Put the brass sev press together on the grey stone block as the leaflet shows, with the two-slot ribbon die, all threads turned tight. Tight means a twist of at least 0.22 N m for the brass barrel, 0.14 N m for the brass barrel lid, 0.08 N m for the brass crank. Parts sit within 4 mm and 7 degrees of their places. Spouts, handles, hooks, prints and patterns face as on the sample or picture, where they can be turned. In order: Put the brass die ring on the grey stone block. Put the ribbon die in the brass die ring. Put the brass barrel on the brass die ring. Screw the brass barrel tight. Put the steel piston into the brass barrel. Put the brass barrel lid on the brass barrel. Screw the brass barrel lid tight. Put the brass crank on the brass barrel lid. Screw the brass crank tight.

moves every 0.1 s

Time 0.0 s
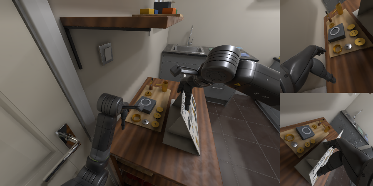C536 R550572342500600500505500600096t515488623i521606624m504606625r487607622l472604602e617549286 L482609344500600500495500400096t515512623i521394624m504394625r487393622l472396602e457623281 E504533

R499499499 L499499499
R499492499
R499481499
R499472499
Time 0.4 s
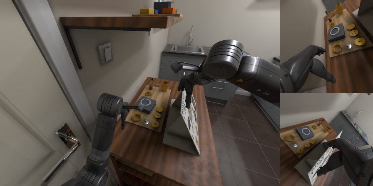C536 R550568342500600500505500600096t515488623i521606624m504606625r487607622l472604602e617548286 L482609344500600500495500400096t515512623i521394624m504394625r487393622l472396602e457623281 E504533

R498470499
R498477498
hold
hold
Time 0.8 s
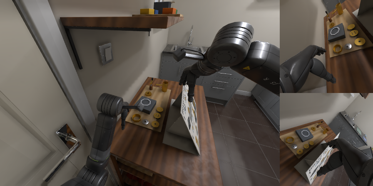C536 R550561342500600500505500600096t515488623i521606624m504606625r487607622l472604602e615544287 L482609344500600500495500400096t515512623i521394624m504394625r487393622l472396602e457623281 E504533

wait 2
R499498499
hold
B498497502
R499499499 B492490508
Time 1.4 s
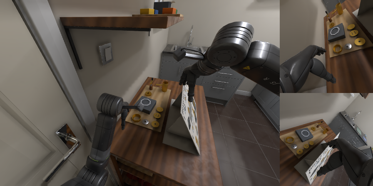C536 R550561342500600500505500600096t515488623i521606624m504606625r487607622l472604602e616544287 L482609344500600500495500400096t515512623i521394624m504394625r487393622l472396602e457623281 E504533

B485480516
B477470524
B471461530
B467454535
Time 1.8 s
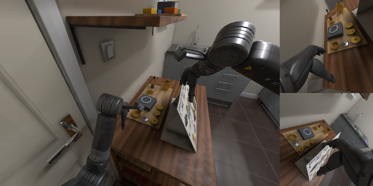C536 R551561341500600500505500600096t515488623i521606624m504606625r487607622l472604602e617544286 L482609343500600500495500400096t515512623i521394624m504394625r487393622l472396602e458623280 E504533

B464449539
B461446541
B461446542
B463448540
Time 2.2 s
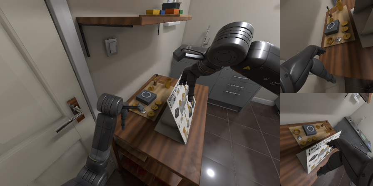C536 R550561342500600500505500600096t515488623i521606624m504606625r487607622l472604602e615544287 L482609344500600500495500400096t515512623i521394624m504394625r487393622l472396602e457623281 E504533

B465451538
B469457533
B475465527
B481474520
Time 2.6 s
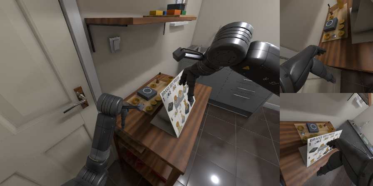C536 R550561342499600500505500600096t515488623i521606624m504606625r487607622l472604602e614544288 L481609344500600500495500400096t515512623i521394624m504394625r487393622l472396602e456623282 E504533

B488484513
hold
B497499504
B496499508
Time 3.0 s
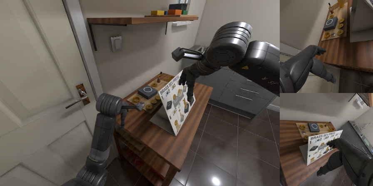C536 R549561342500600500505500600096t515488623i521606624m504606625r487607622l472604602e614543288 L481609344500600500495500400096t515512623i521394624m504394625r487393622l472396602e455623281 E504533

B492495516
B489492523
B485490530
B482489535
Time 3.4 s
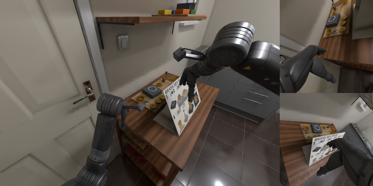C536 R550561342500600500505500600096t515488623i521606624m504606625r487607622l472604602e615544287 L482609343500600500495500400096t515512623i521394624m504394625r487393622l472396602e457623281 E504533

B479487541
B477485547
B474483553
B472481558
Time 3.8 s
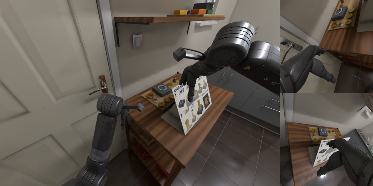C536 R550561342500600500505500600096t515488623i521606624m504606625r487607622l472604602e616544287 L482609344500600500495500400096t515512623i521394624m504394625r487393622l472396602e457623280 E504533

B470480562
B468478566
B466477571
B464475574
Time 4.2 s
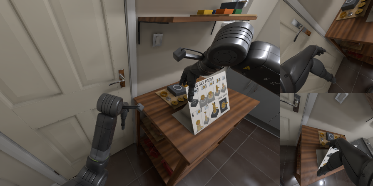C536 R550561342500600500505500600096t515488623i521606624m504606625r487607622l472604602e616544287 L482609344500600500495500400096t515512623i521394624m504394625r487393622l472396602e457623281 E504533

B462474578
B461473580
B461472583
B459471585
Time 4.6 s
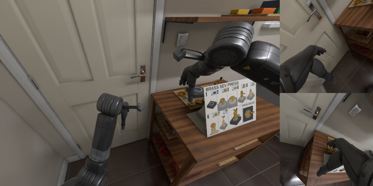C536 R550561342500600500505500600096t515488623i521606624m504606625r487607622l472604602e616544287 L482609344500600500495500400096t515512623i521394624m504394625r487393622l472396602e457623281 E504533

B459471586
B458471587
B458470588
B458470588
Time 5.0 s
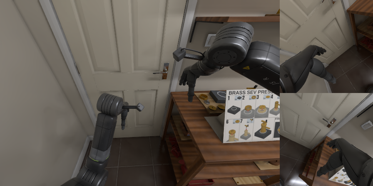C536 R550561342500600500505500600096t515488623i521606624m504606625r487607622l472604602e616544287 L482609344500600500495500400096t515512623i521394624m504394625r487393622l472396602e457623281 E504533

B459470587
B459471586
B459471585
B460472582
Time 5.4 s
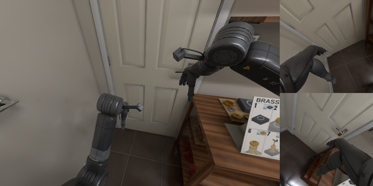C536 R550561342500600500505500600096t515488623i521606624m504606625r487607622l472604602e615544288 L482609344500600500495500400096t515512623i521394624m504394625r487393622l472396602e456623277 E504533

B461473580
B463475577
B465476574
B467477570
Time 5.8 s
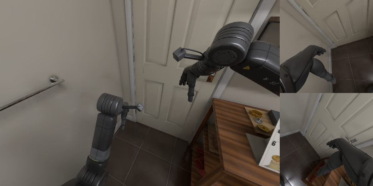C536 R550561342500600500505500600096t515488623i521606624m504606625r487607622l472604602e615544288 L482609344500600500495500400096t515512623i521394624m504394625r487393622l472396602e457623281 E504533

B468478566
B470480562
B472481557
B475483551
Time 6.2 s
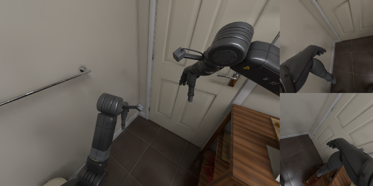C536 R550561342500600500505500600096t515488623i521606624m504606625r487607622l472604602e615544288 L482609344500600500495500400096t515512623i521394624m504394625r487393622l472396602e457623281 E504533

B478485546
B480487541
B483489534
B486492528
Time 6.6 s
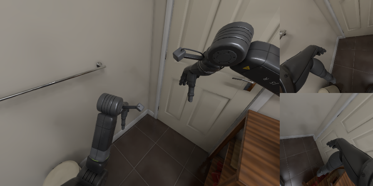C536 R550561342500600500505500600096t515488623i521606624m504606625r487607622l472604602e615544287 L482609344500600500495500400096t515512623i521394624m504394625r487393622l472396602e457623281 E504533

B489494522
B492495516
B496497509
hold
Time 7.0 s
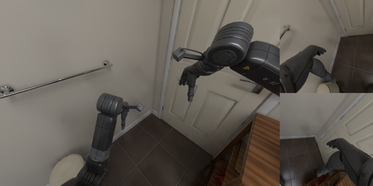C536 R550561342500600500505500600096t515488623i521606624m504606625r487607622l472604602e615544288 L482609344500600500495500400096t515512623i521394624m504394625r487393622l472396602e457623281 E504533

hold
hold
hold
hold
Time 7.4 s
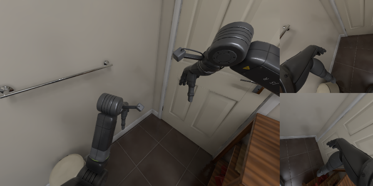C536 R550561342500600500505500600096t515488623i521606624m504606625r487607622l472604602e615544287 L482609344500600500495500400096t515512623i521394624m504394625r487393622l472396602e457623281 E504533

hold
hold
Ri501500500m501500500r500484501l500495502
Ri502500500r500456492l502471507
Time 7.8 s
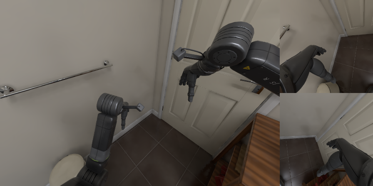C536 R550561342500600500505500600096t515488623i521606624m504606625r487602622l472603603e615544287 L482609344500600500495500400096t515512623i521394624m504394625r487393622l472396602e457623281 E504533

Ri502500500m502500500r502439465l506443491
Rr503455448l507443463
Rl504470455
Rl500494469
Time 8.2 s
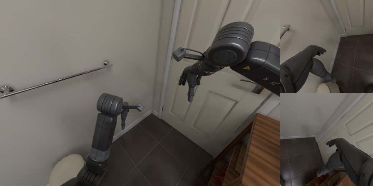C536 R550561342500600500505500600096t515488623i523606624m506606625r490540573l479537572e615544287 L482609344500600500495500400096t515512623i521394624m504394625r487393622l472396602e457623281 E504533

Rl500502489
Rr500501496l501501496
R499495499 L499495499
R499488498r500500498e499491499 L499488499e502490498
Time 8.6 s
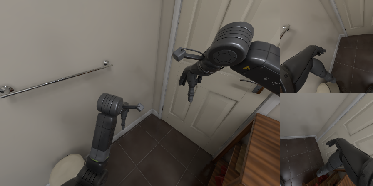C536 R550561342500600500505500600096t515488623i523606624m506606625r490540567l479539560e615543287 L482609344500600500495500400096t515512623i521394624m504394625r487393622l472396602e457623281 E504533

R498479498r500500499e498483497 L499480499e503480496
R498472498501500500500e498476497 L499473499e503473495
R498470498e497475497 L499471498e502472498
R499471499e498475498 L499471499e502473499
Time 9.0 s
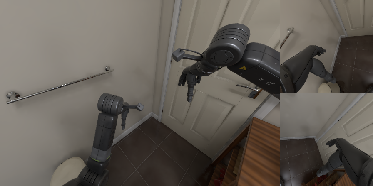C535 R550560345500600501505499600096t515488623i523606624m506606625r490540566l479539560e614544290 L482608347500600500495500400096t515512623i521394624m504394625r487393622l472396602e458622284 E504533

R499475500e498476498 L499475500e501475498
R499478500e499477498 L499477500e501477497
R499478499e499478498 L499478499e501478496
R499477499e499478498 L499478499e501477496
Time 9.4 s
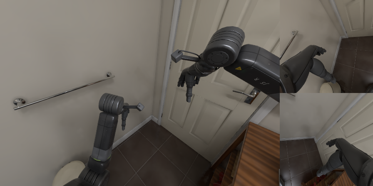C534 R550560347500600500505500600096t515488623i523606624m506606625r490540566l479539560e614544291 L482608349500600500495500400096t515512623i521394624m504394625r487393622l472396602e459622285 E504533

R499477499e499477499 L499478499e501477497
R499478499e499478499 L499478499e501478497
R499481499e500480499 L499481499e501480496
R499487499e500485500 L499487499e501485494
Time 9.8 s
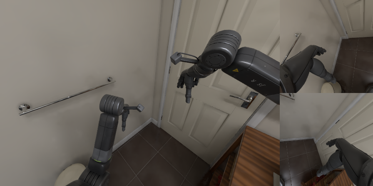C533 R551561349500600500505500600096t515488623i523606624m506606625r490540566l479539560e614545292 L482609351500600500495500400096t515512623i521394624m504394625r487393622l472396602e459623285 E504533

hold
hold
hold
R498498499500500500500
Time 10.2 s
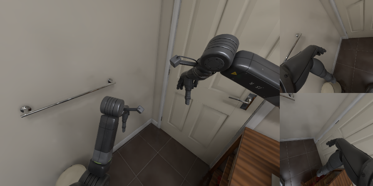C533 R551563349500600500505500600096t515488623i523606624m506606625r490540566l479539560e614546291 L482611351500600500495500400096t515512623i521394624m504394625r487393622l472396602e459623284 E504533

hold
R498498499
E488502
E463507
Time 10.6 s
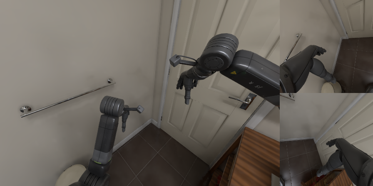C533 R550563349500600500505500600096t515488623i523606624m506606625r490540566l479539560e614546293 L481610351500600500496500400096t515512623i521394624m504394625r487393622l472396602e459623284 E503533

E429513
E397519
E371524
E356527
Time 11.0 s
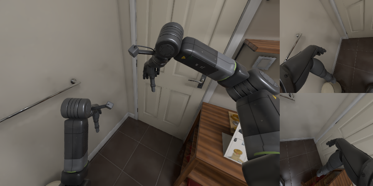C537 R504561359500600500468500595096t515488623i523606624m506606625r490540566l479539560e584545328 L439609335500600500532500405096t515512623i521394624m504394625r487393622l472396602e443622265 E482537

E354527
E365525
E389521
E422515
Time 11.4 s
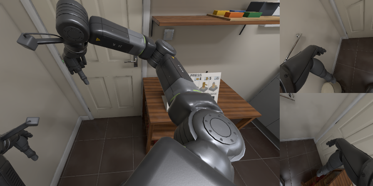C543 R433559339500600500421500562096t515488623i523606624m506606625r490540566l479539560e517542358 L392607284500600500579500438096t515512623i521394624m504394625r487393622l472396602e434620227 E449543

hold
hold
hold
hold
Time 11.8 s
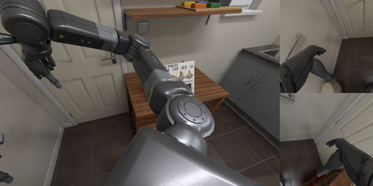C545 R418559327500600500413500549096t515488623i523606624m506606625r490540566l479539560e498542359 L386607267500600500587500451096t515512623i521394624m504394625r487393622l472396602e435619217 E440545

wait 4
R501500498499500500500
R501501496497500499500
R501503494495500499500
R501504492492500499500e503500501
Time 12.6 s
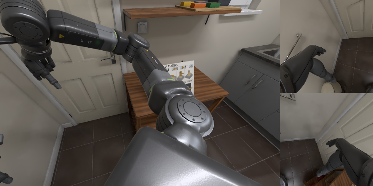C545 R418560326501600496413502549096t515488623i523606624m506606625r490540566l479539560e497543359 L386606267500600500587500451096t515512623i521394624m504394625r487393622l472396602e435619217 E440545

R502507490489500499500e506500502
R502507489487501499500e507503503
R503508486484502498500e507504503
R503508484481502498500e508504503
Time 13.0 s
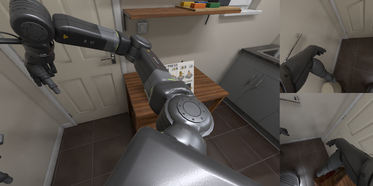C545 R419563322502598479414513549096t515488623i523606624m506606625r490540566l479539560e500544360 L386607267500600500587500451096t515512623i521394624m504394625r487393622l472396602e435619217 E440545

R503507482479503498500e508505503
R503505481476504497500e508506503
R504502480473506497500e512506504
R504498479470507496500e513505504
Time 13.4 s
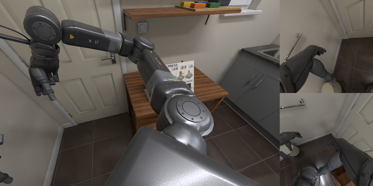C545 R420565314504586448417532546096t515488623i523606624m506606625r490540566l479539560e504545361 L386607267500600500587500451096t515512623i521394624m504394625r487393622l472396602e435619217 E440545

R504494479468508496500e514506504
R502490481466510495500e514508504
R501485484464512494500e516508504
R498479489461514493500e514507503
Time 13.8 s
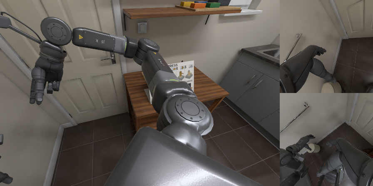C545 R421560305500553415426557536096t515488623i523606624m506606625r490540566l479539560e509548363 L386606267500600500587500451096t515512623i521394624m504394625r487393622l472396602e435619217 E440545

R496475495459516491500e516508503
R493471502456518490500e518507503 Le500500499
R491468511455520489500e520507502
R488466522453521488500e520508503
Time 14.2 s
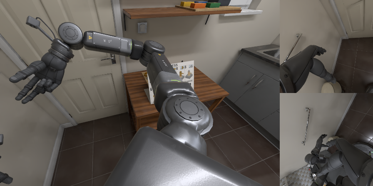C545 R417548305480499402442581511096t515488623i523606624m506606625r490540566l479539560e516551364 L386607267500600500587500451096t515512623i521394624m504394625r487393622l472396602e435619217 E440545

R487466534452522487500e520508502
R486470545450523486500e522506502
R486475557449524486500e523505501
R487483568448525485500e523507500
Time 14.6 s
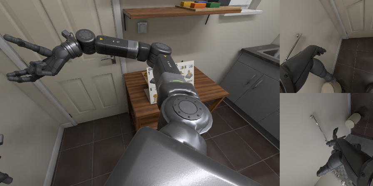C545 R410534324447447434456584469096t515488623i523606624m506606625r490540566l479539560e524553365 L386607267500600500587500451096t515512623i521394624m504394625r487393622l472396602e435619217 E440545

R491491578447526485500e522505500
R496501585445526484500e522505499
R502514590444526485500e524506498
R510524591445526486500e522504498
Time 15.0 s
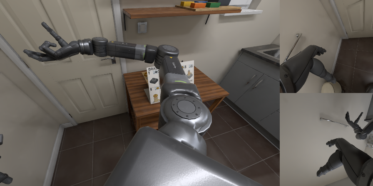C545 R406534360422438504453555431096t515488623i523606624m506606625r490540566l479539560e533555364 L386607267500600500587500451096t515512623i521394624m504394625r487393622l472396602e435619217 E440545

R517535590445526487500e523503497
R523543585448526488500e520503497
R526548576452525490500e516503497
R529553566456524491500e512502498
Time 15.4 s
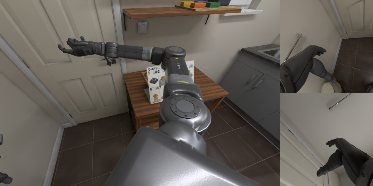C545 R413549394424472559436516425096t515488623i523606624m506606625r490540566l479539560e540556363 L386606267500600500587500451096t515512623i521394624m504394625r487393622l472396602e435619217 E440545

R532555556459523491500
R535557548460522491500
R533556538462520493500e504503499
R529552528465518494500e500506500
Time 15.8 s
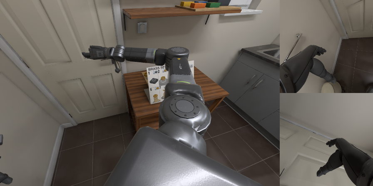C545 R428577419450528582414486452096t515488623i523606624m506606625r490540566l479539560e544556363 L385607267500600500587500451096t515512623i521394624m504394625r487393622l472396602e435619216 E440545

R524549520467515494500
R520543513469513495500
R517540507471512497500
R516537502473511498500
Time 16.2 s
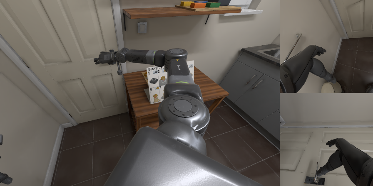C545 R437598426468565569405477478096t515488623i523606624m506606625r490540566l479539560e542558363 L385607267500600500587500451096t515512623i521394624m504394625r487393622l472396602e435619216 E440545

R515533499474509498500
R514528496475508499500
R511524494477507500500e495502501
R509520492479506500500e494500502
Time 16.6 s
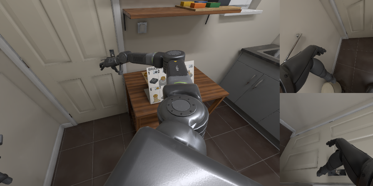C545 R443611424476586546403474497096t515488623i523606624m506606625r490540566l479539560e541560363 L385607267500600500587500451096t515512623i521394624m504394625r487393622l472396602e435619216 E440545

R508516492480506500500e495500501
R506513491482505501500e497502500
R505510492484504502500e497502500
R505508492486503502500
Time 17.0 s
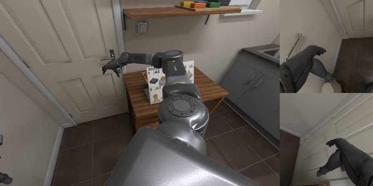C545 R445618421477594524404474511096t515488623i523606624m506606625r490540566l479539560e539560363 L385607267500600500587500451096t515512623i521394624m504394625r487393622l472396602e435619216 E440545

R504505493487503502500
R502503493489503502500
R501502494491502502500
R501501495493502501500
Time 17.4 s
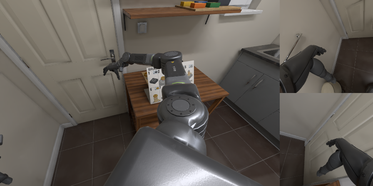C545 R446620418476596510405474518096t515488623i523606624m506606625r490540566l479539560e539561363 L385607266500600500587500451096t515512623i521394624m504394625r487393622l472396602e435619216 E440545

R501500496495501501500
R501499497
hold
R501498498500500500500
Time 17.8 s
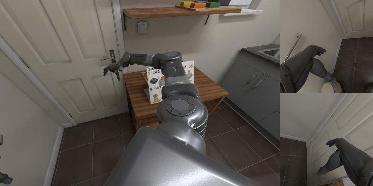C545 R447621417475597505406474520096t515488623i523606624m506606625r490540566l479539560e539562363 L385607266500600500587500451096t515512623i521394624m504394625r487393622l472396602e435619216 E440545

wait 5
R500497497
hold
hold
hold
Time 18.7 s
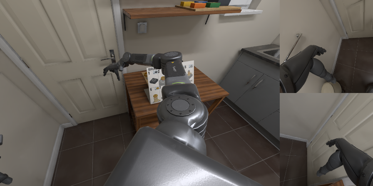C545 R446620417475597505406474520096t515488623i523606624m506606625r490540566l479539560e539561363 L385607267500600500587500451096t515512623i521394624m504394625r487393622l472396602e435619216 E440545

B500499500
B498495501
B494489502
B491482504
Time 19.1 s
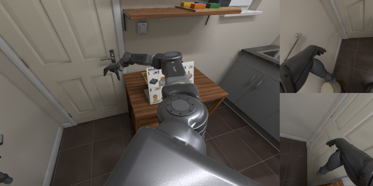C545 R447620417475597506405475520096t515488623i523606624m506606625r490540566l479539560e540561363 L386607267500600500587499451096t515512623i521394624m504394625r487393622l472396602e435619217 E440545

B488475505
B485469505
B482464506
B480460507
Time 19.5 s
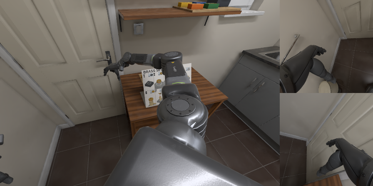C545 R447620417475597505406474520096t515488623i523606624m506606625r490540566l479539560e538561362 L386607267500600500587500451096t515512623i521394624m504394625r487393622l472396602e433619216 E440545

B478455509
B476450509
B475447510
B473444510
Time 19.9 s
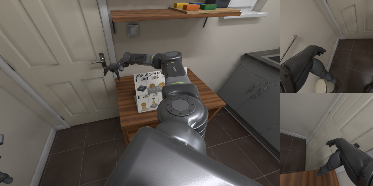C545 R447620417475597505406474520096t515488623i523606624m506606625r490540566l479539560e537561361 L386607267500600500587500451096t515512623i521394624m504394625r487393622l472396602e433619215 E440545

B471441511
B470439511
B471438512
B471438511
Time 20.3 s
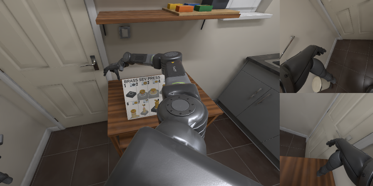C545 R446620417475597505406474520096t515488623i523606624m506606625r490540566l479539560e536561361 L385606267500600500587500451096t515512623i521394624m504394625r487393622l472396602e432619215 E440545

B471439511
B471441511
B471441511
B473444511
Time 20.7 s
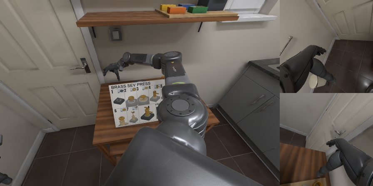C545 R446620417475597505406474520096t515488623i523606624m506606625r490540566l479539560e537561361 L385607266500600500587500451096t515512623i521394624m504394625r487393622l472396602e432619215 E440545

B474447510
B476452509
B478455508
B481460508
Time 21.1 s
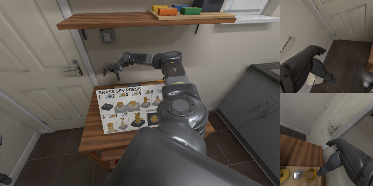C545 R446620417475597505406474520096t515488623i523606624m506606625r490540566l479539560e537561361 L385606266500600500587500451096t515512623i521394624m504394625r487393622l472396602e432619215 E440545

B483465507
B486471505
B489477504
B492483503
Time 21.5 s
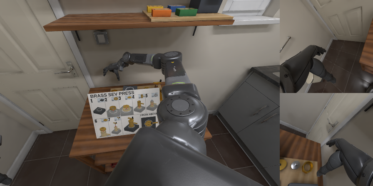C545 R446620416475597505406474520096t515488623i523606624m506606625r490540566l479539560e538561362 L385606266500600500587500451096t515512623i521394624m504394625r487393622l472396602e433619215 E440545

B495489502
hold
R499498498
hold
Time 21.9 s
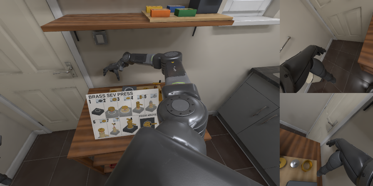C545 R446620417475597505406474520096t515488623i523606624m506606625r490540566l479539560e539561363 L385607266500600500587500451096t515512623i521394624m504394625r487393622l472396602e435619216 E440545

hold
hold
hold
R500506499499506499500t500505501i500491501m500494500 L501499499
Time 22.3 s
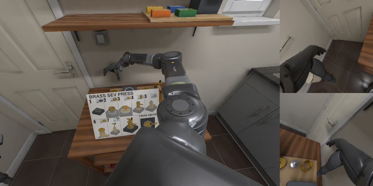C545 R447620417475597505406474521096t515488623i523605624m506606625r490540566l479539560e539561363 L386607267500600500587500451096t515512623i521394624m504394625r487393622l472396602e435619216 E440545

R498514497498512497500t500511501i500487501m500489500
R496521496497516496500t500508501i500494500m500488500
R496523497497518495500t500506500i501496500m500495500
R496525497497519495500t500502500i500499500m501500500
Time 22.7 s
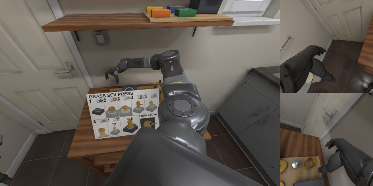C545 R446630417482598506411481542081t515499624i524594625m506594625r490540566l479539560e537560363 L385607266500600500587500451096t515512623i521394624m504394625r487393622l472396602e435619216 E440545

R496524498497519496500t500511501i500493501m500496500r500500498l500500499
R496524497496519496500t500502500i500499500m500498500r500500499l500499500
R497524498496519496500t500508500i500496500m500496500l500500499e478498502
R497524498497519495500t500497500i500502500m500501500r500500501l500500501e477502501
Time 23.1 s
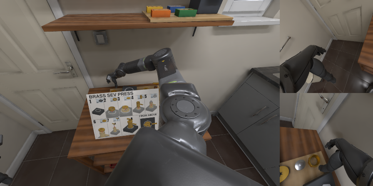C545 R444640416490599505424489564070t515506625i523590626m506591625r490540565l479539559e530559364 L385607266500600500587500451096t515512623i521394624m504394625r487393622l472396602e435619216 E440545

R497524499497520495500t500497500i500502500m500501500e476507500
R496525498497520495500m500501500e477511498
R497524498497519496500e476513498
R497522498497518496500e475512497
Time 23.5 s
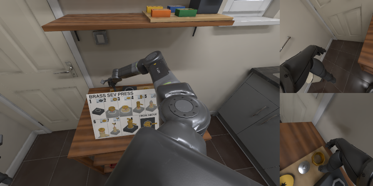C545 R443650416497600502443497582076t515502625i524592626m506593625r490540566l479539560e521563364 L386607266500600500587500451096t515512623i521394624m504394625r487393622l472396602e435619216 E440545

R498519499497516497500l500500499
R499511498499509498500
R500503498500504499500
hold
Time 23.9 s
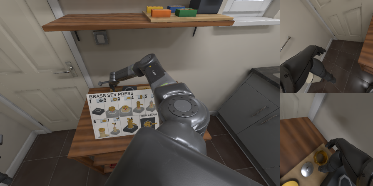C545 R443655416500600500453500588076t515502625i524592626m506593625r490540566l479539559e515565363 L386607266500600500587500451096t515512623i521394624m504394625r487393622l472396602e435619216 E440545

hold
hold
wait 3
R501505499m500499500
R501512499500501500500t500509500i500496500m500495499r500500499l500500499
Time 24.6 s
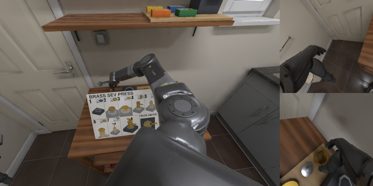C545 R443655416500600500453500588076t515502625i524592626m506592625r490540566l479539559e515566363 L386607267500600500587500451096t515512623i521394624m504394625r487393622l472396602e435619216 E440545

R500517499t500501500i500499500m500498500r499500500l501500500
R499515499t500508500i500496500m500495500r500500499
R500509499t500497500i500501500m500501501r500500501l500500501
R501502498
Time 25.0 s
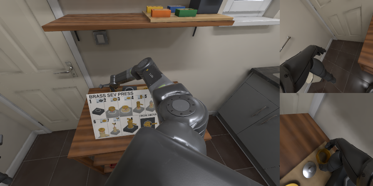C545 R443662416500600500454500589066t515508625i524589626m506588625r490540566l479539559e512570361 L386607266500600500587500451096t515512623i521394624m504394625r487393622l472396602e435619216 E440545

Ri500501500m500502500
hold
hold
R500499499t500502500i500496500m500495500
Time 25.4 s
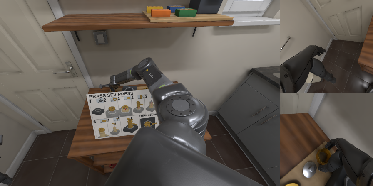C545 R443662416500600500454500589072t515504625i524590626m506590625r490540567l478539560e512570361 L386607266500600500587500451096t515512623i521394624m504394625r487393622l472396602e435619216 E440545

hold
Rt500503500i500496500m500495500
Ri500496500m500495500
Rt500502500i500496500m500495500
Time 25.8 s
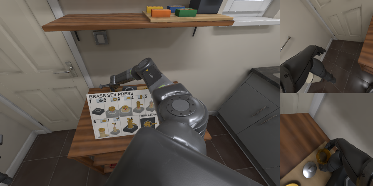C545 R443662416500600500454500589063t515506625i523584626m506583626r490540567l478539560e512570361 L386607266500600500587500451096t515512623i521394624m504394625r487393622l472396602e435619216 E440545

Rt500503500i500496500m500495500
Ri500495500m500501500
Rt500503500i500495500m500502500
Rt500499500i500500499m500499500
Rt500507500i500497500m500494499r500500498l501500499
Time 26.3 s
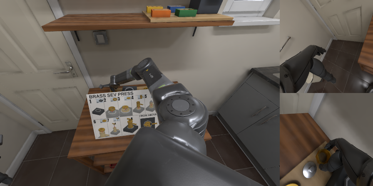C545 R443662416500600500454500589059t515508625i524581625m506582626r490540567l478539560e512570361 L386607266500600500587500451096t515512623i521394624m504394625r487393622l472396602e435619216 E440545

Rt501516499i499493499m500490498r500500497l501500497
Rt501522497i499489499m500489497r500500497
R501492499r500500497l501500497
R503482499t501522497i499488499m499488498r500500497
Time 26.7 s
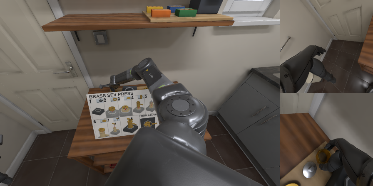C545 R443662416500600500454500589055t515510625i523580625m507580625r490540563l479539557e512570361 L386607266500600500587500451096t515512623i521394624m504394625r487393622l472396602e435619216 E440545

R512472499500501500500r500500497l500500498
R525468498500502500500r500500497l500500498
R538470499500503500500r500500497l500500498
R545475499500503500500e546482502
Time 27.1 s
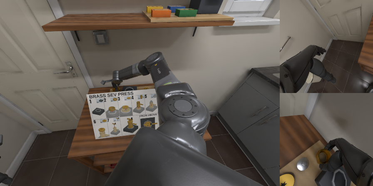C545 R452651416500600500456500590055t515510625i523579626m506579626r490540559l479539554e525563364 L386607266500600500587500451096t515512623i521394624m504394625r487393622l472396602e435619216 E440545

R549484499500503500500r500501498l500501498e545486499
R550492498500503500500e543489496
R548497498500503500500
R541497499500503500500r499501499l500501499
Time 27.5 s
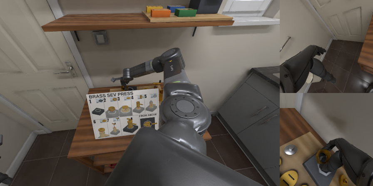C545 R470647416500600501460499592055t515510625i523579626m506579626r490540558l479540552e542558363 L385607266500600500587500451096t515512623i521394624m504394625r487393622l472396602e435619216 E440545

R530498499
R515498499
Rt500522497r500502499l500501499
hold
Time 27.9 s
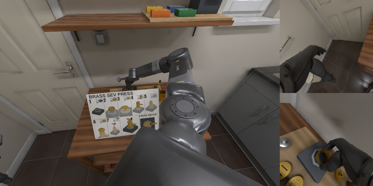C545 R478647416500600501461499592055t515510625i523579626m506579626r490542557l478542551e548558361 L385607266500600500587500451096t515512623i521394624m504394625r487393622l472396602e435619216 E440545

hold
hold
hold
hold
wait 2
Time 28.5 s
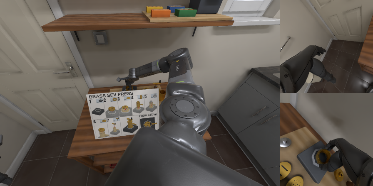C545 R478647416500600501461499592055t515510624i523579626m506579626r490543556l478542551e548558361 L385607266500600500587500451096t515512623i521394624m504394625r487393622l472396602e435619216 E440545

R499503499500501500500
R498508500
R498511499
R499511499
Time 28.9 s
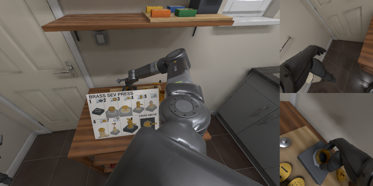C545 R477651416500600500462500593055t515510624i523579626m506579626r490543556l478542551e545559362 L385607266500600500587500451096t515512623i521394624m504394625r487393622l472396602e435619216 E440545

R500507499500500500500
hold
R501499498
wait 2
R501499499500501500500t501512500i500495500m500494499
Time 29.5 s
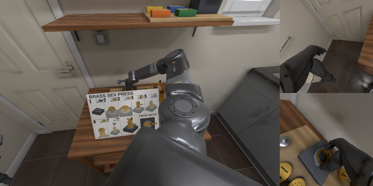C545 R477652417500600500462500593055t515509624i523579626m506579626r490543556l478542551e544559362 L385607266500600500587500451096t515512623i521394624m504394625r487393622l472396602e435619216 E440545

R501499499500502500500t500499500i500499500m500499500
R500499499500503500500i500501500m500501500
R500497498t500499500i500502500m500502500
R500489498500500500500t500499500i500502500m500502500
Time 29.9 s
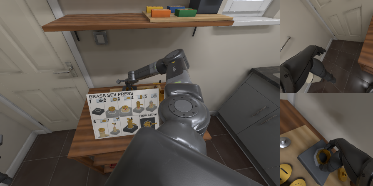C545 R478652417500600500465500594059t514507624i523581626m506581626r490543556l478542551e544560362 L385607267500600500587500451096t515512623i521394624m504394625r487393622l472396602e435619216 E440545

R500478499500498500500t500498500i500503500m500503500
R500467499500498500500t500496500i500507500m500508500r500499504l500498503
R500459499500498500500t500498500m500506500
R500455498t501500500r500497504l501498506
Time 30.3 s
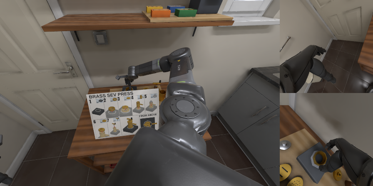C545 R478641417500600500463500593069t514504625i523587626m506588626r490542559l478540553e550557361 L385607266500600500587500451096t515512623i521394624m504394625r487393622l472396602e435619216 E440545

R500454498r500499505l501500504
R500459499t500501500r500499505l501500502
R500466499r500501503l500500502
R500480499r500500502
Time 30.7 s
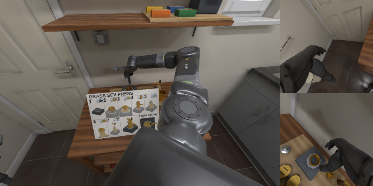C545 R478625417500600500462500593068t515505624i523588626m506588626r490540564l479540557e555554359 L385607266500600500587500451096t515512623i521394624m504394625r487393622l472396602e435619216 E440545

R500491499l500500502
hold
Rr500500501
Rl501499501
hold
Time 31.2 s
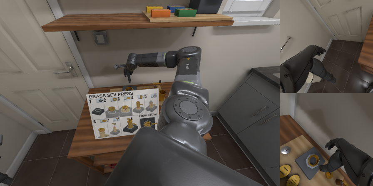C545 R478623417500600500462500593068t515505624i523588626m506588626r490540566l479539560e555554359 L385607266500600500587500451096t515512623i521394624m504394625r487393622l472396602e435619216 E440545

hold
R499499498
hold
hold
R500499499
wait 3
R499498499
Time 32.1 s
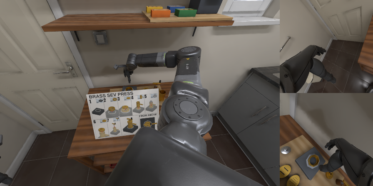C545 R477624417500600500462500593068t515505624i523588626m506588626r490540566l479539560e555554359 L385607266500600500587500451096t515512623i521394624m504394625r487393622l472396602e435619216 E440545

R498497498
R496496498500499500500
R493494498501498500500
R491493498501497500500
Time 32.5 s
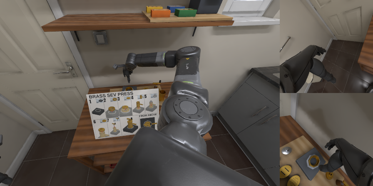C545 R476623416500600500461500592068t515505624i523588626m506588626r490540566l479539560e554554359 L385607266500600500587500451096t515512623i521394624m504394625r487393622l472396602e435619216 E440545

R490492497501496500500
R489492496501496500500
R487491495501496500500
R485490495501496500500e494504502 Le500500500
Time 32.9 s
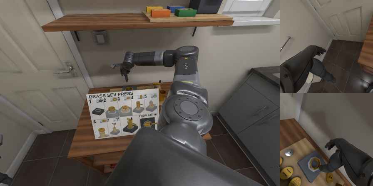C545 R471620415500600502456498590068t515505624i523588626m506588626r490540566l479539560e553554360 L385607266500600500587500451096t515512623i521394624m504394625r487393622l472396602e435619216 E440545

R484489494500495501500e494506501
R484490494500494501500e494507501
R482489493501494501500e493505502
R481489492501493501500e492505502
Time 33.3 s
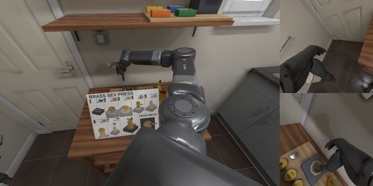C545 R465616414499600502450498586068t515505624i523588626m506588626r490540566l479539560e550556361 L385607266500600500587500451096t515512623i521394624m504394625r487393622l472396602e435619216 E440545

R480489491501493501500e491506502
R481488491500493501500e491507502
R481489490500493502500e493510501
R481489489500493502500e493510501
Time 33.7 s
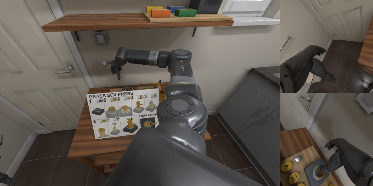C545 R457612410497600502441496581068t515505624i523588626m506588626r490540566l479539560e547559362 L385607267500600500587500451096t515512623i521394624m504394625r487393622l472396602e435619216 E440545

R483490489499493502500e492512501
R484489489499493503500e494513500
R487491490499493503500e496515499
R488491490499493503500e495515499
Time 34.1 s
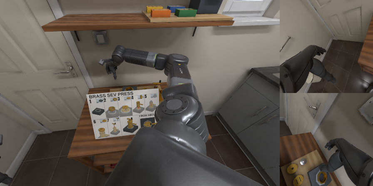C545 R450609406493600501434495575068t515505624i523588626m506588626r490540566l479539560e544564362 L385607267500600500587500451096t515512623i521394624m504394625r487393622l472396602e435619216 E440545

R491491491499494503500e496517498
R494492493498494504500e498518497
R497493494498495504500e499519496
R501494496498496504500e501520495
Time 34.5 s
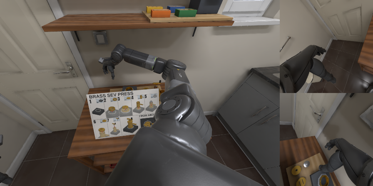C545 R447606404489599497428494569068t515505624i523588626m506588626r490540566l479539560e543571361 L385607267500600500587500451096t515512623i521394624m504394625r487393622l472396602e435619216 E440545

R505494498498496504500e503520494
R510496501498497504500e504521493
R514496503498498504500e506522491
R518498504498499504500e508521490
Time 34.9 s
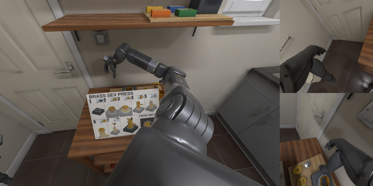C545 R450605404483598494426492566068t515505624i523588626m506588626r490540566l479539560e545580358 L385607267500600500587500451096t515512623i521394624m504394625r487393622l472396602e435619216 E440545

R523499506498500504500e510519490
R528500509499500504500e512518489
R533501510499501503500e514519487
R538501511500502503500e515518486
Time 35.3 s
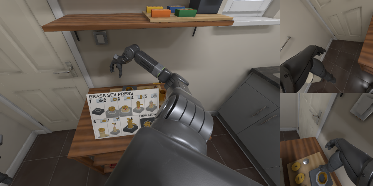C545 R461606408478597492426489567068t515505624i523588626m506588626r490540566l479539560e549587353 L385607267500600500587500451096t515512623i521394624m504394625r487393622l472396602e435619216 E440545

R541502511500503502500e516516485
R546502511500504502500e518514485
R549502511500504501500e519513484
R552502510501504501500
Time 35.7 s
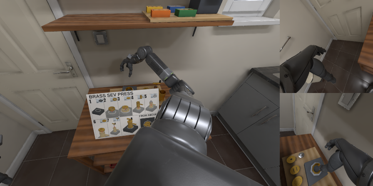C545 R476607412475596492429487570068t515505624i523588626m506588626r490540566l479539560e556593347 L385607266500600500587500451096t515512623i521394624m504394625r487393622l472396602e435620216 E440545

R554500510502505500500
R557500508502506500500
R558499507502506499500e521504483
R559498505503506498500e522501483
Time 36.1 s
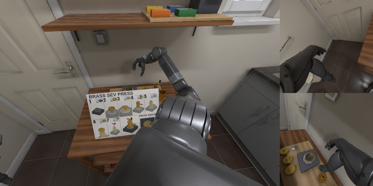C545 R500608417473596497435485575068t515505624i523588626m506588626r490540566l479539560e564597340 L385606266500600500587500451096t515512623i521394624m504394625r487393622l472396602e434619216 E440545

R558495503503505497500e522499484
R557494501503505497500e520500484
R555493499503505497500e519499484
R554492498504506497500e519498484
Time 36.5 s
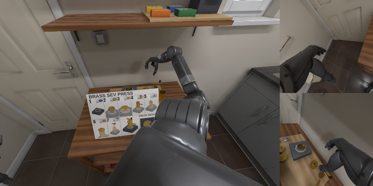C545 R523606419476597503440483579068t515505624i523588626m506588626r490540566l479539560e572597334 L385607266500600500587500451096t515512623i521394624m504394625r487393622l472396602e434619216 E440545

R552491497504505497500e518497484
R549489496504505496500e516496486
R545488494503504496500e515494487
R541488493503504496500e514494488
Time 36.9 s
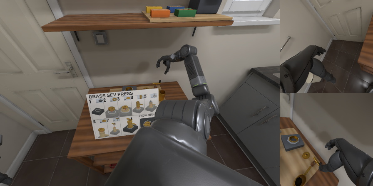C545 R544603418481598510445481582068t515505624i523588626m506588626r490540566l479539560e579596328 L385607266500600500587500451096t515512623i521394624m504394625r487393622l472396602e434619216 E440545

R538488494503504496500e513494489
R534488494503504497500e511495490
R529489494503503497500e510495491
R524490494502502497500e508496493
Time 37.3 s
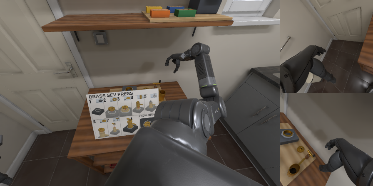C545 R558598416485598515449480583068t515505624i523588626m506588626r490540566l479539560e584594323 L385607266500600500587500451096t515512623i521394624m504394625r487393622l472396602e434619216 E440545

R520491494502502497500e507496494
R515492495502502498500
R511493497
R507495498501501499500
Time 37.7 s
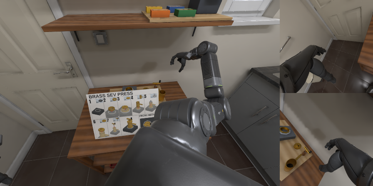C545 R566595415488598518450479584068t515505624i523588626m506588626r490540566l479539560e586593321 L385606267500600500587500451096t515512623i521394624m504394625r487393622l472396602e434619216 E440545

hold
R500498499500500499500
hold
R498499499
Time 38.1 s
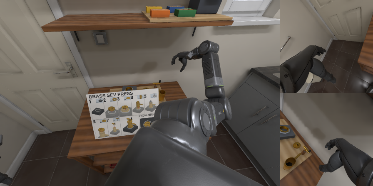C545 R567595414489598518450479584068t515505624i523588626m506588626r490540566l479539560e586593321 L385607266500600500587500451096t515512623i521394624m504394625r487393622l472396602e434619216 E440545

hold
hold
R499502500e498505502 L499503499e501503502
R499509500e495513503 L499510499e502510502
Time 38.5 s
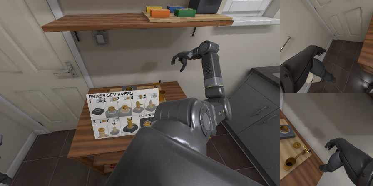C545 R567595414489598518450479584068t515505624i523588626m506588626r490540566l479539560e586593321 L385607266500600500587500451096t515512623i521394624m504394625r487393622l472396602e434619216 E440545

R498517500e493522504 L499519500e502518502
R498523499e493528504 L498525500e502523501
R498527499e493530503 L498529500e503526501
R499526499e494529503 L498527499e502526501
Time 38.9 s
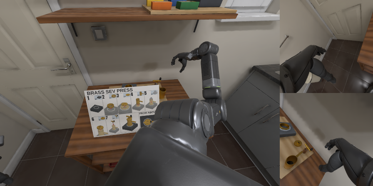C545 R567597414489598518450479584068t515505624i523588626m506588626r490540566l479539560e584596322 L386608266500600500587500451096t515512623i521394624m504394625r487393622l472396602e436620216 E440545

R498523500e495526503 L499525499e501525502
R498520500e495524504 L498522499e499523503
R498520500e495523504 L498522500e499522504
R499521500e495524503 L498523500e499523503
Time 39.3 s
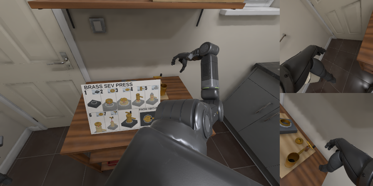C545 R569597413489598518450479584068t515505624i523588626m506588626r490540566l479539560e584597322 L387608265500600500587500451096t515512623i521394624m504394625r487393622l472396602e438621216 E440545

R499521499e495524503 L499522500e498523504
R498521499e495524503 L499522500e498524504
R498521499e494524504 L499522500e498524505
R499519500e494524505 L499521499e497523506
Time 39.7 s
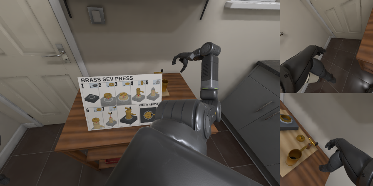C546 R572596412489598518450479584068t515505624i523588626m506588626r490540566l479539560e585597321 L390608264500600500587500451096t515512623i521394624m504394625r487393622l472396602e440621215 E440545

R499515500e494522507 L499515499e494521509
Re495514506 Le495513508
hold
R499498499
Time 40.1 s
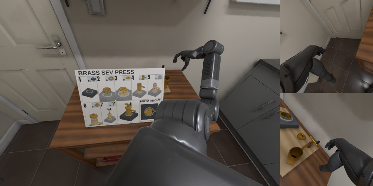C547 R575593410489598518450479584068t515505624i523588626m506588626r490540566l479539560e585596321 L393604262500600500587500451096t515512623i521394624m504394625r487393622l472396602e441620216 E440545

hold
hold
hold
hold
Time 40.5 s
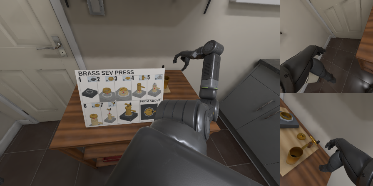C547 R574593410489598518450479584068t515505624i523588626m506588626r490540566l479539560e585596321 L393605262500600500587500451096t515512623i521394624m504394625r487393622l472396602e441620216 E440545

B496498502
B489495504
B481491507
B473488509
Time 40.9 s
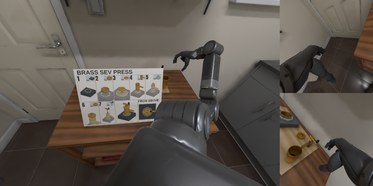C547 R575593410490598518450479584068t515505624i523588626m506588626r490540566l479539560e585596321 L393605263500600500587500451096t515512623i521394624m504394625r487393622l472396602e441620217 E440545

B466485512
B459482515
B453479517
B448476519
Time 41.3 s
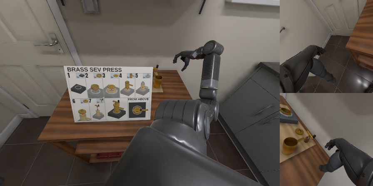C547 R575593410489598518450479584068t515505624i523588626m506588626r490540566l479539560e584596321 L393605263500600500587500451096t515512623i521394624m504394625r487393622l472396602e439620217 E440545

B445474520
B440471522
B438471523
B435470524
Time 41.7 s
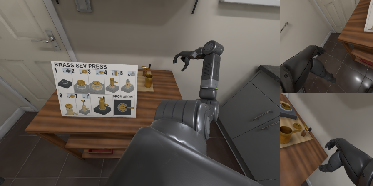C547 R575594410489598518450479584068t515505624i523588626m506588626r490540566l479539560e582596321 L393605263500600500587500451096t515512623i521394624m504394625r487393622l472396602e437620217 E440545

B435469524
B434469524
B434469525
B436470524
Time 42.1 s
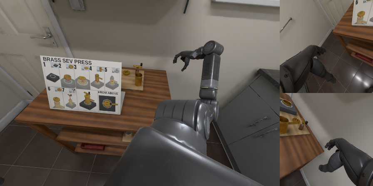C547 R574593410489598518450479584068t515505624i523588626m506588626r490540566l479539560e582596321 L393605263500600500587500451096t515512623i521394624m504394625r487393622l472396602e437620217 E440545

B439471522
B441473521
B446475520
B451477518
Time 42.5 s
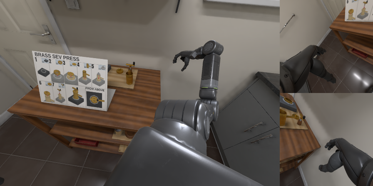C547 R574593410489598518450479584068t515505624i523588626m506588626r490540566l479539560e582596321 L392605263500600500587500451096t515512623i521394624m504394625r487393622l472396602e437620217 E440545

B456480516
B462483514
B469486512
B476489509
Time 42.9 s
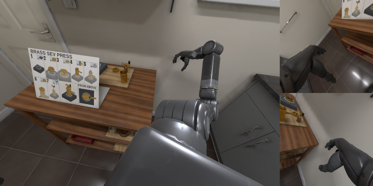C547 R574593410489598518450479584068t515505624i523588626m506588626r490540566l479539560e583596321 L392605262500600500587500451096t515512623i521394624m504394625r487393622l472396602e439620217 E440545

B483492506
B491496503
B497498503
B497498507
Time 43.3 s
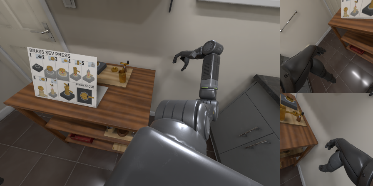C547 R574593410489598518450479584068t515505624i523588626m506588626r490540566l479539560e585596321 L392605262500600500587500451096t515512623i521394624m504394625r487393622l472396602e440620216 E440545

B492496514
B487494522
B483491529
B479488537
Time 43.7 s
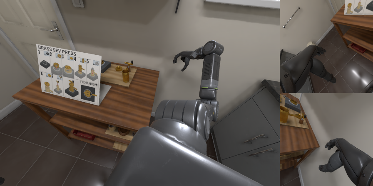C547 R575593410489598518450479584068t515505624i523588626m506588626r490540566l479539560e585596321 L393605263500600500587500451096t515512623i521394624m504394625r487393622l472396602e440620217 E440545

B476485544
B472483551
B469482556
B466480562
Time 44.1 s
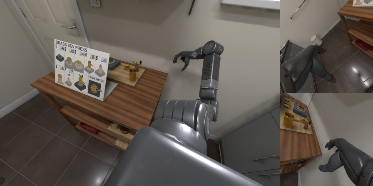C547 R575594410489598518450479584068t515505624i523588626m506588626r490540566l479539560e585596320 L393605263500600500587500451096t515512623i521394624m504394625r487393622l472396602e439620218 E440545

B464478567
B461476573
B459475576
B457473580
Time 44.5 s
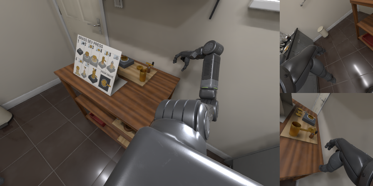C547 R575593410489598518450479584068t515505624i523588626m506588626r490540566l479539560e586596319 L393605263500600500587500451096t515512623i521394624m504394625r487393622l472396602e438620219 E440545

B455472582
B454471584
B454471586
B454471587
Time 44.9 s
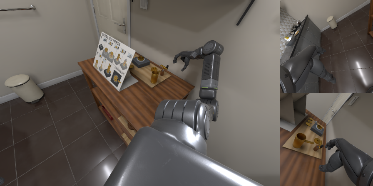C547 R574593410489598518450479584068t515505624i523588626m506588626r490540566l479539560e585596319 L393605263500600500587500451096t515512623i521394624m504394625r487393622l472396602e438620219 E440545

B454471587
B454471585
B454471584
B455472583
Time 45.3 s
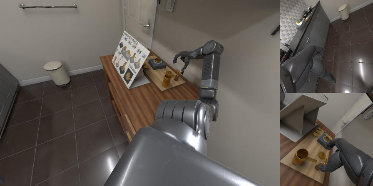C547 R574593410489598518450479584068t515505624i523588626m506588626r490540566l479539560e585596319 L393605263500600500587500451096t515512623i521394624m504394625r487393622l472396602e438620219 E440545

B457473579
B459474576
B461476571
B464478568
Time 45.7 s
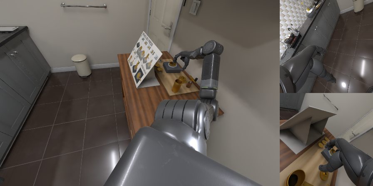C547 R574594410489598518450479584068t515505624i523588626m506588626r490540566l479539560e585596320 L392605263500600500587500451096t515512623i521394624m504394625r487393622l472396602e438620218 E440545

B466480562
B469482557
B473484550
B477486543
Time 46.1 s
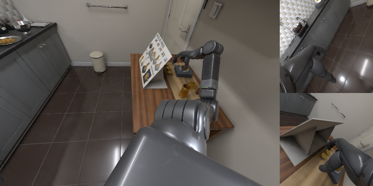C547 R574593410489598518450479584068t515505624i523588626m506588626r490540566l479539560e585596320 L392605263500600500587500451096t515512623i521394624m504394625r487393622l472396602e439620218 E440545

B480488536
B483491529
B487493522
B492496514
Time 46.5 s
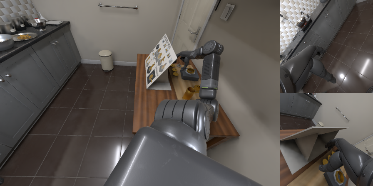C547 R574593410489598518450479584068t515505624i523588626m506588626r490540566l479539560e585596321 L392605262500600500587500451096t515512623i521394624m504394625r487393622l472396602e440620217 E440545

B497498507
hold
hold
hold
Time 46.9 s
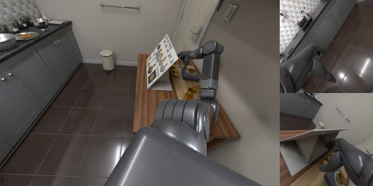C547 R574593410489598518450479584068t515505624i523588626m506588626r490540566l479539560e585596321 L392605262500600500587500451096t515512623i521394624m504394625r487393622l472396602e441620216 E440545

hold
hold
hold
hold
hold
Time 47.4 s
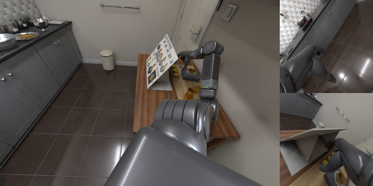C547 R574593410489598518450479584068t515505624i523588626m506588626r490540566l479539560e585596321 L393605262500600500587500451096t515512623i521394624m504394625r487393622l472396602e441620216 E440545

B495495502
B485485507
B474473513
B467465517
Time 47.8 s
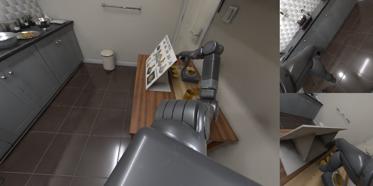C547 R575593411490598518450479584068t515505624i523588626m506588626r490540566l479539560e585596321 L394605263501600500587499451096t515512623i521394624m504394625r487393622l472396602e440620217 E440545

B464462518
B467465516
B474473513
B487486507
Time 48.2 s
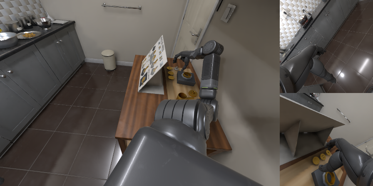C547 R573594410489598518450479584068t515505624i523588626m506588626r490540566l479539560e582596320 L392604262499600500587500451096t515512623i521394624m504394625r487393622l472396602e437620215 E440545

hold
hold
hold
hold
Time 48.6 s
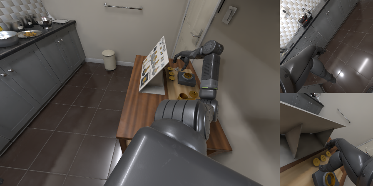C547 R575593410490598518450479584068t515505624i523588626m506588626r490540566l479539560e586596322 L393605262500600500587500451096t515512623i521394624m504394625r487393622l472396602e442620216 E440545

hold
hold
hold
hold
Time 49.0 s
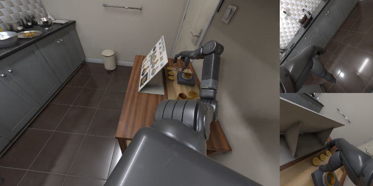C547 R574594410489598518450479584068t515505624i523588626m506588626r490540566l479539560e585596321 L393605262500600500587500451096t515512623i521394624m504394625r487393622l472396602e441620216 E440545

hold
hold
R499501501i500502500m500499500
R500508509498499499500t500502500i500501500
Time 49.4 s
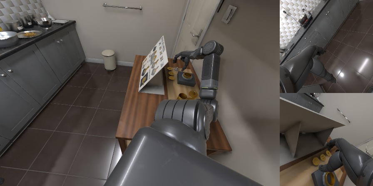C547 R574594411489598518450479584069t515505624i523589626m506588626r490540566l479539560e585596321 L393605262500600500587500451096t515512623i521394624m504394625r487393622l472396602e441620216 E440545

R500517519497498498500t500509500i500497500m500496499r500500498l500500499
R500525529495497497500t500501500i500502500m500499500r500500499l500501500
R501530534495497496500i500499500m500501500
R502532536494497495500r500500501
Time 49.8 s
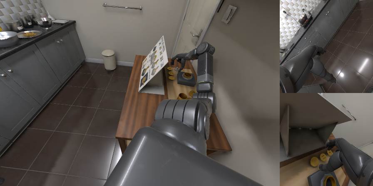C547 R575605422493599510446488583065t515507625i523589626m506587625r490540565l479540560e583592328 L393605262500600500587500451096t515512623i521394624m504394625r487393622l472396602e441620216 E440545

R501532535495497495500
R500531534495497496500l500499500
R500531533495497496500
R501528526496498497500
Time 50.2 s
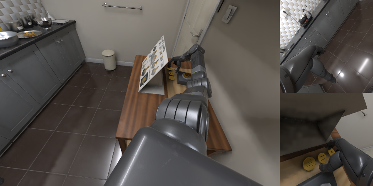C547 R576618435498600502442497581066t515507625i523588626m506587625r490540566l479539560e577582340 L393605262500600500587500451096t515512623i521394624m504394625r487393622l472396602e441620216 E440545

R501523517498499497500
R501514507
R500504502
hold
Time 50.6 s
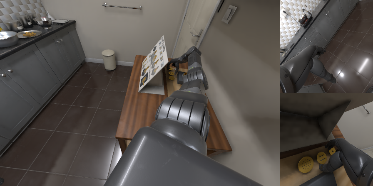C547 R577623438500600501441499581066t515507625i523588626m506587625r490540566l479539560e572576346 L393605262500600500587500451096t515512623i521394624m504394625r487393622l472396602e441620216 E440545

hold
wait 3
R498498498
hold
hold
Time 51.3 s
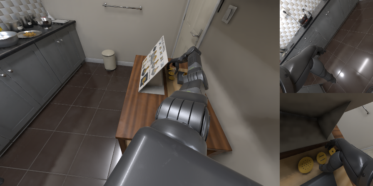C547 R577623438500600501442499581066t515507625i523588626m506587625r490540566l479539560e573577346 L393605262500600500587500451096t515512623i521394624m504394625r487393622l472396602e441620216 E440545

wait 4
R499506498i500502500
R500512497t500505500i500499500m500498500r500500499l500500499
R500514497t500502500i500500499r499500500l501500500
R499510498i500497500r499500500
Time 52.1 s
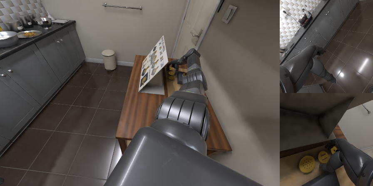C547 R577627438500600501442499581063t515509625i523587626m506586625r490540566l479539559e572578346 L393605262500600500587500451096t515512623i521394624m504394625r487393622l472396602e441620216 E440545

R499506498t500502500i501500500m500498500r500501500
R499504498t500499500i500498500m501500500r501500500
hold
Rm500501500
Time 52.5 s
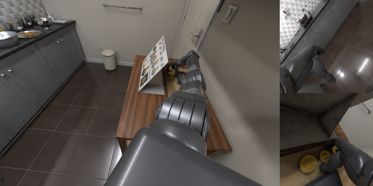C547 R577630438500600501442499581062t515509625i524585625m507585625r490540566l479539560e571578346 L393605262500600500587500451096t515512623i521394624m504394625r487393622l472396602e441620216 E440545

hold
hold
Rt501508500i498496500m498496500
hold
Ri498496500
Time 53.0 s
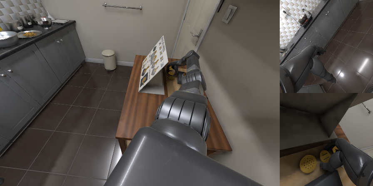C547 R577630438500600501442499581052t516515625i522582625m505582625r491540566l479539560e571578346 L393605262500600500587500451096t515512623i521394624m504394625r487393622l472396602e441620216 E440545

Rt501503500i499496500m499497500
Rm499497500
Ri500497500m500497500
Ri500497500m500497500
hold
Rt500501500i500496500m500498500
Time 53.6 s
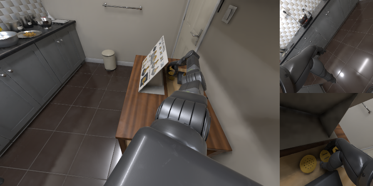C547 R577630438500600501442499581047t516516625i521577625m504577626r491540566l479539560e571578346 L393605262500600500587500451096t515512623i521394624m504394625r487393622l472396602e441620216 E440545

Rt500502500m500498500
Rt499502499m500497499
Rm500497499
Rt499503499i500499499
Rt500505500
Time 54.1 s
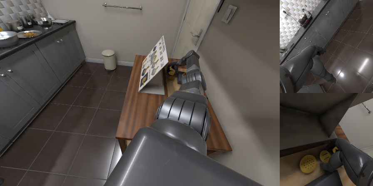C547 R577630438500600501442499581046t516515624i521576625m504576625r491540566l479539560e571578346 L393605262500600500587500451096t515512623i521394624m504394625r487393622l472396602e441620216 E440545

hold
R499495498
R499490498
R499488498
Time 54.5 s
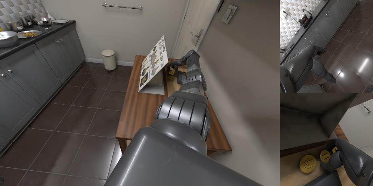C547 R577628438500600501442499581045t516516624i521576625m504576625r491540566l479539560e572578346 L393605262500600500587500451096t515512623i521394624m504394625r487393622l472396602e441620216 E440545

hold
R498496499
hold
hold
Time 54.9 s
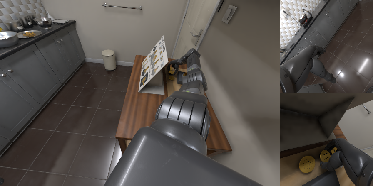C547 R577627438500600501442499581045t516516624i521576625m504576625r491540566l479539560e572578346 L393605262500600500587500451096t515512623i521394624m504394625r487393622l472396602e441620216 E440545

R504490494501500498500
R510481488503501495500
R518475481506502490500
R523474476508503488500
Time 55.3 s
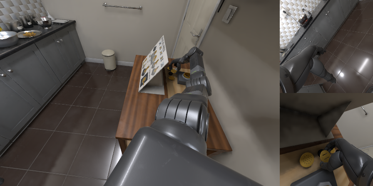C547 R581621435506600505443500582045t516516624i521576625m504576625r491540566l479539560e578582339 L393605262500600500587500451096t515512623i521394624m504394625r487393622l472396602e441620216 E440545

R527477474509503486500
R527482474508504486500e522514466
R527488474508504486500e520513466
R526491475508503486500
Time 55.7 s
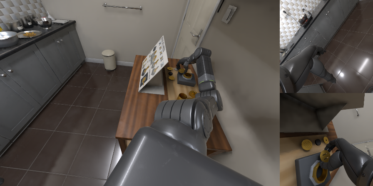C547 R593614425525595516447500585045t516516625i521576625m504576625r491540566l479539560e588589325 L393605262500600500587500451096t515512623i521394624m504394625r487393622l472396602e441620216 E440545

R523494478508502488500
R518495482506502490500
R510497489503502494500
hold
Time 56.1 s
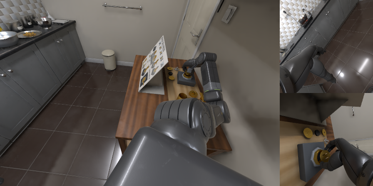C547 R601612418538589523449499586045t516516625i521576625m504576625r491540566l479539560e591593315 L393605262500600500587500451096t515512623i521394624m504394625r487393622l472396602e441620216 E440545

hold
hold
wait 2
R499499500
R499499501
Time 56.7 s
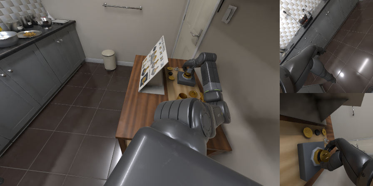C547 R602612418539589523450500586045t516516625i521576625m504576625r491540566l479539560e591593315 L393605262500600500587500451096t515512623i521394624m504394625r487393622l472396602e441620216 E440545

hold
hold
hold
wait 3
R499501499
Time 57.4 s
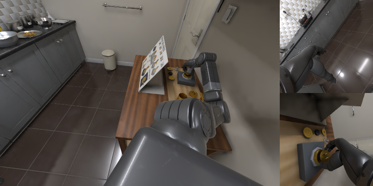C547 R602612419539589523450500586045t516516625i521576625m504576625r491540566l479539560e591593315 L393605262500600500587500451096t515512623i521394624m504394625r487393622l472396602e441620216 E440545

R499503498
R499504498
R499503499
hold
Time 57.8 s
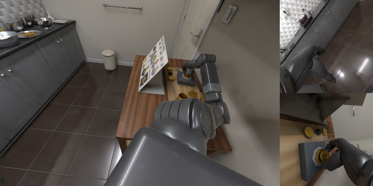C547 R602614418539589523450500586045t516516625i521576625m504576625r491540566l479539560e591594315 L393605262500600500587500451096t515512623i521394624m504394625r487393622l472396602e441620216 E440545

hold
hold
Rt500501500i500499500m500500501
Rt500501500i500499500m500500501
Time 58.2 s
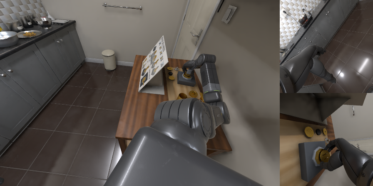C547 R602614418539589523450500586046t516516625i521576625m504577626r491540566l479539560e591594315 L393605262500600500587500451096t515512623i521394624m504394625r487393622l472396602e441620216 E440545

Rt500499500i500501500m500500499
Rt500499500m500501499
Rt500498500i500502500m500502499
Rt500497500i500503500m500503500
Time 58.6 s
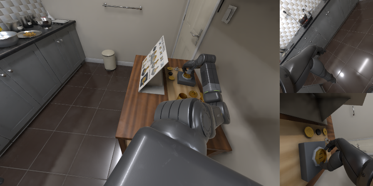C547 R602614418539589523450500586049t516514625i521578625m504579625r491540566l479539560e591594315 L393605262500600500587500451096t515512623i521394624m504394625r487393622l472396602e441620216 E440545

Rt500496500i501504500m501504500
hold
Ri502502501m502502501
Rt499500500
R499499500500500501500m501500500
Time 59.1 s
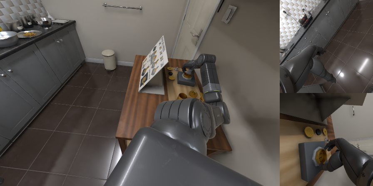C547 R602614418539589523450500586057t515511625i523582626m506583626r491540566l479539560e591594315 L393605262500600500587500451096t515512623i521394624m504394625r487393622l472396602e441620216 E440545

R500497500496500506500
R501494501492500513500
R502491502489500519500
R502491502488500521500
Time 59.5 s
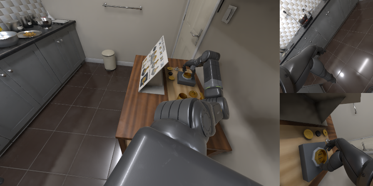C547 R602613419525596514450500586056t515511625i523582626m506582625r491540566l479539560e591590320 L393605262500600500587500451096t515512623i521394624m504394625r487393622l472396602e441620216 E440545

R502491501488500521500
R501492501489500518500
R500494500493500511500
hold
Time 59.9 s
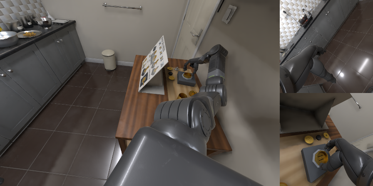C547 R602611419501600500449500586056t515511625i523582626m506582625r491540566l479539560e588580330 L393605262500600500587500451096t515512623i521394624m504394625r487393622l472396602e441620216 E440545

R498499499500500501500
R498499499
hold
R497496495500499499500t500494500i500506500m500506500
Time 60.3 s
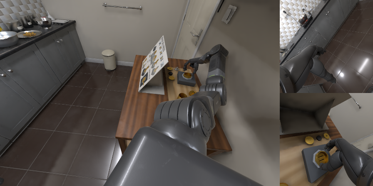C547 R602611418499600500449500586056t515511625i523582626m506582625r491540566l479539560e588580330 L393605262500600500587500451096t515512623i521394624m504394625r487393622l472396602e441620216 E440545

R493490487500497499500i500507500m500507500
R486488473500495500500t500495500
R480490460500492500500
R476494450500491500500
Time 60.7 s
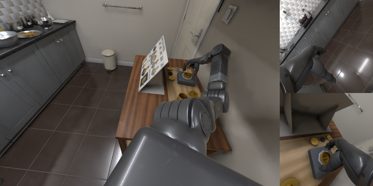C547 R599608411500600500445500584068t515506625i524589626m506589625r491540566l479539560e591586322 L393605262500600500587500451096t515512623i521394624m504394625r487393622l472396602e441620216 E440545

R474495448500490500500
R474496447499489501500
R473495448499489501500
R474496448499489501500e507512461
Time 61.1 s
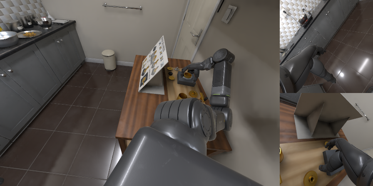C547 R588606389500600501433500574069t515505625i523589626m506589625r491540566l479539560e593596308 L393605262500600500587500451096t515512623i521394624m504394625r487393622l472396602e441620216 E440545

R474495447499489500500e510506457
R474495447499489500500e508504458
R474495448500489501500e507501457
R475496451500490501500e505500460
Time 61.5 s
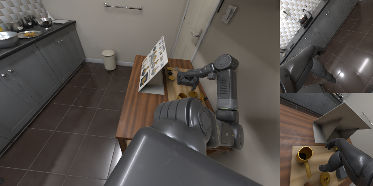C547 R579605368501600501423500564069t515505625i523589626m506589625r491540566l479539560e596599292 L393605263500600500587500451096t515512623i521394624m504394625r487393622l472396602e441620217 E440545

R477496455499491501500
R482497466499493501500
R490498482
hold
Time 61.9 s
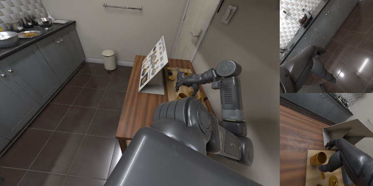C547 R572604355500600500417500556069t515505625i523589626m506589625r491540566l479539560e596600282 L393605263500600500587500451096t515512623i521394624m504394625r487393622l472396602e441620217 E440545

hold
hold
hold
hold
hold
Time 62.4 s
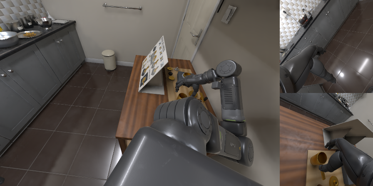C547 R572604355500600500417500556069t515505625i523589626m506589625r491540566l479539560e596600282 L393605263500600500587500451096t515512623i521394624m504394625r487393622l472396602e441620217 E440545

R499508500t500499500i500502500
R499517500t500504500i500499500m500498500r499500499l500500499
R499523500t500501500i500500499r499500500l499500500
R499521500i500501500m500499500
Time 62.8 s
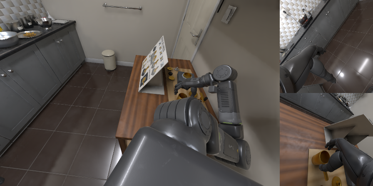C547 R572611355500600500417500556067t515507625i523589625m506587625r490540566l478539559e594602280 L393605263500600500587500451096t515512623i521394624m504394625r487393622l472396602e441620217 E440545

R499513500t500505500i500498500m500496500r500500499l500501499
Rt501500500i500498500m500499500r501500500l501500500
Rt500504500i500496500m500498500r500500499l501500499
Rt500498500i500499500m500502500r500500501l500500501
hold
Rt500503500i500496500m500495500
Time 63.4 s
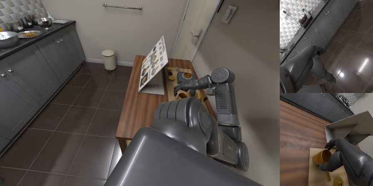C547 R572613355500600500417500556064t515508625i523586626m506587625r490540566l478539560e593604278 L393605263500600500587500451096t515512623i521394624m504394625r487393622l472396602e441620217 E440545

Rt500503500m500495500
Rt500503500i500496500m500495500
Rt500503500i500495500m500495500
Rt500503500i500495500m500495500
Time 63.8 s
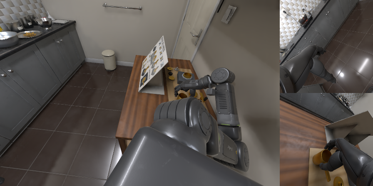C547 R572613355500600500417500556053t515512625i523580626m506579625r490540566l478539560e593604278 L393605263500600500587500451096t515512623i521394624m504394625r487393622l472396602e441620217 E440545

Rt500504500i500495500m500495500
Rt500504500i500495500m500495500
Rt500504500i500495500m500498500
Rt500500499i500499500m500499500
Rt501515498i500493499m500493498r500500499l501500499
Rt502530493i499486497m500486495r500500497l501500497
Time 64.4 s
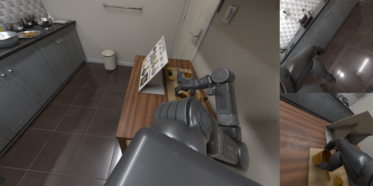C547 R572613355500600500417500556046t515514624i524575626m506575625r490540566l478539560e593604278 L393605263500600500587500451096t515512623i521394624m504394625r487393622l472396602e441620217 E440545

Rt503541487i498481495m500481493
R499493500t503539488r500500497l501500497
R499481500t503540487i497479494m499479493r500500497
R501474506500504499500r500500497l501500498
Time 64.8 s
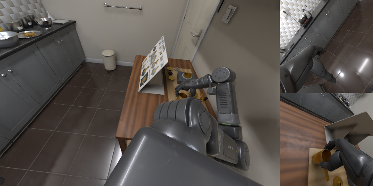C547 R573611355499600500417500556043t516517624i524574625m506575625r490540562l479539556e594602279 L393605263500600500587500451096t515512623i521394624m504394625r487393622l472396602e441620217 E440545

R504476515500511499500r500500497l500500498
R507483524500516499500
R509489528500518499500i498480495r500501497l500500498
R510491529500519499500
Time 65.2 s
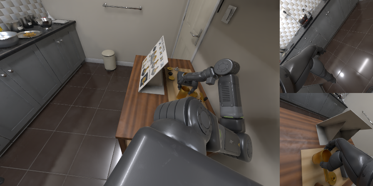C547 R575604363500600499429501570043t516516625i523574625m505574625r490540559l479539554e597599285 L393605263500600500587500451096t515512623i521394624m504394625r487393622l472396602e441620217 E440545

R510492529501520499500
R509492528501519499500m501480493r499501499l500501499
R509492528500519499500
R509492529500519499500
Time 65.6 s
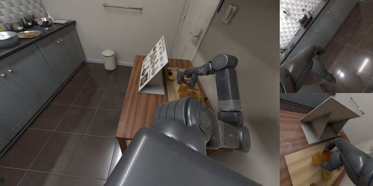C547 R580602374501600499450501587043t516516625i524574625m506574625r490541557l478540552e597596292 L393605263500600500587500451096t515512623i521394624m504394625r487393622l472396602e441620216 E440545

R509492529500519499500r500501499l500501499e499496521
R509492529501519499500e499495521
R509492528501519499500
R510492528500520498500
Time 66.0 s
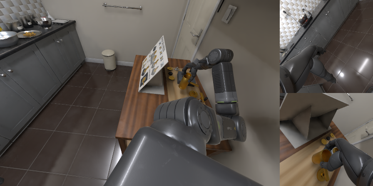C547 R584600386501600499475501597043t516516625i524574625m506574625r490542556l478541551e597593300 L393605262500600500587500451096t515512623i521394624m504394625r487393622l472396602e441620216 E440545

R509491529500519498500
R509491529500519499500
R509492529501519499500
R509492528501519499500
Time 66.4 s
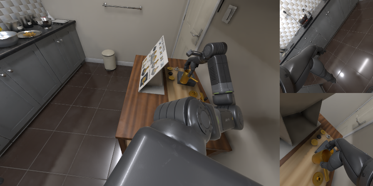C547 R588597398502600499501501600043t516516625i524574625m506574625r490542556l478541551e597589309 L393605262500600500587500451096t515512623i521394624m504394625r487393622l472396602e441620216 E440545

R509492528500519499500
R509491528500519499500
R509492529500519498500
R508493527500518498500
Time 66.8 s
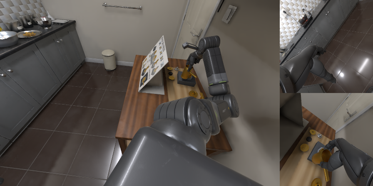C547 R592595410502600498527501596043t516516625i524574625m506574625r490542556l478541551e594584319 L393605262500600500587500451096t515512623i521394624m504394625r487393622l472396602e441620216 E440545

R507495523500516499500
R505496516501512499500
R502496508
hold
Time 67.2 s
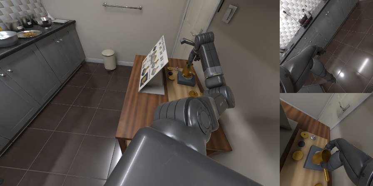C547 R595594417503600498543501590043t516516625i524574625m506574625r490542556l478541551e592580325 L393605262500600500587500451096t515512623i521394624m504394625r487393622l472396602e441620216 E440545

hold
hold
hold
hold
hold
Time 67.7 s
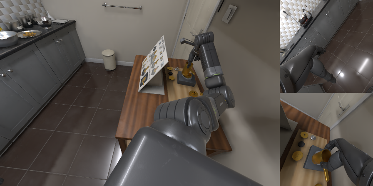C547 R595594417503600498543500590043t516516625i524574625m506574625r490542556l478541551e592580325 L393605262500600500587500451096t515512623i521394624m504394625r487393622l472396602e441620216 E440545

R505498501499501500500
R512498503
R516499505500502500500
R516498505
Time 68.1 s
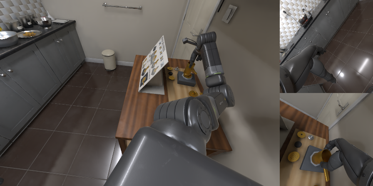C547 R599595418503600498544501590043t516516625i524574625m506574625r490542556l478541551e592579326 L393605262500600500587500451096t515512623i521394624m504394625r487393622l472396602e441620216 E440545

R513498504500501500500
R508498502
R502500500
R499502499
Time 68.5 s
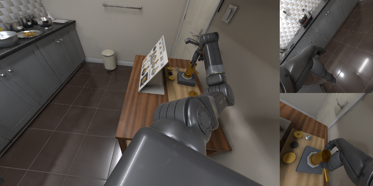C547 R603595419502600497545501589043t516516625i524574625m506574625r490542556l478541551e592578327 L393605262500600500587500451096t515512623i521394624m504394625r487393622l472396602e441620216 E440545

R499505499
R499506500
R499507499
R498506499
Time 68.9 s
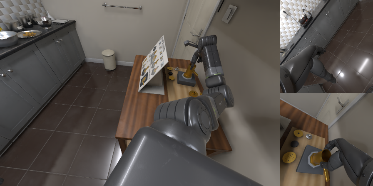C547 R603599419502600497545501589043t516516625i524574625m506574625r490542556l478541551e592580326 L393605262500600500587500451096t515512623i521394624m504394625r487393622l472396602e441620216 E440545

hold
Rt501540487r500501499l500501500
hold
hold
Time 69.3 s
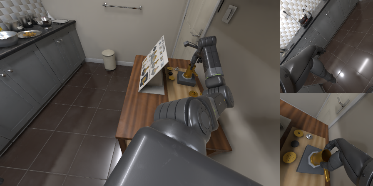C547 R603599419502600498545501589043t515516625i524574625m506574625r490543556l478542551e592580326 L393605262500600500587500451096t515512623i521394624m504394625r487393622l472396602e441620216 E440545

R499501499500501500500t500521496i499490498m500489497
R499500499500502500500t501500500i500500501m500499500l500499500
R499500499499503500500t500499500i500501500m500501500r500499500
R499499500t500499500i500501500m500501500
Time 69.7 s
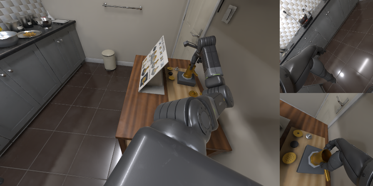C547 R603599420502600497547501588047t515514625i524576626m506576626r490542556l477541551e591580326 L393605262500600500587500451096t515512623i521394624m504394625r487393622l472396602e441620216 E440545

R500491499500500499500t500499500i500502500m500501500e502494500
R501482498502497499500t500498500i500502500m500502500
R504481496507497497500t500493500i499508500m500508500r500499504l500500502
R508488494512497495500t500491500i499511500m500511500r500499503l501499503
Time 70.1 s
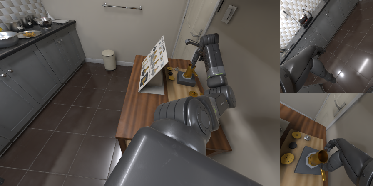C547 R605594419505600503545495589058t515509625i524582626m506582626r490541558l477541552e593579325 L393605262500600500587500451096t515512623i521394624m504394625r487393622l472396602e441620216 E440545

R511495493515498493500t500494500i500508500m500508500r500499507l501498506
R511499493516498493500t500498500
R511502493517498493500t500501500r500500503l500500503
R511503492517498493500r500500502l501500502
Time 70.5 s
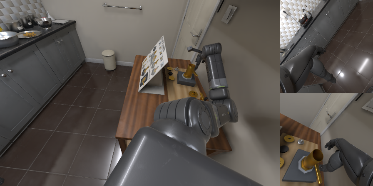C547 R610594417514596526541471587067t515506625i524587626m506587626r490540563l478539558e595588314 L393605262500600500587500451096t515512623i521394624m504394625r487393622l472396602e441620216 E440545

R511504492517498493500r500500502
R511505493516498494500r500500502
R510507494514499494500l500500501
R507508495511499495500r500500501
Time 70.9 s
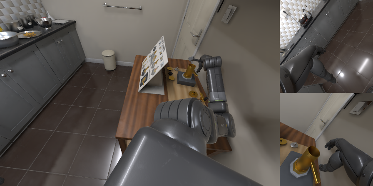C547 R615597416521587545536450579066t515506625i524587626m506587626r490540565l479539559e593598304 L393605262500600500587500451096t515512623i521394624m504394625r487393622l472396602e441620216 E440545

R503506497506499497500
hold
hold
hold
R493499496e501501496
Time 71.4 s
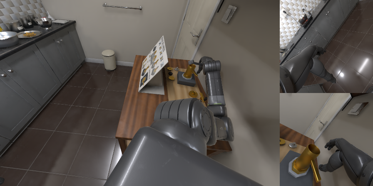C547 R616598415522585548534447578066t515506625i524587626m506587626r490540566l479539559e592601301 L393605263500600500587500451096t515512623i521394624m504394625r487393622l472396602e441620216 E440545

R486498492e499504493
R476499490e495508493
R467498494e491511499
R456500505e488511511
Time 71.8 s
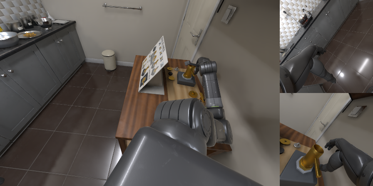C547 R608598412522585548534447578066t515507625i524587626m506587626r490540566l479539559e590604299 L392605263500600500587500451096t515512623i521394624m504394625r487393622l472396602e441620216 E440545

R451500519e486508524
R458499537e486499538
R473498550e487490546
R497499554t502499500e491482545
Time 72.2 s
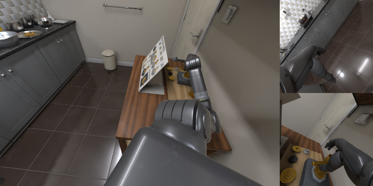C547 R593598425522585548534447578067t514506625i524587626m506587626r490540566l479539559e585604312 L393605263500600500587500451096t515512623i521394624m504394625r487393622l472396602e441620217 E440545

R518499550e495478539
R538499537501500500500e501477527
R550498521e507478514
R555498497t499502500e513486496
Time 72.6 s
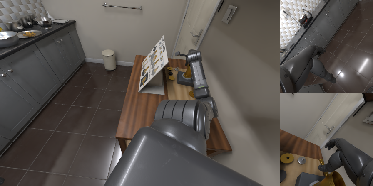C547 R604599440521585548534448578068t516505625i524587626m506587626r490540566l479539559e585595323 L393605262500600500587500451096t515512623i521394624m504394625r487393622l472396602e441620216 E440545

R551498477e517495481
R537500457e517508464
R519500446t498499499e514515454
R495499445t498499499e507520453
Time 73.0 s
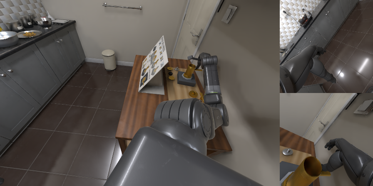C547 R620599427521585548535447577065t516508625i524587626m506587626r490540566l479539559e591596311 L393605262500600500587500451096t515512623i521394624m504394625r487393622l472396602e441620216 E440545

R475499451
R456500466t499498500
R445500485
R443500509t500497500
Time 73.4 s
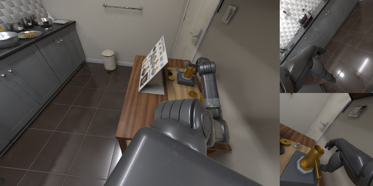C547 R606599413522584549534447577065t514507624i524587626m506587626r490540566l479539559e588606300 L392605263500600500587500451096t515512623i521394624m504394625r487393622l472396602e441620217 E440545

R450500527
R466499544
R485499553e491484547
R509498553t502500501e497476542
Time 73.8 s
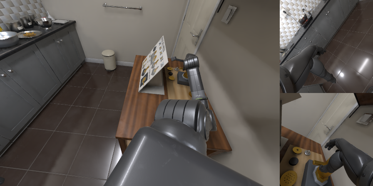C547 R593599428522585548534447578068t513505624i524587626m506587626r490540566l479539559e583605314 L393605263500600500587500451096t515512623i521394624m504394625r487393622l472396602e441620216 E440545

R528499545e501474534
R545499528t502502501
R554499508t501503500
R554498485
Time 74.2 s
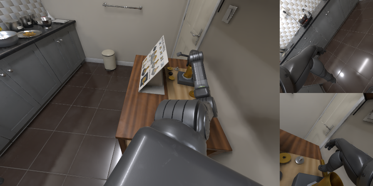C547 R608599440521585548534448578068t516505625i524587626m506587626r490540566l479539559e585595323 L393605262500600500587500451096t515512623i521394624m504394625r487393622l472396602e441620216 E440545

R544498467
R527500450
R507499443t498499500e512518450
R483499447
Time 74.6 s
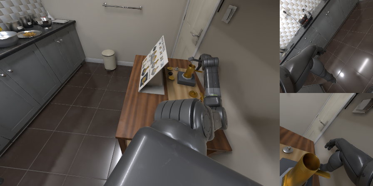C547 R620599424522585548535447577065t516508625i524587626m506587626r490540566l479539559e590599309 L393605262500600500587500451096t515512623i521394624m504394625r487393622l472396602e441620216 E440545

R464499457t498498500
R449500477
R443501497t499497499
R446500520
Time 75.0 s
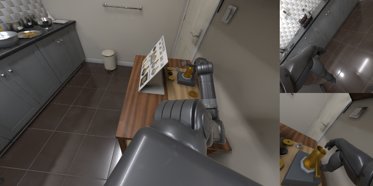C547 R603599414522585549534447577066t514507624i524587626m506587626r490540566l479539559e586607301 L393605263500600500587500451096t515512623i521394624m504394625r487393622l472396602e441620217 E440545

R456499537
R477499550t502499500e490487545
R498499554e494479544
R521499548e500474537
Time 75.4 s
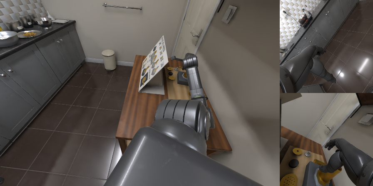C547 R593600431522585548535447578068t514504624i524587626m506587626r490540566l479539559e582604317 L393605263500600500587500451096t515512623i521394624m504394625r487393622l472396602e441620216 E440545

R538498537t502502501
R551498517
R554498497
R549499474t499502500
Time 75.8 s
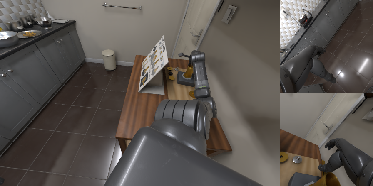C547 R610600440521585548534447578067t517506625i524587626m506587626r490540566l479539559e585596322 L393605262500600500587500451096t515512623i521394624m504394625r487393622l472396602e441620216 E440545

R537499457
R517500445
R496499444t498498500e507521451
R479499455e500520461
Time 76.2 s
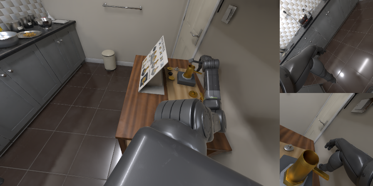C547 R619600422522585549534447577065t516508625i524587626m506587626r490540566l479539559e589601307 L392605262500600500587500451096t515512623i521394624m504394625r487393622l472396602e441620216 E440545

R472500468t498498500e496517473
R471500482
R474500490
R479499496
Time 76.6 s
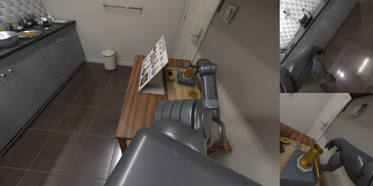C547 R609600412522585549534447577065t513507625i524587626m506587626r490540566l479539559e588607299 L393605263500600500587500451096t515512623i521394624m504394625r487393622l472396602e441620217 E440545

R483499498t502498499
R486499500
R488499501
R492499501t505497500
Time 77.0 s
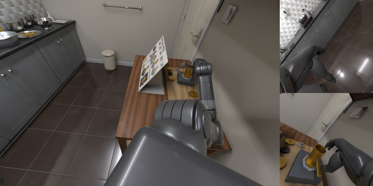C547 R604600412522585549534447577065t512507624i524587626m506587626r490540566l479539559e586608300 L393605263500600500587500451096t515512623i521394624m504394625r487393622l472396602e441620217 E440545

R497499501
R504499500t506497501
R510499499
R514499500
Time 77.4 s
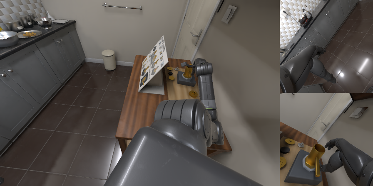C547 R606600412522585548534447578067t516505624i524587626m506587626r490540566l479539559e587608299 L393605263500600500587500451096t515512623i521394624m504394625r487393622l472396602e441620217 E440545

R513499500t502499500
R509498501t499501500
Rt498502500
Rt497502500
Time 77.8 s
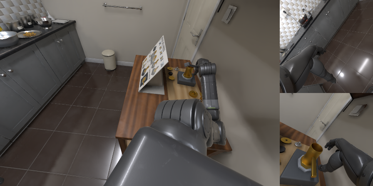C547 R610600412521585548534447578068t517505625i524587626m506587626r490540566l479539559e588607299 L393605262500600500587500451096t515512623i521394624m504394625r487393622l472396602e441620217 E440545

hold
hold
R496492501497502501500t500499500i500501500m500501500
R494486503494503502500
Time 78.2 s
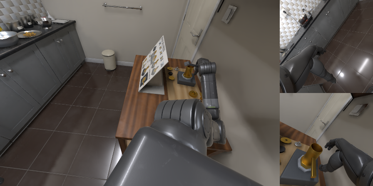C547 R609599413521586546536449578067t515506625i524588626m506588626r490540566l479539559e588606300 L393605262500600500587500451096t515512623i521394624m504394625r487393622l472396602e441620217 E440545

R491484507490504503500
R489488509487506504500
R487489511485507505500
R487489511484507505500
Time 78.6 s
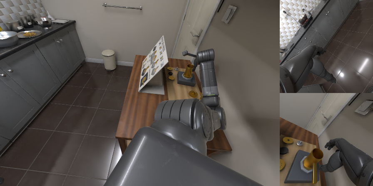C547 R605595415519594528545466583068t515505625i524588626m506588626r490540566l479539559e589599312 L393605262500600500587500451096t515512623i521394624m504394625r487393622l472396602e441620216 E440545

R487490510484507505500
R487490510485507504500
R489491509487506504500
R490491507489505503500
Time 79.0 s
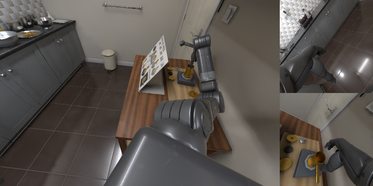C547 R601592418515599508554485583068t515505625i524588626m506588626r490540566l479539559e588588325 L393605262500600500587500451096t515512623i521394624m504394625r487393622l472396602e441620216 E440545

R493494504493503502500
hold
R499499499
hold
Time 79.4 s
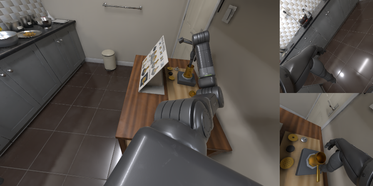C547 R600591419514599503555490583068t515505625i524588626m506588626r490540566l479539559e587585329 L393605262500600500587500451096t515512623i521394624m504394625r487393622l472396602e441620216 E440545

hold
hold
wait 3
R500508500t500502500m500499500e502500497
R500517500t500510500i499496500m500495499r500500499l500500499
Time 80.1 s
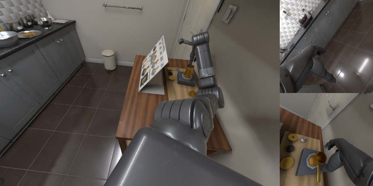C547 R600593419514599503555490583067t515506625i524588626m506588626r490540566l479539559e587585329 L393605262500600500587500451096t515512623i521394624m504394625r487393622l472396602e441620216 E440545

R500523500499500500500t500502500i499500500m500498500r499500500l501500500
R499521500t500511499i499495499m500494499r500500498l501500499
R498514499t500496500i500501500m500502500r500500501l500500501
hold
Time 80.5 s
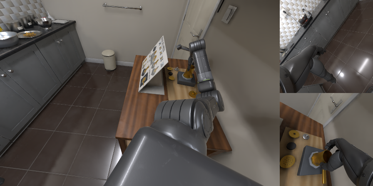C547 R600601419514599502555490583059t515511625i523586626m506585625r490540566l479539559e587588326 L393605262500600500587500451096t515512623i521394624m504394625r487393622l472396602e441620216 E440545

Rr500500501
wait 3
Rt500502500i500499500m500497500
Rt500504500i500497500m500495500
Rt500504500m500495500
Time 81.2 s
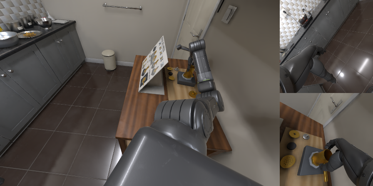C547 R600601419514599503555490583061t515510625i523585626m506585625r490540566l478539560e587588326 L393605262500600500587500451096t515512623i521394624m504394625r487393622l472396602e441620216 E440545

Rt500504500i500497500m500501500
Rt500504500i500496500
Rt500504500m500501500
Rt500503500i500496500
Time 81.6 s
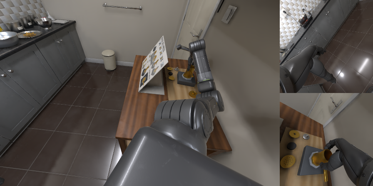C547 R600601419514599503555490583055t515514625i523581626m506587625r490540566l478539560e587588326 L393605262500600500587500451096t515512623i521394624m504394625r487393622l472396602e441620216 E440545

Rt500504500i500495500
Rt500504500
Ri500500499
Rt500504500
hold
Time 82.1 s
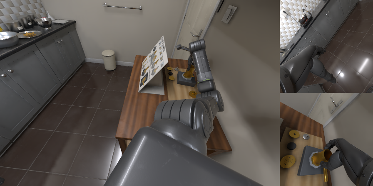C547 R600601419514599503555490583049t515520625i524580625m506587625r490540566l478539560e587588326 L393605262500600500587500451096t515512623i521394624m504394625r487393622l472396602e441620216 E440545

Rt500504500
Rt500504500
Rt500504500
Rt500504500
Rt500505498i500497500m500497499l501500499
Rt501520494i499489499m500489498r500500497l501500498
Rt503533487i499482497m499482496l501500497
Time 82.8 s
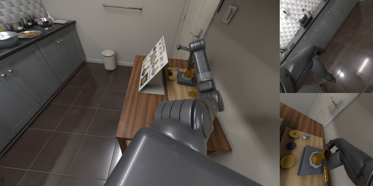C547 R600601419514599502555490583042t516525624i524579625m506585625r490540565l479539559e587588326 L393605262500600500587500451096t515512623i521394624m504394625r487393622l472396602e441620216 E440545

Rt503536485i498481496m499480496r500500497
Ri498481496m500480496r500500497l501500497
R499496500t503535485m500479495r500500497
R500495500r500500497l500500498
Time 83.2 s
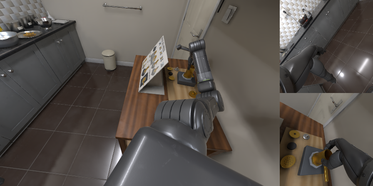C547 R600601419514599502555490583037t517528624i524575625m505584625r490540561l479539555e587588326 L393605262500600500587500451096t515512623i521394624m504394625r487393622l472396602e441620216 E440545

R501494500500499501500r500500497l500500498
R502493500500498504500
R503491500499498506500t502534485m501480495r500501498l500501498
R505493500498497508500t502530486i499488497m501479495r500501498
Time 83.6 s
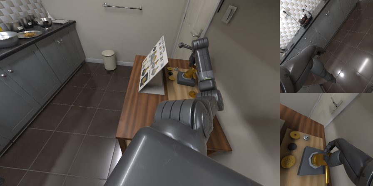C547 R601599419509600502554494584000t518554614i522561622m506568621r490540558l479540553e587587327 L393605262500600500587500451096t515512623i521394624m504394625r487393622l472396602e441620216 E440545

R505495501498497508500t501511496i499491498m500491498l500501498
R504497500499498507500i499489498m500494500r499501499l500501499
Rt501510497i499487497m500495500l500501499
R500498499500499501500t501512494i499486496m500494499r500501499l500501499
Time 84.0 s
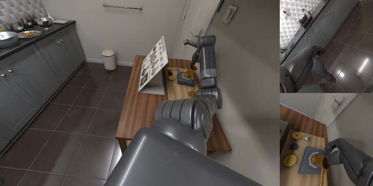C547 R602598420500600500552500585000t518557615i523561624m506560621r490541557l478541551e586586329 L392605262500600500587500451096t515512623i521394624m504394625r487393622l472396602e441620216 E440545

R499499499t502514493i498485495m500494498r500502499
Rt502515492i497484495m500493498
Rt498483508i500501501m500508504r500498510l501497509
Rt498486508i501498501m500508504
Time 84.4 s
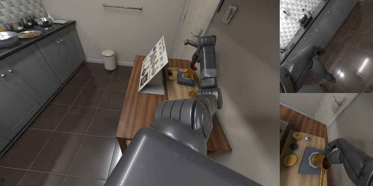C547 R602598420500600500551500586000t517556617i523562625m506560622r490542558l479540553e586586329 L393605262500600500587500451096t515512623i521394624m504394625r487393622l472396602e441620216 E440545

Rt498487507i501497500
R499498499i500495500
Ri500495500
Ri500495500
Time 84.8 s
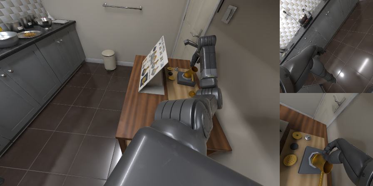C547 R603598419500600500551500586003t515544624i524557625m506567625r490540566l479539560e586586329 L393605262500600500587500451096t515512623i521394624m504394625r487393622l472396602e441620216 E440545

Ri500495500
Ri500496500
Rt501515494i498493497m500492498r500500498l500501499
R498499500t499500500i500497499m500495500r499500500l500501500
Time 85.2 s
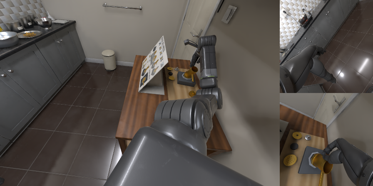C547 R602598419500600500551500586000t515545624i524553626m506565625r490540566l479539559e586586329 L393605262500600500587500451096t515512623i521394624m504394625r487393622l472396602e441620216 E440545

R498499501t500498501m500496501r500500501
R498499503m500497501r500500501l500500501
R498500505m500495500
R498500506i499498500m500495500
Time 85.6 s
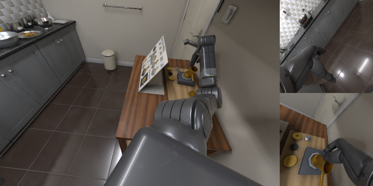C547 R602598421500600500551500586000t515543625i525552625m506558625r490540566l478539560e586585330 L393605262500600500587500451096t515512623i521394624m504394625r487393622l472396602e441620216 E440545

R498500507m500495500
R497500507m500495500
R497501508t500501499i499498499
R497502508t500505498i499496499m500499499r500500498l500500498
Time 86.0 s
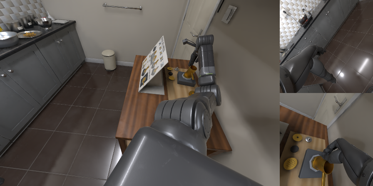C547 R602599424500600500551500586000t515543625i524551626m506553626r490540566l478539560e585584332 L393605262500600500587500451096t515512623i521394624m504394625r487393622l472396602e441620216 E440545

R498502508i499497499r500500497
R498501507r500500497l501500497
R498501506r500500497
R498501505r500501498l500501498
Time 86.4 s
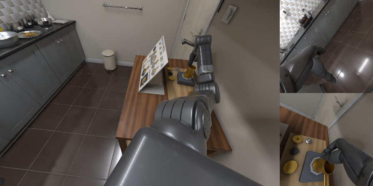C547 R601600427500600500551500586000t514544624i524551626m506554625r490540563l479539557e584582334 L393605262500600500587500451096t515512623i521394624m504394625r487393622l472396602e441620216 E440545

R498501504t501504499r500501498l500501498
R498501504
R497501505
R498500505
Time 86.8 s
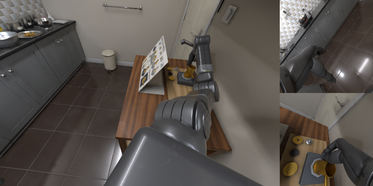C547 R601601429500600500551500586000t514544624i524551626m506554625r490541561l479540555e583582335 L393605262500600500587500451096t515512623i521394624m504394625r487393622l472396602e441620216 E440545

R498499505
R498499504
R498499504
R498499503
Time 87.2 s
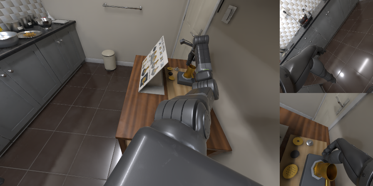C547 R601601431500600500551500586000t514544624i524551626m506554625r490541561l479540555e582580336 L393605262500600500587500451096t515512623i521394624m504394625r487393622l472396602e441620216 E440545

hold
hold
hold
R499489500
R499479500
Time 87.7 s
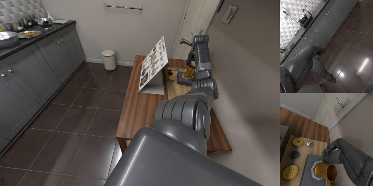C547 R600600432500600500551500586000t514544624i524551626m506554625r490541561l479540555e582580337 L393605262500600500587500451096t515512623i521394624m504394625r487393622l472396602e441620216 E440545

R498473501
R499475500
R499483500
hold
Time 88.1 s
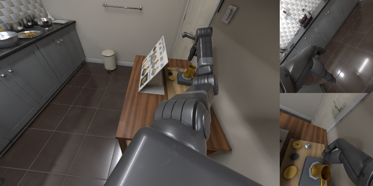C547 R600591432500600500551500586000t514544624i524551626m506554625r490541561l479540555e581576340 L393605262500600500587500451096t515512623i521394624m504394625r487393622l472396602e441620216 E440545

hold
hold
hold
R500498495501500500500
R500498491502501500500t501494501i501507501m500507501r500500501l500499501
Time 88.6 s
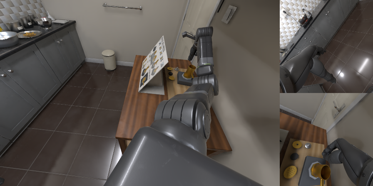C547 R601591431500600501551500586000t514544624i524552626m506554625r490541561l479540555e581576339 L393605262500600500587500451096t515512623i521394624m504394625r487393622l472396602e441620216 E440545

R501499488t500475502i502524503m500520502r500500502l500500502
R501500488502501500500t501467501i501532501m500531501r500501504l500500503
R501500488502501500500t500469498i500527498m500522499l500500502
R500499488502502500500t500482498i498516497m500515498r500500502l500500502
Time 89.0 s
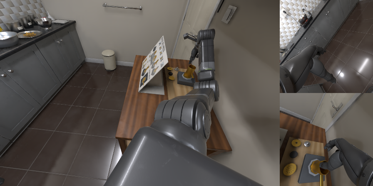C547 R601592427500600504553497585060t515510625i525584626m506584626r490542565l478540558e583581335 L393605262500600500587500451096t515512623i521394624m504394625r487393622l472396602e441620216 E440545

R500499489r500499501
R500499489501501500500r500499501l500499501e505506491
R501499489502501500500r500499501e505507490
R501499488e504508490
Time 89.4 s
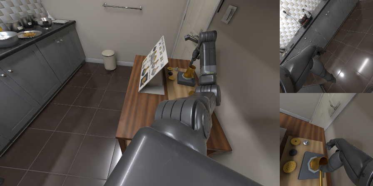C547 R602592423500600506554495584070t515505624i524589625m506589625r490540566l478539559e585584332 L393605262500600500587500451096t515512623i521394624m504394625r487393622l472396602e441620216 E440545

R501499488502501501500l501500500e503508492
R500500489502501501500
R500500489502502500500
R500500489
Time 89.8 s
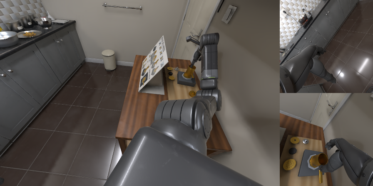C547 R603592418499600509556493583070t515505624i524589625m506589625r490540566l479539559e586587328 L393605262500600500587500451096t515512623i521394624m504394625r487393622l472396602e441620216 E440545

R500499493
hold
hold
hold
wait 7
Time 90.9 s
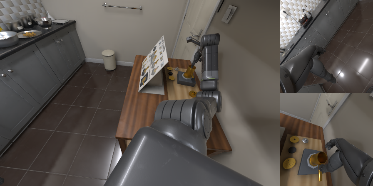C547 R603592417499600508556493582070t515505624i524589625m506589625r490540566l479539559e587588327 L393605262500600500587500451096t515512623i521394624m504394625r487393622l472396602e441620216 E440545

R499504499501500500500t500503500i500499500m500499500
R499511499t501511500i500495500m500495500r500500498l500500499
R499515499t500504500i500498500m500498500r499500500l500499500
R499515500t500498500r500500501l500500501
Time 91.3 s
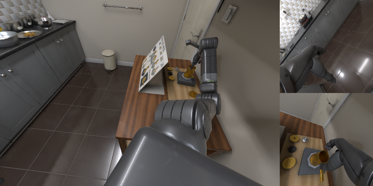C547 R603596417499600509556493582060t515511624i524586625m506586625r490540565l479539559e586590325 L393605262500600500587500451096t515512623i521394624m504394625r487393622l472396602e441620216 E440545

R499514500r500500501l500500501
R499514500
R498509500
hold
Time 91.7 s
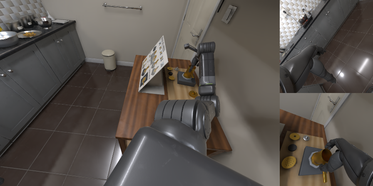C547 R603601418499600509556493582065t515507624i524587625m506587625r490540566l479539560e586593324 L393605262500600500587500451096t515512623i521394624m504394625r487393622l472396602e441620216 E440545

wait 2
Rt500505500i500495500m500495500
hold
Rt500505500i500495500m500495500
Rt500504500i500495500m500495500
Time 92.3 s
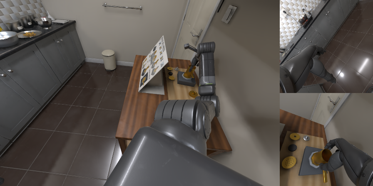C547 R603601418499600509556493582056t515511624i524582625m506582625r490540566l479539560e586593324 L393605262500600500587500451096t515512623i521394624m504394625r487393622l472396602e441620216 E440545

Rt500504500i500495500m500495500
Rt500504500i500495500m500495500
Rt500504500i500495500m500500501
Rt500504500i500499500m500501500
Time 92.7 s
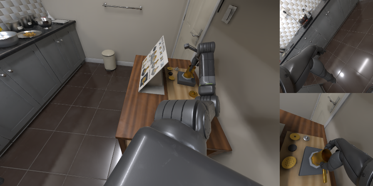C547 R603601418499600509556493582047t515515624i524577626m506578626r490540566l479539560e586593324 L393605262500600500587500451096t515512623i521394624m504394625r487393622l472396602e441620216 E440545

Ri500498500m500497499
Rt501511498i499493499m500492498r500500497l500500498
Rt501519496i499489498m499488497l501500497
Rt501520496i499489498r500500497
Rt501521496i499487498m500487497r500500497l501501497
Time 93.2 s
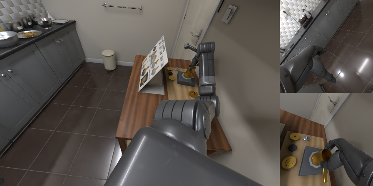C547 R603601418499600509556493582044t516518624i524576625m506577625r490540563l479539557e586593324 L393605262500600500587500451096t515512623i521394624m504394625r487393622l472396602e441620216 E440545

Rr500500497
Rr500500497l500500498
Rr500500497l500500498
hold
Rr500501498l500501498
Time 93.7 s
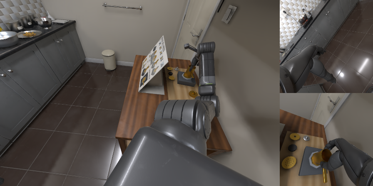C547 R603601418499600509556493582044t515517624i524575625m507576625r490540559l479540553e586593324 L393605262500600500587500451096t515512623i521394624m504394625r487393622l472396602e441620216 E440545

R499498499500502500500
R499497499499504500500
R498497500499504500500r500501499l500501499
R498497500499503500500
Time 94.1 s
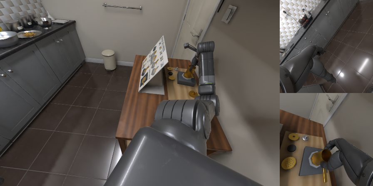C547 R603601417499600508559494580044t515517624i524575625m507576625r490541557l478541552e586592324 L393605262500600500587500451096t515512623i521394624m504394625r487393622l472396602e441620216 E440545

R498498500
R499499500499501500500t502522495i498489498r499501499
R499500500498501500500
R499500500
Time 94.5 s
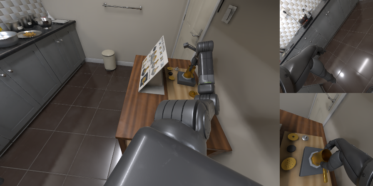C547 R603601418499600507561495579044t515517624i524575625m507576625r490542556l478542551e585592325 L393605262500600500587500451096t515512623i521394624m504394625r487393622l472396602e441620216 E440545

R498501501497500499500
R498501502497500499500
R498501502496501499500
R499502502497501500500
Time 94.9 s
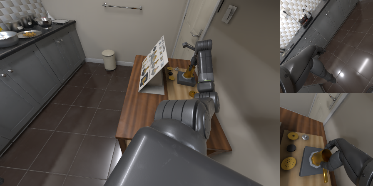C547 R603602419500600503561497579044t515517624i524575625m507576625r490542556l478542551e585590327 L393605262500600500587500451096t515512623i521394624m504394625r487393622l472396602e441620216 E440545

hold
R499501499499500500500
hold
hold
R499501499500504500500t503522496r500501499l500500499
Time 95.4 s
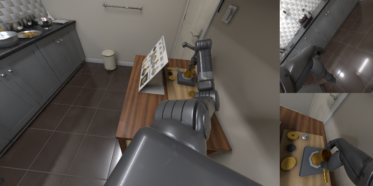C547 R603602419500600502561498579044t515517624i524575625m507577625r490542556l478542551e585589328 L393605262500600500587500451096t515512623i521394624m504394625r487393622l472396602e441620216 E440545

R499500499500508500500
R499500499500511500500
R499501499500511500500
R499501499500510500500t506522496m499488497
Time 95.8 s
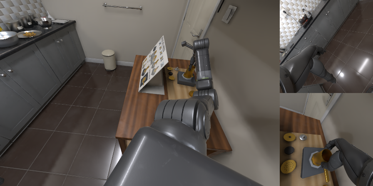C547 R603602419501600502570498571044t512517624i524575625m507577625r490543556l478542551e584589330 L393605262500600500587500451096t515512623i521394624m504394625r487393622l472396602e441620216 E440545

R499500498499509500500
R500500498499508500500t509522496
R500501498500506500500
R499501498500504500500
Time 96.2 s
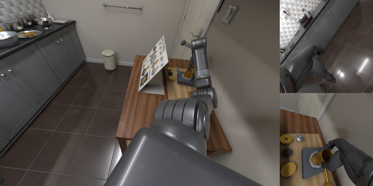C547 R603602419501600502576499565043t512518624i525575625m506577625r490543556l478542551e583588331 L393605262500600500587500451096t515512623i521394624m504394625r487393622l472396602e441620216 E440545

hold
Rt510522496i497488498
hold
hold
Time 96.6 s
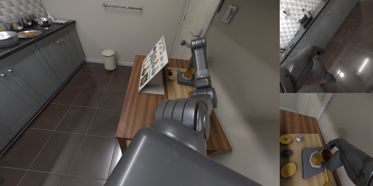C547 R603602419501600502577498564043t513518624i524575626m506577625r490543556l478542551e583588331 L393605262500600500587500451096t515512623i521394624m504394625r487393622l472396602e441620216 E440545

R500501499500504500500e501496501
R500501499500507500500t511522495
R500500498500509500500
R499501498500508500500
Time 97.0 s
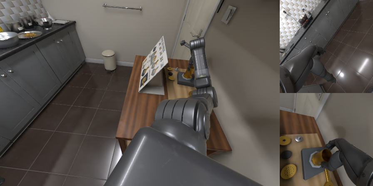C547 R603603419501600502580498559043t513518624i524575626m506577625r490543556l478542551e583588332 L392605262500600500587500451096t515512623i521394624m504394625r487393622l472396602e441620216 E440545

hold
hold
R500500498t512522495
R500500498499502500500
hold
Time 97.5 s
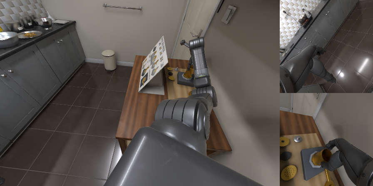C547 R603603419501600502582498557043t513518624i525575626m506577625r490543556l478542551e583587332 L392605262500600500587500451096t515512623i521394624m504394625r487393622l472396602e441620216 E440545

hold
R500500498500499500500t507511499i498494499m500494499
R500500498500497500500t499500500i500499500m500499500
R499499499500495500500t500499500i500501500m500501500
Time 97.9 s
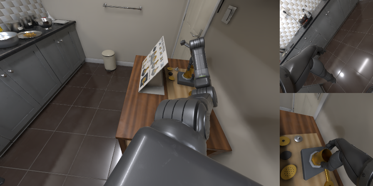C547 R603603419501600502580499559045t513517624i525576626m506577626r490543556l478542551e583588331 L392605262500600500587500451096t515512623i521394624m504394625r487393622l472396602e441620216 E440545

R499499499500494500500t500499500i500501500m500502500
R499498499500495500500t500499500i500502500m500502500
R499497499500496500500t500498500i500502500m500503500
R499493499t500493500i499508500m500507500r500499504l501499503
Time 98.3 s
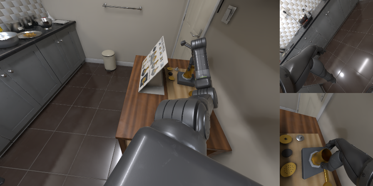C547 R603602419500600501576499565050t513515624i525579626m506580626r490543556l478542551e583588331 L392605262500600500587500451096t515512623i521394624m504394625r487393622l472396602e441620216 E440545

R499489499500497499500t501494500i499507500m500504500r500499503l500499503
R499483500500494499500i499504500r500498506l501498506
R499479500500491500500t501499500r500499504l500499503
R498480500500490500500
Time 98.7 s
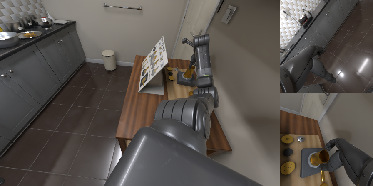C547 R603597419501600501571499570060t514509624i524585626m506584626r490541562l478539556e584586331 L392605262500600500587500451096t515512623i521394624m504394625r487393622l472396602e441620216 E440545

R499484499500489500500r500500502l500500502
R499490499r500500502
R499495500500497500500r500500502
Rr500500502l501500502
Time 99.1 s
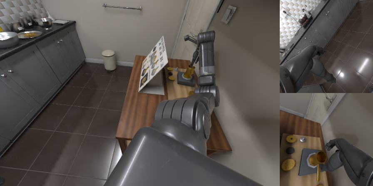C547 R603593419500600501564499577061t514509624i524585626m506584626r490541564l478539558e584585332 L392605262500600500587500451096t515512623i521394624m504394625r487393622l472396602e441620216 E440545

hold
hold
R495499514502496499500t501505500i500495500m500494500
R491500529503492498500t501511500i500490500m500488500
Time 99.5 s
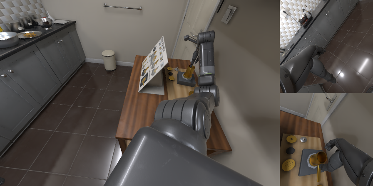C547 R603593421501600502562498578058t515510625i524584626m506583626r490541565l479539559e584584333 L392605262500600500587500451096t515512623i521394624m504394625r487393622l472396602e441620216 E440545

R488506541503488498500t500511500i500489500m500488500r500499501
R488515545504488497500t500509500i500494500m500494500
R489527543504488498500t500503500i500495500m500497500
R489535540504489498500t500499500i500498500e489490514
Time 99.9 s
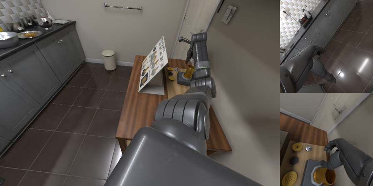C547 R598599438503600506549493587036t515522625i524573626m506572626r490540566l479539560e580579339 L392605262500600500587500451096t515512623i521394624m504394625r487393622l472396602e441620216 E440545

R489540537504490498500t500504499i500495499m500496499r500500499
R490539535504491498500t500502500i500499500m500499500
R492532528504492498500
R494522521503494499500
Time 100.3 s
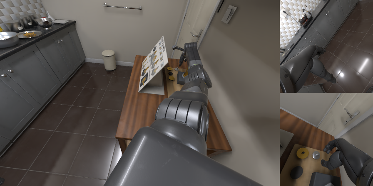C547 R595614452504599511537489592032t515523624i524570626m506569626r490540566l479539560e573574346 L392605262500600500587500451096t515512623i521394624m504394625r487393622l472396602e441620216 E440545

R494517516502495499500m500501500
R497509510502497499500
R499503504
hold
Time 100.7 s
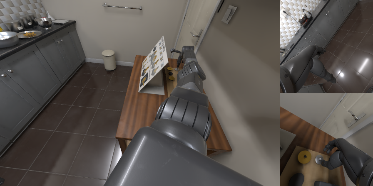C547 R594619457505599513533486594033t515523625i524571626m506570626r490540566l479539560e567570351 L392605262500600500587500451096t515512623i521394624m504394625r487393622l472396602e441620216 E440545

hold
hold
hold
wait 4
R499506496t500504500i500496500m500497500
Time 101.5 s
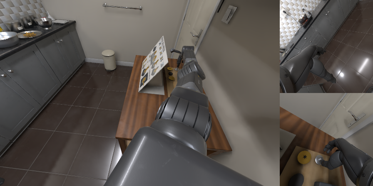C547 R594619457505599513533486593032t515523625i524571626m506570626r490540566l479539560e566570352 L392605262500600500587500451096t515512623i521394624m504394625r487393622l472396602e441620216 E440545

R499513495t500505499i500497499m500498499
R499518495t501511497i499494498m500494498r500501498l500500498
R499515497t500503500i500498500m500498500r500501500l500499500
R498510497t500507498i500495499m500496499r500500499l500500499
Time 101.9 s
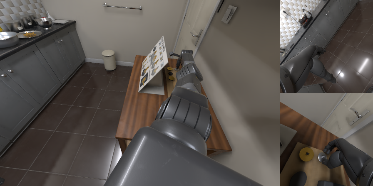C547 R594626456505599513533486593020t516531623i524565625m506566625r490541565l478539559e565572352 L392605262500600500587500451096t515512623i521394624m504394625r487393622l472396602e441620216 E440545

Rt501513496i499493498m499494498r500500497l501500497
Rt500496501i500502501m500501501r500500501l500500501
Rt499490503l500500502
Rt499488503r500500502l500500502
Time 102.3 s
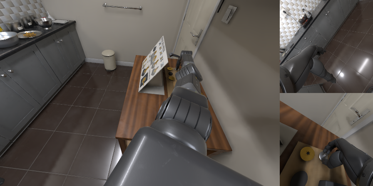C547 R594627456505599513533486593022t515529624i524566626m506566625r490540565l478539559e564573352 L392605262500600500587500451096t515512623i521394624m504394625r487393622l472396602e441620216 E440545

Rt500496501r500500501
Rt500504500i500496500m500497500
Rt500507500i500494500m500495500
Rt500507500i500493500m500494500
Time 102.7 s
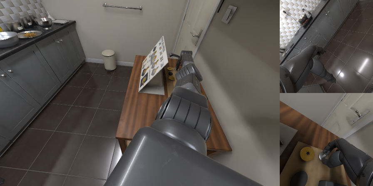C547 R594627456505599513533486593016t515531625i524562626m506562626r490540566l478539559e564573352 L392605262500600500587500451096t515512623i521394624m504394625r487393622l472396602e441620216 E440545

Rt500505500i500493500m500494500
Rt500505500i500493500m500499500
Rt500505499i500493499m500501499
Rt500501499i500497499m500498499
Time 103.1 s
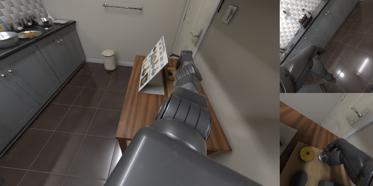C547 R594627456505599513533486593008t515536625i524555626m506561625r490540566l478539559e564573352 L392605262500600500587500451096t515512623i521394624m504394625r487393622l472396602e441620216 E440545

Rt501505498i499497498m500494498r500500499
R499496497t501506498r500500497l501500497
R499487496
R499476494r500500497
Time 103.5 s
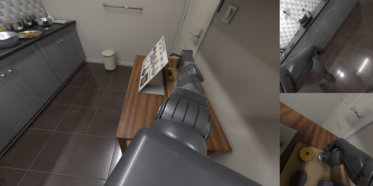C547 R594625456505599513533486593006t515536624i524554625m507559625r490540563l479539557e566573351 L392605262500600500587500451096t515512623i521394624m504394625r487393622l472396602e441620216 E440545

R500469487500499500500r500500497l500500498e522510484
R502468480500498500500t501507498l500501498e522517480
R505468476t501508498i499497500r500500497l500501498e520518479
R506464473500498500500t501509497i499497499m499495498l501501498
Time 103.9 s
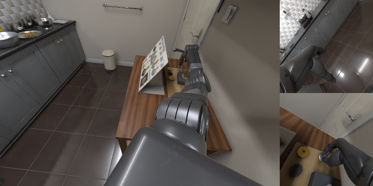C547 R595612449505599513531486594006t515536624i524555626m507559625r490540560l479540554e575578343 L392605262500600500587500451096t515512623i521394624m504394625r487393622l472396602e441620216 E440545

R506459469r500501497l500501498
R506456466500498500500l500501498
R505456465500497500500t500508498
R506462462r500501499l500501499
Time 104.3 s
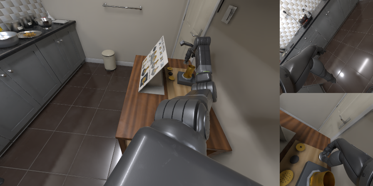C547 R599596436505599514528485595006t515536624i523554625m506559625r490541557l478541552e582583335 L392605262500600500587500451096t515512623i521394624m504394625r487393622l472396602e441620216 E440545

R507470459499497500500
R507483458499497501500
R506493461499496501500r499501499l500500499
R503499474
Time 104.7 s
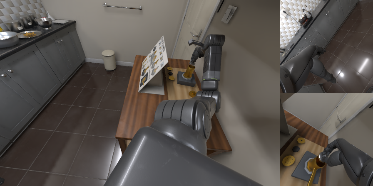C547 R602590420504599514525486596006t515536624i523554625m506559625r490542556l478542551e586588327 L393605262500600500587500451096t515512623i521394624m504394625r487393622l472396602e441620216 E440545

R500500489
hold
hold
hold
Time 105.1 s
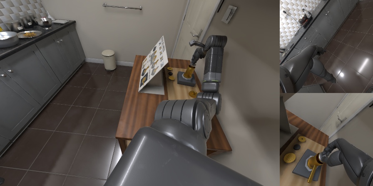C547 R603590419503599513524487596005t515536624i523554625m506559625r490542556l478542551e586590326 L393605262500600500587500451096t515512623i521394624m504394625r487393622l472396602e441620216 E440545

hold
hold
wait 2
R498502500
R498507499500500499500
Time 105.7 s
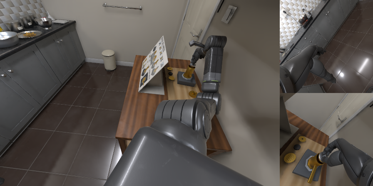C547 R602591419503599513524487596005t515536624i523554625m506559625r490542556l478542551e586590326 L393605262500600500587500451096t515512623i521394624m504394625r487393622l472396602e441620216 E440545

R498511499
R498511499
R498511500
R499510499
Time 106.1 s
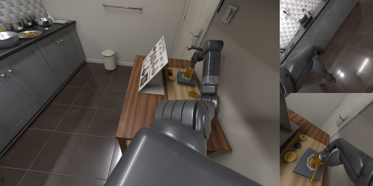C547 R602596419504599513524486596005t515536624i523554625m506559625r490542556l478542551e586592324 L393605262500600500587500451096t515512623i521394624m504394625r487393622l472396602e441620216 E440545

R499506499
hold
R498498500
Rt499508497
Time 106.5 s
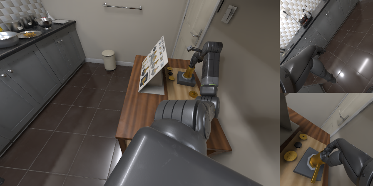C547 R602597419504599513524486596005t515536624i523554625m506559625r490542556l478542551e586593323 L393605262500600500587500451096t515512623i521394624m504394625r487393622l472396602e441620216 E440545

hold
R499499499500501500500t500504499i500499500m500497499
R499498499t501500500i500501500m500499500
R499493498500501500500t501499500m500501500
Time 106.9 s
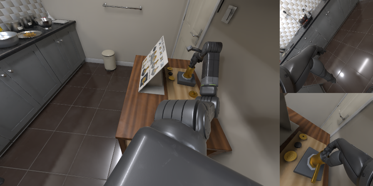C547 R602597419504599513525487596007t515535624i524555625m506560626r490542556l478542551e586593323 L393605262500600500587500451096t515512623i521394624m504394625r487393622l472396602e441620216 E440545

R498485497t500499500i500502500m500502500
R499483487499502499500t500498500i500502500m500503500e506494497
R501489471496505498500t500494500i500509500m500506500r500500503l500499503
R502498458494508498500t500489500i500514500m500511500r500499504
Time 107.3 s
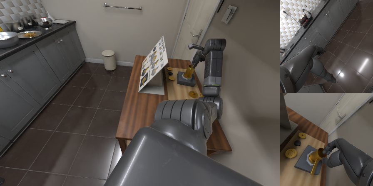C547 R603593411506599510529489595017t515531624i524561625m506565626r490542558l478541552e588593322 L392605262500600500587500451096t515512623i521394624m504394625r487393622l472396602e441620216 E440545

R503504452493509498500t500485500i500517500m500515500r501497504l501498506
R502511453493509497500t500483500i500517500m500517500r500499505l501499503
R502521455493509497500t500482500i500517500m500517500r500499505l500500503
R502529458494509498500t500483500i500516500m500515499r500501503l500500502
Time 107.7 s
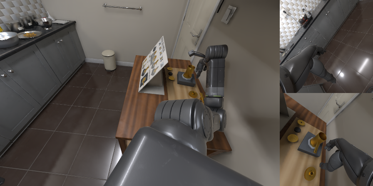C547 R605599393510599501541495591060t515510625i524584625m506586626r490540564l478540557e589599311 L392605263500600500587500451096t515512623i521394624m504394625r487393622l472396602e441620216 E440545

R502532459494508498500m500508500r500500502
R501532465495507498500r500500502l501500501
R500531476496505499500l501500501
R500531487
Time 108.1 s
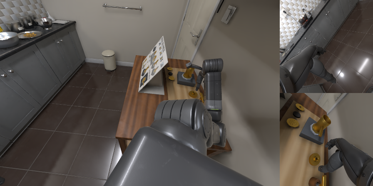C547 R606612381512599494548500587075t515502624i524591625m506592626r490540566l479540559e588607299 L392605263500600500587500451096t515512623i521394624m504394625r487393622l472396602e441620216 E440545

R499530495499501500500l500499501
R499523498
hold
hold
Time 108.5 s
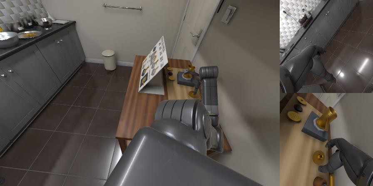C547 R606620380512599493549500587075t515502624i524591625m506592626r490540566l478539560e585611294 L392605263500600500587500451096t515512623i521394624m504394625r487393622l472396602e441620216 E440545

hold
hold
R499499500
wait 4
R498508499t500502500i500498500m500499499
R498519500t500507500i500496500m500497499r500500498l501500499
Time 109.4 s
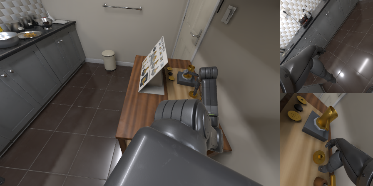C547 R606622380512599493549500587073t515503624i524590625m506591625r490540566l478539560e585611294 L392605263500600500587500451096t515512623i521394624m504394625r487393622l472396602e441620216 E440545

R499525500t500502500i500499500m500499500r500500499l501500500
R499523500
R499515499r500500501
hold
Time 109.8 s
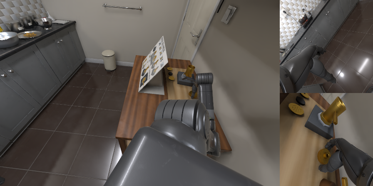C547 R606630380512599493549500587071t515504624i524590625m506590625r490540566l479539559e582614291 L392605263500600500587500451096t515512623i521394624m504394625r487393622l472396602e441620216 E440545

hold
Rt500503500i500496500m500497500
Rt500505500i500494500m500495500
Rm500495500
Rt500504500i500494500m500495500
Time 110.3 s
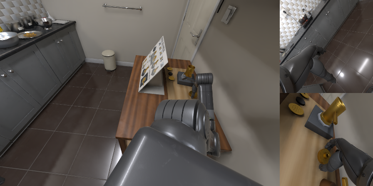C547 R606630380512599494549500587064t515508624i524587625m506586625r490540566l479539560e582614291 L392605263500600500587500451096t515512623i521394624m504394625r487393622l472396602e441620216 E440545

Rt500504500i500494500m500495500
Rt500504500i500494500m500495500
Rt500504500i500495500m501495500
Rt500499500i500495500m501500500
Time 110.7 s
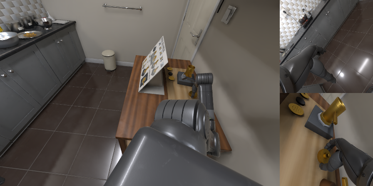C547 R606630380512599494549500587056t515511625i524582625m506581626r490540566l479539560e582614291 L393605263500600500587500451096t515512623i521394624m504394625r487393622l472396602e441620216 E440545

Ri500495500
Ri500495500
Ri500495500
Ri500499500
Rt500511499i500495500m499494499r500500499l500500499
Rt501522497i499490499m499489498r500500497l500500498
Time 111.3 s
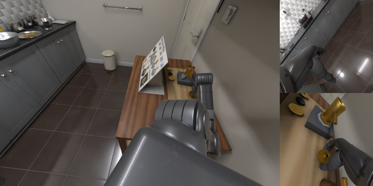C547 R606630380512599494549500587055t515511624i524581625m506581625r490540566l479539559e582614291 L393605263500600500587500451096t515512623i521394624m504394625r487393622l472396602e441620216 E440545

R499498500t502530495i499485498m499486497l501500497
R499488501499499500500t501528495i499484498m500485496r500500497
R498474504499497500500t501528494i499482497m500483496r500500497l501500497e512488509
R498459511500491499500t501529494r500500497
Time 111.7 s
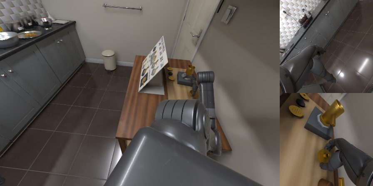C547 R606626380512599493548501588052t515513624i524579625m506580625r490540562l480539556e584612292 L392605263500600500587500451096t515512623i521394624m504394625r487393622l472396602e441620216 E440545

R497451518500486500500i498484497r500500497l500500498
R497449523500482500500r500500497l500500498
R496450525500481500500
R497456525501481500500m500485496r500501498l500501498
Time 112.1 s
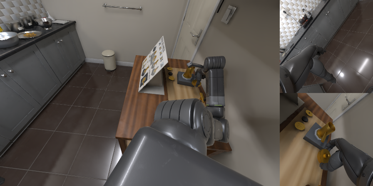C547 R605607389513599496527500596052t515513625i524579625m506580625r491540559l479539553e590602303 L392605263500600500587500451096t515512623i521394624m504394625r487393622l472396602e441620216 E440545

R497464524501481500500
R497473524501481500500
R496478525500480500500r499501499l500501499
R497484524500480500500
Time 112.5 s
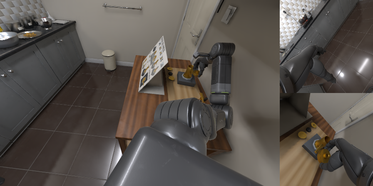C547 R604596399513599500500500600052t515513625i524579625m506580625r490541557l479540552e593593313 L392605263500600500587500451096t515512623i521394624m504394625r487393622l472396602e441620216 E440545

R497488524501481500500
R497493524501481500500r500501499l500501499
R497495525501481499500
R497498525500481499500
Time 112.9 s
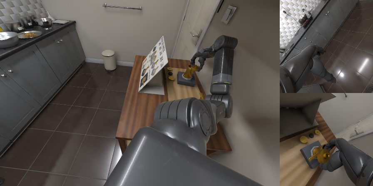C547 R603593409513599504474500596052t515513625i524579625m506580625r490542556l478542551e592586321 L392605262500600500587500451096t515512623i521394624m504394625r487393622l472396602e441620216 E440545

R496498524500481500500
R497498521501483500500
R497498518501486500500
R498498510500491500500
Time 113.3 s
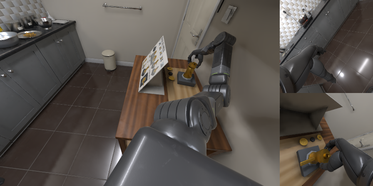C547 R602593418511599507452500588052t515513625i524579625m506580625r490542556l478542550e590578329 L392605262500600500587500451096t515512623i521394624m504394625r487393622l472396602e441620216 E440545

hold
hold
R499499499501501499500
hold
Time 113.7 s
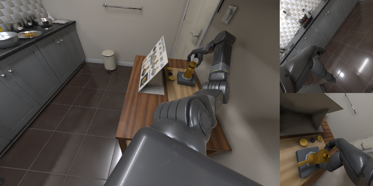C547 R602593419511599507449500586052t515513625i524579625m506580625r490542556l478542550e589577331 L392605262500600500587500451096t515512623i521394624m504394625r487393622l472396602e441620216 E440545

hold
R498498499500500500500
hold
Rt503530493r500501500
hold
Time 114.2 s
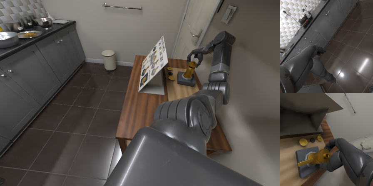C547 R602593419512599507449500586052t515513624i524579625m506580625r490543556l478542550e589577330 L392605262500600500587500451096t515512623i521394624m504394625r487393622l472396602e441620216 E440545

hold
R499502500
R500505500
R499508500499500500500
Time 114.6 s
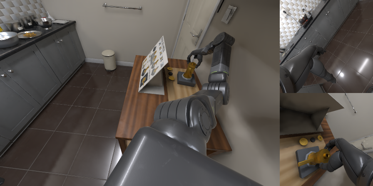C547 R603595419512599507449500586052t516513624i524579625m506580625r490543556l478542550e589578330 L392605262500600500587500451096t515512623i521394624m504394625r487393622l472396602e441620216 E440545

R499507500
R498504500
hold
hold
hold
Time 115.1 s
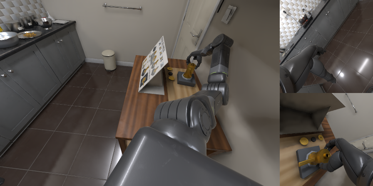C547 R603597419512599507449500586052t516513624i524579625m506580625r490543556l478542550e589578330 L392605262500600500587500451096t515512623i521394624m504394625r487393622l472396602e441620216 E440545

R499499500500523500500t501526495i498487498m500487497
R499499501500546500500t501523497i498488499m500489498
R499499501500560499500t500521497i498489499m500490498
R499499501500561499500t500519497
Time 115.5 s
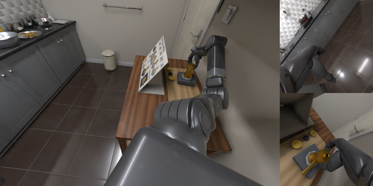C547 R603597419514599500496501600052t516512624i524579626m507580625r490543556l478542550e590583327 L392605262500600500587500451096t515512623i521394624m504394625r487393622l472396602e441620216 E440545

R499500501500562500500t500518497i499490498m500491498
R500499501500561500500t500517498i499490499e489486522
R500499501500562500500
R501499500500561500500t501516498
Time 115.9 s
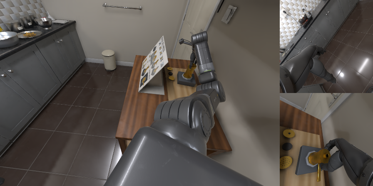C547 R603597420509599490571500570053t515512624i524579625m507580625r490543556l478542550e585579334 L393605262500600500587500451096t515512623i521394624m504394625r487393622l472396602e441620216 E440545

R500500500500560500500i499491499m500492499
R500500499499556500500
R500499498499539500500
R500499498500519500500
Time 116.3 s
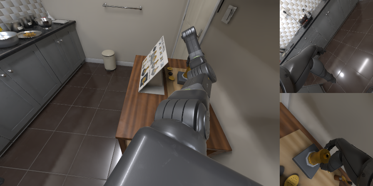C547 R603597420501599486600500505053t515512624i524579625m507580626r490543556l478542550e575567347 L393605262500600500587500451096t515512623i521394624m504394625r487393622l472396602e441620216 E440545

R499499498
hold
hold
R499499499500498501500t501510499i499495499m500495499
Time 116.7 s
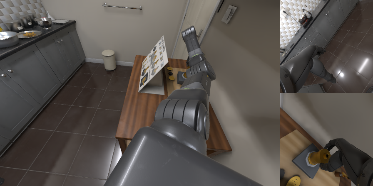C547 R603597419500599487600500501053t515512624i524579625m507580626r490543556l478542550e574566348 L393605262500600500587500451096t515512623i521394624m504394625r487393622l472396602e441620216 E440545

Rt500502500i500499500m500499500
R498499499500497500500t500499500i500501500m500501500
R498499499500494500500t499499500i500501500m500502500e505502496
R498500499501478501500t499498500i500502500m500502500
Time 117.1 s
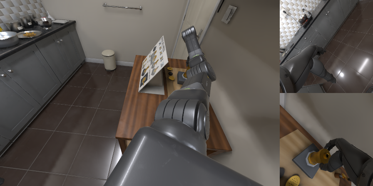C547 R603597420501599487600500506056t516510624i524581625m507582626r490543556l478542550e575567347 L393605262500600500587500451096t515512623i521394624m504394625r487393622l472396602e441620216 E440545

R498500499503461501500t499497500i500502500m500502500
R499499498504448501500t500496500i500505500m500505500r500499502l500499502e528536463
R499498497504444502500i500505500m500504500r500497504l501498505
R499498497503441503500t500499500i500503500m500502500r500498506l500499504
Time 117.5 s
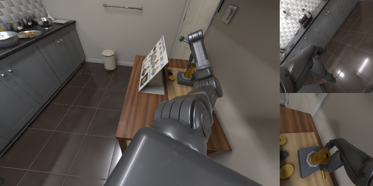C547 R603597419505600492577501564065t515507624i524586625m507587626r490541558l478540553e585579334 L393605262500600500587500451096t515512623i521394624m504394625r487393622l472396602e441620216 E440545

R498498498503440503500r500499503l501499506
R499498499502440503500r500500502e510505484
R499499499501440504500r500500502l501499503
R499499500500443504500l500500502
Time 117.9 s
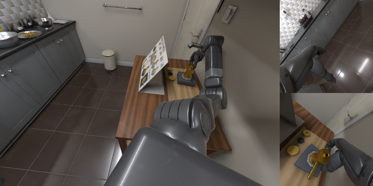C547 R603597419504600498506501600066t515507624i524587625m507587626r490540563l479539558e589583328 L392605262500600500587500451096t515512623i521394624m504394625r487393622l472396602e441620216 E440545

R499499500500445504500r500500502
R498499500500456503500r500500502
R497499499501475502500r500500502
R498498499
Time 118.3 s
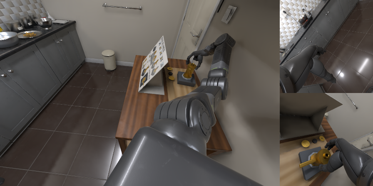C547 R603597419500600500450500586065t515507624i524587625m507587626r490540565l479539560e587574334 L392605262500600500587500451096t515512623i521394624m504394625r487393622l472396602e441620216 E440545

hold
hold
Rt500503500i500498500m500498500
R498499499500502499500t500506500i500495500m500495500
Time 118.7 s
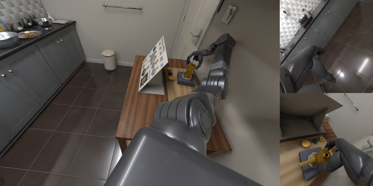C547 R603597419500600500449499586064t515507624i524586625m507586626r490540566l479539560e587574334 L392605262500600500587500451096t515512623i521394624m504394625r487393622l472396602e441620216 E440545

R498499499m500495500
R499499499500506500500t500505500i500495500m500495500
R499499500499524500500t500503500i500499500m500499499
R499499500499543500500t501508500i499498500m500497499r500500498l500500498
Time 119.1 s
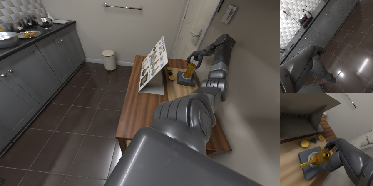C547 R603597419500600500461500592056t515511624i524582625m507582626r490540566l479539560e588577332 L392605262500600500587500451096t515512623i521394624m504394625r487393622l472396602e441620216 E440545

R498499499500555500500t501514499i499495500m499495499r500500497l501500497
R498499499501559500500m499494499r500500497
R498499500501560500500t501515498i499492499m500491498r500500497l501501497
R499499501500560500500i499491499r500500497
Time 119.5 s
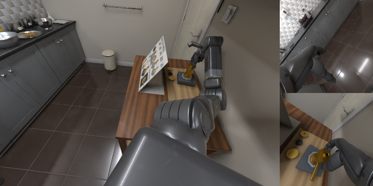C547 R603597419500600500537500593053t515513624i524582626m506582625r490540562l479540556e588585327 L392605262500600500587500451096t515512623i521394624m504394625r487393622l472396602e441620216 E440545

R499499501500560500500m500491499r500500497l500500498e489489521
R499499500500561500500r500500497l500500498
R499499499500561500500
R499499499499558500500i500493500m500493499r500501498l500501498
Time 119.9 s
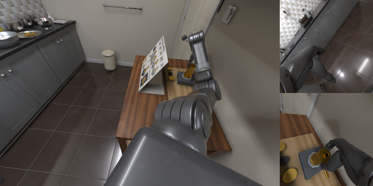C547 R603597419499600501593500536053t514513624i523580625m506581625r491540559l479540554e583579337 L393605262500600500587500451096t515512623i521394624m504394625r487393622l472396602e441620216 E440545

R499499499499540500500e483474526
R499498499499518500500
R499499499500504500500t503513499i499494499r499501499l500501498
Rt503512499m500493499
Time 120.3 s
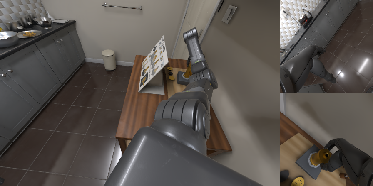C547 R603597419500600500600500501053t514513624i524580626m507581625r490541557l478541552e579573343 L393605262500600500587500451096t515512623i521394624m504394625r487393622l472396602e441620216 E440545

Ri499495499m500494499r499501499
Rt501507500i500497500m500497500
R499499499500498500500t499501500i500499500m500499500r500500501l500500501
Rt499499500i500501500m500501500
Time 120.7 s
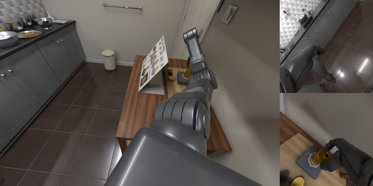C547 R603597419500600500600500502055t515512624i524581625m506581626r490542557l478542551e579573343 L393605262500600500587500451096t515512623i521394624m504394625r487393622l472396602e441620216 E440545

R499499499500497500500t499499500i500501500m500502500
R499499500500487500500t500498500i500502500m500502500
R499499500500467500500t500498500i500503500m500503500
R499499499500450500500t500496500i500504500m500504500r500500502l501498502
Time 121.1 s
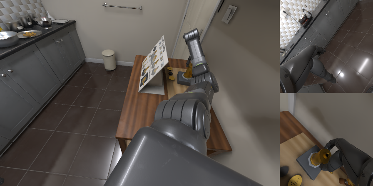C547 R603597419500600500597500522060t514510624i524584625m507584626r490542557l478542552e581577339 L393605262500600500587500451096t515512623i521394624m504394625r487393622l472396602e441620216 E440545

R499498498500441500500t500497500m500503500l500499502e521522467
R499498499500439500500r500499506l501497503
R499498499501440500500t501500500l501498503
R499499500501440500500r500499505l501498503
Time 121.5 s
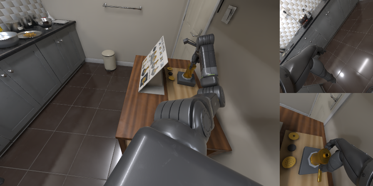C547 R603597419500600499551501586065t515507624i524586625m507587626r490541563l479539555e588584328 L392605262500600500587500451096t515512623i521394624m504394625r487393622l472396602e441620216 E440545

R499499500501441500500r500500502l500500502
R499498500500441500500r500500502l500500502
R498498499500443500500
R498498499501450500500
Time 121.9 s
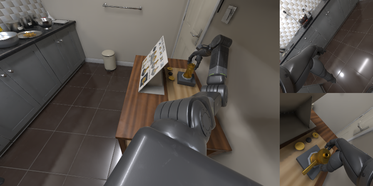C547 R603597419500600499474501596065t515507624i524587625m507587626r490540566l479538558e589579330 L392605262500600500587500451096t515512623i521394624m504394625r487393622l472396602e441620216 E440545

R497499500501469500500l500501501
hold
hold
R499498498
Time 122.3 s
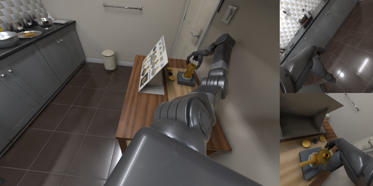C547 R603597419500600500449500586065t515507624i524587625m507587626r490540566l478539559e587573334 L392605262500600500587500451096t515512623i521394624m504394625r487393622l472396602e441620216 E440545

Rt500501500i500499500m500499500
R499499499500501500500t500505500i500495500m500495500
R499499500500502500500
R498499500500502500500t500504500i500495500m500495500
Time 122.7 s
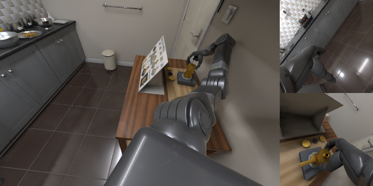C547 R603597419500600500450500586058t515510624i524583625m507583626r490540566l478539559e587574334 L392605262500600500587500451096t515512623i521394624m504394625r487393622l472396602e441620216 E440545

R498499499500503500500t500501500i500499500m500499500
R499499499500518499500t500507500i500498500m500498499r500500499l501500499
R499499499500538499500t501512499i499496500m500496499r500500497l501500497
R498499499500552500500t501514499i499494500m500494499
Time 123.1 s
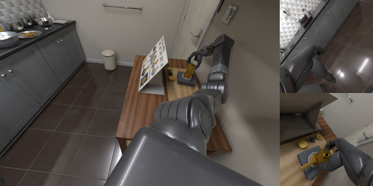C547 R603597419501600499472501596055t515512624i524581625m507582625r490540565l479539558e589579330 L392605262500600500587500451096t515512623i521394624m504394625r487393622l472396602e441620216 E440545

R498499500500558500500t501515498i499491499m500491498r500500497l501500497e503516486
R498499500500560500500r500500497
R499499500500560500500l500501498
R499499500501561500500r500500497l500500498
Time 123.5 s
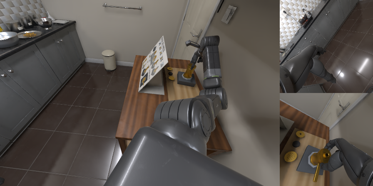C547 R603598419500600499550501587053t514513624i524580625m507581625r490540561l479539555e588584328 L392605262500600500587500451096t515512623i521394624m504394625r487393622l472396602e441620216 E440545

R499498500500561500500
R499498499500560500500t502514499i499493499m499492499r500501497l500501498e481479532
R499499499500560500500
R499498499500546499500t502513499m500493499r500501498
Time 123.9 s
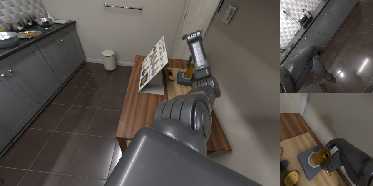C547 R603598419500600500597500523053t515512624i524580625m506580625r490541558l479540552e581577339 L393605262500600500587500451096t515512623i521394624m504394625r487393622l472396602e441620216 E440545

R499498499500524499500r500501498l500501499
R499498499500507500500i499494500
Rt502513499m500494499r499501499l500501499
hold
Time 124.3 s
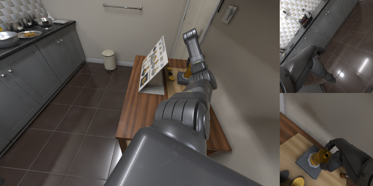C547 R603598419500600500600500501054t515512624i524580625m507581625r490542556l478542551e578574343 L393605262500600500587500451096t515512623i521394624m504394625r487393622l472396602e441620216 E440545

hold
hold
R499498499
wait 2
R499498499500499500500t501509499i500495499m500495499r500501500
R499498499500498500500t500503500i500499500m500499500r500501500
R499498499500498500500t500499500i500501500m500501500r500499500
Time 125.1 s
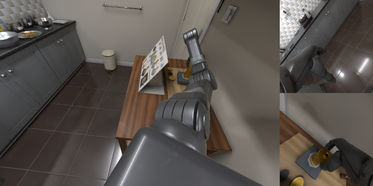C547 R603598419500600500600500503055t516511624i524581625m506581625r490543556l478542551e578574343 L392605262500600500587500451096t515512623i521394624m504394625r487393622l472396602e441620216 E440545

R499498499500494500500t500499500i500502500m500502500r500499500
R499498499500475500500t500498500i500502500m500502500e513512484
R499499499500455500500t500498500i500502500m500502500
R500499498500443500500t500496500i500504500m500504500
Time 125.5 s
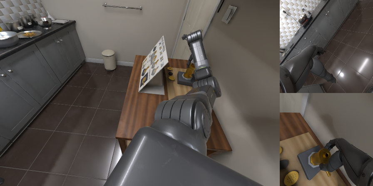C547 R603597419500600500590501543060t516509624i524584625m506584625r490542556l478542551e583578337 L393605262500600500587500451096t515512623i521394624m504394625r487393622l472396602e441620216 E440545

R499498499500441500500i500503500r500500501l500500501e519518469
R499498499501440500500m500502500r500500503l500498504
R499499500501441500500t499500500r500499504l500499503
R499499500501440500500r500499507l501498505
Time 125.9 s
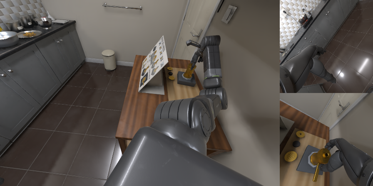C547 R603597419500600499540501592065t515506624i524586625m506587625r490541559l478540554e589584327 L393605262500600500587500451096t515512623i521394624m504394625r487393622l472396602e441620216 E440545

R498499500500440500500l501500503
R498498500500442500500r500500504l500500503
R498498500501445500500r500500502l500500502
R498498500501462500500
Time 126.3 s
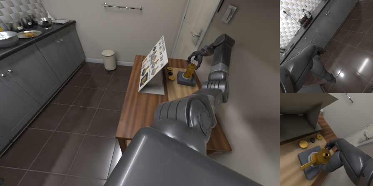C547 R603597419500600500456500590065t515507624i524586625m506587625r490541565l478540558e589576331 L393605262500600500587500451096t515512623i521394624m504394625r487393622l472396602e441620216 E440545

R498499499501482500500
Rr500500501l501500501
hold
hold
R498499499500501500500t500504500i500496500m500495500l500499501
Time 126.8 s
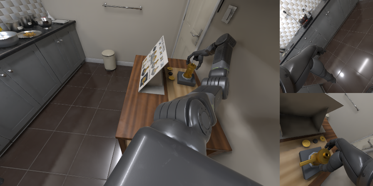C547 R603597419500600500449500586065t515507624i524586625m506587625r490541566l479540559e588573334 L393605262500600500587500451096t515512623i521394624m504394625r487393622l472396602e441620216 E440545

R498499500500502500500t500505500i500495500
R498499500500503499500i500495500m500495500
R499498499500506499500t500504500i500497500m500497500
R499498499500523500500t500505500r500500499l500500499
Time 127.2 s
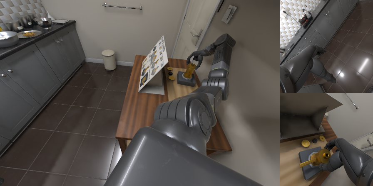C547 R603597419500600500452500588056t515511624i524582626m506582625r490540566l478539560e588574333 L393605262500600500587500451096t515512623i521394624m504394625r487393622l472396602e441620216 E440545

R499499499500543500500t501510499i499496500m500495499r500500497l501500497
R499499499500555500500t501514498i499493499m500493498
R498499499500560500500t501513499r500500497l501501497
R498499500500560500500t501514498i499491499m499491498r500500497l501501497e498504500
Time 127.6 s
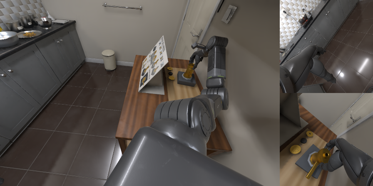C547 R603597419500600500517500598053t515513624i524581625m507581625r490540563l479539557e590583326 L393605262500600500587500451096t515512623i521394624m504394625r487393622l472396602e441620216 E440545

R499499500500560500500t501514499r500500497
R499499500500560500500m500491499r500500497l500500498
R499499499500561500500m500492499r500500497l500500498
R499499499500560500500e480476534
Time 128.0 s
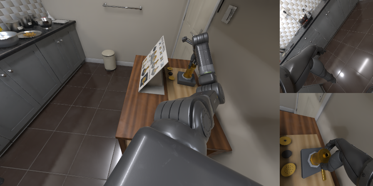C547 R603597419500600500578500563053t515513624i524581625m506581625r490540560l479540554e586581333 L393605262500600500587500451096t515512623i521394624m504394625r487393622l472396602e441620216 E440545

R499499499500558500500t501512499i499493500m500493499r500501497l500501498
R499498499500540499500
Rt501511499m500494499
R500499499500503500500t501512499r500501499l500501499
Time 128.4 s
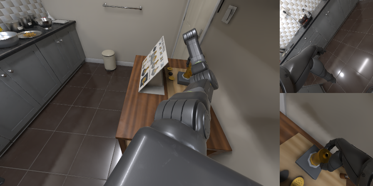C547 R603598419500600500600500501053t515512625i524581626m506580625r490541557l479541552e579573342 L393605262500600500587500451096t515512623i521394624m504394625r487393622l472396602e441620216 E440545

hold
hold
R499499499500499500500t500507500i500497500m500497500
R499499499500498500500t500501500i500499500m500499500
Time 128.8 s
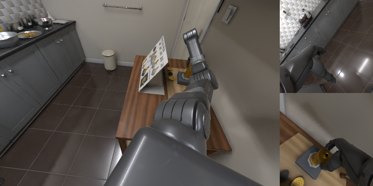C547 R603598419500600500600500502054t515511625i524581626m506580626r490542556l478541551e579573342 L392605262500600500587500451096t515512623i521394624m504394625r487393622l472396602e441620216 E440545

R499499499500497500500t500499500i500501500m500501500
R499499499500494500500t500499500i500502500m500502500
R499499499500476500500t500498500i500502500m500503500
R499499500500455500500t500498500i500503500m500503500e520521472
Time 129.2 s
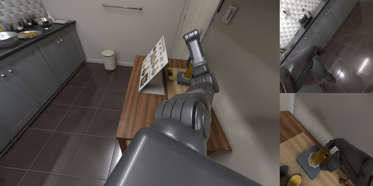C547 R603598419500600500597500524059t516509625i524583626m506583626r490542556l478541551e581576340 L393605262500600500587500451096t515512623i521394624m504394625r487393622l472396602e441620216 E440545

R499498499500443500500t500497500i500504500m500504500r500498502l501498502
R499497499500440500500r500498506l501498505
R499498499501440500500r500499506l500499504e515513475
R499499500501440500500l500499503
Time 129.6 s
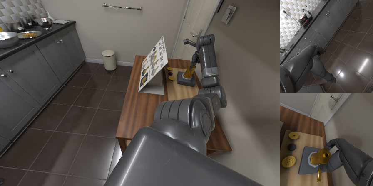C547 R603598419500600499549501587065t516507625i524587626m506586626r490540562l479540555e588583328 L392605262500600500587500451096t515512623i521394624m504394625r487393622l472396602e441620216 E440545

R498499500501440500500r500500502l500500502
R498498500501440500500r500500502
R498498500501442500500r500500502l500500502
R499498500500445500500r500500502
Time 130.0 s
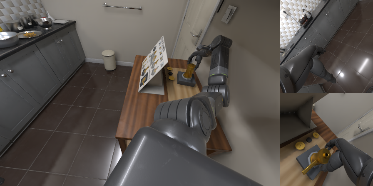C547 R603598419500600500472500596065t515507625i524587626m506586626r490540564l478539558e590580328 L392605262500600500587500451096t515512623i521394624m504394625r487393622l472396602e441620216 E440545

R498499499500461500500l500500502
R497499499501482500500
Rr500500501
R499498499
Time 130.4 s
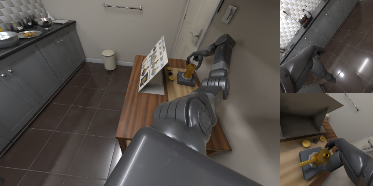C547 R603598419500600500449500586065t515507625i524587626m506586626r490540566l478539559e588573333 L392605262500600500587500451096t515512623i521394624m504394625r487393622l472396602e441620216 E440545

hold
Rt500503500i500497500m500495500
R498499500500501500500t500504500i500496500
R498499499500502500500m500495500
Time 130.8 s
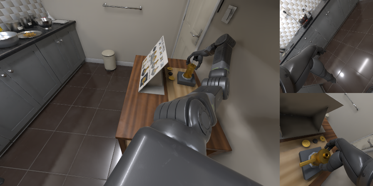C547 R603597419500600500450500586058t516510625i524583626m506582626r490540566l478539559e588573333 L392605262500600500587500451096t515512623i521394624m504394625r487393622l472396602e441620216 E440545

R499499499500503500500t499504500i500496500m500497500
R499499499500511499500m500499500
R499499499499529499500t500500499i500500499
R499499499499547500500t501506499i499498499m500496499r500500499l501500499
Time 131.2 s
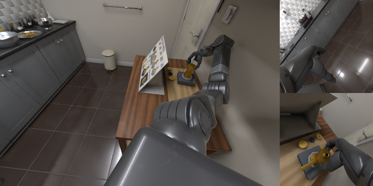C547 R603598419500600499474501596056t515511624i524582625m506582626r490540566l478539559e589577330 L392605262500600500587500451096t515512623i521394624m504394625r487393622l472396602e441620216 E440545

R499499499500557500500t502511499i499495499m500493498r500500497l501500497e500524485
R498499499501560500500t501513499i499493500m500492498
R498498500501560500500r500500497l501500497
R499498500500560500500t501514499i500491500m500490499r500500497
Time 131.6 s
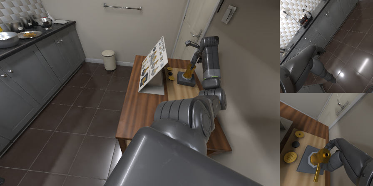C547 R603598419500600500552500585053t515513624i524581625m506581625r491540562l479539556e588585327 L392605262500600500587500451096t515512623i521394624m504394625r487393622l472396602e441620216 E440545

R499499500500560500500r500500497l500500498
R499499499500560500500r500500497l500500498e484481530
R499499499500560500500t501513499i499494499m500493498r500500497l500500498
R499499499499553500500t501511499i499495499l500501498
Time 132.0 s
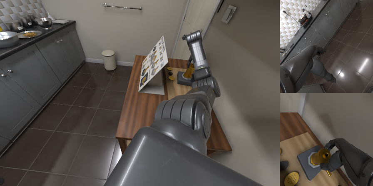C547 R603598419499600500598501521053t515512624i524580625m507580625r491540559l479540553e582579337 L393605262500600500587500451096t515512623i521394624m504394625r487393622l472396602e441620216 E440545

R499498499499533499500t501509500i499496500m500494499r499501498
R499498499500513499500l500501499
Rt502511499i499495500l500501499
Rt502514498i499494499m499493498r500501499
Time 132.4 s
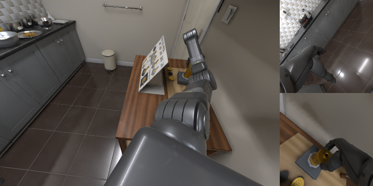C547 R603598419500600500600500501054t516512625i524580626m507580626r490540557l478541552e578574343 L393605262500600500587500451096t515512623i521394624m504394625r487393622l472396602e441620216 E440545

Rt501513498
R499499499500499500500t500506500i500498500m500497500
R499498499500498500500t499499500i500500501m501500500r500499501
R499498499500498500500t500499500i500501500m501501500
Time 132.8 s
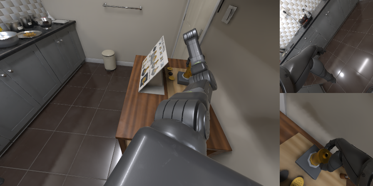C547 R603598419500600500600500503056t516510624i524581626m506581626r490540557l478541551e578574342 L393605262500600500587500451096t515512623i521394624m504394625r487393622l472396602e441620216 E440545

R499499499500497500500t499498500i500502500m500502500
R499499500500482500500t500498500i500502500m500503500
R499499500500460500500t500496500i500504500m500504500e519518475
R499499499500445500500t500497500
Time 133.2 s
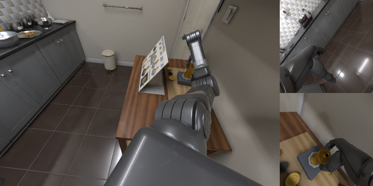C547 R603598419500600500593501537063t515507624i524585626m507584626r490540558l478541551e582578338 L393605262500600500587500451096t515512623i521394624m504394625r487393622l472396602e441620216 E440545

R499498498500440500500m500503500r500500502l500499501
R499498499501440500500i500501500r500500503l501497503
R499498500501440500500r500499504l500499505e512507480
R499499500501440500500t500501500r500501505l500499503
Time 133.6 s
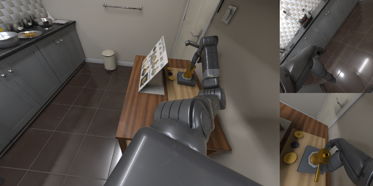C547 R603598419500600499536501593065t515506624i524586626m507587626r490539561l479539555e588585328 L392605262500600500587500451096t515512623i521394624m504394625r487393622l472396602e441620216 E440545

R499498500500440500500l500499503
R499499500501442500500r500501503l500500502
R498498500501443500500l501500502
R498499499501456500500r500500502l501500502
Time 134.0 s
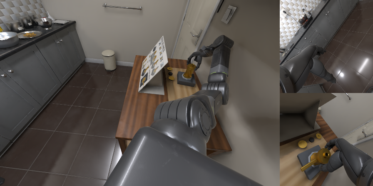C547 R603598419500600500460500592065t515507624i524586626m507587626r490540565l479539558e589578330 L392605262500600500587500451096t515512623i521394624m504394625r487393622l472396602e441620216 E440545

R497498499501476500500
hold
R498498499500499499500l500501501
hold
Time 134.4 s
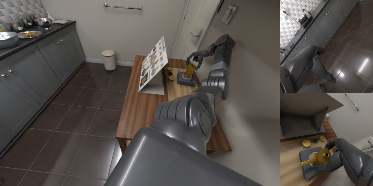C547 R603598419500600500449500586065t515507624i524586626m507587626r490541566l479539560e588574333 L392605262500600500587500451096t515512623i521394624m504394625r487393622l472396602e441620216 E440545

Rt500503500i500498500m500497500
R499499500500501500500t500505500i500496500m500495500
R499499500500502500500t500505500m500495500
R499498499500503500500t500504500i500496500m500496500
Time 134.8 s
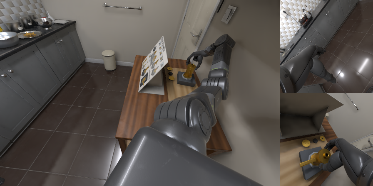C547 R603598419500600500450500587057t515511624i524583626m507582626r490541566l479539560e588574333 L392605262500600500587500451096t515512623i521394624m504394625r487393622l472396602e441620216 E440545

R499499499500506500500i500499500m500498499l500500499
R499499499500523500500t500508500i500497500m500496499r500500498l500500498
R499499499500543500500t501514498i499495499m500493498r500500497l500500497
R498499499500556500500i499494500l501500497
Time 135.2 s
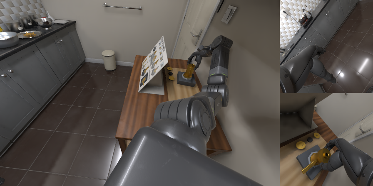C547 R603598419500600500487500599054t515514624i524582625m507581625r490540564l479539557e589580329 L392605262500600500587500451096t515512623i521394624m504394625r487393622l472396602e441620216 E440545

R498499499500559500500t501514498i499492499m499491498r500500497
R498499500500560500500r500500497l501501498
R499499500500560500500i499491499m500491499l500500498
R499498500500560500500r500500497l500500498e490489520
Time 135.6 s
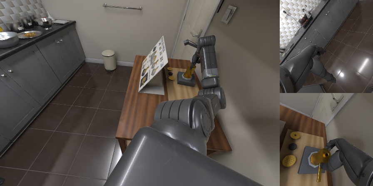C547 R603598419500600500563500578053t515513624i523582625m506581625r491540561l479540555e588584328 L392605262500600500587500451096t515512623i521394624m504394625r487393622l472396602e441620216 E440545

R499499499500560500500
R499499499500561500500t502514499i500493500r499500497l500501498
R499499499500558500500t501513499m500493499l500501498
R499498499499540499500r500501498l500501498
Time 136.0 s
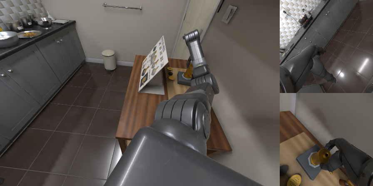C547 R603598419500600500600500509053t515513624i524581626m507581625r490540558l479541552e581577340 L393605262500600500587500451096t515512623i521394624m504394625r487393622l472396602e441620216 E440545

R499498499499518499500t501512499i499494499
Rm499494499r500501499l500501499
Ri499495499r499501499
Rt501512499
Rt500506500i500497500m500497500r500501500
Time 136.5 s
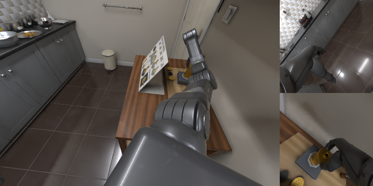C547 R603598419500600499600500501053t515513624i524581625m506580625r490542556l478542551e578574343 L393605262500600500587500451096t515512623i521394624m504394625r487393622l472396602e441620216 E440545

R499498499501499500500t500501500i500499500m501500500r501500500
R499498499501498500500t500499500i500501500m500501500
R499499499500497500500t500499500i500501500m500502500
R499499499500487500500t500498500i500502500m500502500e508504492
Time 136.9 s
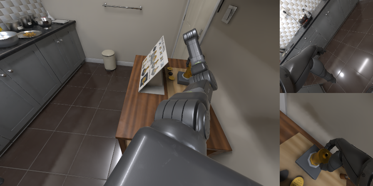C547 R603598419500600500600500504057t516511624i524583625m506582626r491542556l478542551e579574342 L393605262500600500587500451096t515512623i521394624m504394625r487393622l472396602e441620216 E440545

R499499500500467500500t500498500i500503500m500503500
R500499499500449500500t500496500i500504500m500504500r500498502l501498502
R500499499500441500500i500502500r499499506l500499503e521522467
R499498499501440500500i500501500r499499506l500498506
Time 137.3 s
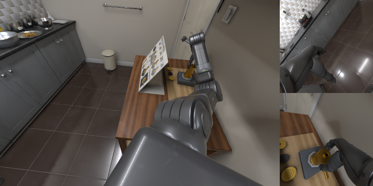C547 R603598419500600499581501558064t516507624i524586625m506586626r491540559l479540553e586582332 L392605262500600500587500451096t515512623i521394624m504394625r487393622l472396602e441620216 E440545

R498498500501440500500r500500503
R498498500501440500500t499500500r500500502l500500502
R499499500500440500500r500500502l501500502
R499499499500441500500
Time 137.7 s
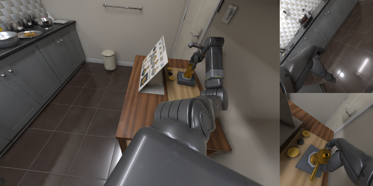C547 R603598419500600499512501599065t515507624i524586625m506587626r490540563l478539557e590583326 L393605262500600500587500451096t515512623i521394624m504394625r487393622l472396602e441620216 E440545

R498499500501443500500r500500502l500500502
R498498500501450500500r500500502l500500501
R498498500501470500500
R498498499
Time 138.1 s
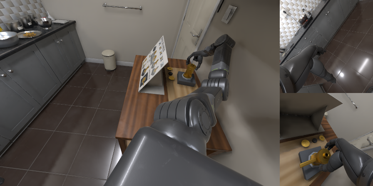C547 R603598419500600500450500587065t515507624i524586625m506587626r490540566l479539559e588574333 L392605262500600500587500451096t515512623i521394624m504394625r487393622l472396602e441620216 E440545

hold
hold
R499499499500501500500t500501500i500498500m500499500
R498499500500502500500t500505500i500495500m500495500
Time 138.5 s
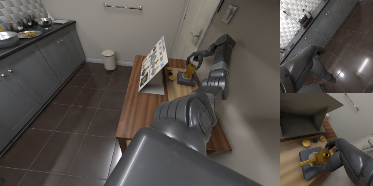C547 R603598419500600500449500586065t515507624i524586625m506586626r490540566l479539559e588574333 L393605262500600500587500451096t515512623i521394624m504394625r487393622l472396602e441620216 E440545

R498499500500503500500i500495500
R498499499500506499500t500504500i500495500m500495500
R499499499499523499500t500501500i500499500m500499500
R499499499499543500500t501506500i500497500m500497499r500500499
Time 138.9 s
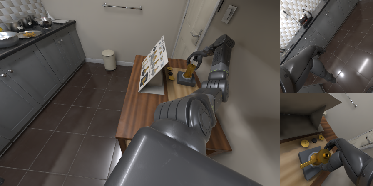C547 R603598419500600500461501592056t515511624i524581625m506582626r490540566l479539559e589577331 L393605262500600500587500451096t515512623i521394624m504394625r487393622l472396602e441620216 E440545

R499499499500556500500t501511499i499495500m500494499r500500497l500500497
R499499499501559500500t501514499i499492500m500493499l501500497
R499499499500559500500t501512499r500500497
R499499500500560500500t500513498i499490499m500491498r500500497l501501498
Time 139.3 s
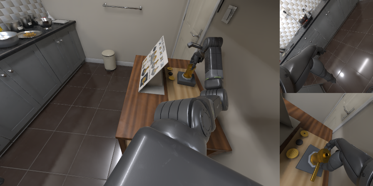C547 R603598419500600500528500596053t515513624i524581626m506582625r490540563l479539557e589584326 L393605262500600500587500451096t515512623i521394624m504394625r487393622l472396602e441620216 E440545

R499499500500560500500l501500498
R499499499500561500500r500500497l500500498
R499499499500561500500
R499499499500558499500t501512499i499493499m500493499r500501497l500500498
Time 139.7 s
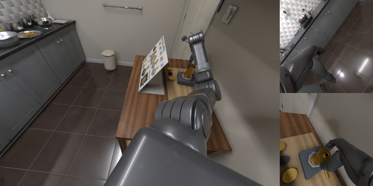C547 R603598419499600500594501535053t515513624i525580625m506581625r490540560l479540554e583580336 L393605262500600500587500451096t515512623i521394624m504394625r487393622l472396602e441620216 E440545

R499498498500539499500t501511499m500494499l500501498
R499498498500518500500r500501498
Rt500510499l500501499
Rr499501499l500501499
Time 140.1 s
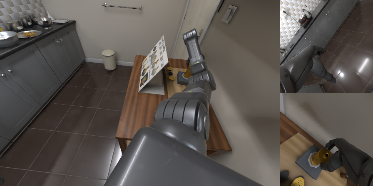C547 R603598419500600500600500501053t515512624i525580625m506581625r490541557l479541552e578575343 L393605262500600500587500451096t515512623i521394624m504394625r487393622l472396602e441620216 E440545

hold
R499498499500499500500t500506500i499497500m500497500
R499498499500498500500t500501500i500499500m500499500r501499500l500499500
R499498499500497500500t500499500i500501500m500501500
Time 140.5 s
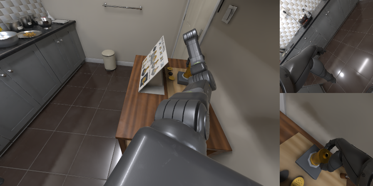C547 R603598419500600500600500502055t516511624i525581625m506581625r490541557l478541551e578575343 L393605262500600500587500451096t515512623i521394624m504394625r487393622l472396602e441620216 E440545

Rt500499500i500502500m500502500
R499499499500487500500t499498500i500502500m500502500e508504492
R499499499500467500500t500498500i500503500m500503500
R499499499500449500500t500496500i500504500m500504500r500499502l500500503
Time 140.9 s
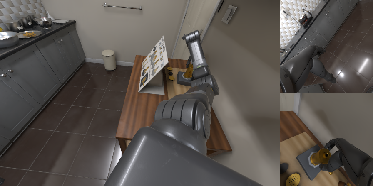C547 R603598419499600499595501531061t515509624i525584625m506584625r491540557l478540552e581578339 L393605262500600500587500451096t515512623i521394624m504394625r487393622l472396602e441620216 E440545

R499499499500442500500t500497500i499503500r499501505l501499503e520522468
R499498500501440500500r499500505
R499498500501440500500r500499504l501499504
R499498500501440500500r500499503
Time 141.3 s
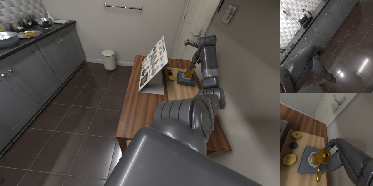C547 R603598419500600499543501591065t515506624i524586625m506587625r490540563l479539556e588585328 L393605262500600500587500451096t515512623i521394624m504394625r487393622l472396602e441620216 E440545

R499499499501439500500l500500503
R499499499501440500500t500501500r500500502l500500502
R498499500501443500500
R498498500500450500500r500501502l500500501
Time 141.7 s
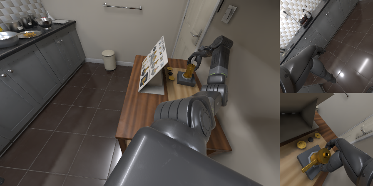C547 R603598419500600500465500594065t515507624i524586625m506587625r490540565l479539559e589580330 L392605262500600500587500451096t515512623i521394624m504394625r487393622l472396602e441620216 E440545

R497498500501469500500
hold
hold
hold
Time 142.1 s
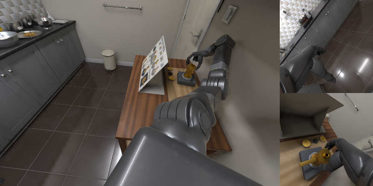C547 R603598419499600500449499586065t515507624i524586625m506587625r490540566l478539559e588574334 L393605262500600500587500451096t515512623i521394624m504394625r487393622l472396602e441620216 E440545

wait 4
R498499499
hold
hold
hold
R499499500500501499500t500504500i500496500m500496500
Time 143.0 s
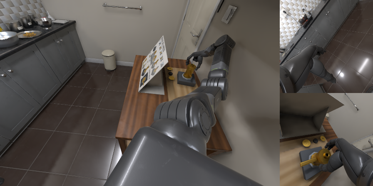C547 R603598419500600500449500586064t515507624i524586625m506587625r490540566l478539559e588574334 L393605262500600500587500451096t515512623i521394624m504394625r487393622l472396602e441620216 E440545

R499499500500502499500t500505500i500495500m500495500
R498499499500502500500t500505500i500495500m500495500
R498498499500506500500t500502500i500499500m500499500
R499498499500524500500t500507500i500497500m500497499r500500498l501500499
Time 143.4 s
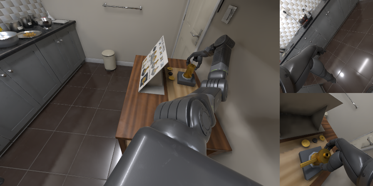C547 R603598419500600500455500589056t515511624i524582625m506583626r490540566l478539559e588576333 L393605262500600500587500451096t515512623i521394624m504394625r487393622l472396602e441620216 E440545

R499499499500543500500t501513499i499494500m500494499r500500497l501500497
R498499499500555500500t501514499i499493500m500493499r500500497
R498499500500559500500t501514498i499491499m500492498r500500497l501500497e502513489
R499499500500560500500m500491498r500500497
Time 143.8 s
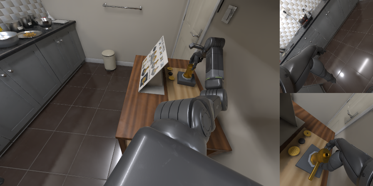C547 R603598419500600500527500596053t515513624i524581625m506582625r490540562l479539556e589584326 L393605262500600500587500451096t515512623i521394624m504394625r487393622l472396602e441620216 E440545

R499499500500560500500r500500497l500500498
R499499500500560500500m500492499r500500497l500500498
R499499499500560500500
R499499499500561500500m500493499r500501497l500501498e480476534
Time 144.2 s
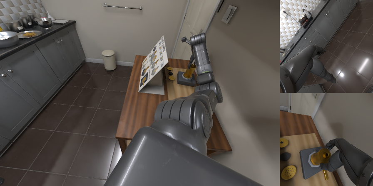C547 R603599419500600500589500546053t515513624i524581625m506581625r491540559l479539553e585582333 L393605262500600500587500451096t515512623i521394624m504394625r487393622l472396602e441620216 E440545

R499499499500558500500
R499499499500540499500t502513499i499493500
R499498499500518500500m500494499r499501499l500501499
R499498499500504500500
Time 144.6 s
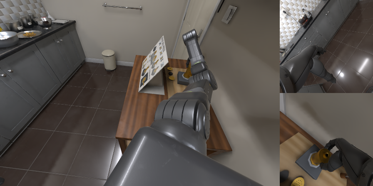C547 R603599419500600500600500501053t516513624i524581626m506581625r490541557l478541552e579574342 L393605262500600500587500451096t515512623i521394624m504394625r487393622l472396602e441620216 E440545

Rt501513499r499501499l500501499
R499499499
R499499499500499500500t500507500i499496500m500497500
R499499499500498500500t500501500i500499500m500499500
R499499499500498500500t500499500i500501500m500501500
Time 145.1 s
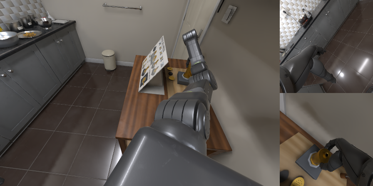C547 R603599419500600500600500502055t516512625i524581626m506581625r490542556l478541551e579574342 L393605262500600500587500451096t515512623i521394624m504394625r487393622l472396602e441620216 E440545

R499499499500497500500t500499500i500502500m500502500l500500501
R499499499500487500500t500498500i500502500m500502500
R499499500500467500500t500497500i500503500m500503500
R499499499500449500500t500496500i500503500m500504500r500500502l501498502e522523468
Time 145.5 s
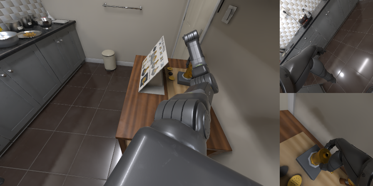C547 R603599419500600500597500522060t516510625i524584626m506584625r489542556l478541552e581578339 L393605262500600500587500451096t515512623i521394624m504394625r487393622l472396602e441620216 E440545

R500498499500442500500t499497500m500502500r501498506l501499503
R500498499501440500500m500501500l501498504
R499498500501440500500r500500503l501499505
R498499499501440500500r500500502
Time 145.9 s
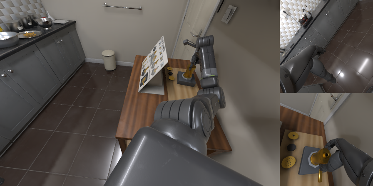C547 R603599419500600499551501586065t515507625i524586626m506586625r490540562l479539556e588585328 L393605262500600500587500451096t515512623i521394624m504394625r487393622l472396602e441620216 E440545

R498499500500440500500r500500502l500500503
R498499500500441500500r500500502
R498498500501443500500r500500502
R498498499501451500500r500500502
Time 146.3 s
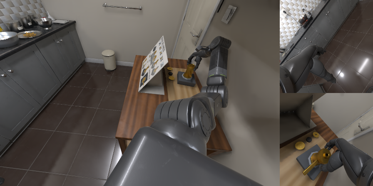C547 R603599419500600499473501596065t515507625i524586626m506586625r490540565l479539559e589580330 L392605262500600500587500451096t515512623i521394624m504394625r487393622l472396602e441620216 E440545

R498498499501470500500
R498498499500488500500
hold
hold
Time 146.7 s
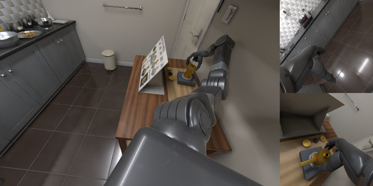C547 R603599419500600500449500586065t515507625i524586626m506586625r490540566l479539559e588574334 L392605262500600500587500451096t515512623i521394624m504394625r487393622l472396602e441620216 E440545

R499499500500501500500m500499500
R499499500500502500500t500504500i500496500m500495500
R498499500500503499500
R498499499500506499500t500504500i500496500m500495500
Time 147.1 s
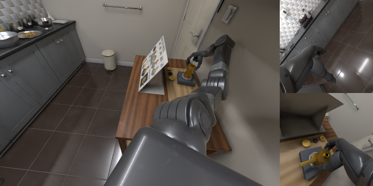C547 R603599419500600500451500587059t515509625i524583626m506583625r490540566l479539559e588575333 L392605262500600500587500451096t515512623i521394624m504394625r487393622l472396602e441620216 E440545

R499499499500523500500t500504500i500497500
R499499499500543500500t500499500i499500500m500499500e508523478
R499499499500555500500t500505500i499498500m500497500r500500499
R498499499500559500500t501510499i499495499m500494499r500500497l501500497
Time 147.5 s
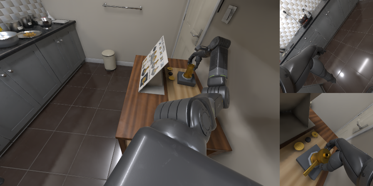C547 R603599419500600499497501600056t515511625i524582626m507582626r490540566l479539559e590582326 L393605262500600500587500451096t515512623i521394624m504394625r487393622l472396602e441620216 E440545

R499499499500560500500t501514498i499493499m500492498
R499499499500561500500i499493499r500500497
R499499499500560500500t500513498i499490499m500490498r500500497l501500497
R499499500500561500500t500513499
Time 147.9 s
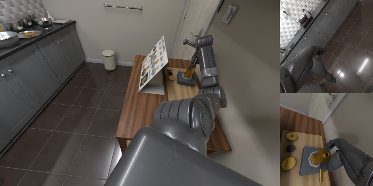C547 R603599419500600500571501570053t515513624i524581625m507581625r490540562l479539556e587583329 L393605262500600500587500451096t515512623i521394624m504394625r487393622l472396602e441620216 E440545

R499499499500560500500r500500497l500500498
R499498499500558499500i499492500m499492499r500500497l500500498e477470536
R499498499500540499500
Rt500512499i499493500m500493499r499501498l500501498
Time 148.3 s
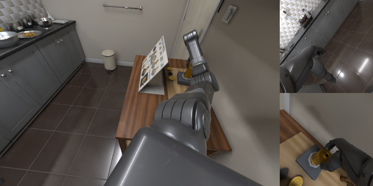C547 R603599419500600500600500504053t515512624i524581626m506580625r491540558l479539553e580574341 L393605262500600500587500451096t515512623i521394624m504394625r487393622l472396602e441620216 E440545

R499498498500503500500t500511499i499494499
R499498498500500500500m500494499l500501499
Rt500510499r500501499l500501499
Rt500506500i500497500m500497500
R499498499500499500500t500501500i500499500m500499500r500500501l500499500
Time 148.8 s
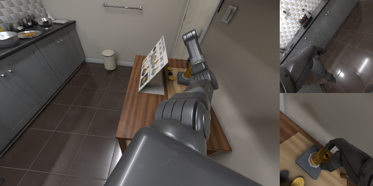C547 R603599419500600500600500501054t515512624i524581625m506581626r490541557l478541551e579573342 L392605262500600500587500451096t515512623i521394624m504394625r487393622l472396602e441620216 E440545

R499498499500498500500t500499500i500501500m500501500r500499501l500499501
R499499499500497500500t500499500i500502500m500502500
R499499499500487500500t500498500i500502500m500502500
R499499499500467500500t500497500i500503500m500503500
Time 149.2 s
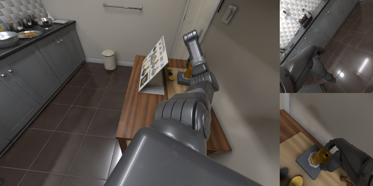C547 R603599419500600500599500514059t516510624i524583625m506583626r490540558l478540552e580575341 L393605262500600500587500451096t515512623i521394624m504394625r487393622l472396602e441620216 E440545

R499499499500449500500t500496500i500504500m500504500r500500502l501500502
R499499499500441500500t499498500e521522466
R499498499501440500500r500501504l501499504
R499498500501440500500r500500504
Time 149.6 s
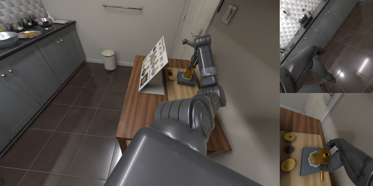C547 R603599419500600499560501580065t515507624i524587625m506586626r490541561l479539555e588583329 L392605262500600500587500451096t515512623i521394624m504394625r487393622l472396602e441620216 E440545

R499498500501440500500r500500504
R499499500500440500500l500500502
R498499500500440500500r500500502
R498498500501442500500r500500502l500500502
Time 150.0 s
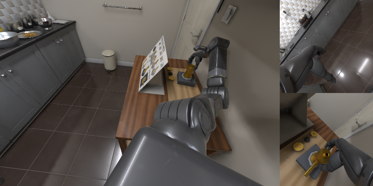C547 R603599419500600499482501598065t515507624i524587625m506587626r490541565l479539558e590582327 L392605262500600500587500451096t515512623i521394624m504394625r487393622l472396602e441620216 E440545

R498498500501451500500
R498498499501470500500l500500501
hold
hold
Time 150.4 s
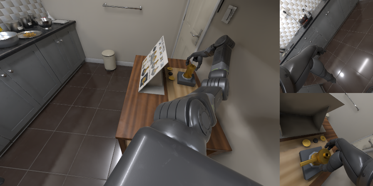C547 R603599419500600500449500586065t515507624i524587625m506587626r490541566l478539559e588574333 L392605262500600500587500451096t515512623i521394624m504394625r487393622l472396602e441620216 E440545

hold
R498499500500501500500t500501500i499499500m500499500
R498499500500502500500t500506500i499493500m500495500
R498499500500502500500t500510500i500490500
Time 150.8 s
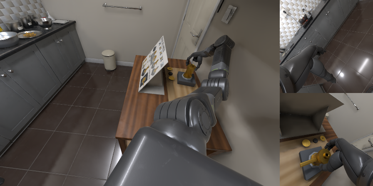C547 R603599419500600500450500587058t515510625i523582625m506584626r490541566l478539559e588575333 L392605262500600500587500451096t515512623i521394624m504394625r487393622l472396602e441620216 E440545

R499499499500505500500t500504500i500495500m500495500
R499499499500518500500t500499500i500501500m500494500
R499499499500532500500t501502500i500499500m500498500
R499499499500540500500t501509500i499495500m500496499r500500498l501501499e507519480
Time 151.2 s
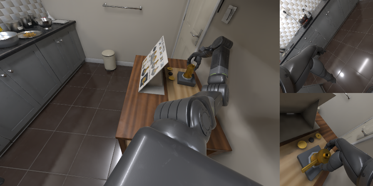C547 R603599419500600500477500597056t515511625i524581626m506581626r490541566l478539559e589579329 L392605262500600500587500451096t515512623i521394624m504394625r487393622l472396602e441620216 E440545

R499499499500541500500t501516498i499491499m500493498r500500497l501500497
R499499499500538500500t501518498i499491499m500491498l501500497
R499499499500533500500t502518498i499490499m499490498r500500497
R499499499500528500500t504517498r500500497l501500498
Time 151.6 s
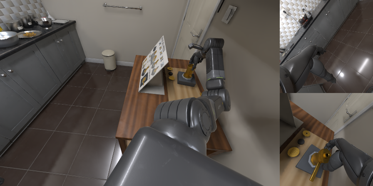C547 R603599419500600500526500597053t512513624i525580626m506581626r490540562l479539556e591583325 L393605262500600500587500451096t515512623i521394624m504394625r487393622l472396602e441620216 E440545

R500499499500523500500t506517498i498490499l500500498
R500499499499518500500m500490498r500500497l500500498
R500498499499514500500l500500498
R499498499500509500500t508517498r500501497l500501498
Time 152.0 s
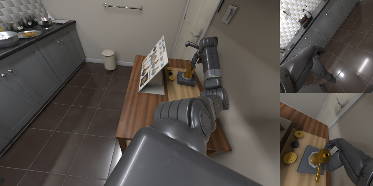C547 R603599419500600500547500588052t511513624i525580626m507580625r491540559l479539553e590584326 L393605262500600500587500451096t515512623i521394624m504394625r487393622l472396602e441620216 E440545

hold
hold
Rt510517498i497489499m499491498r499501499l500501499
hold
R498499499500503500500
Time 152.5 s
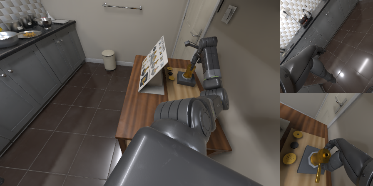C547 R603599419500600500548500588052t511513624i524580626m507580625r490542557l478541551e590584326 L393605262500600500587500451096t515512623i521394624m504394625r487393622l472396602e441620216 E440545

R498498499500507500500t511518497r500501499l500501499
R498498499500510500500
R498498500500511500500
R498498500500510500500t512517498
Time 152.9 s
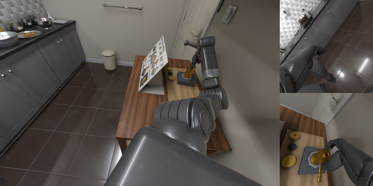C547 R603599419500600501557500582052t511513624i524580626m507581625r490543556l478542551e589584327 L392605262500600500587500451096t515512623i521394624m504394625r487393622l472396602e441620216 E440545

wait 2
Rt513518498m499491498
hold
R497498500500501499500t510514499i498491499m500494499
R497498500500496499500t503505500i499497500m500498500
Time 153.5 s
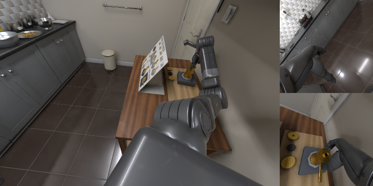C547 R603599419500600500559500580052t512513624i524580626m506580625r490543556l478542551e589584327 L392605262500600500587500451096t515512623i521394624m504394625r487393622l472396602e441620216 E440545

R497497500500491500500t500499500i500501500m500501500
R498494500500490500500t500499500i500501500m501501500
R498489499500491500500t500498500i500501500m501502500
R498482495500493500500t500498500i500502500m500502500
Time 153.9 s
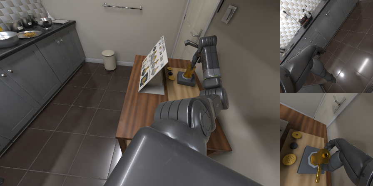C547 R603597419500600500549500587056t512511624i524582626m506582625r490543556l478542551e589583326 L392605262500600500587500451096t515512623i521394624m504394625r487393622l472396602e441620216 E440545

R499477488500495500500t500494500i500505500m500505500r500499501l500499501
R499478472501494500500t502490500i500510500m500510500r500497503e509503485
R499484457501493500500t502486500i500514500m500514500r500498506l501498505e512512472
R500494447501491499500t502490500l501499504e512521461
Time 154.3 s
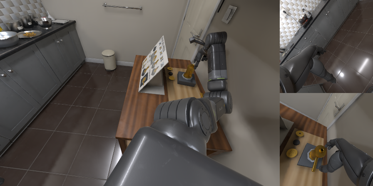C547 R603590409500600501541499591078t513501624i524594626m506593626r490540559l478540553e593585321 L393605262500600500587500451096t515512623i521394624m504394625r487393622l472396602e441620216 E440545

R500502445501490499500i499505499r500500503l501498504
R500508444501490500500t501499500r500500502l501499503
R499510444501490500500r500500502
R499511445501490500500t501500500r500500502l500500502
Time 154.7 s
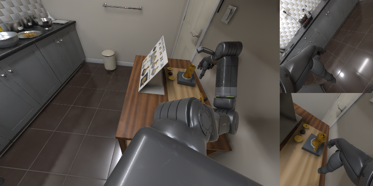C547 R604592388501600504529496596088t514496624i524598625m506598625r490540563l479539557e595595304 L392605262500600500587500451096t515512623i521394624m504394625r487393622l472396602e441620216 E440545

R499511445501489500500r500500502
R499510445501489500500r500500502l500500501
R499510446501490500500l500501501
R499509450500491500500
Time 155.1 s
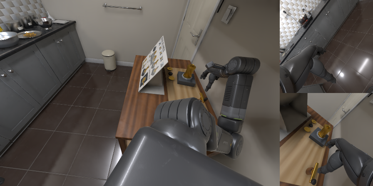C547 R604596367501600506515494599088t515496624i524599625m506598625r490540566l479539559e593604286 L392605263500600500587500451096t515512623i521394624m504394625r487393622l472396602e441620217 E440545

R499508458500492501500
R499504474
hold
hold
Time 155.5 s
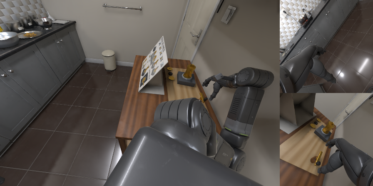C547 R604599355500600506508494599088t515496624i524599625m506598625r490540566l479539559e590607277 L392605263500600500587500451096t515512623i521394624m504394625r487393622l472396602e441620217 E440545

hold
R499499500
hold
hold
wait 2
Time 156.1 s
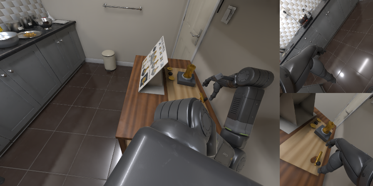C547 R605599355499600506508494599088t515496624i524599625m506598625r490540566l479539559e590607277 L393605263500600500587500451096t515512623i521394624m504394625r487393622l472396602e441620217 E440545

R498507500t500503501i500498501m500499500
R498516500t500509501i500495501m500496500r500500499l500500499
R498522500t500502500i500498500m500499500r500501500l501500500
R499523499t500507500i500497500m500497500r500500499l500500499
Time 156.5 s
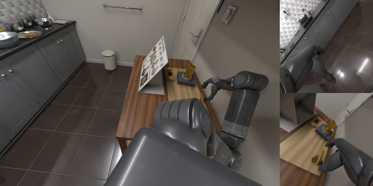C547 R604604355499600506508494599079t515501625i523595626m506596625r490540566l479539559e587609275 L393605263500600500587500451096t515512623i521394624m504394625r487393622l472396602e441620217 E440545

R499523499t500496499i500501499m500501500r500500501l500500501
R499521499
R498513500i500502500
hold
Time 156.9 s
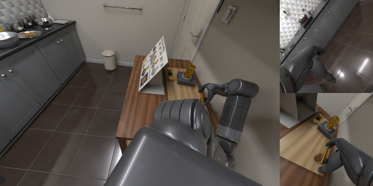C547 R604613355499600506508494599083t515498624i524596625m506597625r490540566l478539560e583613272 L393605263500600500587500451096t515512623i521394624m504394625r487393622l472396602e441620217 E440545

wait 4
R499498500
hold
R499498500
hold
hold
Rt500506500i500496500m500495500
hold
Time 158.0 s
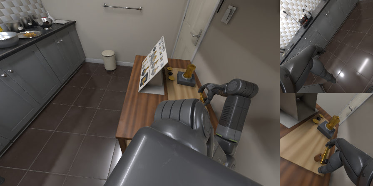C547 R604612355499600506508494599082t515499624i523595626m506595625r490540566l478539560e583613272 L393605263500600500587500451096t515512623i521394624m504394625r487393622l472396602e441620217 E440545

Rt500506500i500496500m500495500
Rt500506500i500496500m500495500
Rt500505500i500496500m501500500
Rt500505500i500501500m500501500
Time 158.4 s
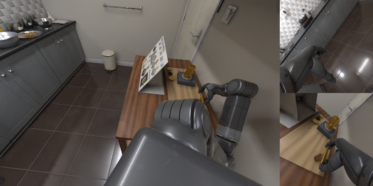C547 R604612356499600506508494599070t515506624i524591625m506591626r490540566l478539560e583613272 L393605263500600500587500451096t515512623i521394624m504394625r487393622l472396602e441620217 E440545

Rt500503500i500499500m500498500
Rt500509500i500495500m500493499r500500498l500500498
Rt501515499i499491500m500490499r500500497l501500497
Rt501517499i499491500m500490499r500500497
R499491499t501518498i499490500m500489499r500500497l501501497
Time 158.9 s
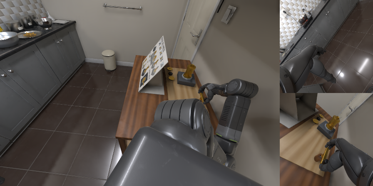C547 R604613355499600506508494599067t515508624i524590625m506590625r490540564l479539557e583613272 L393605263500600500587500451096t515512623i521394624m504394625r487393622l472396602e441620217 E440545

R499479499r500500497
R499467502t501518499r500500497l500500498
R499463505r500500497l500500498e518484518
R498464517500501500500
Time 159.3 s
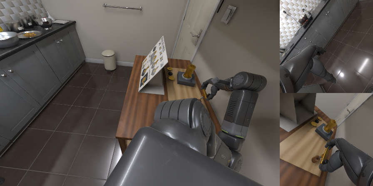C547 R604604356500600506508494599067t515508624i524589625m506590625r490540561l479540555e589608276 L393605263500600500587500451096t515512623i521394624m504394625r487393622l472396602e441620217 E440545

R498466535499503500500m500491499r500501497l500501498
R498469548498504500500
R498470553498505500500
R497470552498505500500r499501499l500501498
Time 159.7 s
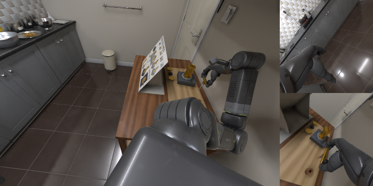C547 R604590373499600504513497599067t515508624i524589625m506590625r490541557l479541552e596597293 L392605263500600500587500451096t515512623i521394624m504394625r487393622l472396602e441620216 E440545

R497470552499505499500
R497470552499505499500
R498470553499505500500r500501499
R498471550499504500500
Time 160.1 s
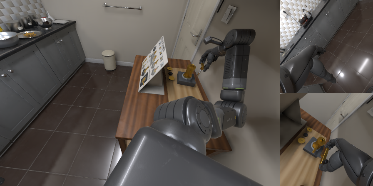C547 R603579394499600501520499598067t515508624i524589625m506590625r490542556l478542551e598583312 L392605263500600500587500451096t515512623i521394624m504394625r487393622l472396602e441620216 E440545

R498474546499504499500
R498480533499503499500e488478534
R499488517
hold
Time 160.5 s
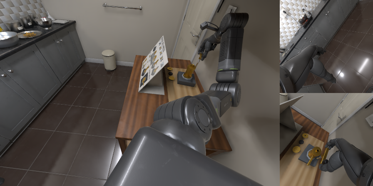C547 R603572407499600499523501597067t515508624i524589625m506590625r490542556l478542551e594574326 L392605262500600500587500451096t515512623i521394624m504394625r487393622l472396602e441620216 E440545

hold
hold
hold
hold
R498499500
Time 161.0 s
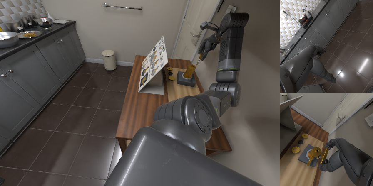C547 R603572407500600499524501597067t515508624i524589625m506590625r490542556l478542551e594574326 L392605262500600500587500451096t515512623i521394624m504394625r487393622l472396602e441620216 E440545

hold
R498499499
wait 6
R498498508500501500500
R497499517e491496514
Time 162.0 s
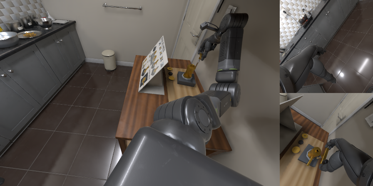C547 R603572408499600499524501597067t515508624i524589625m506590625r490542556l478542551e594574326 L392605262500600500587500451096t515512623i521394624m504394625r487393622l472396602e441620216 E440545

R496499524499501500500e486493522
R496500524e487492520
R497499518
R498499511500501499500
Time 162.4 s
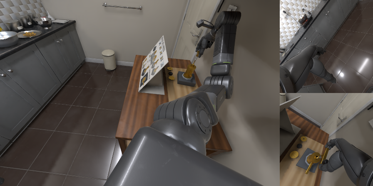C547 R602572417499600498525502597067t515508624i524589625m506590625r490542556l478542551e590570333 L393605262500600500587500451096t515512623i521394624m504394625r487393622l472396602e441620216 E440545

R499500504t500519498m501491499r500501500
R499503501
R499507499
R498511499
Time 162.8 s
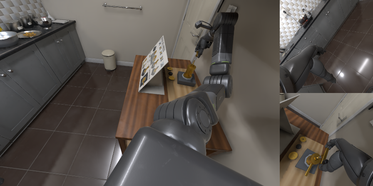C547 R602574418500600498526502597067t515508624i524589625m506590625r490543556l478542551e589571333 L393605262500600500587500451096t515512623i521394624m504394625r487393622l472396602e441620216 E440545

R498512499
R498512499
R499512500
R499512499
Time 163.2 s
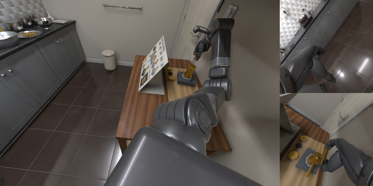C547 R602580418500600498526502597067t515508624i524589625m506590625r490543556l478542551e590574331 L393605262500600500587500451096t515512623i521394624m504394625r487393622l472396602e441620216 E440545

R499512499
R498511499
R498507499
hold
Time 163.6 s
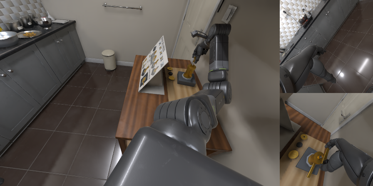C547 R602584418500600498525502597064t515510624i524586625m506592625r490543556l478542551e590576330 L393605262500600500587500451096t515512623i521394624m504394625r487393622l472396602e441620216 E440545

Ri499496500m500487499
hold
Rm501486499
Rt500508500i500499500m501493500
R499499500500501500500t500501500i500501500m501500500
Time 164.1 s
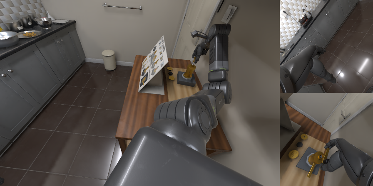C547 R602584418500600498526502597064t515510624i524585625m505593625r490543556l478542551e590576330 L393605262500600500587500451096t515512623i521394624m504394625r487393622l472396602e441620216 E440545

R499499500500502500500t500499500m500501500
R499499500500503500500t500499500i500502500m500501500
R498498500t500498500i500503500m500502500
R498498500502498500500t500498500i500504500m500503500
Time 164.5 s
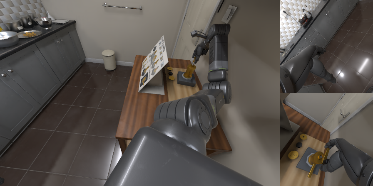C547 R602584418500600498528502596069t515508624i525587625m505595625r490543556l478542551e590576330 L393605262500600500587500451096t515512623i521394624m504394625r487393622l472396602e441620216 E440545

R493497504t500489500i499511500m500508500r500498503l500499503
R483498510501498500500t500489500i499510500m501508500r500499503
R477498521m501504500r500498506l501498506
R480499531m501499500r500500504l500499503
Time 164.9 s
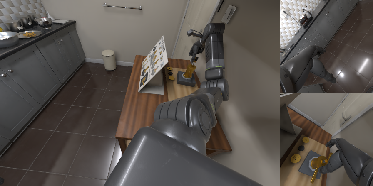C547 R596584424500600500526501597088t515497624i524597625m506602625r490541561l479540556e588576332 L393605262500600500587500451096t515512623i521394624m504394625r487393622l472396602e441620216 E440545

R492498536m500497500r500500504
R506498535m500496500r500500502l500500502
R517498527m500497500r500500502
R521498516501500499500r500500502
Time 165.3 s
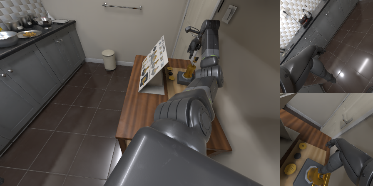C547 R599584437499600499525501597087t515496624i524598625m506598625r490541564l478540558e582566342 L393605262500600500587500451096t515512623i521394624m504394625r487393622l472396602e441620216 E440545

R523498508l501500501
R524499503r500499501
R525500497l500500501
R526500487l500499501
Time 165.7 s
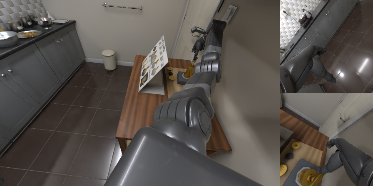C547 R609584438500600500526500597087t516496624i524598625m506598625r490540566l479540559e579561345 L393605262500600500587500451096t515512623i521394624m504394625r487393622l472396602e441620216 E440545

R521500477e515511484
R510500468
R495500467
R480500472
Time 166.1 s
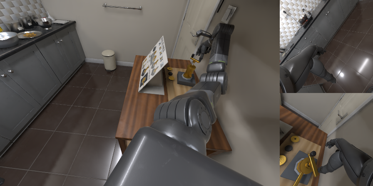C547 R612585427500600500526499597086t515497624i524598625m506598625r490540566l479539559e585570337 L392605262500600500587500451096t515512623i521394624m504394625r487393622l472396602e441620216 E440545

R469499484
R464500499t500498500
R469500513
R478500525t501499500
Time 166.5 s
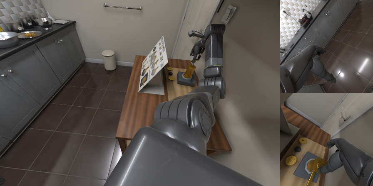C547 R600585427501600500525500597088t514495624i524598625m506598625r490540566l479539559e586575335 L392605262500600500587500451096t515512623i521394624m504394625r487393622l472396602e441620216 E440545

R492500530
R506499531t502501501
R519499524
R528499512t501503501
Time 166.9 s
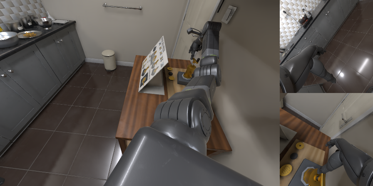C547 R604586438500600499525501597089t516494625i524598625m506598625r490540566l479539559e580566343 L393605262500600500587500451096t515512623i521394624m504394625r487393622l472396602e441620216 E440545

R531500497t500503500
R528500483
R518500472
R504500466t498500499e520529476
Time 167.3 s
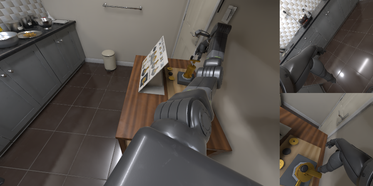C547 R613586431500600500526500597084t517499625i524598625m506598625r490540566l479539559e581566342 L392605262500600500587500451096t515512623i521394624m504394625r487393622l472396602e441620216 E440545

R488500469t498499499e517529476
R476500476t498497499e511524481
R467499490t499497500
R466500504t500497500
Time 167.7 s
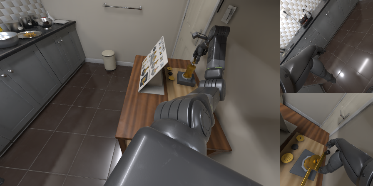C547 R605587424501600500526499597087t513496624i524598625m506598625r490540566l479539559e586576334 L392605262500600500587500451096t515512623i521394624m504394625r487393622l472396602e441620216 E440545

R471500518
R482500528t502499500
R497499532
R512499530t502501501
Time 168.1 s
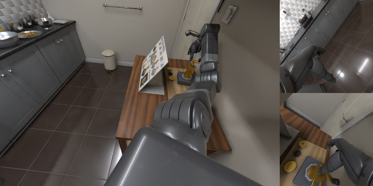C547 R600587435500600500525500597089t515494624i524598625m506598625r490540566l479539559e582572340 L393605262500600500587500451096t515512623i521394624m504394625r487393622l472396602e441620216 E440545

R523499519
R530500506t500503501
R530500491
R524500478t499503500
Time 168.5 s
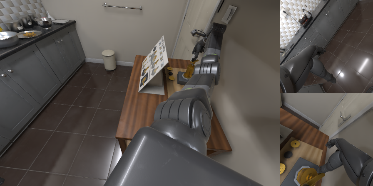C547 R611587436500600500525500597086t517497625i524598625m506598625r490540566l479539559e579564345 L393605262500600500587500451096t515512623i521394624m504394625r487393622l472396602e441620216 E440545

R513500470t498501499
R499500466e518531475
R484500471t498498499e514528477
R472500480t499497500
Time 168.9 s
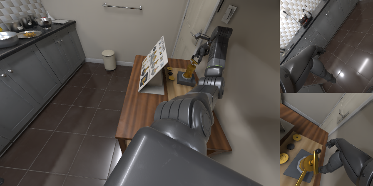C547 R610588425501600500526499597085t514498624i524598625m506598625r490540566l479539559e585575336 L392605262500600500587500451096t515512623i521394624m504394625r487393622l472396602e441620216 E440545

R466499495
R466500510
R475500522t501499500
R488500530
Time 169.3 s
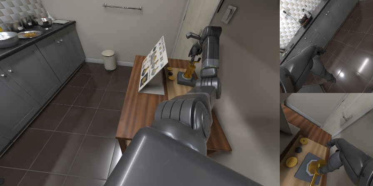C547 R599589429500600500526500597088t514495624i524598625m506598625r490540566l479539559e584577337 L392605262500600500587500451096t515512623i521394624m504394625r487393622l472396602e441620216 E440545

R503500531t502500500
R517499527
R526499515t501502500
R530499501
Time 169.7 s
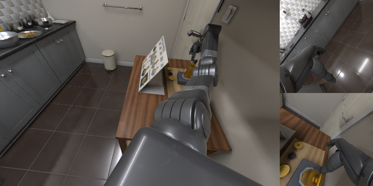C547 R606589438500600500525500597088t516495624i524598625m506598625r490540566l479539559e579566344 L393605262500600500587500451096t515512623i521394624m504394625r487393622l472396602e441620216 E440545

R528500486
R521500474t498501500
R508500468
R493500467e516531475
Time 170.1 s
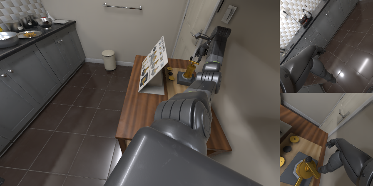C547 R613589429500600500526500597085t515498624i524598625m506598625r490540566l479539559e582571340 L392605262500600500587500451096t515512623i521394624m504394625r487393622l472396602e441620216 E440545

R478500474
R469500485t499498500
R466500501t500498500
R470500515
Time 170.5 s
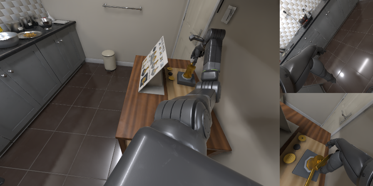C547 R603590425501600500526499597087t514496624i524598625m506598625r490540566l479539559e584580335 L392605262500600500587500451096t515512623i521394624m504394625r487393622l472396602e441620216 E440545

R479500523t501499500
R491499525t502500500
R500499521
R504498515
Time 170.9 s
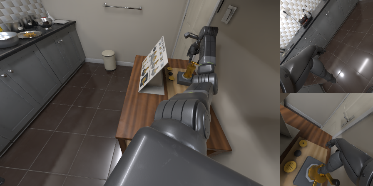C547 R599590434500600500526500597088t515495624i524598625m506598625r490540566l479539559e581574340 L392605262500600500587500451096t515512623i521394624m504394625r487393622l472396602e441620216 E440545

R504499508
Rt500502500
hold
hold
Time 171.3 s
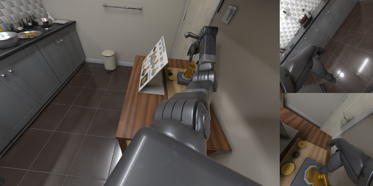C547 R600590436500600500526500597087t516496624i524598625m506598625r490540566l479539559e580572342 L392605262500600500587500451096t515512623i521394624m504394625r487393622l472396602e441620216 E440545

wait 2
Rt499501501
hold
R500498499t499502501
hold
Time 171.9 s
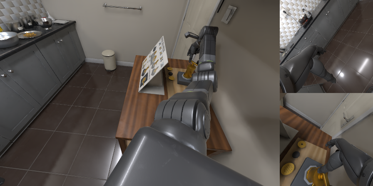C547 R601590436500600500526500597087t516496625i524598625m506598625r490540566l479539559e580572342 L392605262500600500587500451096t515512623i521394624m504394625r487393622l472396602e441620216 E440545

Rt499502500
hold
hold
R490498497500492500500
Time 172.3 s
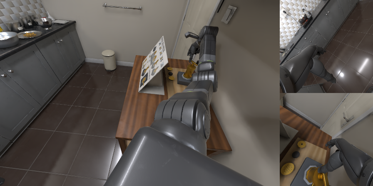C547 R600590436500600500525500597086t515497625i524598625m506598625r490540566l479539559e580572342 L392605262500600500587500451096t515512623i521394624m504394625r487393622l472396602e441620216 E440545

R482499493500484500500t499500500
R475499483500479500500
R475499472500479500500t500499500e510520483
R487498463500479500500
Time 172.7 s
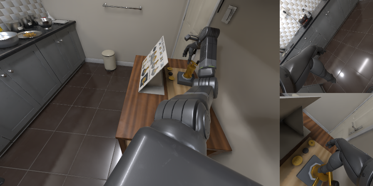C547 R592590428501600500498500600086t515497625i524598625m506598625r490540566l479539559e582578338 L392605262500600500587500451096t515512623i521394624m504394625r487393622l472396602e441620216 E440545

R504498460500479501500
R519499468500479501500
R527499480499479501500
R525499493499479500500
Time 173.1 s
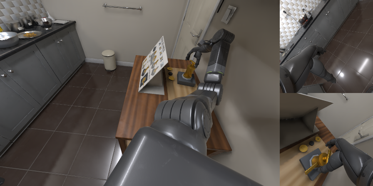C547 R600590417500600500470500595086t515496625i524598625m506598625r490540566l479539559e586581333 L392605262500600500587500451096t515512623i521394624m504394625r487393622l472396602e441620216 E440545

R517498501500480500500
R507498503500487499500
hold
R499499499500499499500
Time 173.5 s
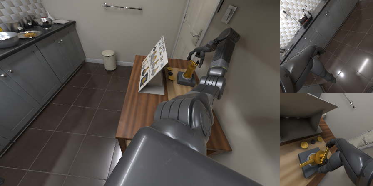C547 R603590418500600500455500589086t515497625i524598625m506598625r490540566l479539559e586574336 L392605262500600500587500451096t515512623i521394624m504394625r487393622l472396602e441620216 E440545

R499499499
hold
hold
Rt500504500i500495500m500494500
Rt500510500i500489500m500489500
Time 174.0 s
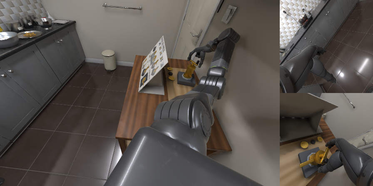C547 R603590418500600500455500589080t515499625i524594626m506594625r490540566l479539559e586574336 L392605262500600500587500451096t515512623i521394624m504394625r487393622l472396602e441620216 E440545

Rt500510500i500489500m500488500
Rt500508500i500501500m500501500
Rt500499500i500501500m501500500
Rt501504500i499497500m500495499r500500498l500501498
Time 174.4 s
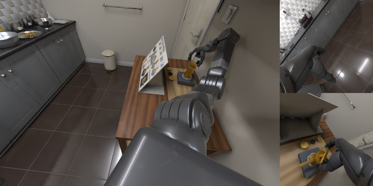C547 R603590418500600500455500589070t515506625i524590626m506592625r490540566l479539559e586574336 L392605262500600500587500451096t515512623i521394624m504394625r487393622l472396602e441620216 E440545

Rt501511500i499492500m500491499r500500497l501500497
Rt501512500r500500497l501501497
Rt500515499i500491500m500488499r500500497l501501498
Rt500515499m500486499r500500497l500500498
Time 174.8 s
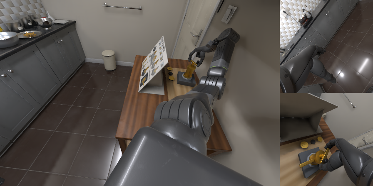C547 R603590418500600500455500589063t516509625i524582626m506591625r490540562l479540556e586574336 L392605262500600500587500451096t515512623i521394624m504394625r487393622l472396602e441620216 E440545

R499498499500504500500t500515499m500485499r500500497l500500498
R499498499500511500500t499516498m500483498r500500497l500500498
R498498499500517500500r500501497l500501498
R498498499500519500500l500501498
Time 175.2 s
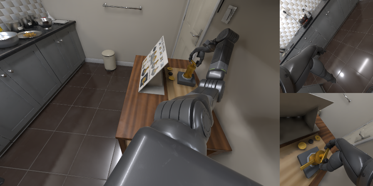C547 R603590418500600500470500595061t516510625i524581626m506591625r490541558l479540553e586577334 L392605262500600500587500451096t515512623i521394624m504394625r487393622l472396602e441620216 E440545

R498498499500519500500t499514499m501486499r500501498l500501498
R499498499500519500500t499512499i499500500m501487499
R499498499500519500500t499510499i499501500m501488499r499501499l500501499
R499498499500519500500t499508500i499502500m500488499
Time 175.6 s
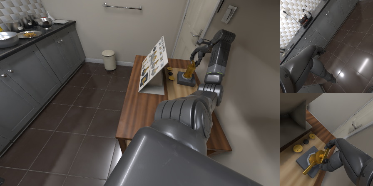C547 R603590418500600500496500600062t515509625i524581626m507591625r490542557l478542551e586582332 L392605262500600500587500451096t515512623i521394624m504394625r487393622l472396602e441620216 E440545

R499498499500519500500m500489499r500501499
R499499499500519500500t500510500i499501500m500487499r500501499
R499499499500520500500t501515499i499499500m500484498
R499499499500520499500t502516499i499498500m500483498
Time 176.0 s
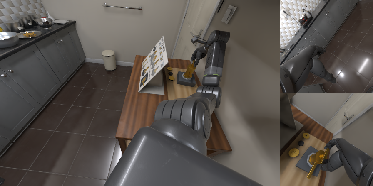C547 R603590418500600500522500598062t514509625i524581626m507591625r490543556l478542551e586584331 L392605262500600500587500451096t515512623i521394624m504394625r487393622l472396602e441620216 E440545

R499499499500515499500e501500500
R499498499500508500500t504516499
Rt507515499m499485499
Rt509514499i498500499m498486498
hold
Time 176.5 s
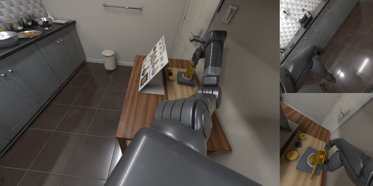C547 R603590418500600501531499595062t511509624i525580625m508591625r490543556l478542551e586585330 L393605262500600500587500451096t515512623i521394624m504394625r487393622l472396602e441620216 E440545

Rt507510500i498501500m499489499
R500498499499503500500t501504500i500500501m500496500
Rt498500500m501500500
R501498499499504500500t499499500i500501500m500501500
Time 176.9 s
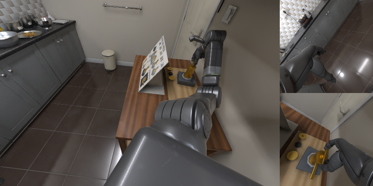C547 R603590418500600500533500595064t511508624i526580626m509593625r490543556l478542551e586584331 L393605262500600500587500451096t515512623i521394624m504394625r487393622l472396602e441620216 E440545

R501497499500504500500t499498500i499503500m500501500
R500488499t500498500i499504500m499502500
R500477498t501494500i499509500m499505500r500499501l500499501
R500468498t502490500i499519499m499510500r500497503l500500503
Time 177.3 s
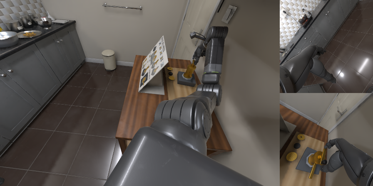C547 R603585418499600500536500593074t511503624i525587626m508597626r490542557l478541551e586582332 L393605262500600500587500451096t515512623i521394624m504394625r487393622l472396602e441620216 E440545

R497467495t503491500i498516499m499507500r500498506l500499504
R490472485t503495500i499507500m499501500l501497504
R483478474i499499500m499497500r500500503l501498505
R481484468m500496500r500500502e506508489
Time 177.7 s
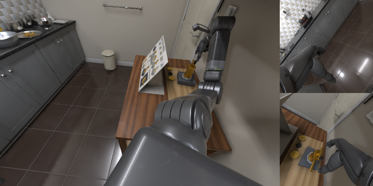C547 R599575411500600500536500593088t514496624i524598626m506600626r490540562l479539557e586580333 L393605262500600500587500451096t515512623i521394624m504394625r487393622l472396602e441620216 E440545

R483488471t501500500m500497500r500500502
R489493481m500498500r500500502l500500502
R494497492r500500502
Rr500500502
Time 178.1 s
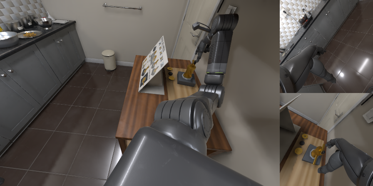C547 R596573405500600500536500593086t515496625i524597625m506598626r490540565l478539560e587582331 L393605262500600500587500451096t515512623i521394624m504394625r487393622l472396602e441620216 E440545

hold
hold
hold
hold
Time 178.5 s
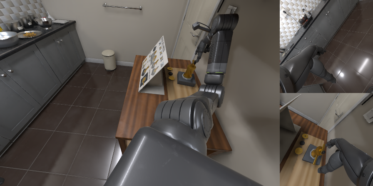C547 R596573405500600500536500593086t515496625i524597625m506598626r490540566l478539560e587582331 L393605262500600500587500451096t515512623i521394624m504394625r487393622l472396602e441620216 E440545

hold
hold
hold
hold
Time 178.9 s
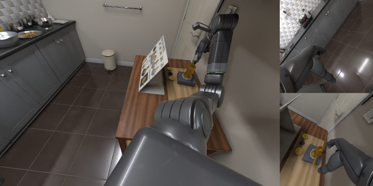C547 R596573405500600500536500593086t515496625i524597625m506598626r490540566l478539560e587582331 L393605262500600500587500451096t515512623i521394624m504394625r487393622l472396602e441620216 E440545

done
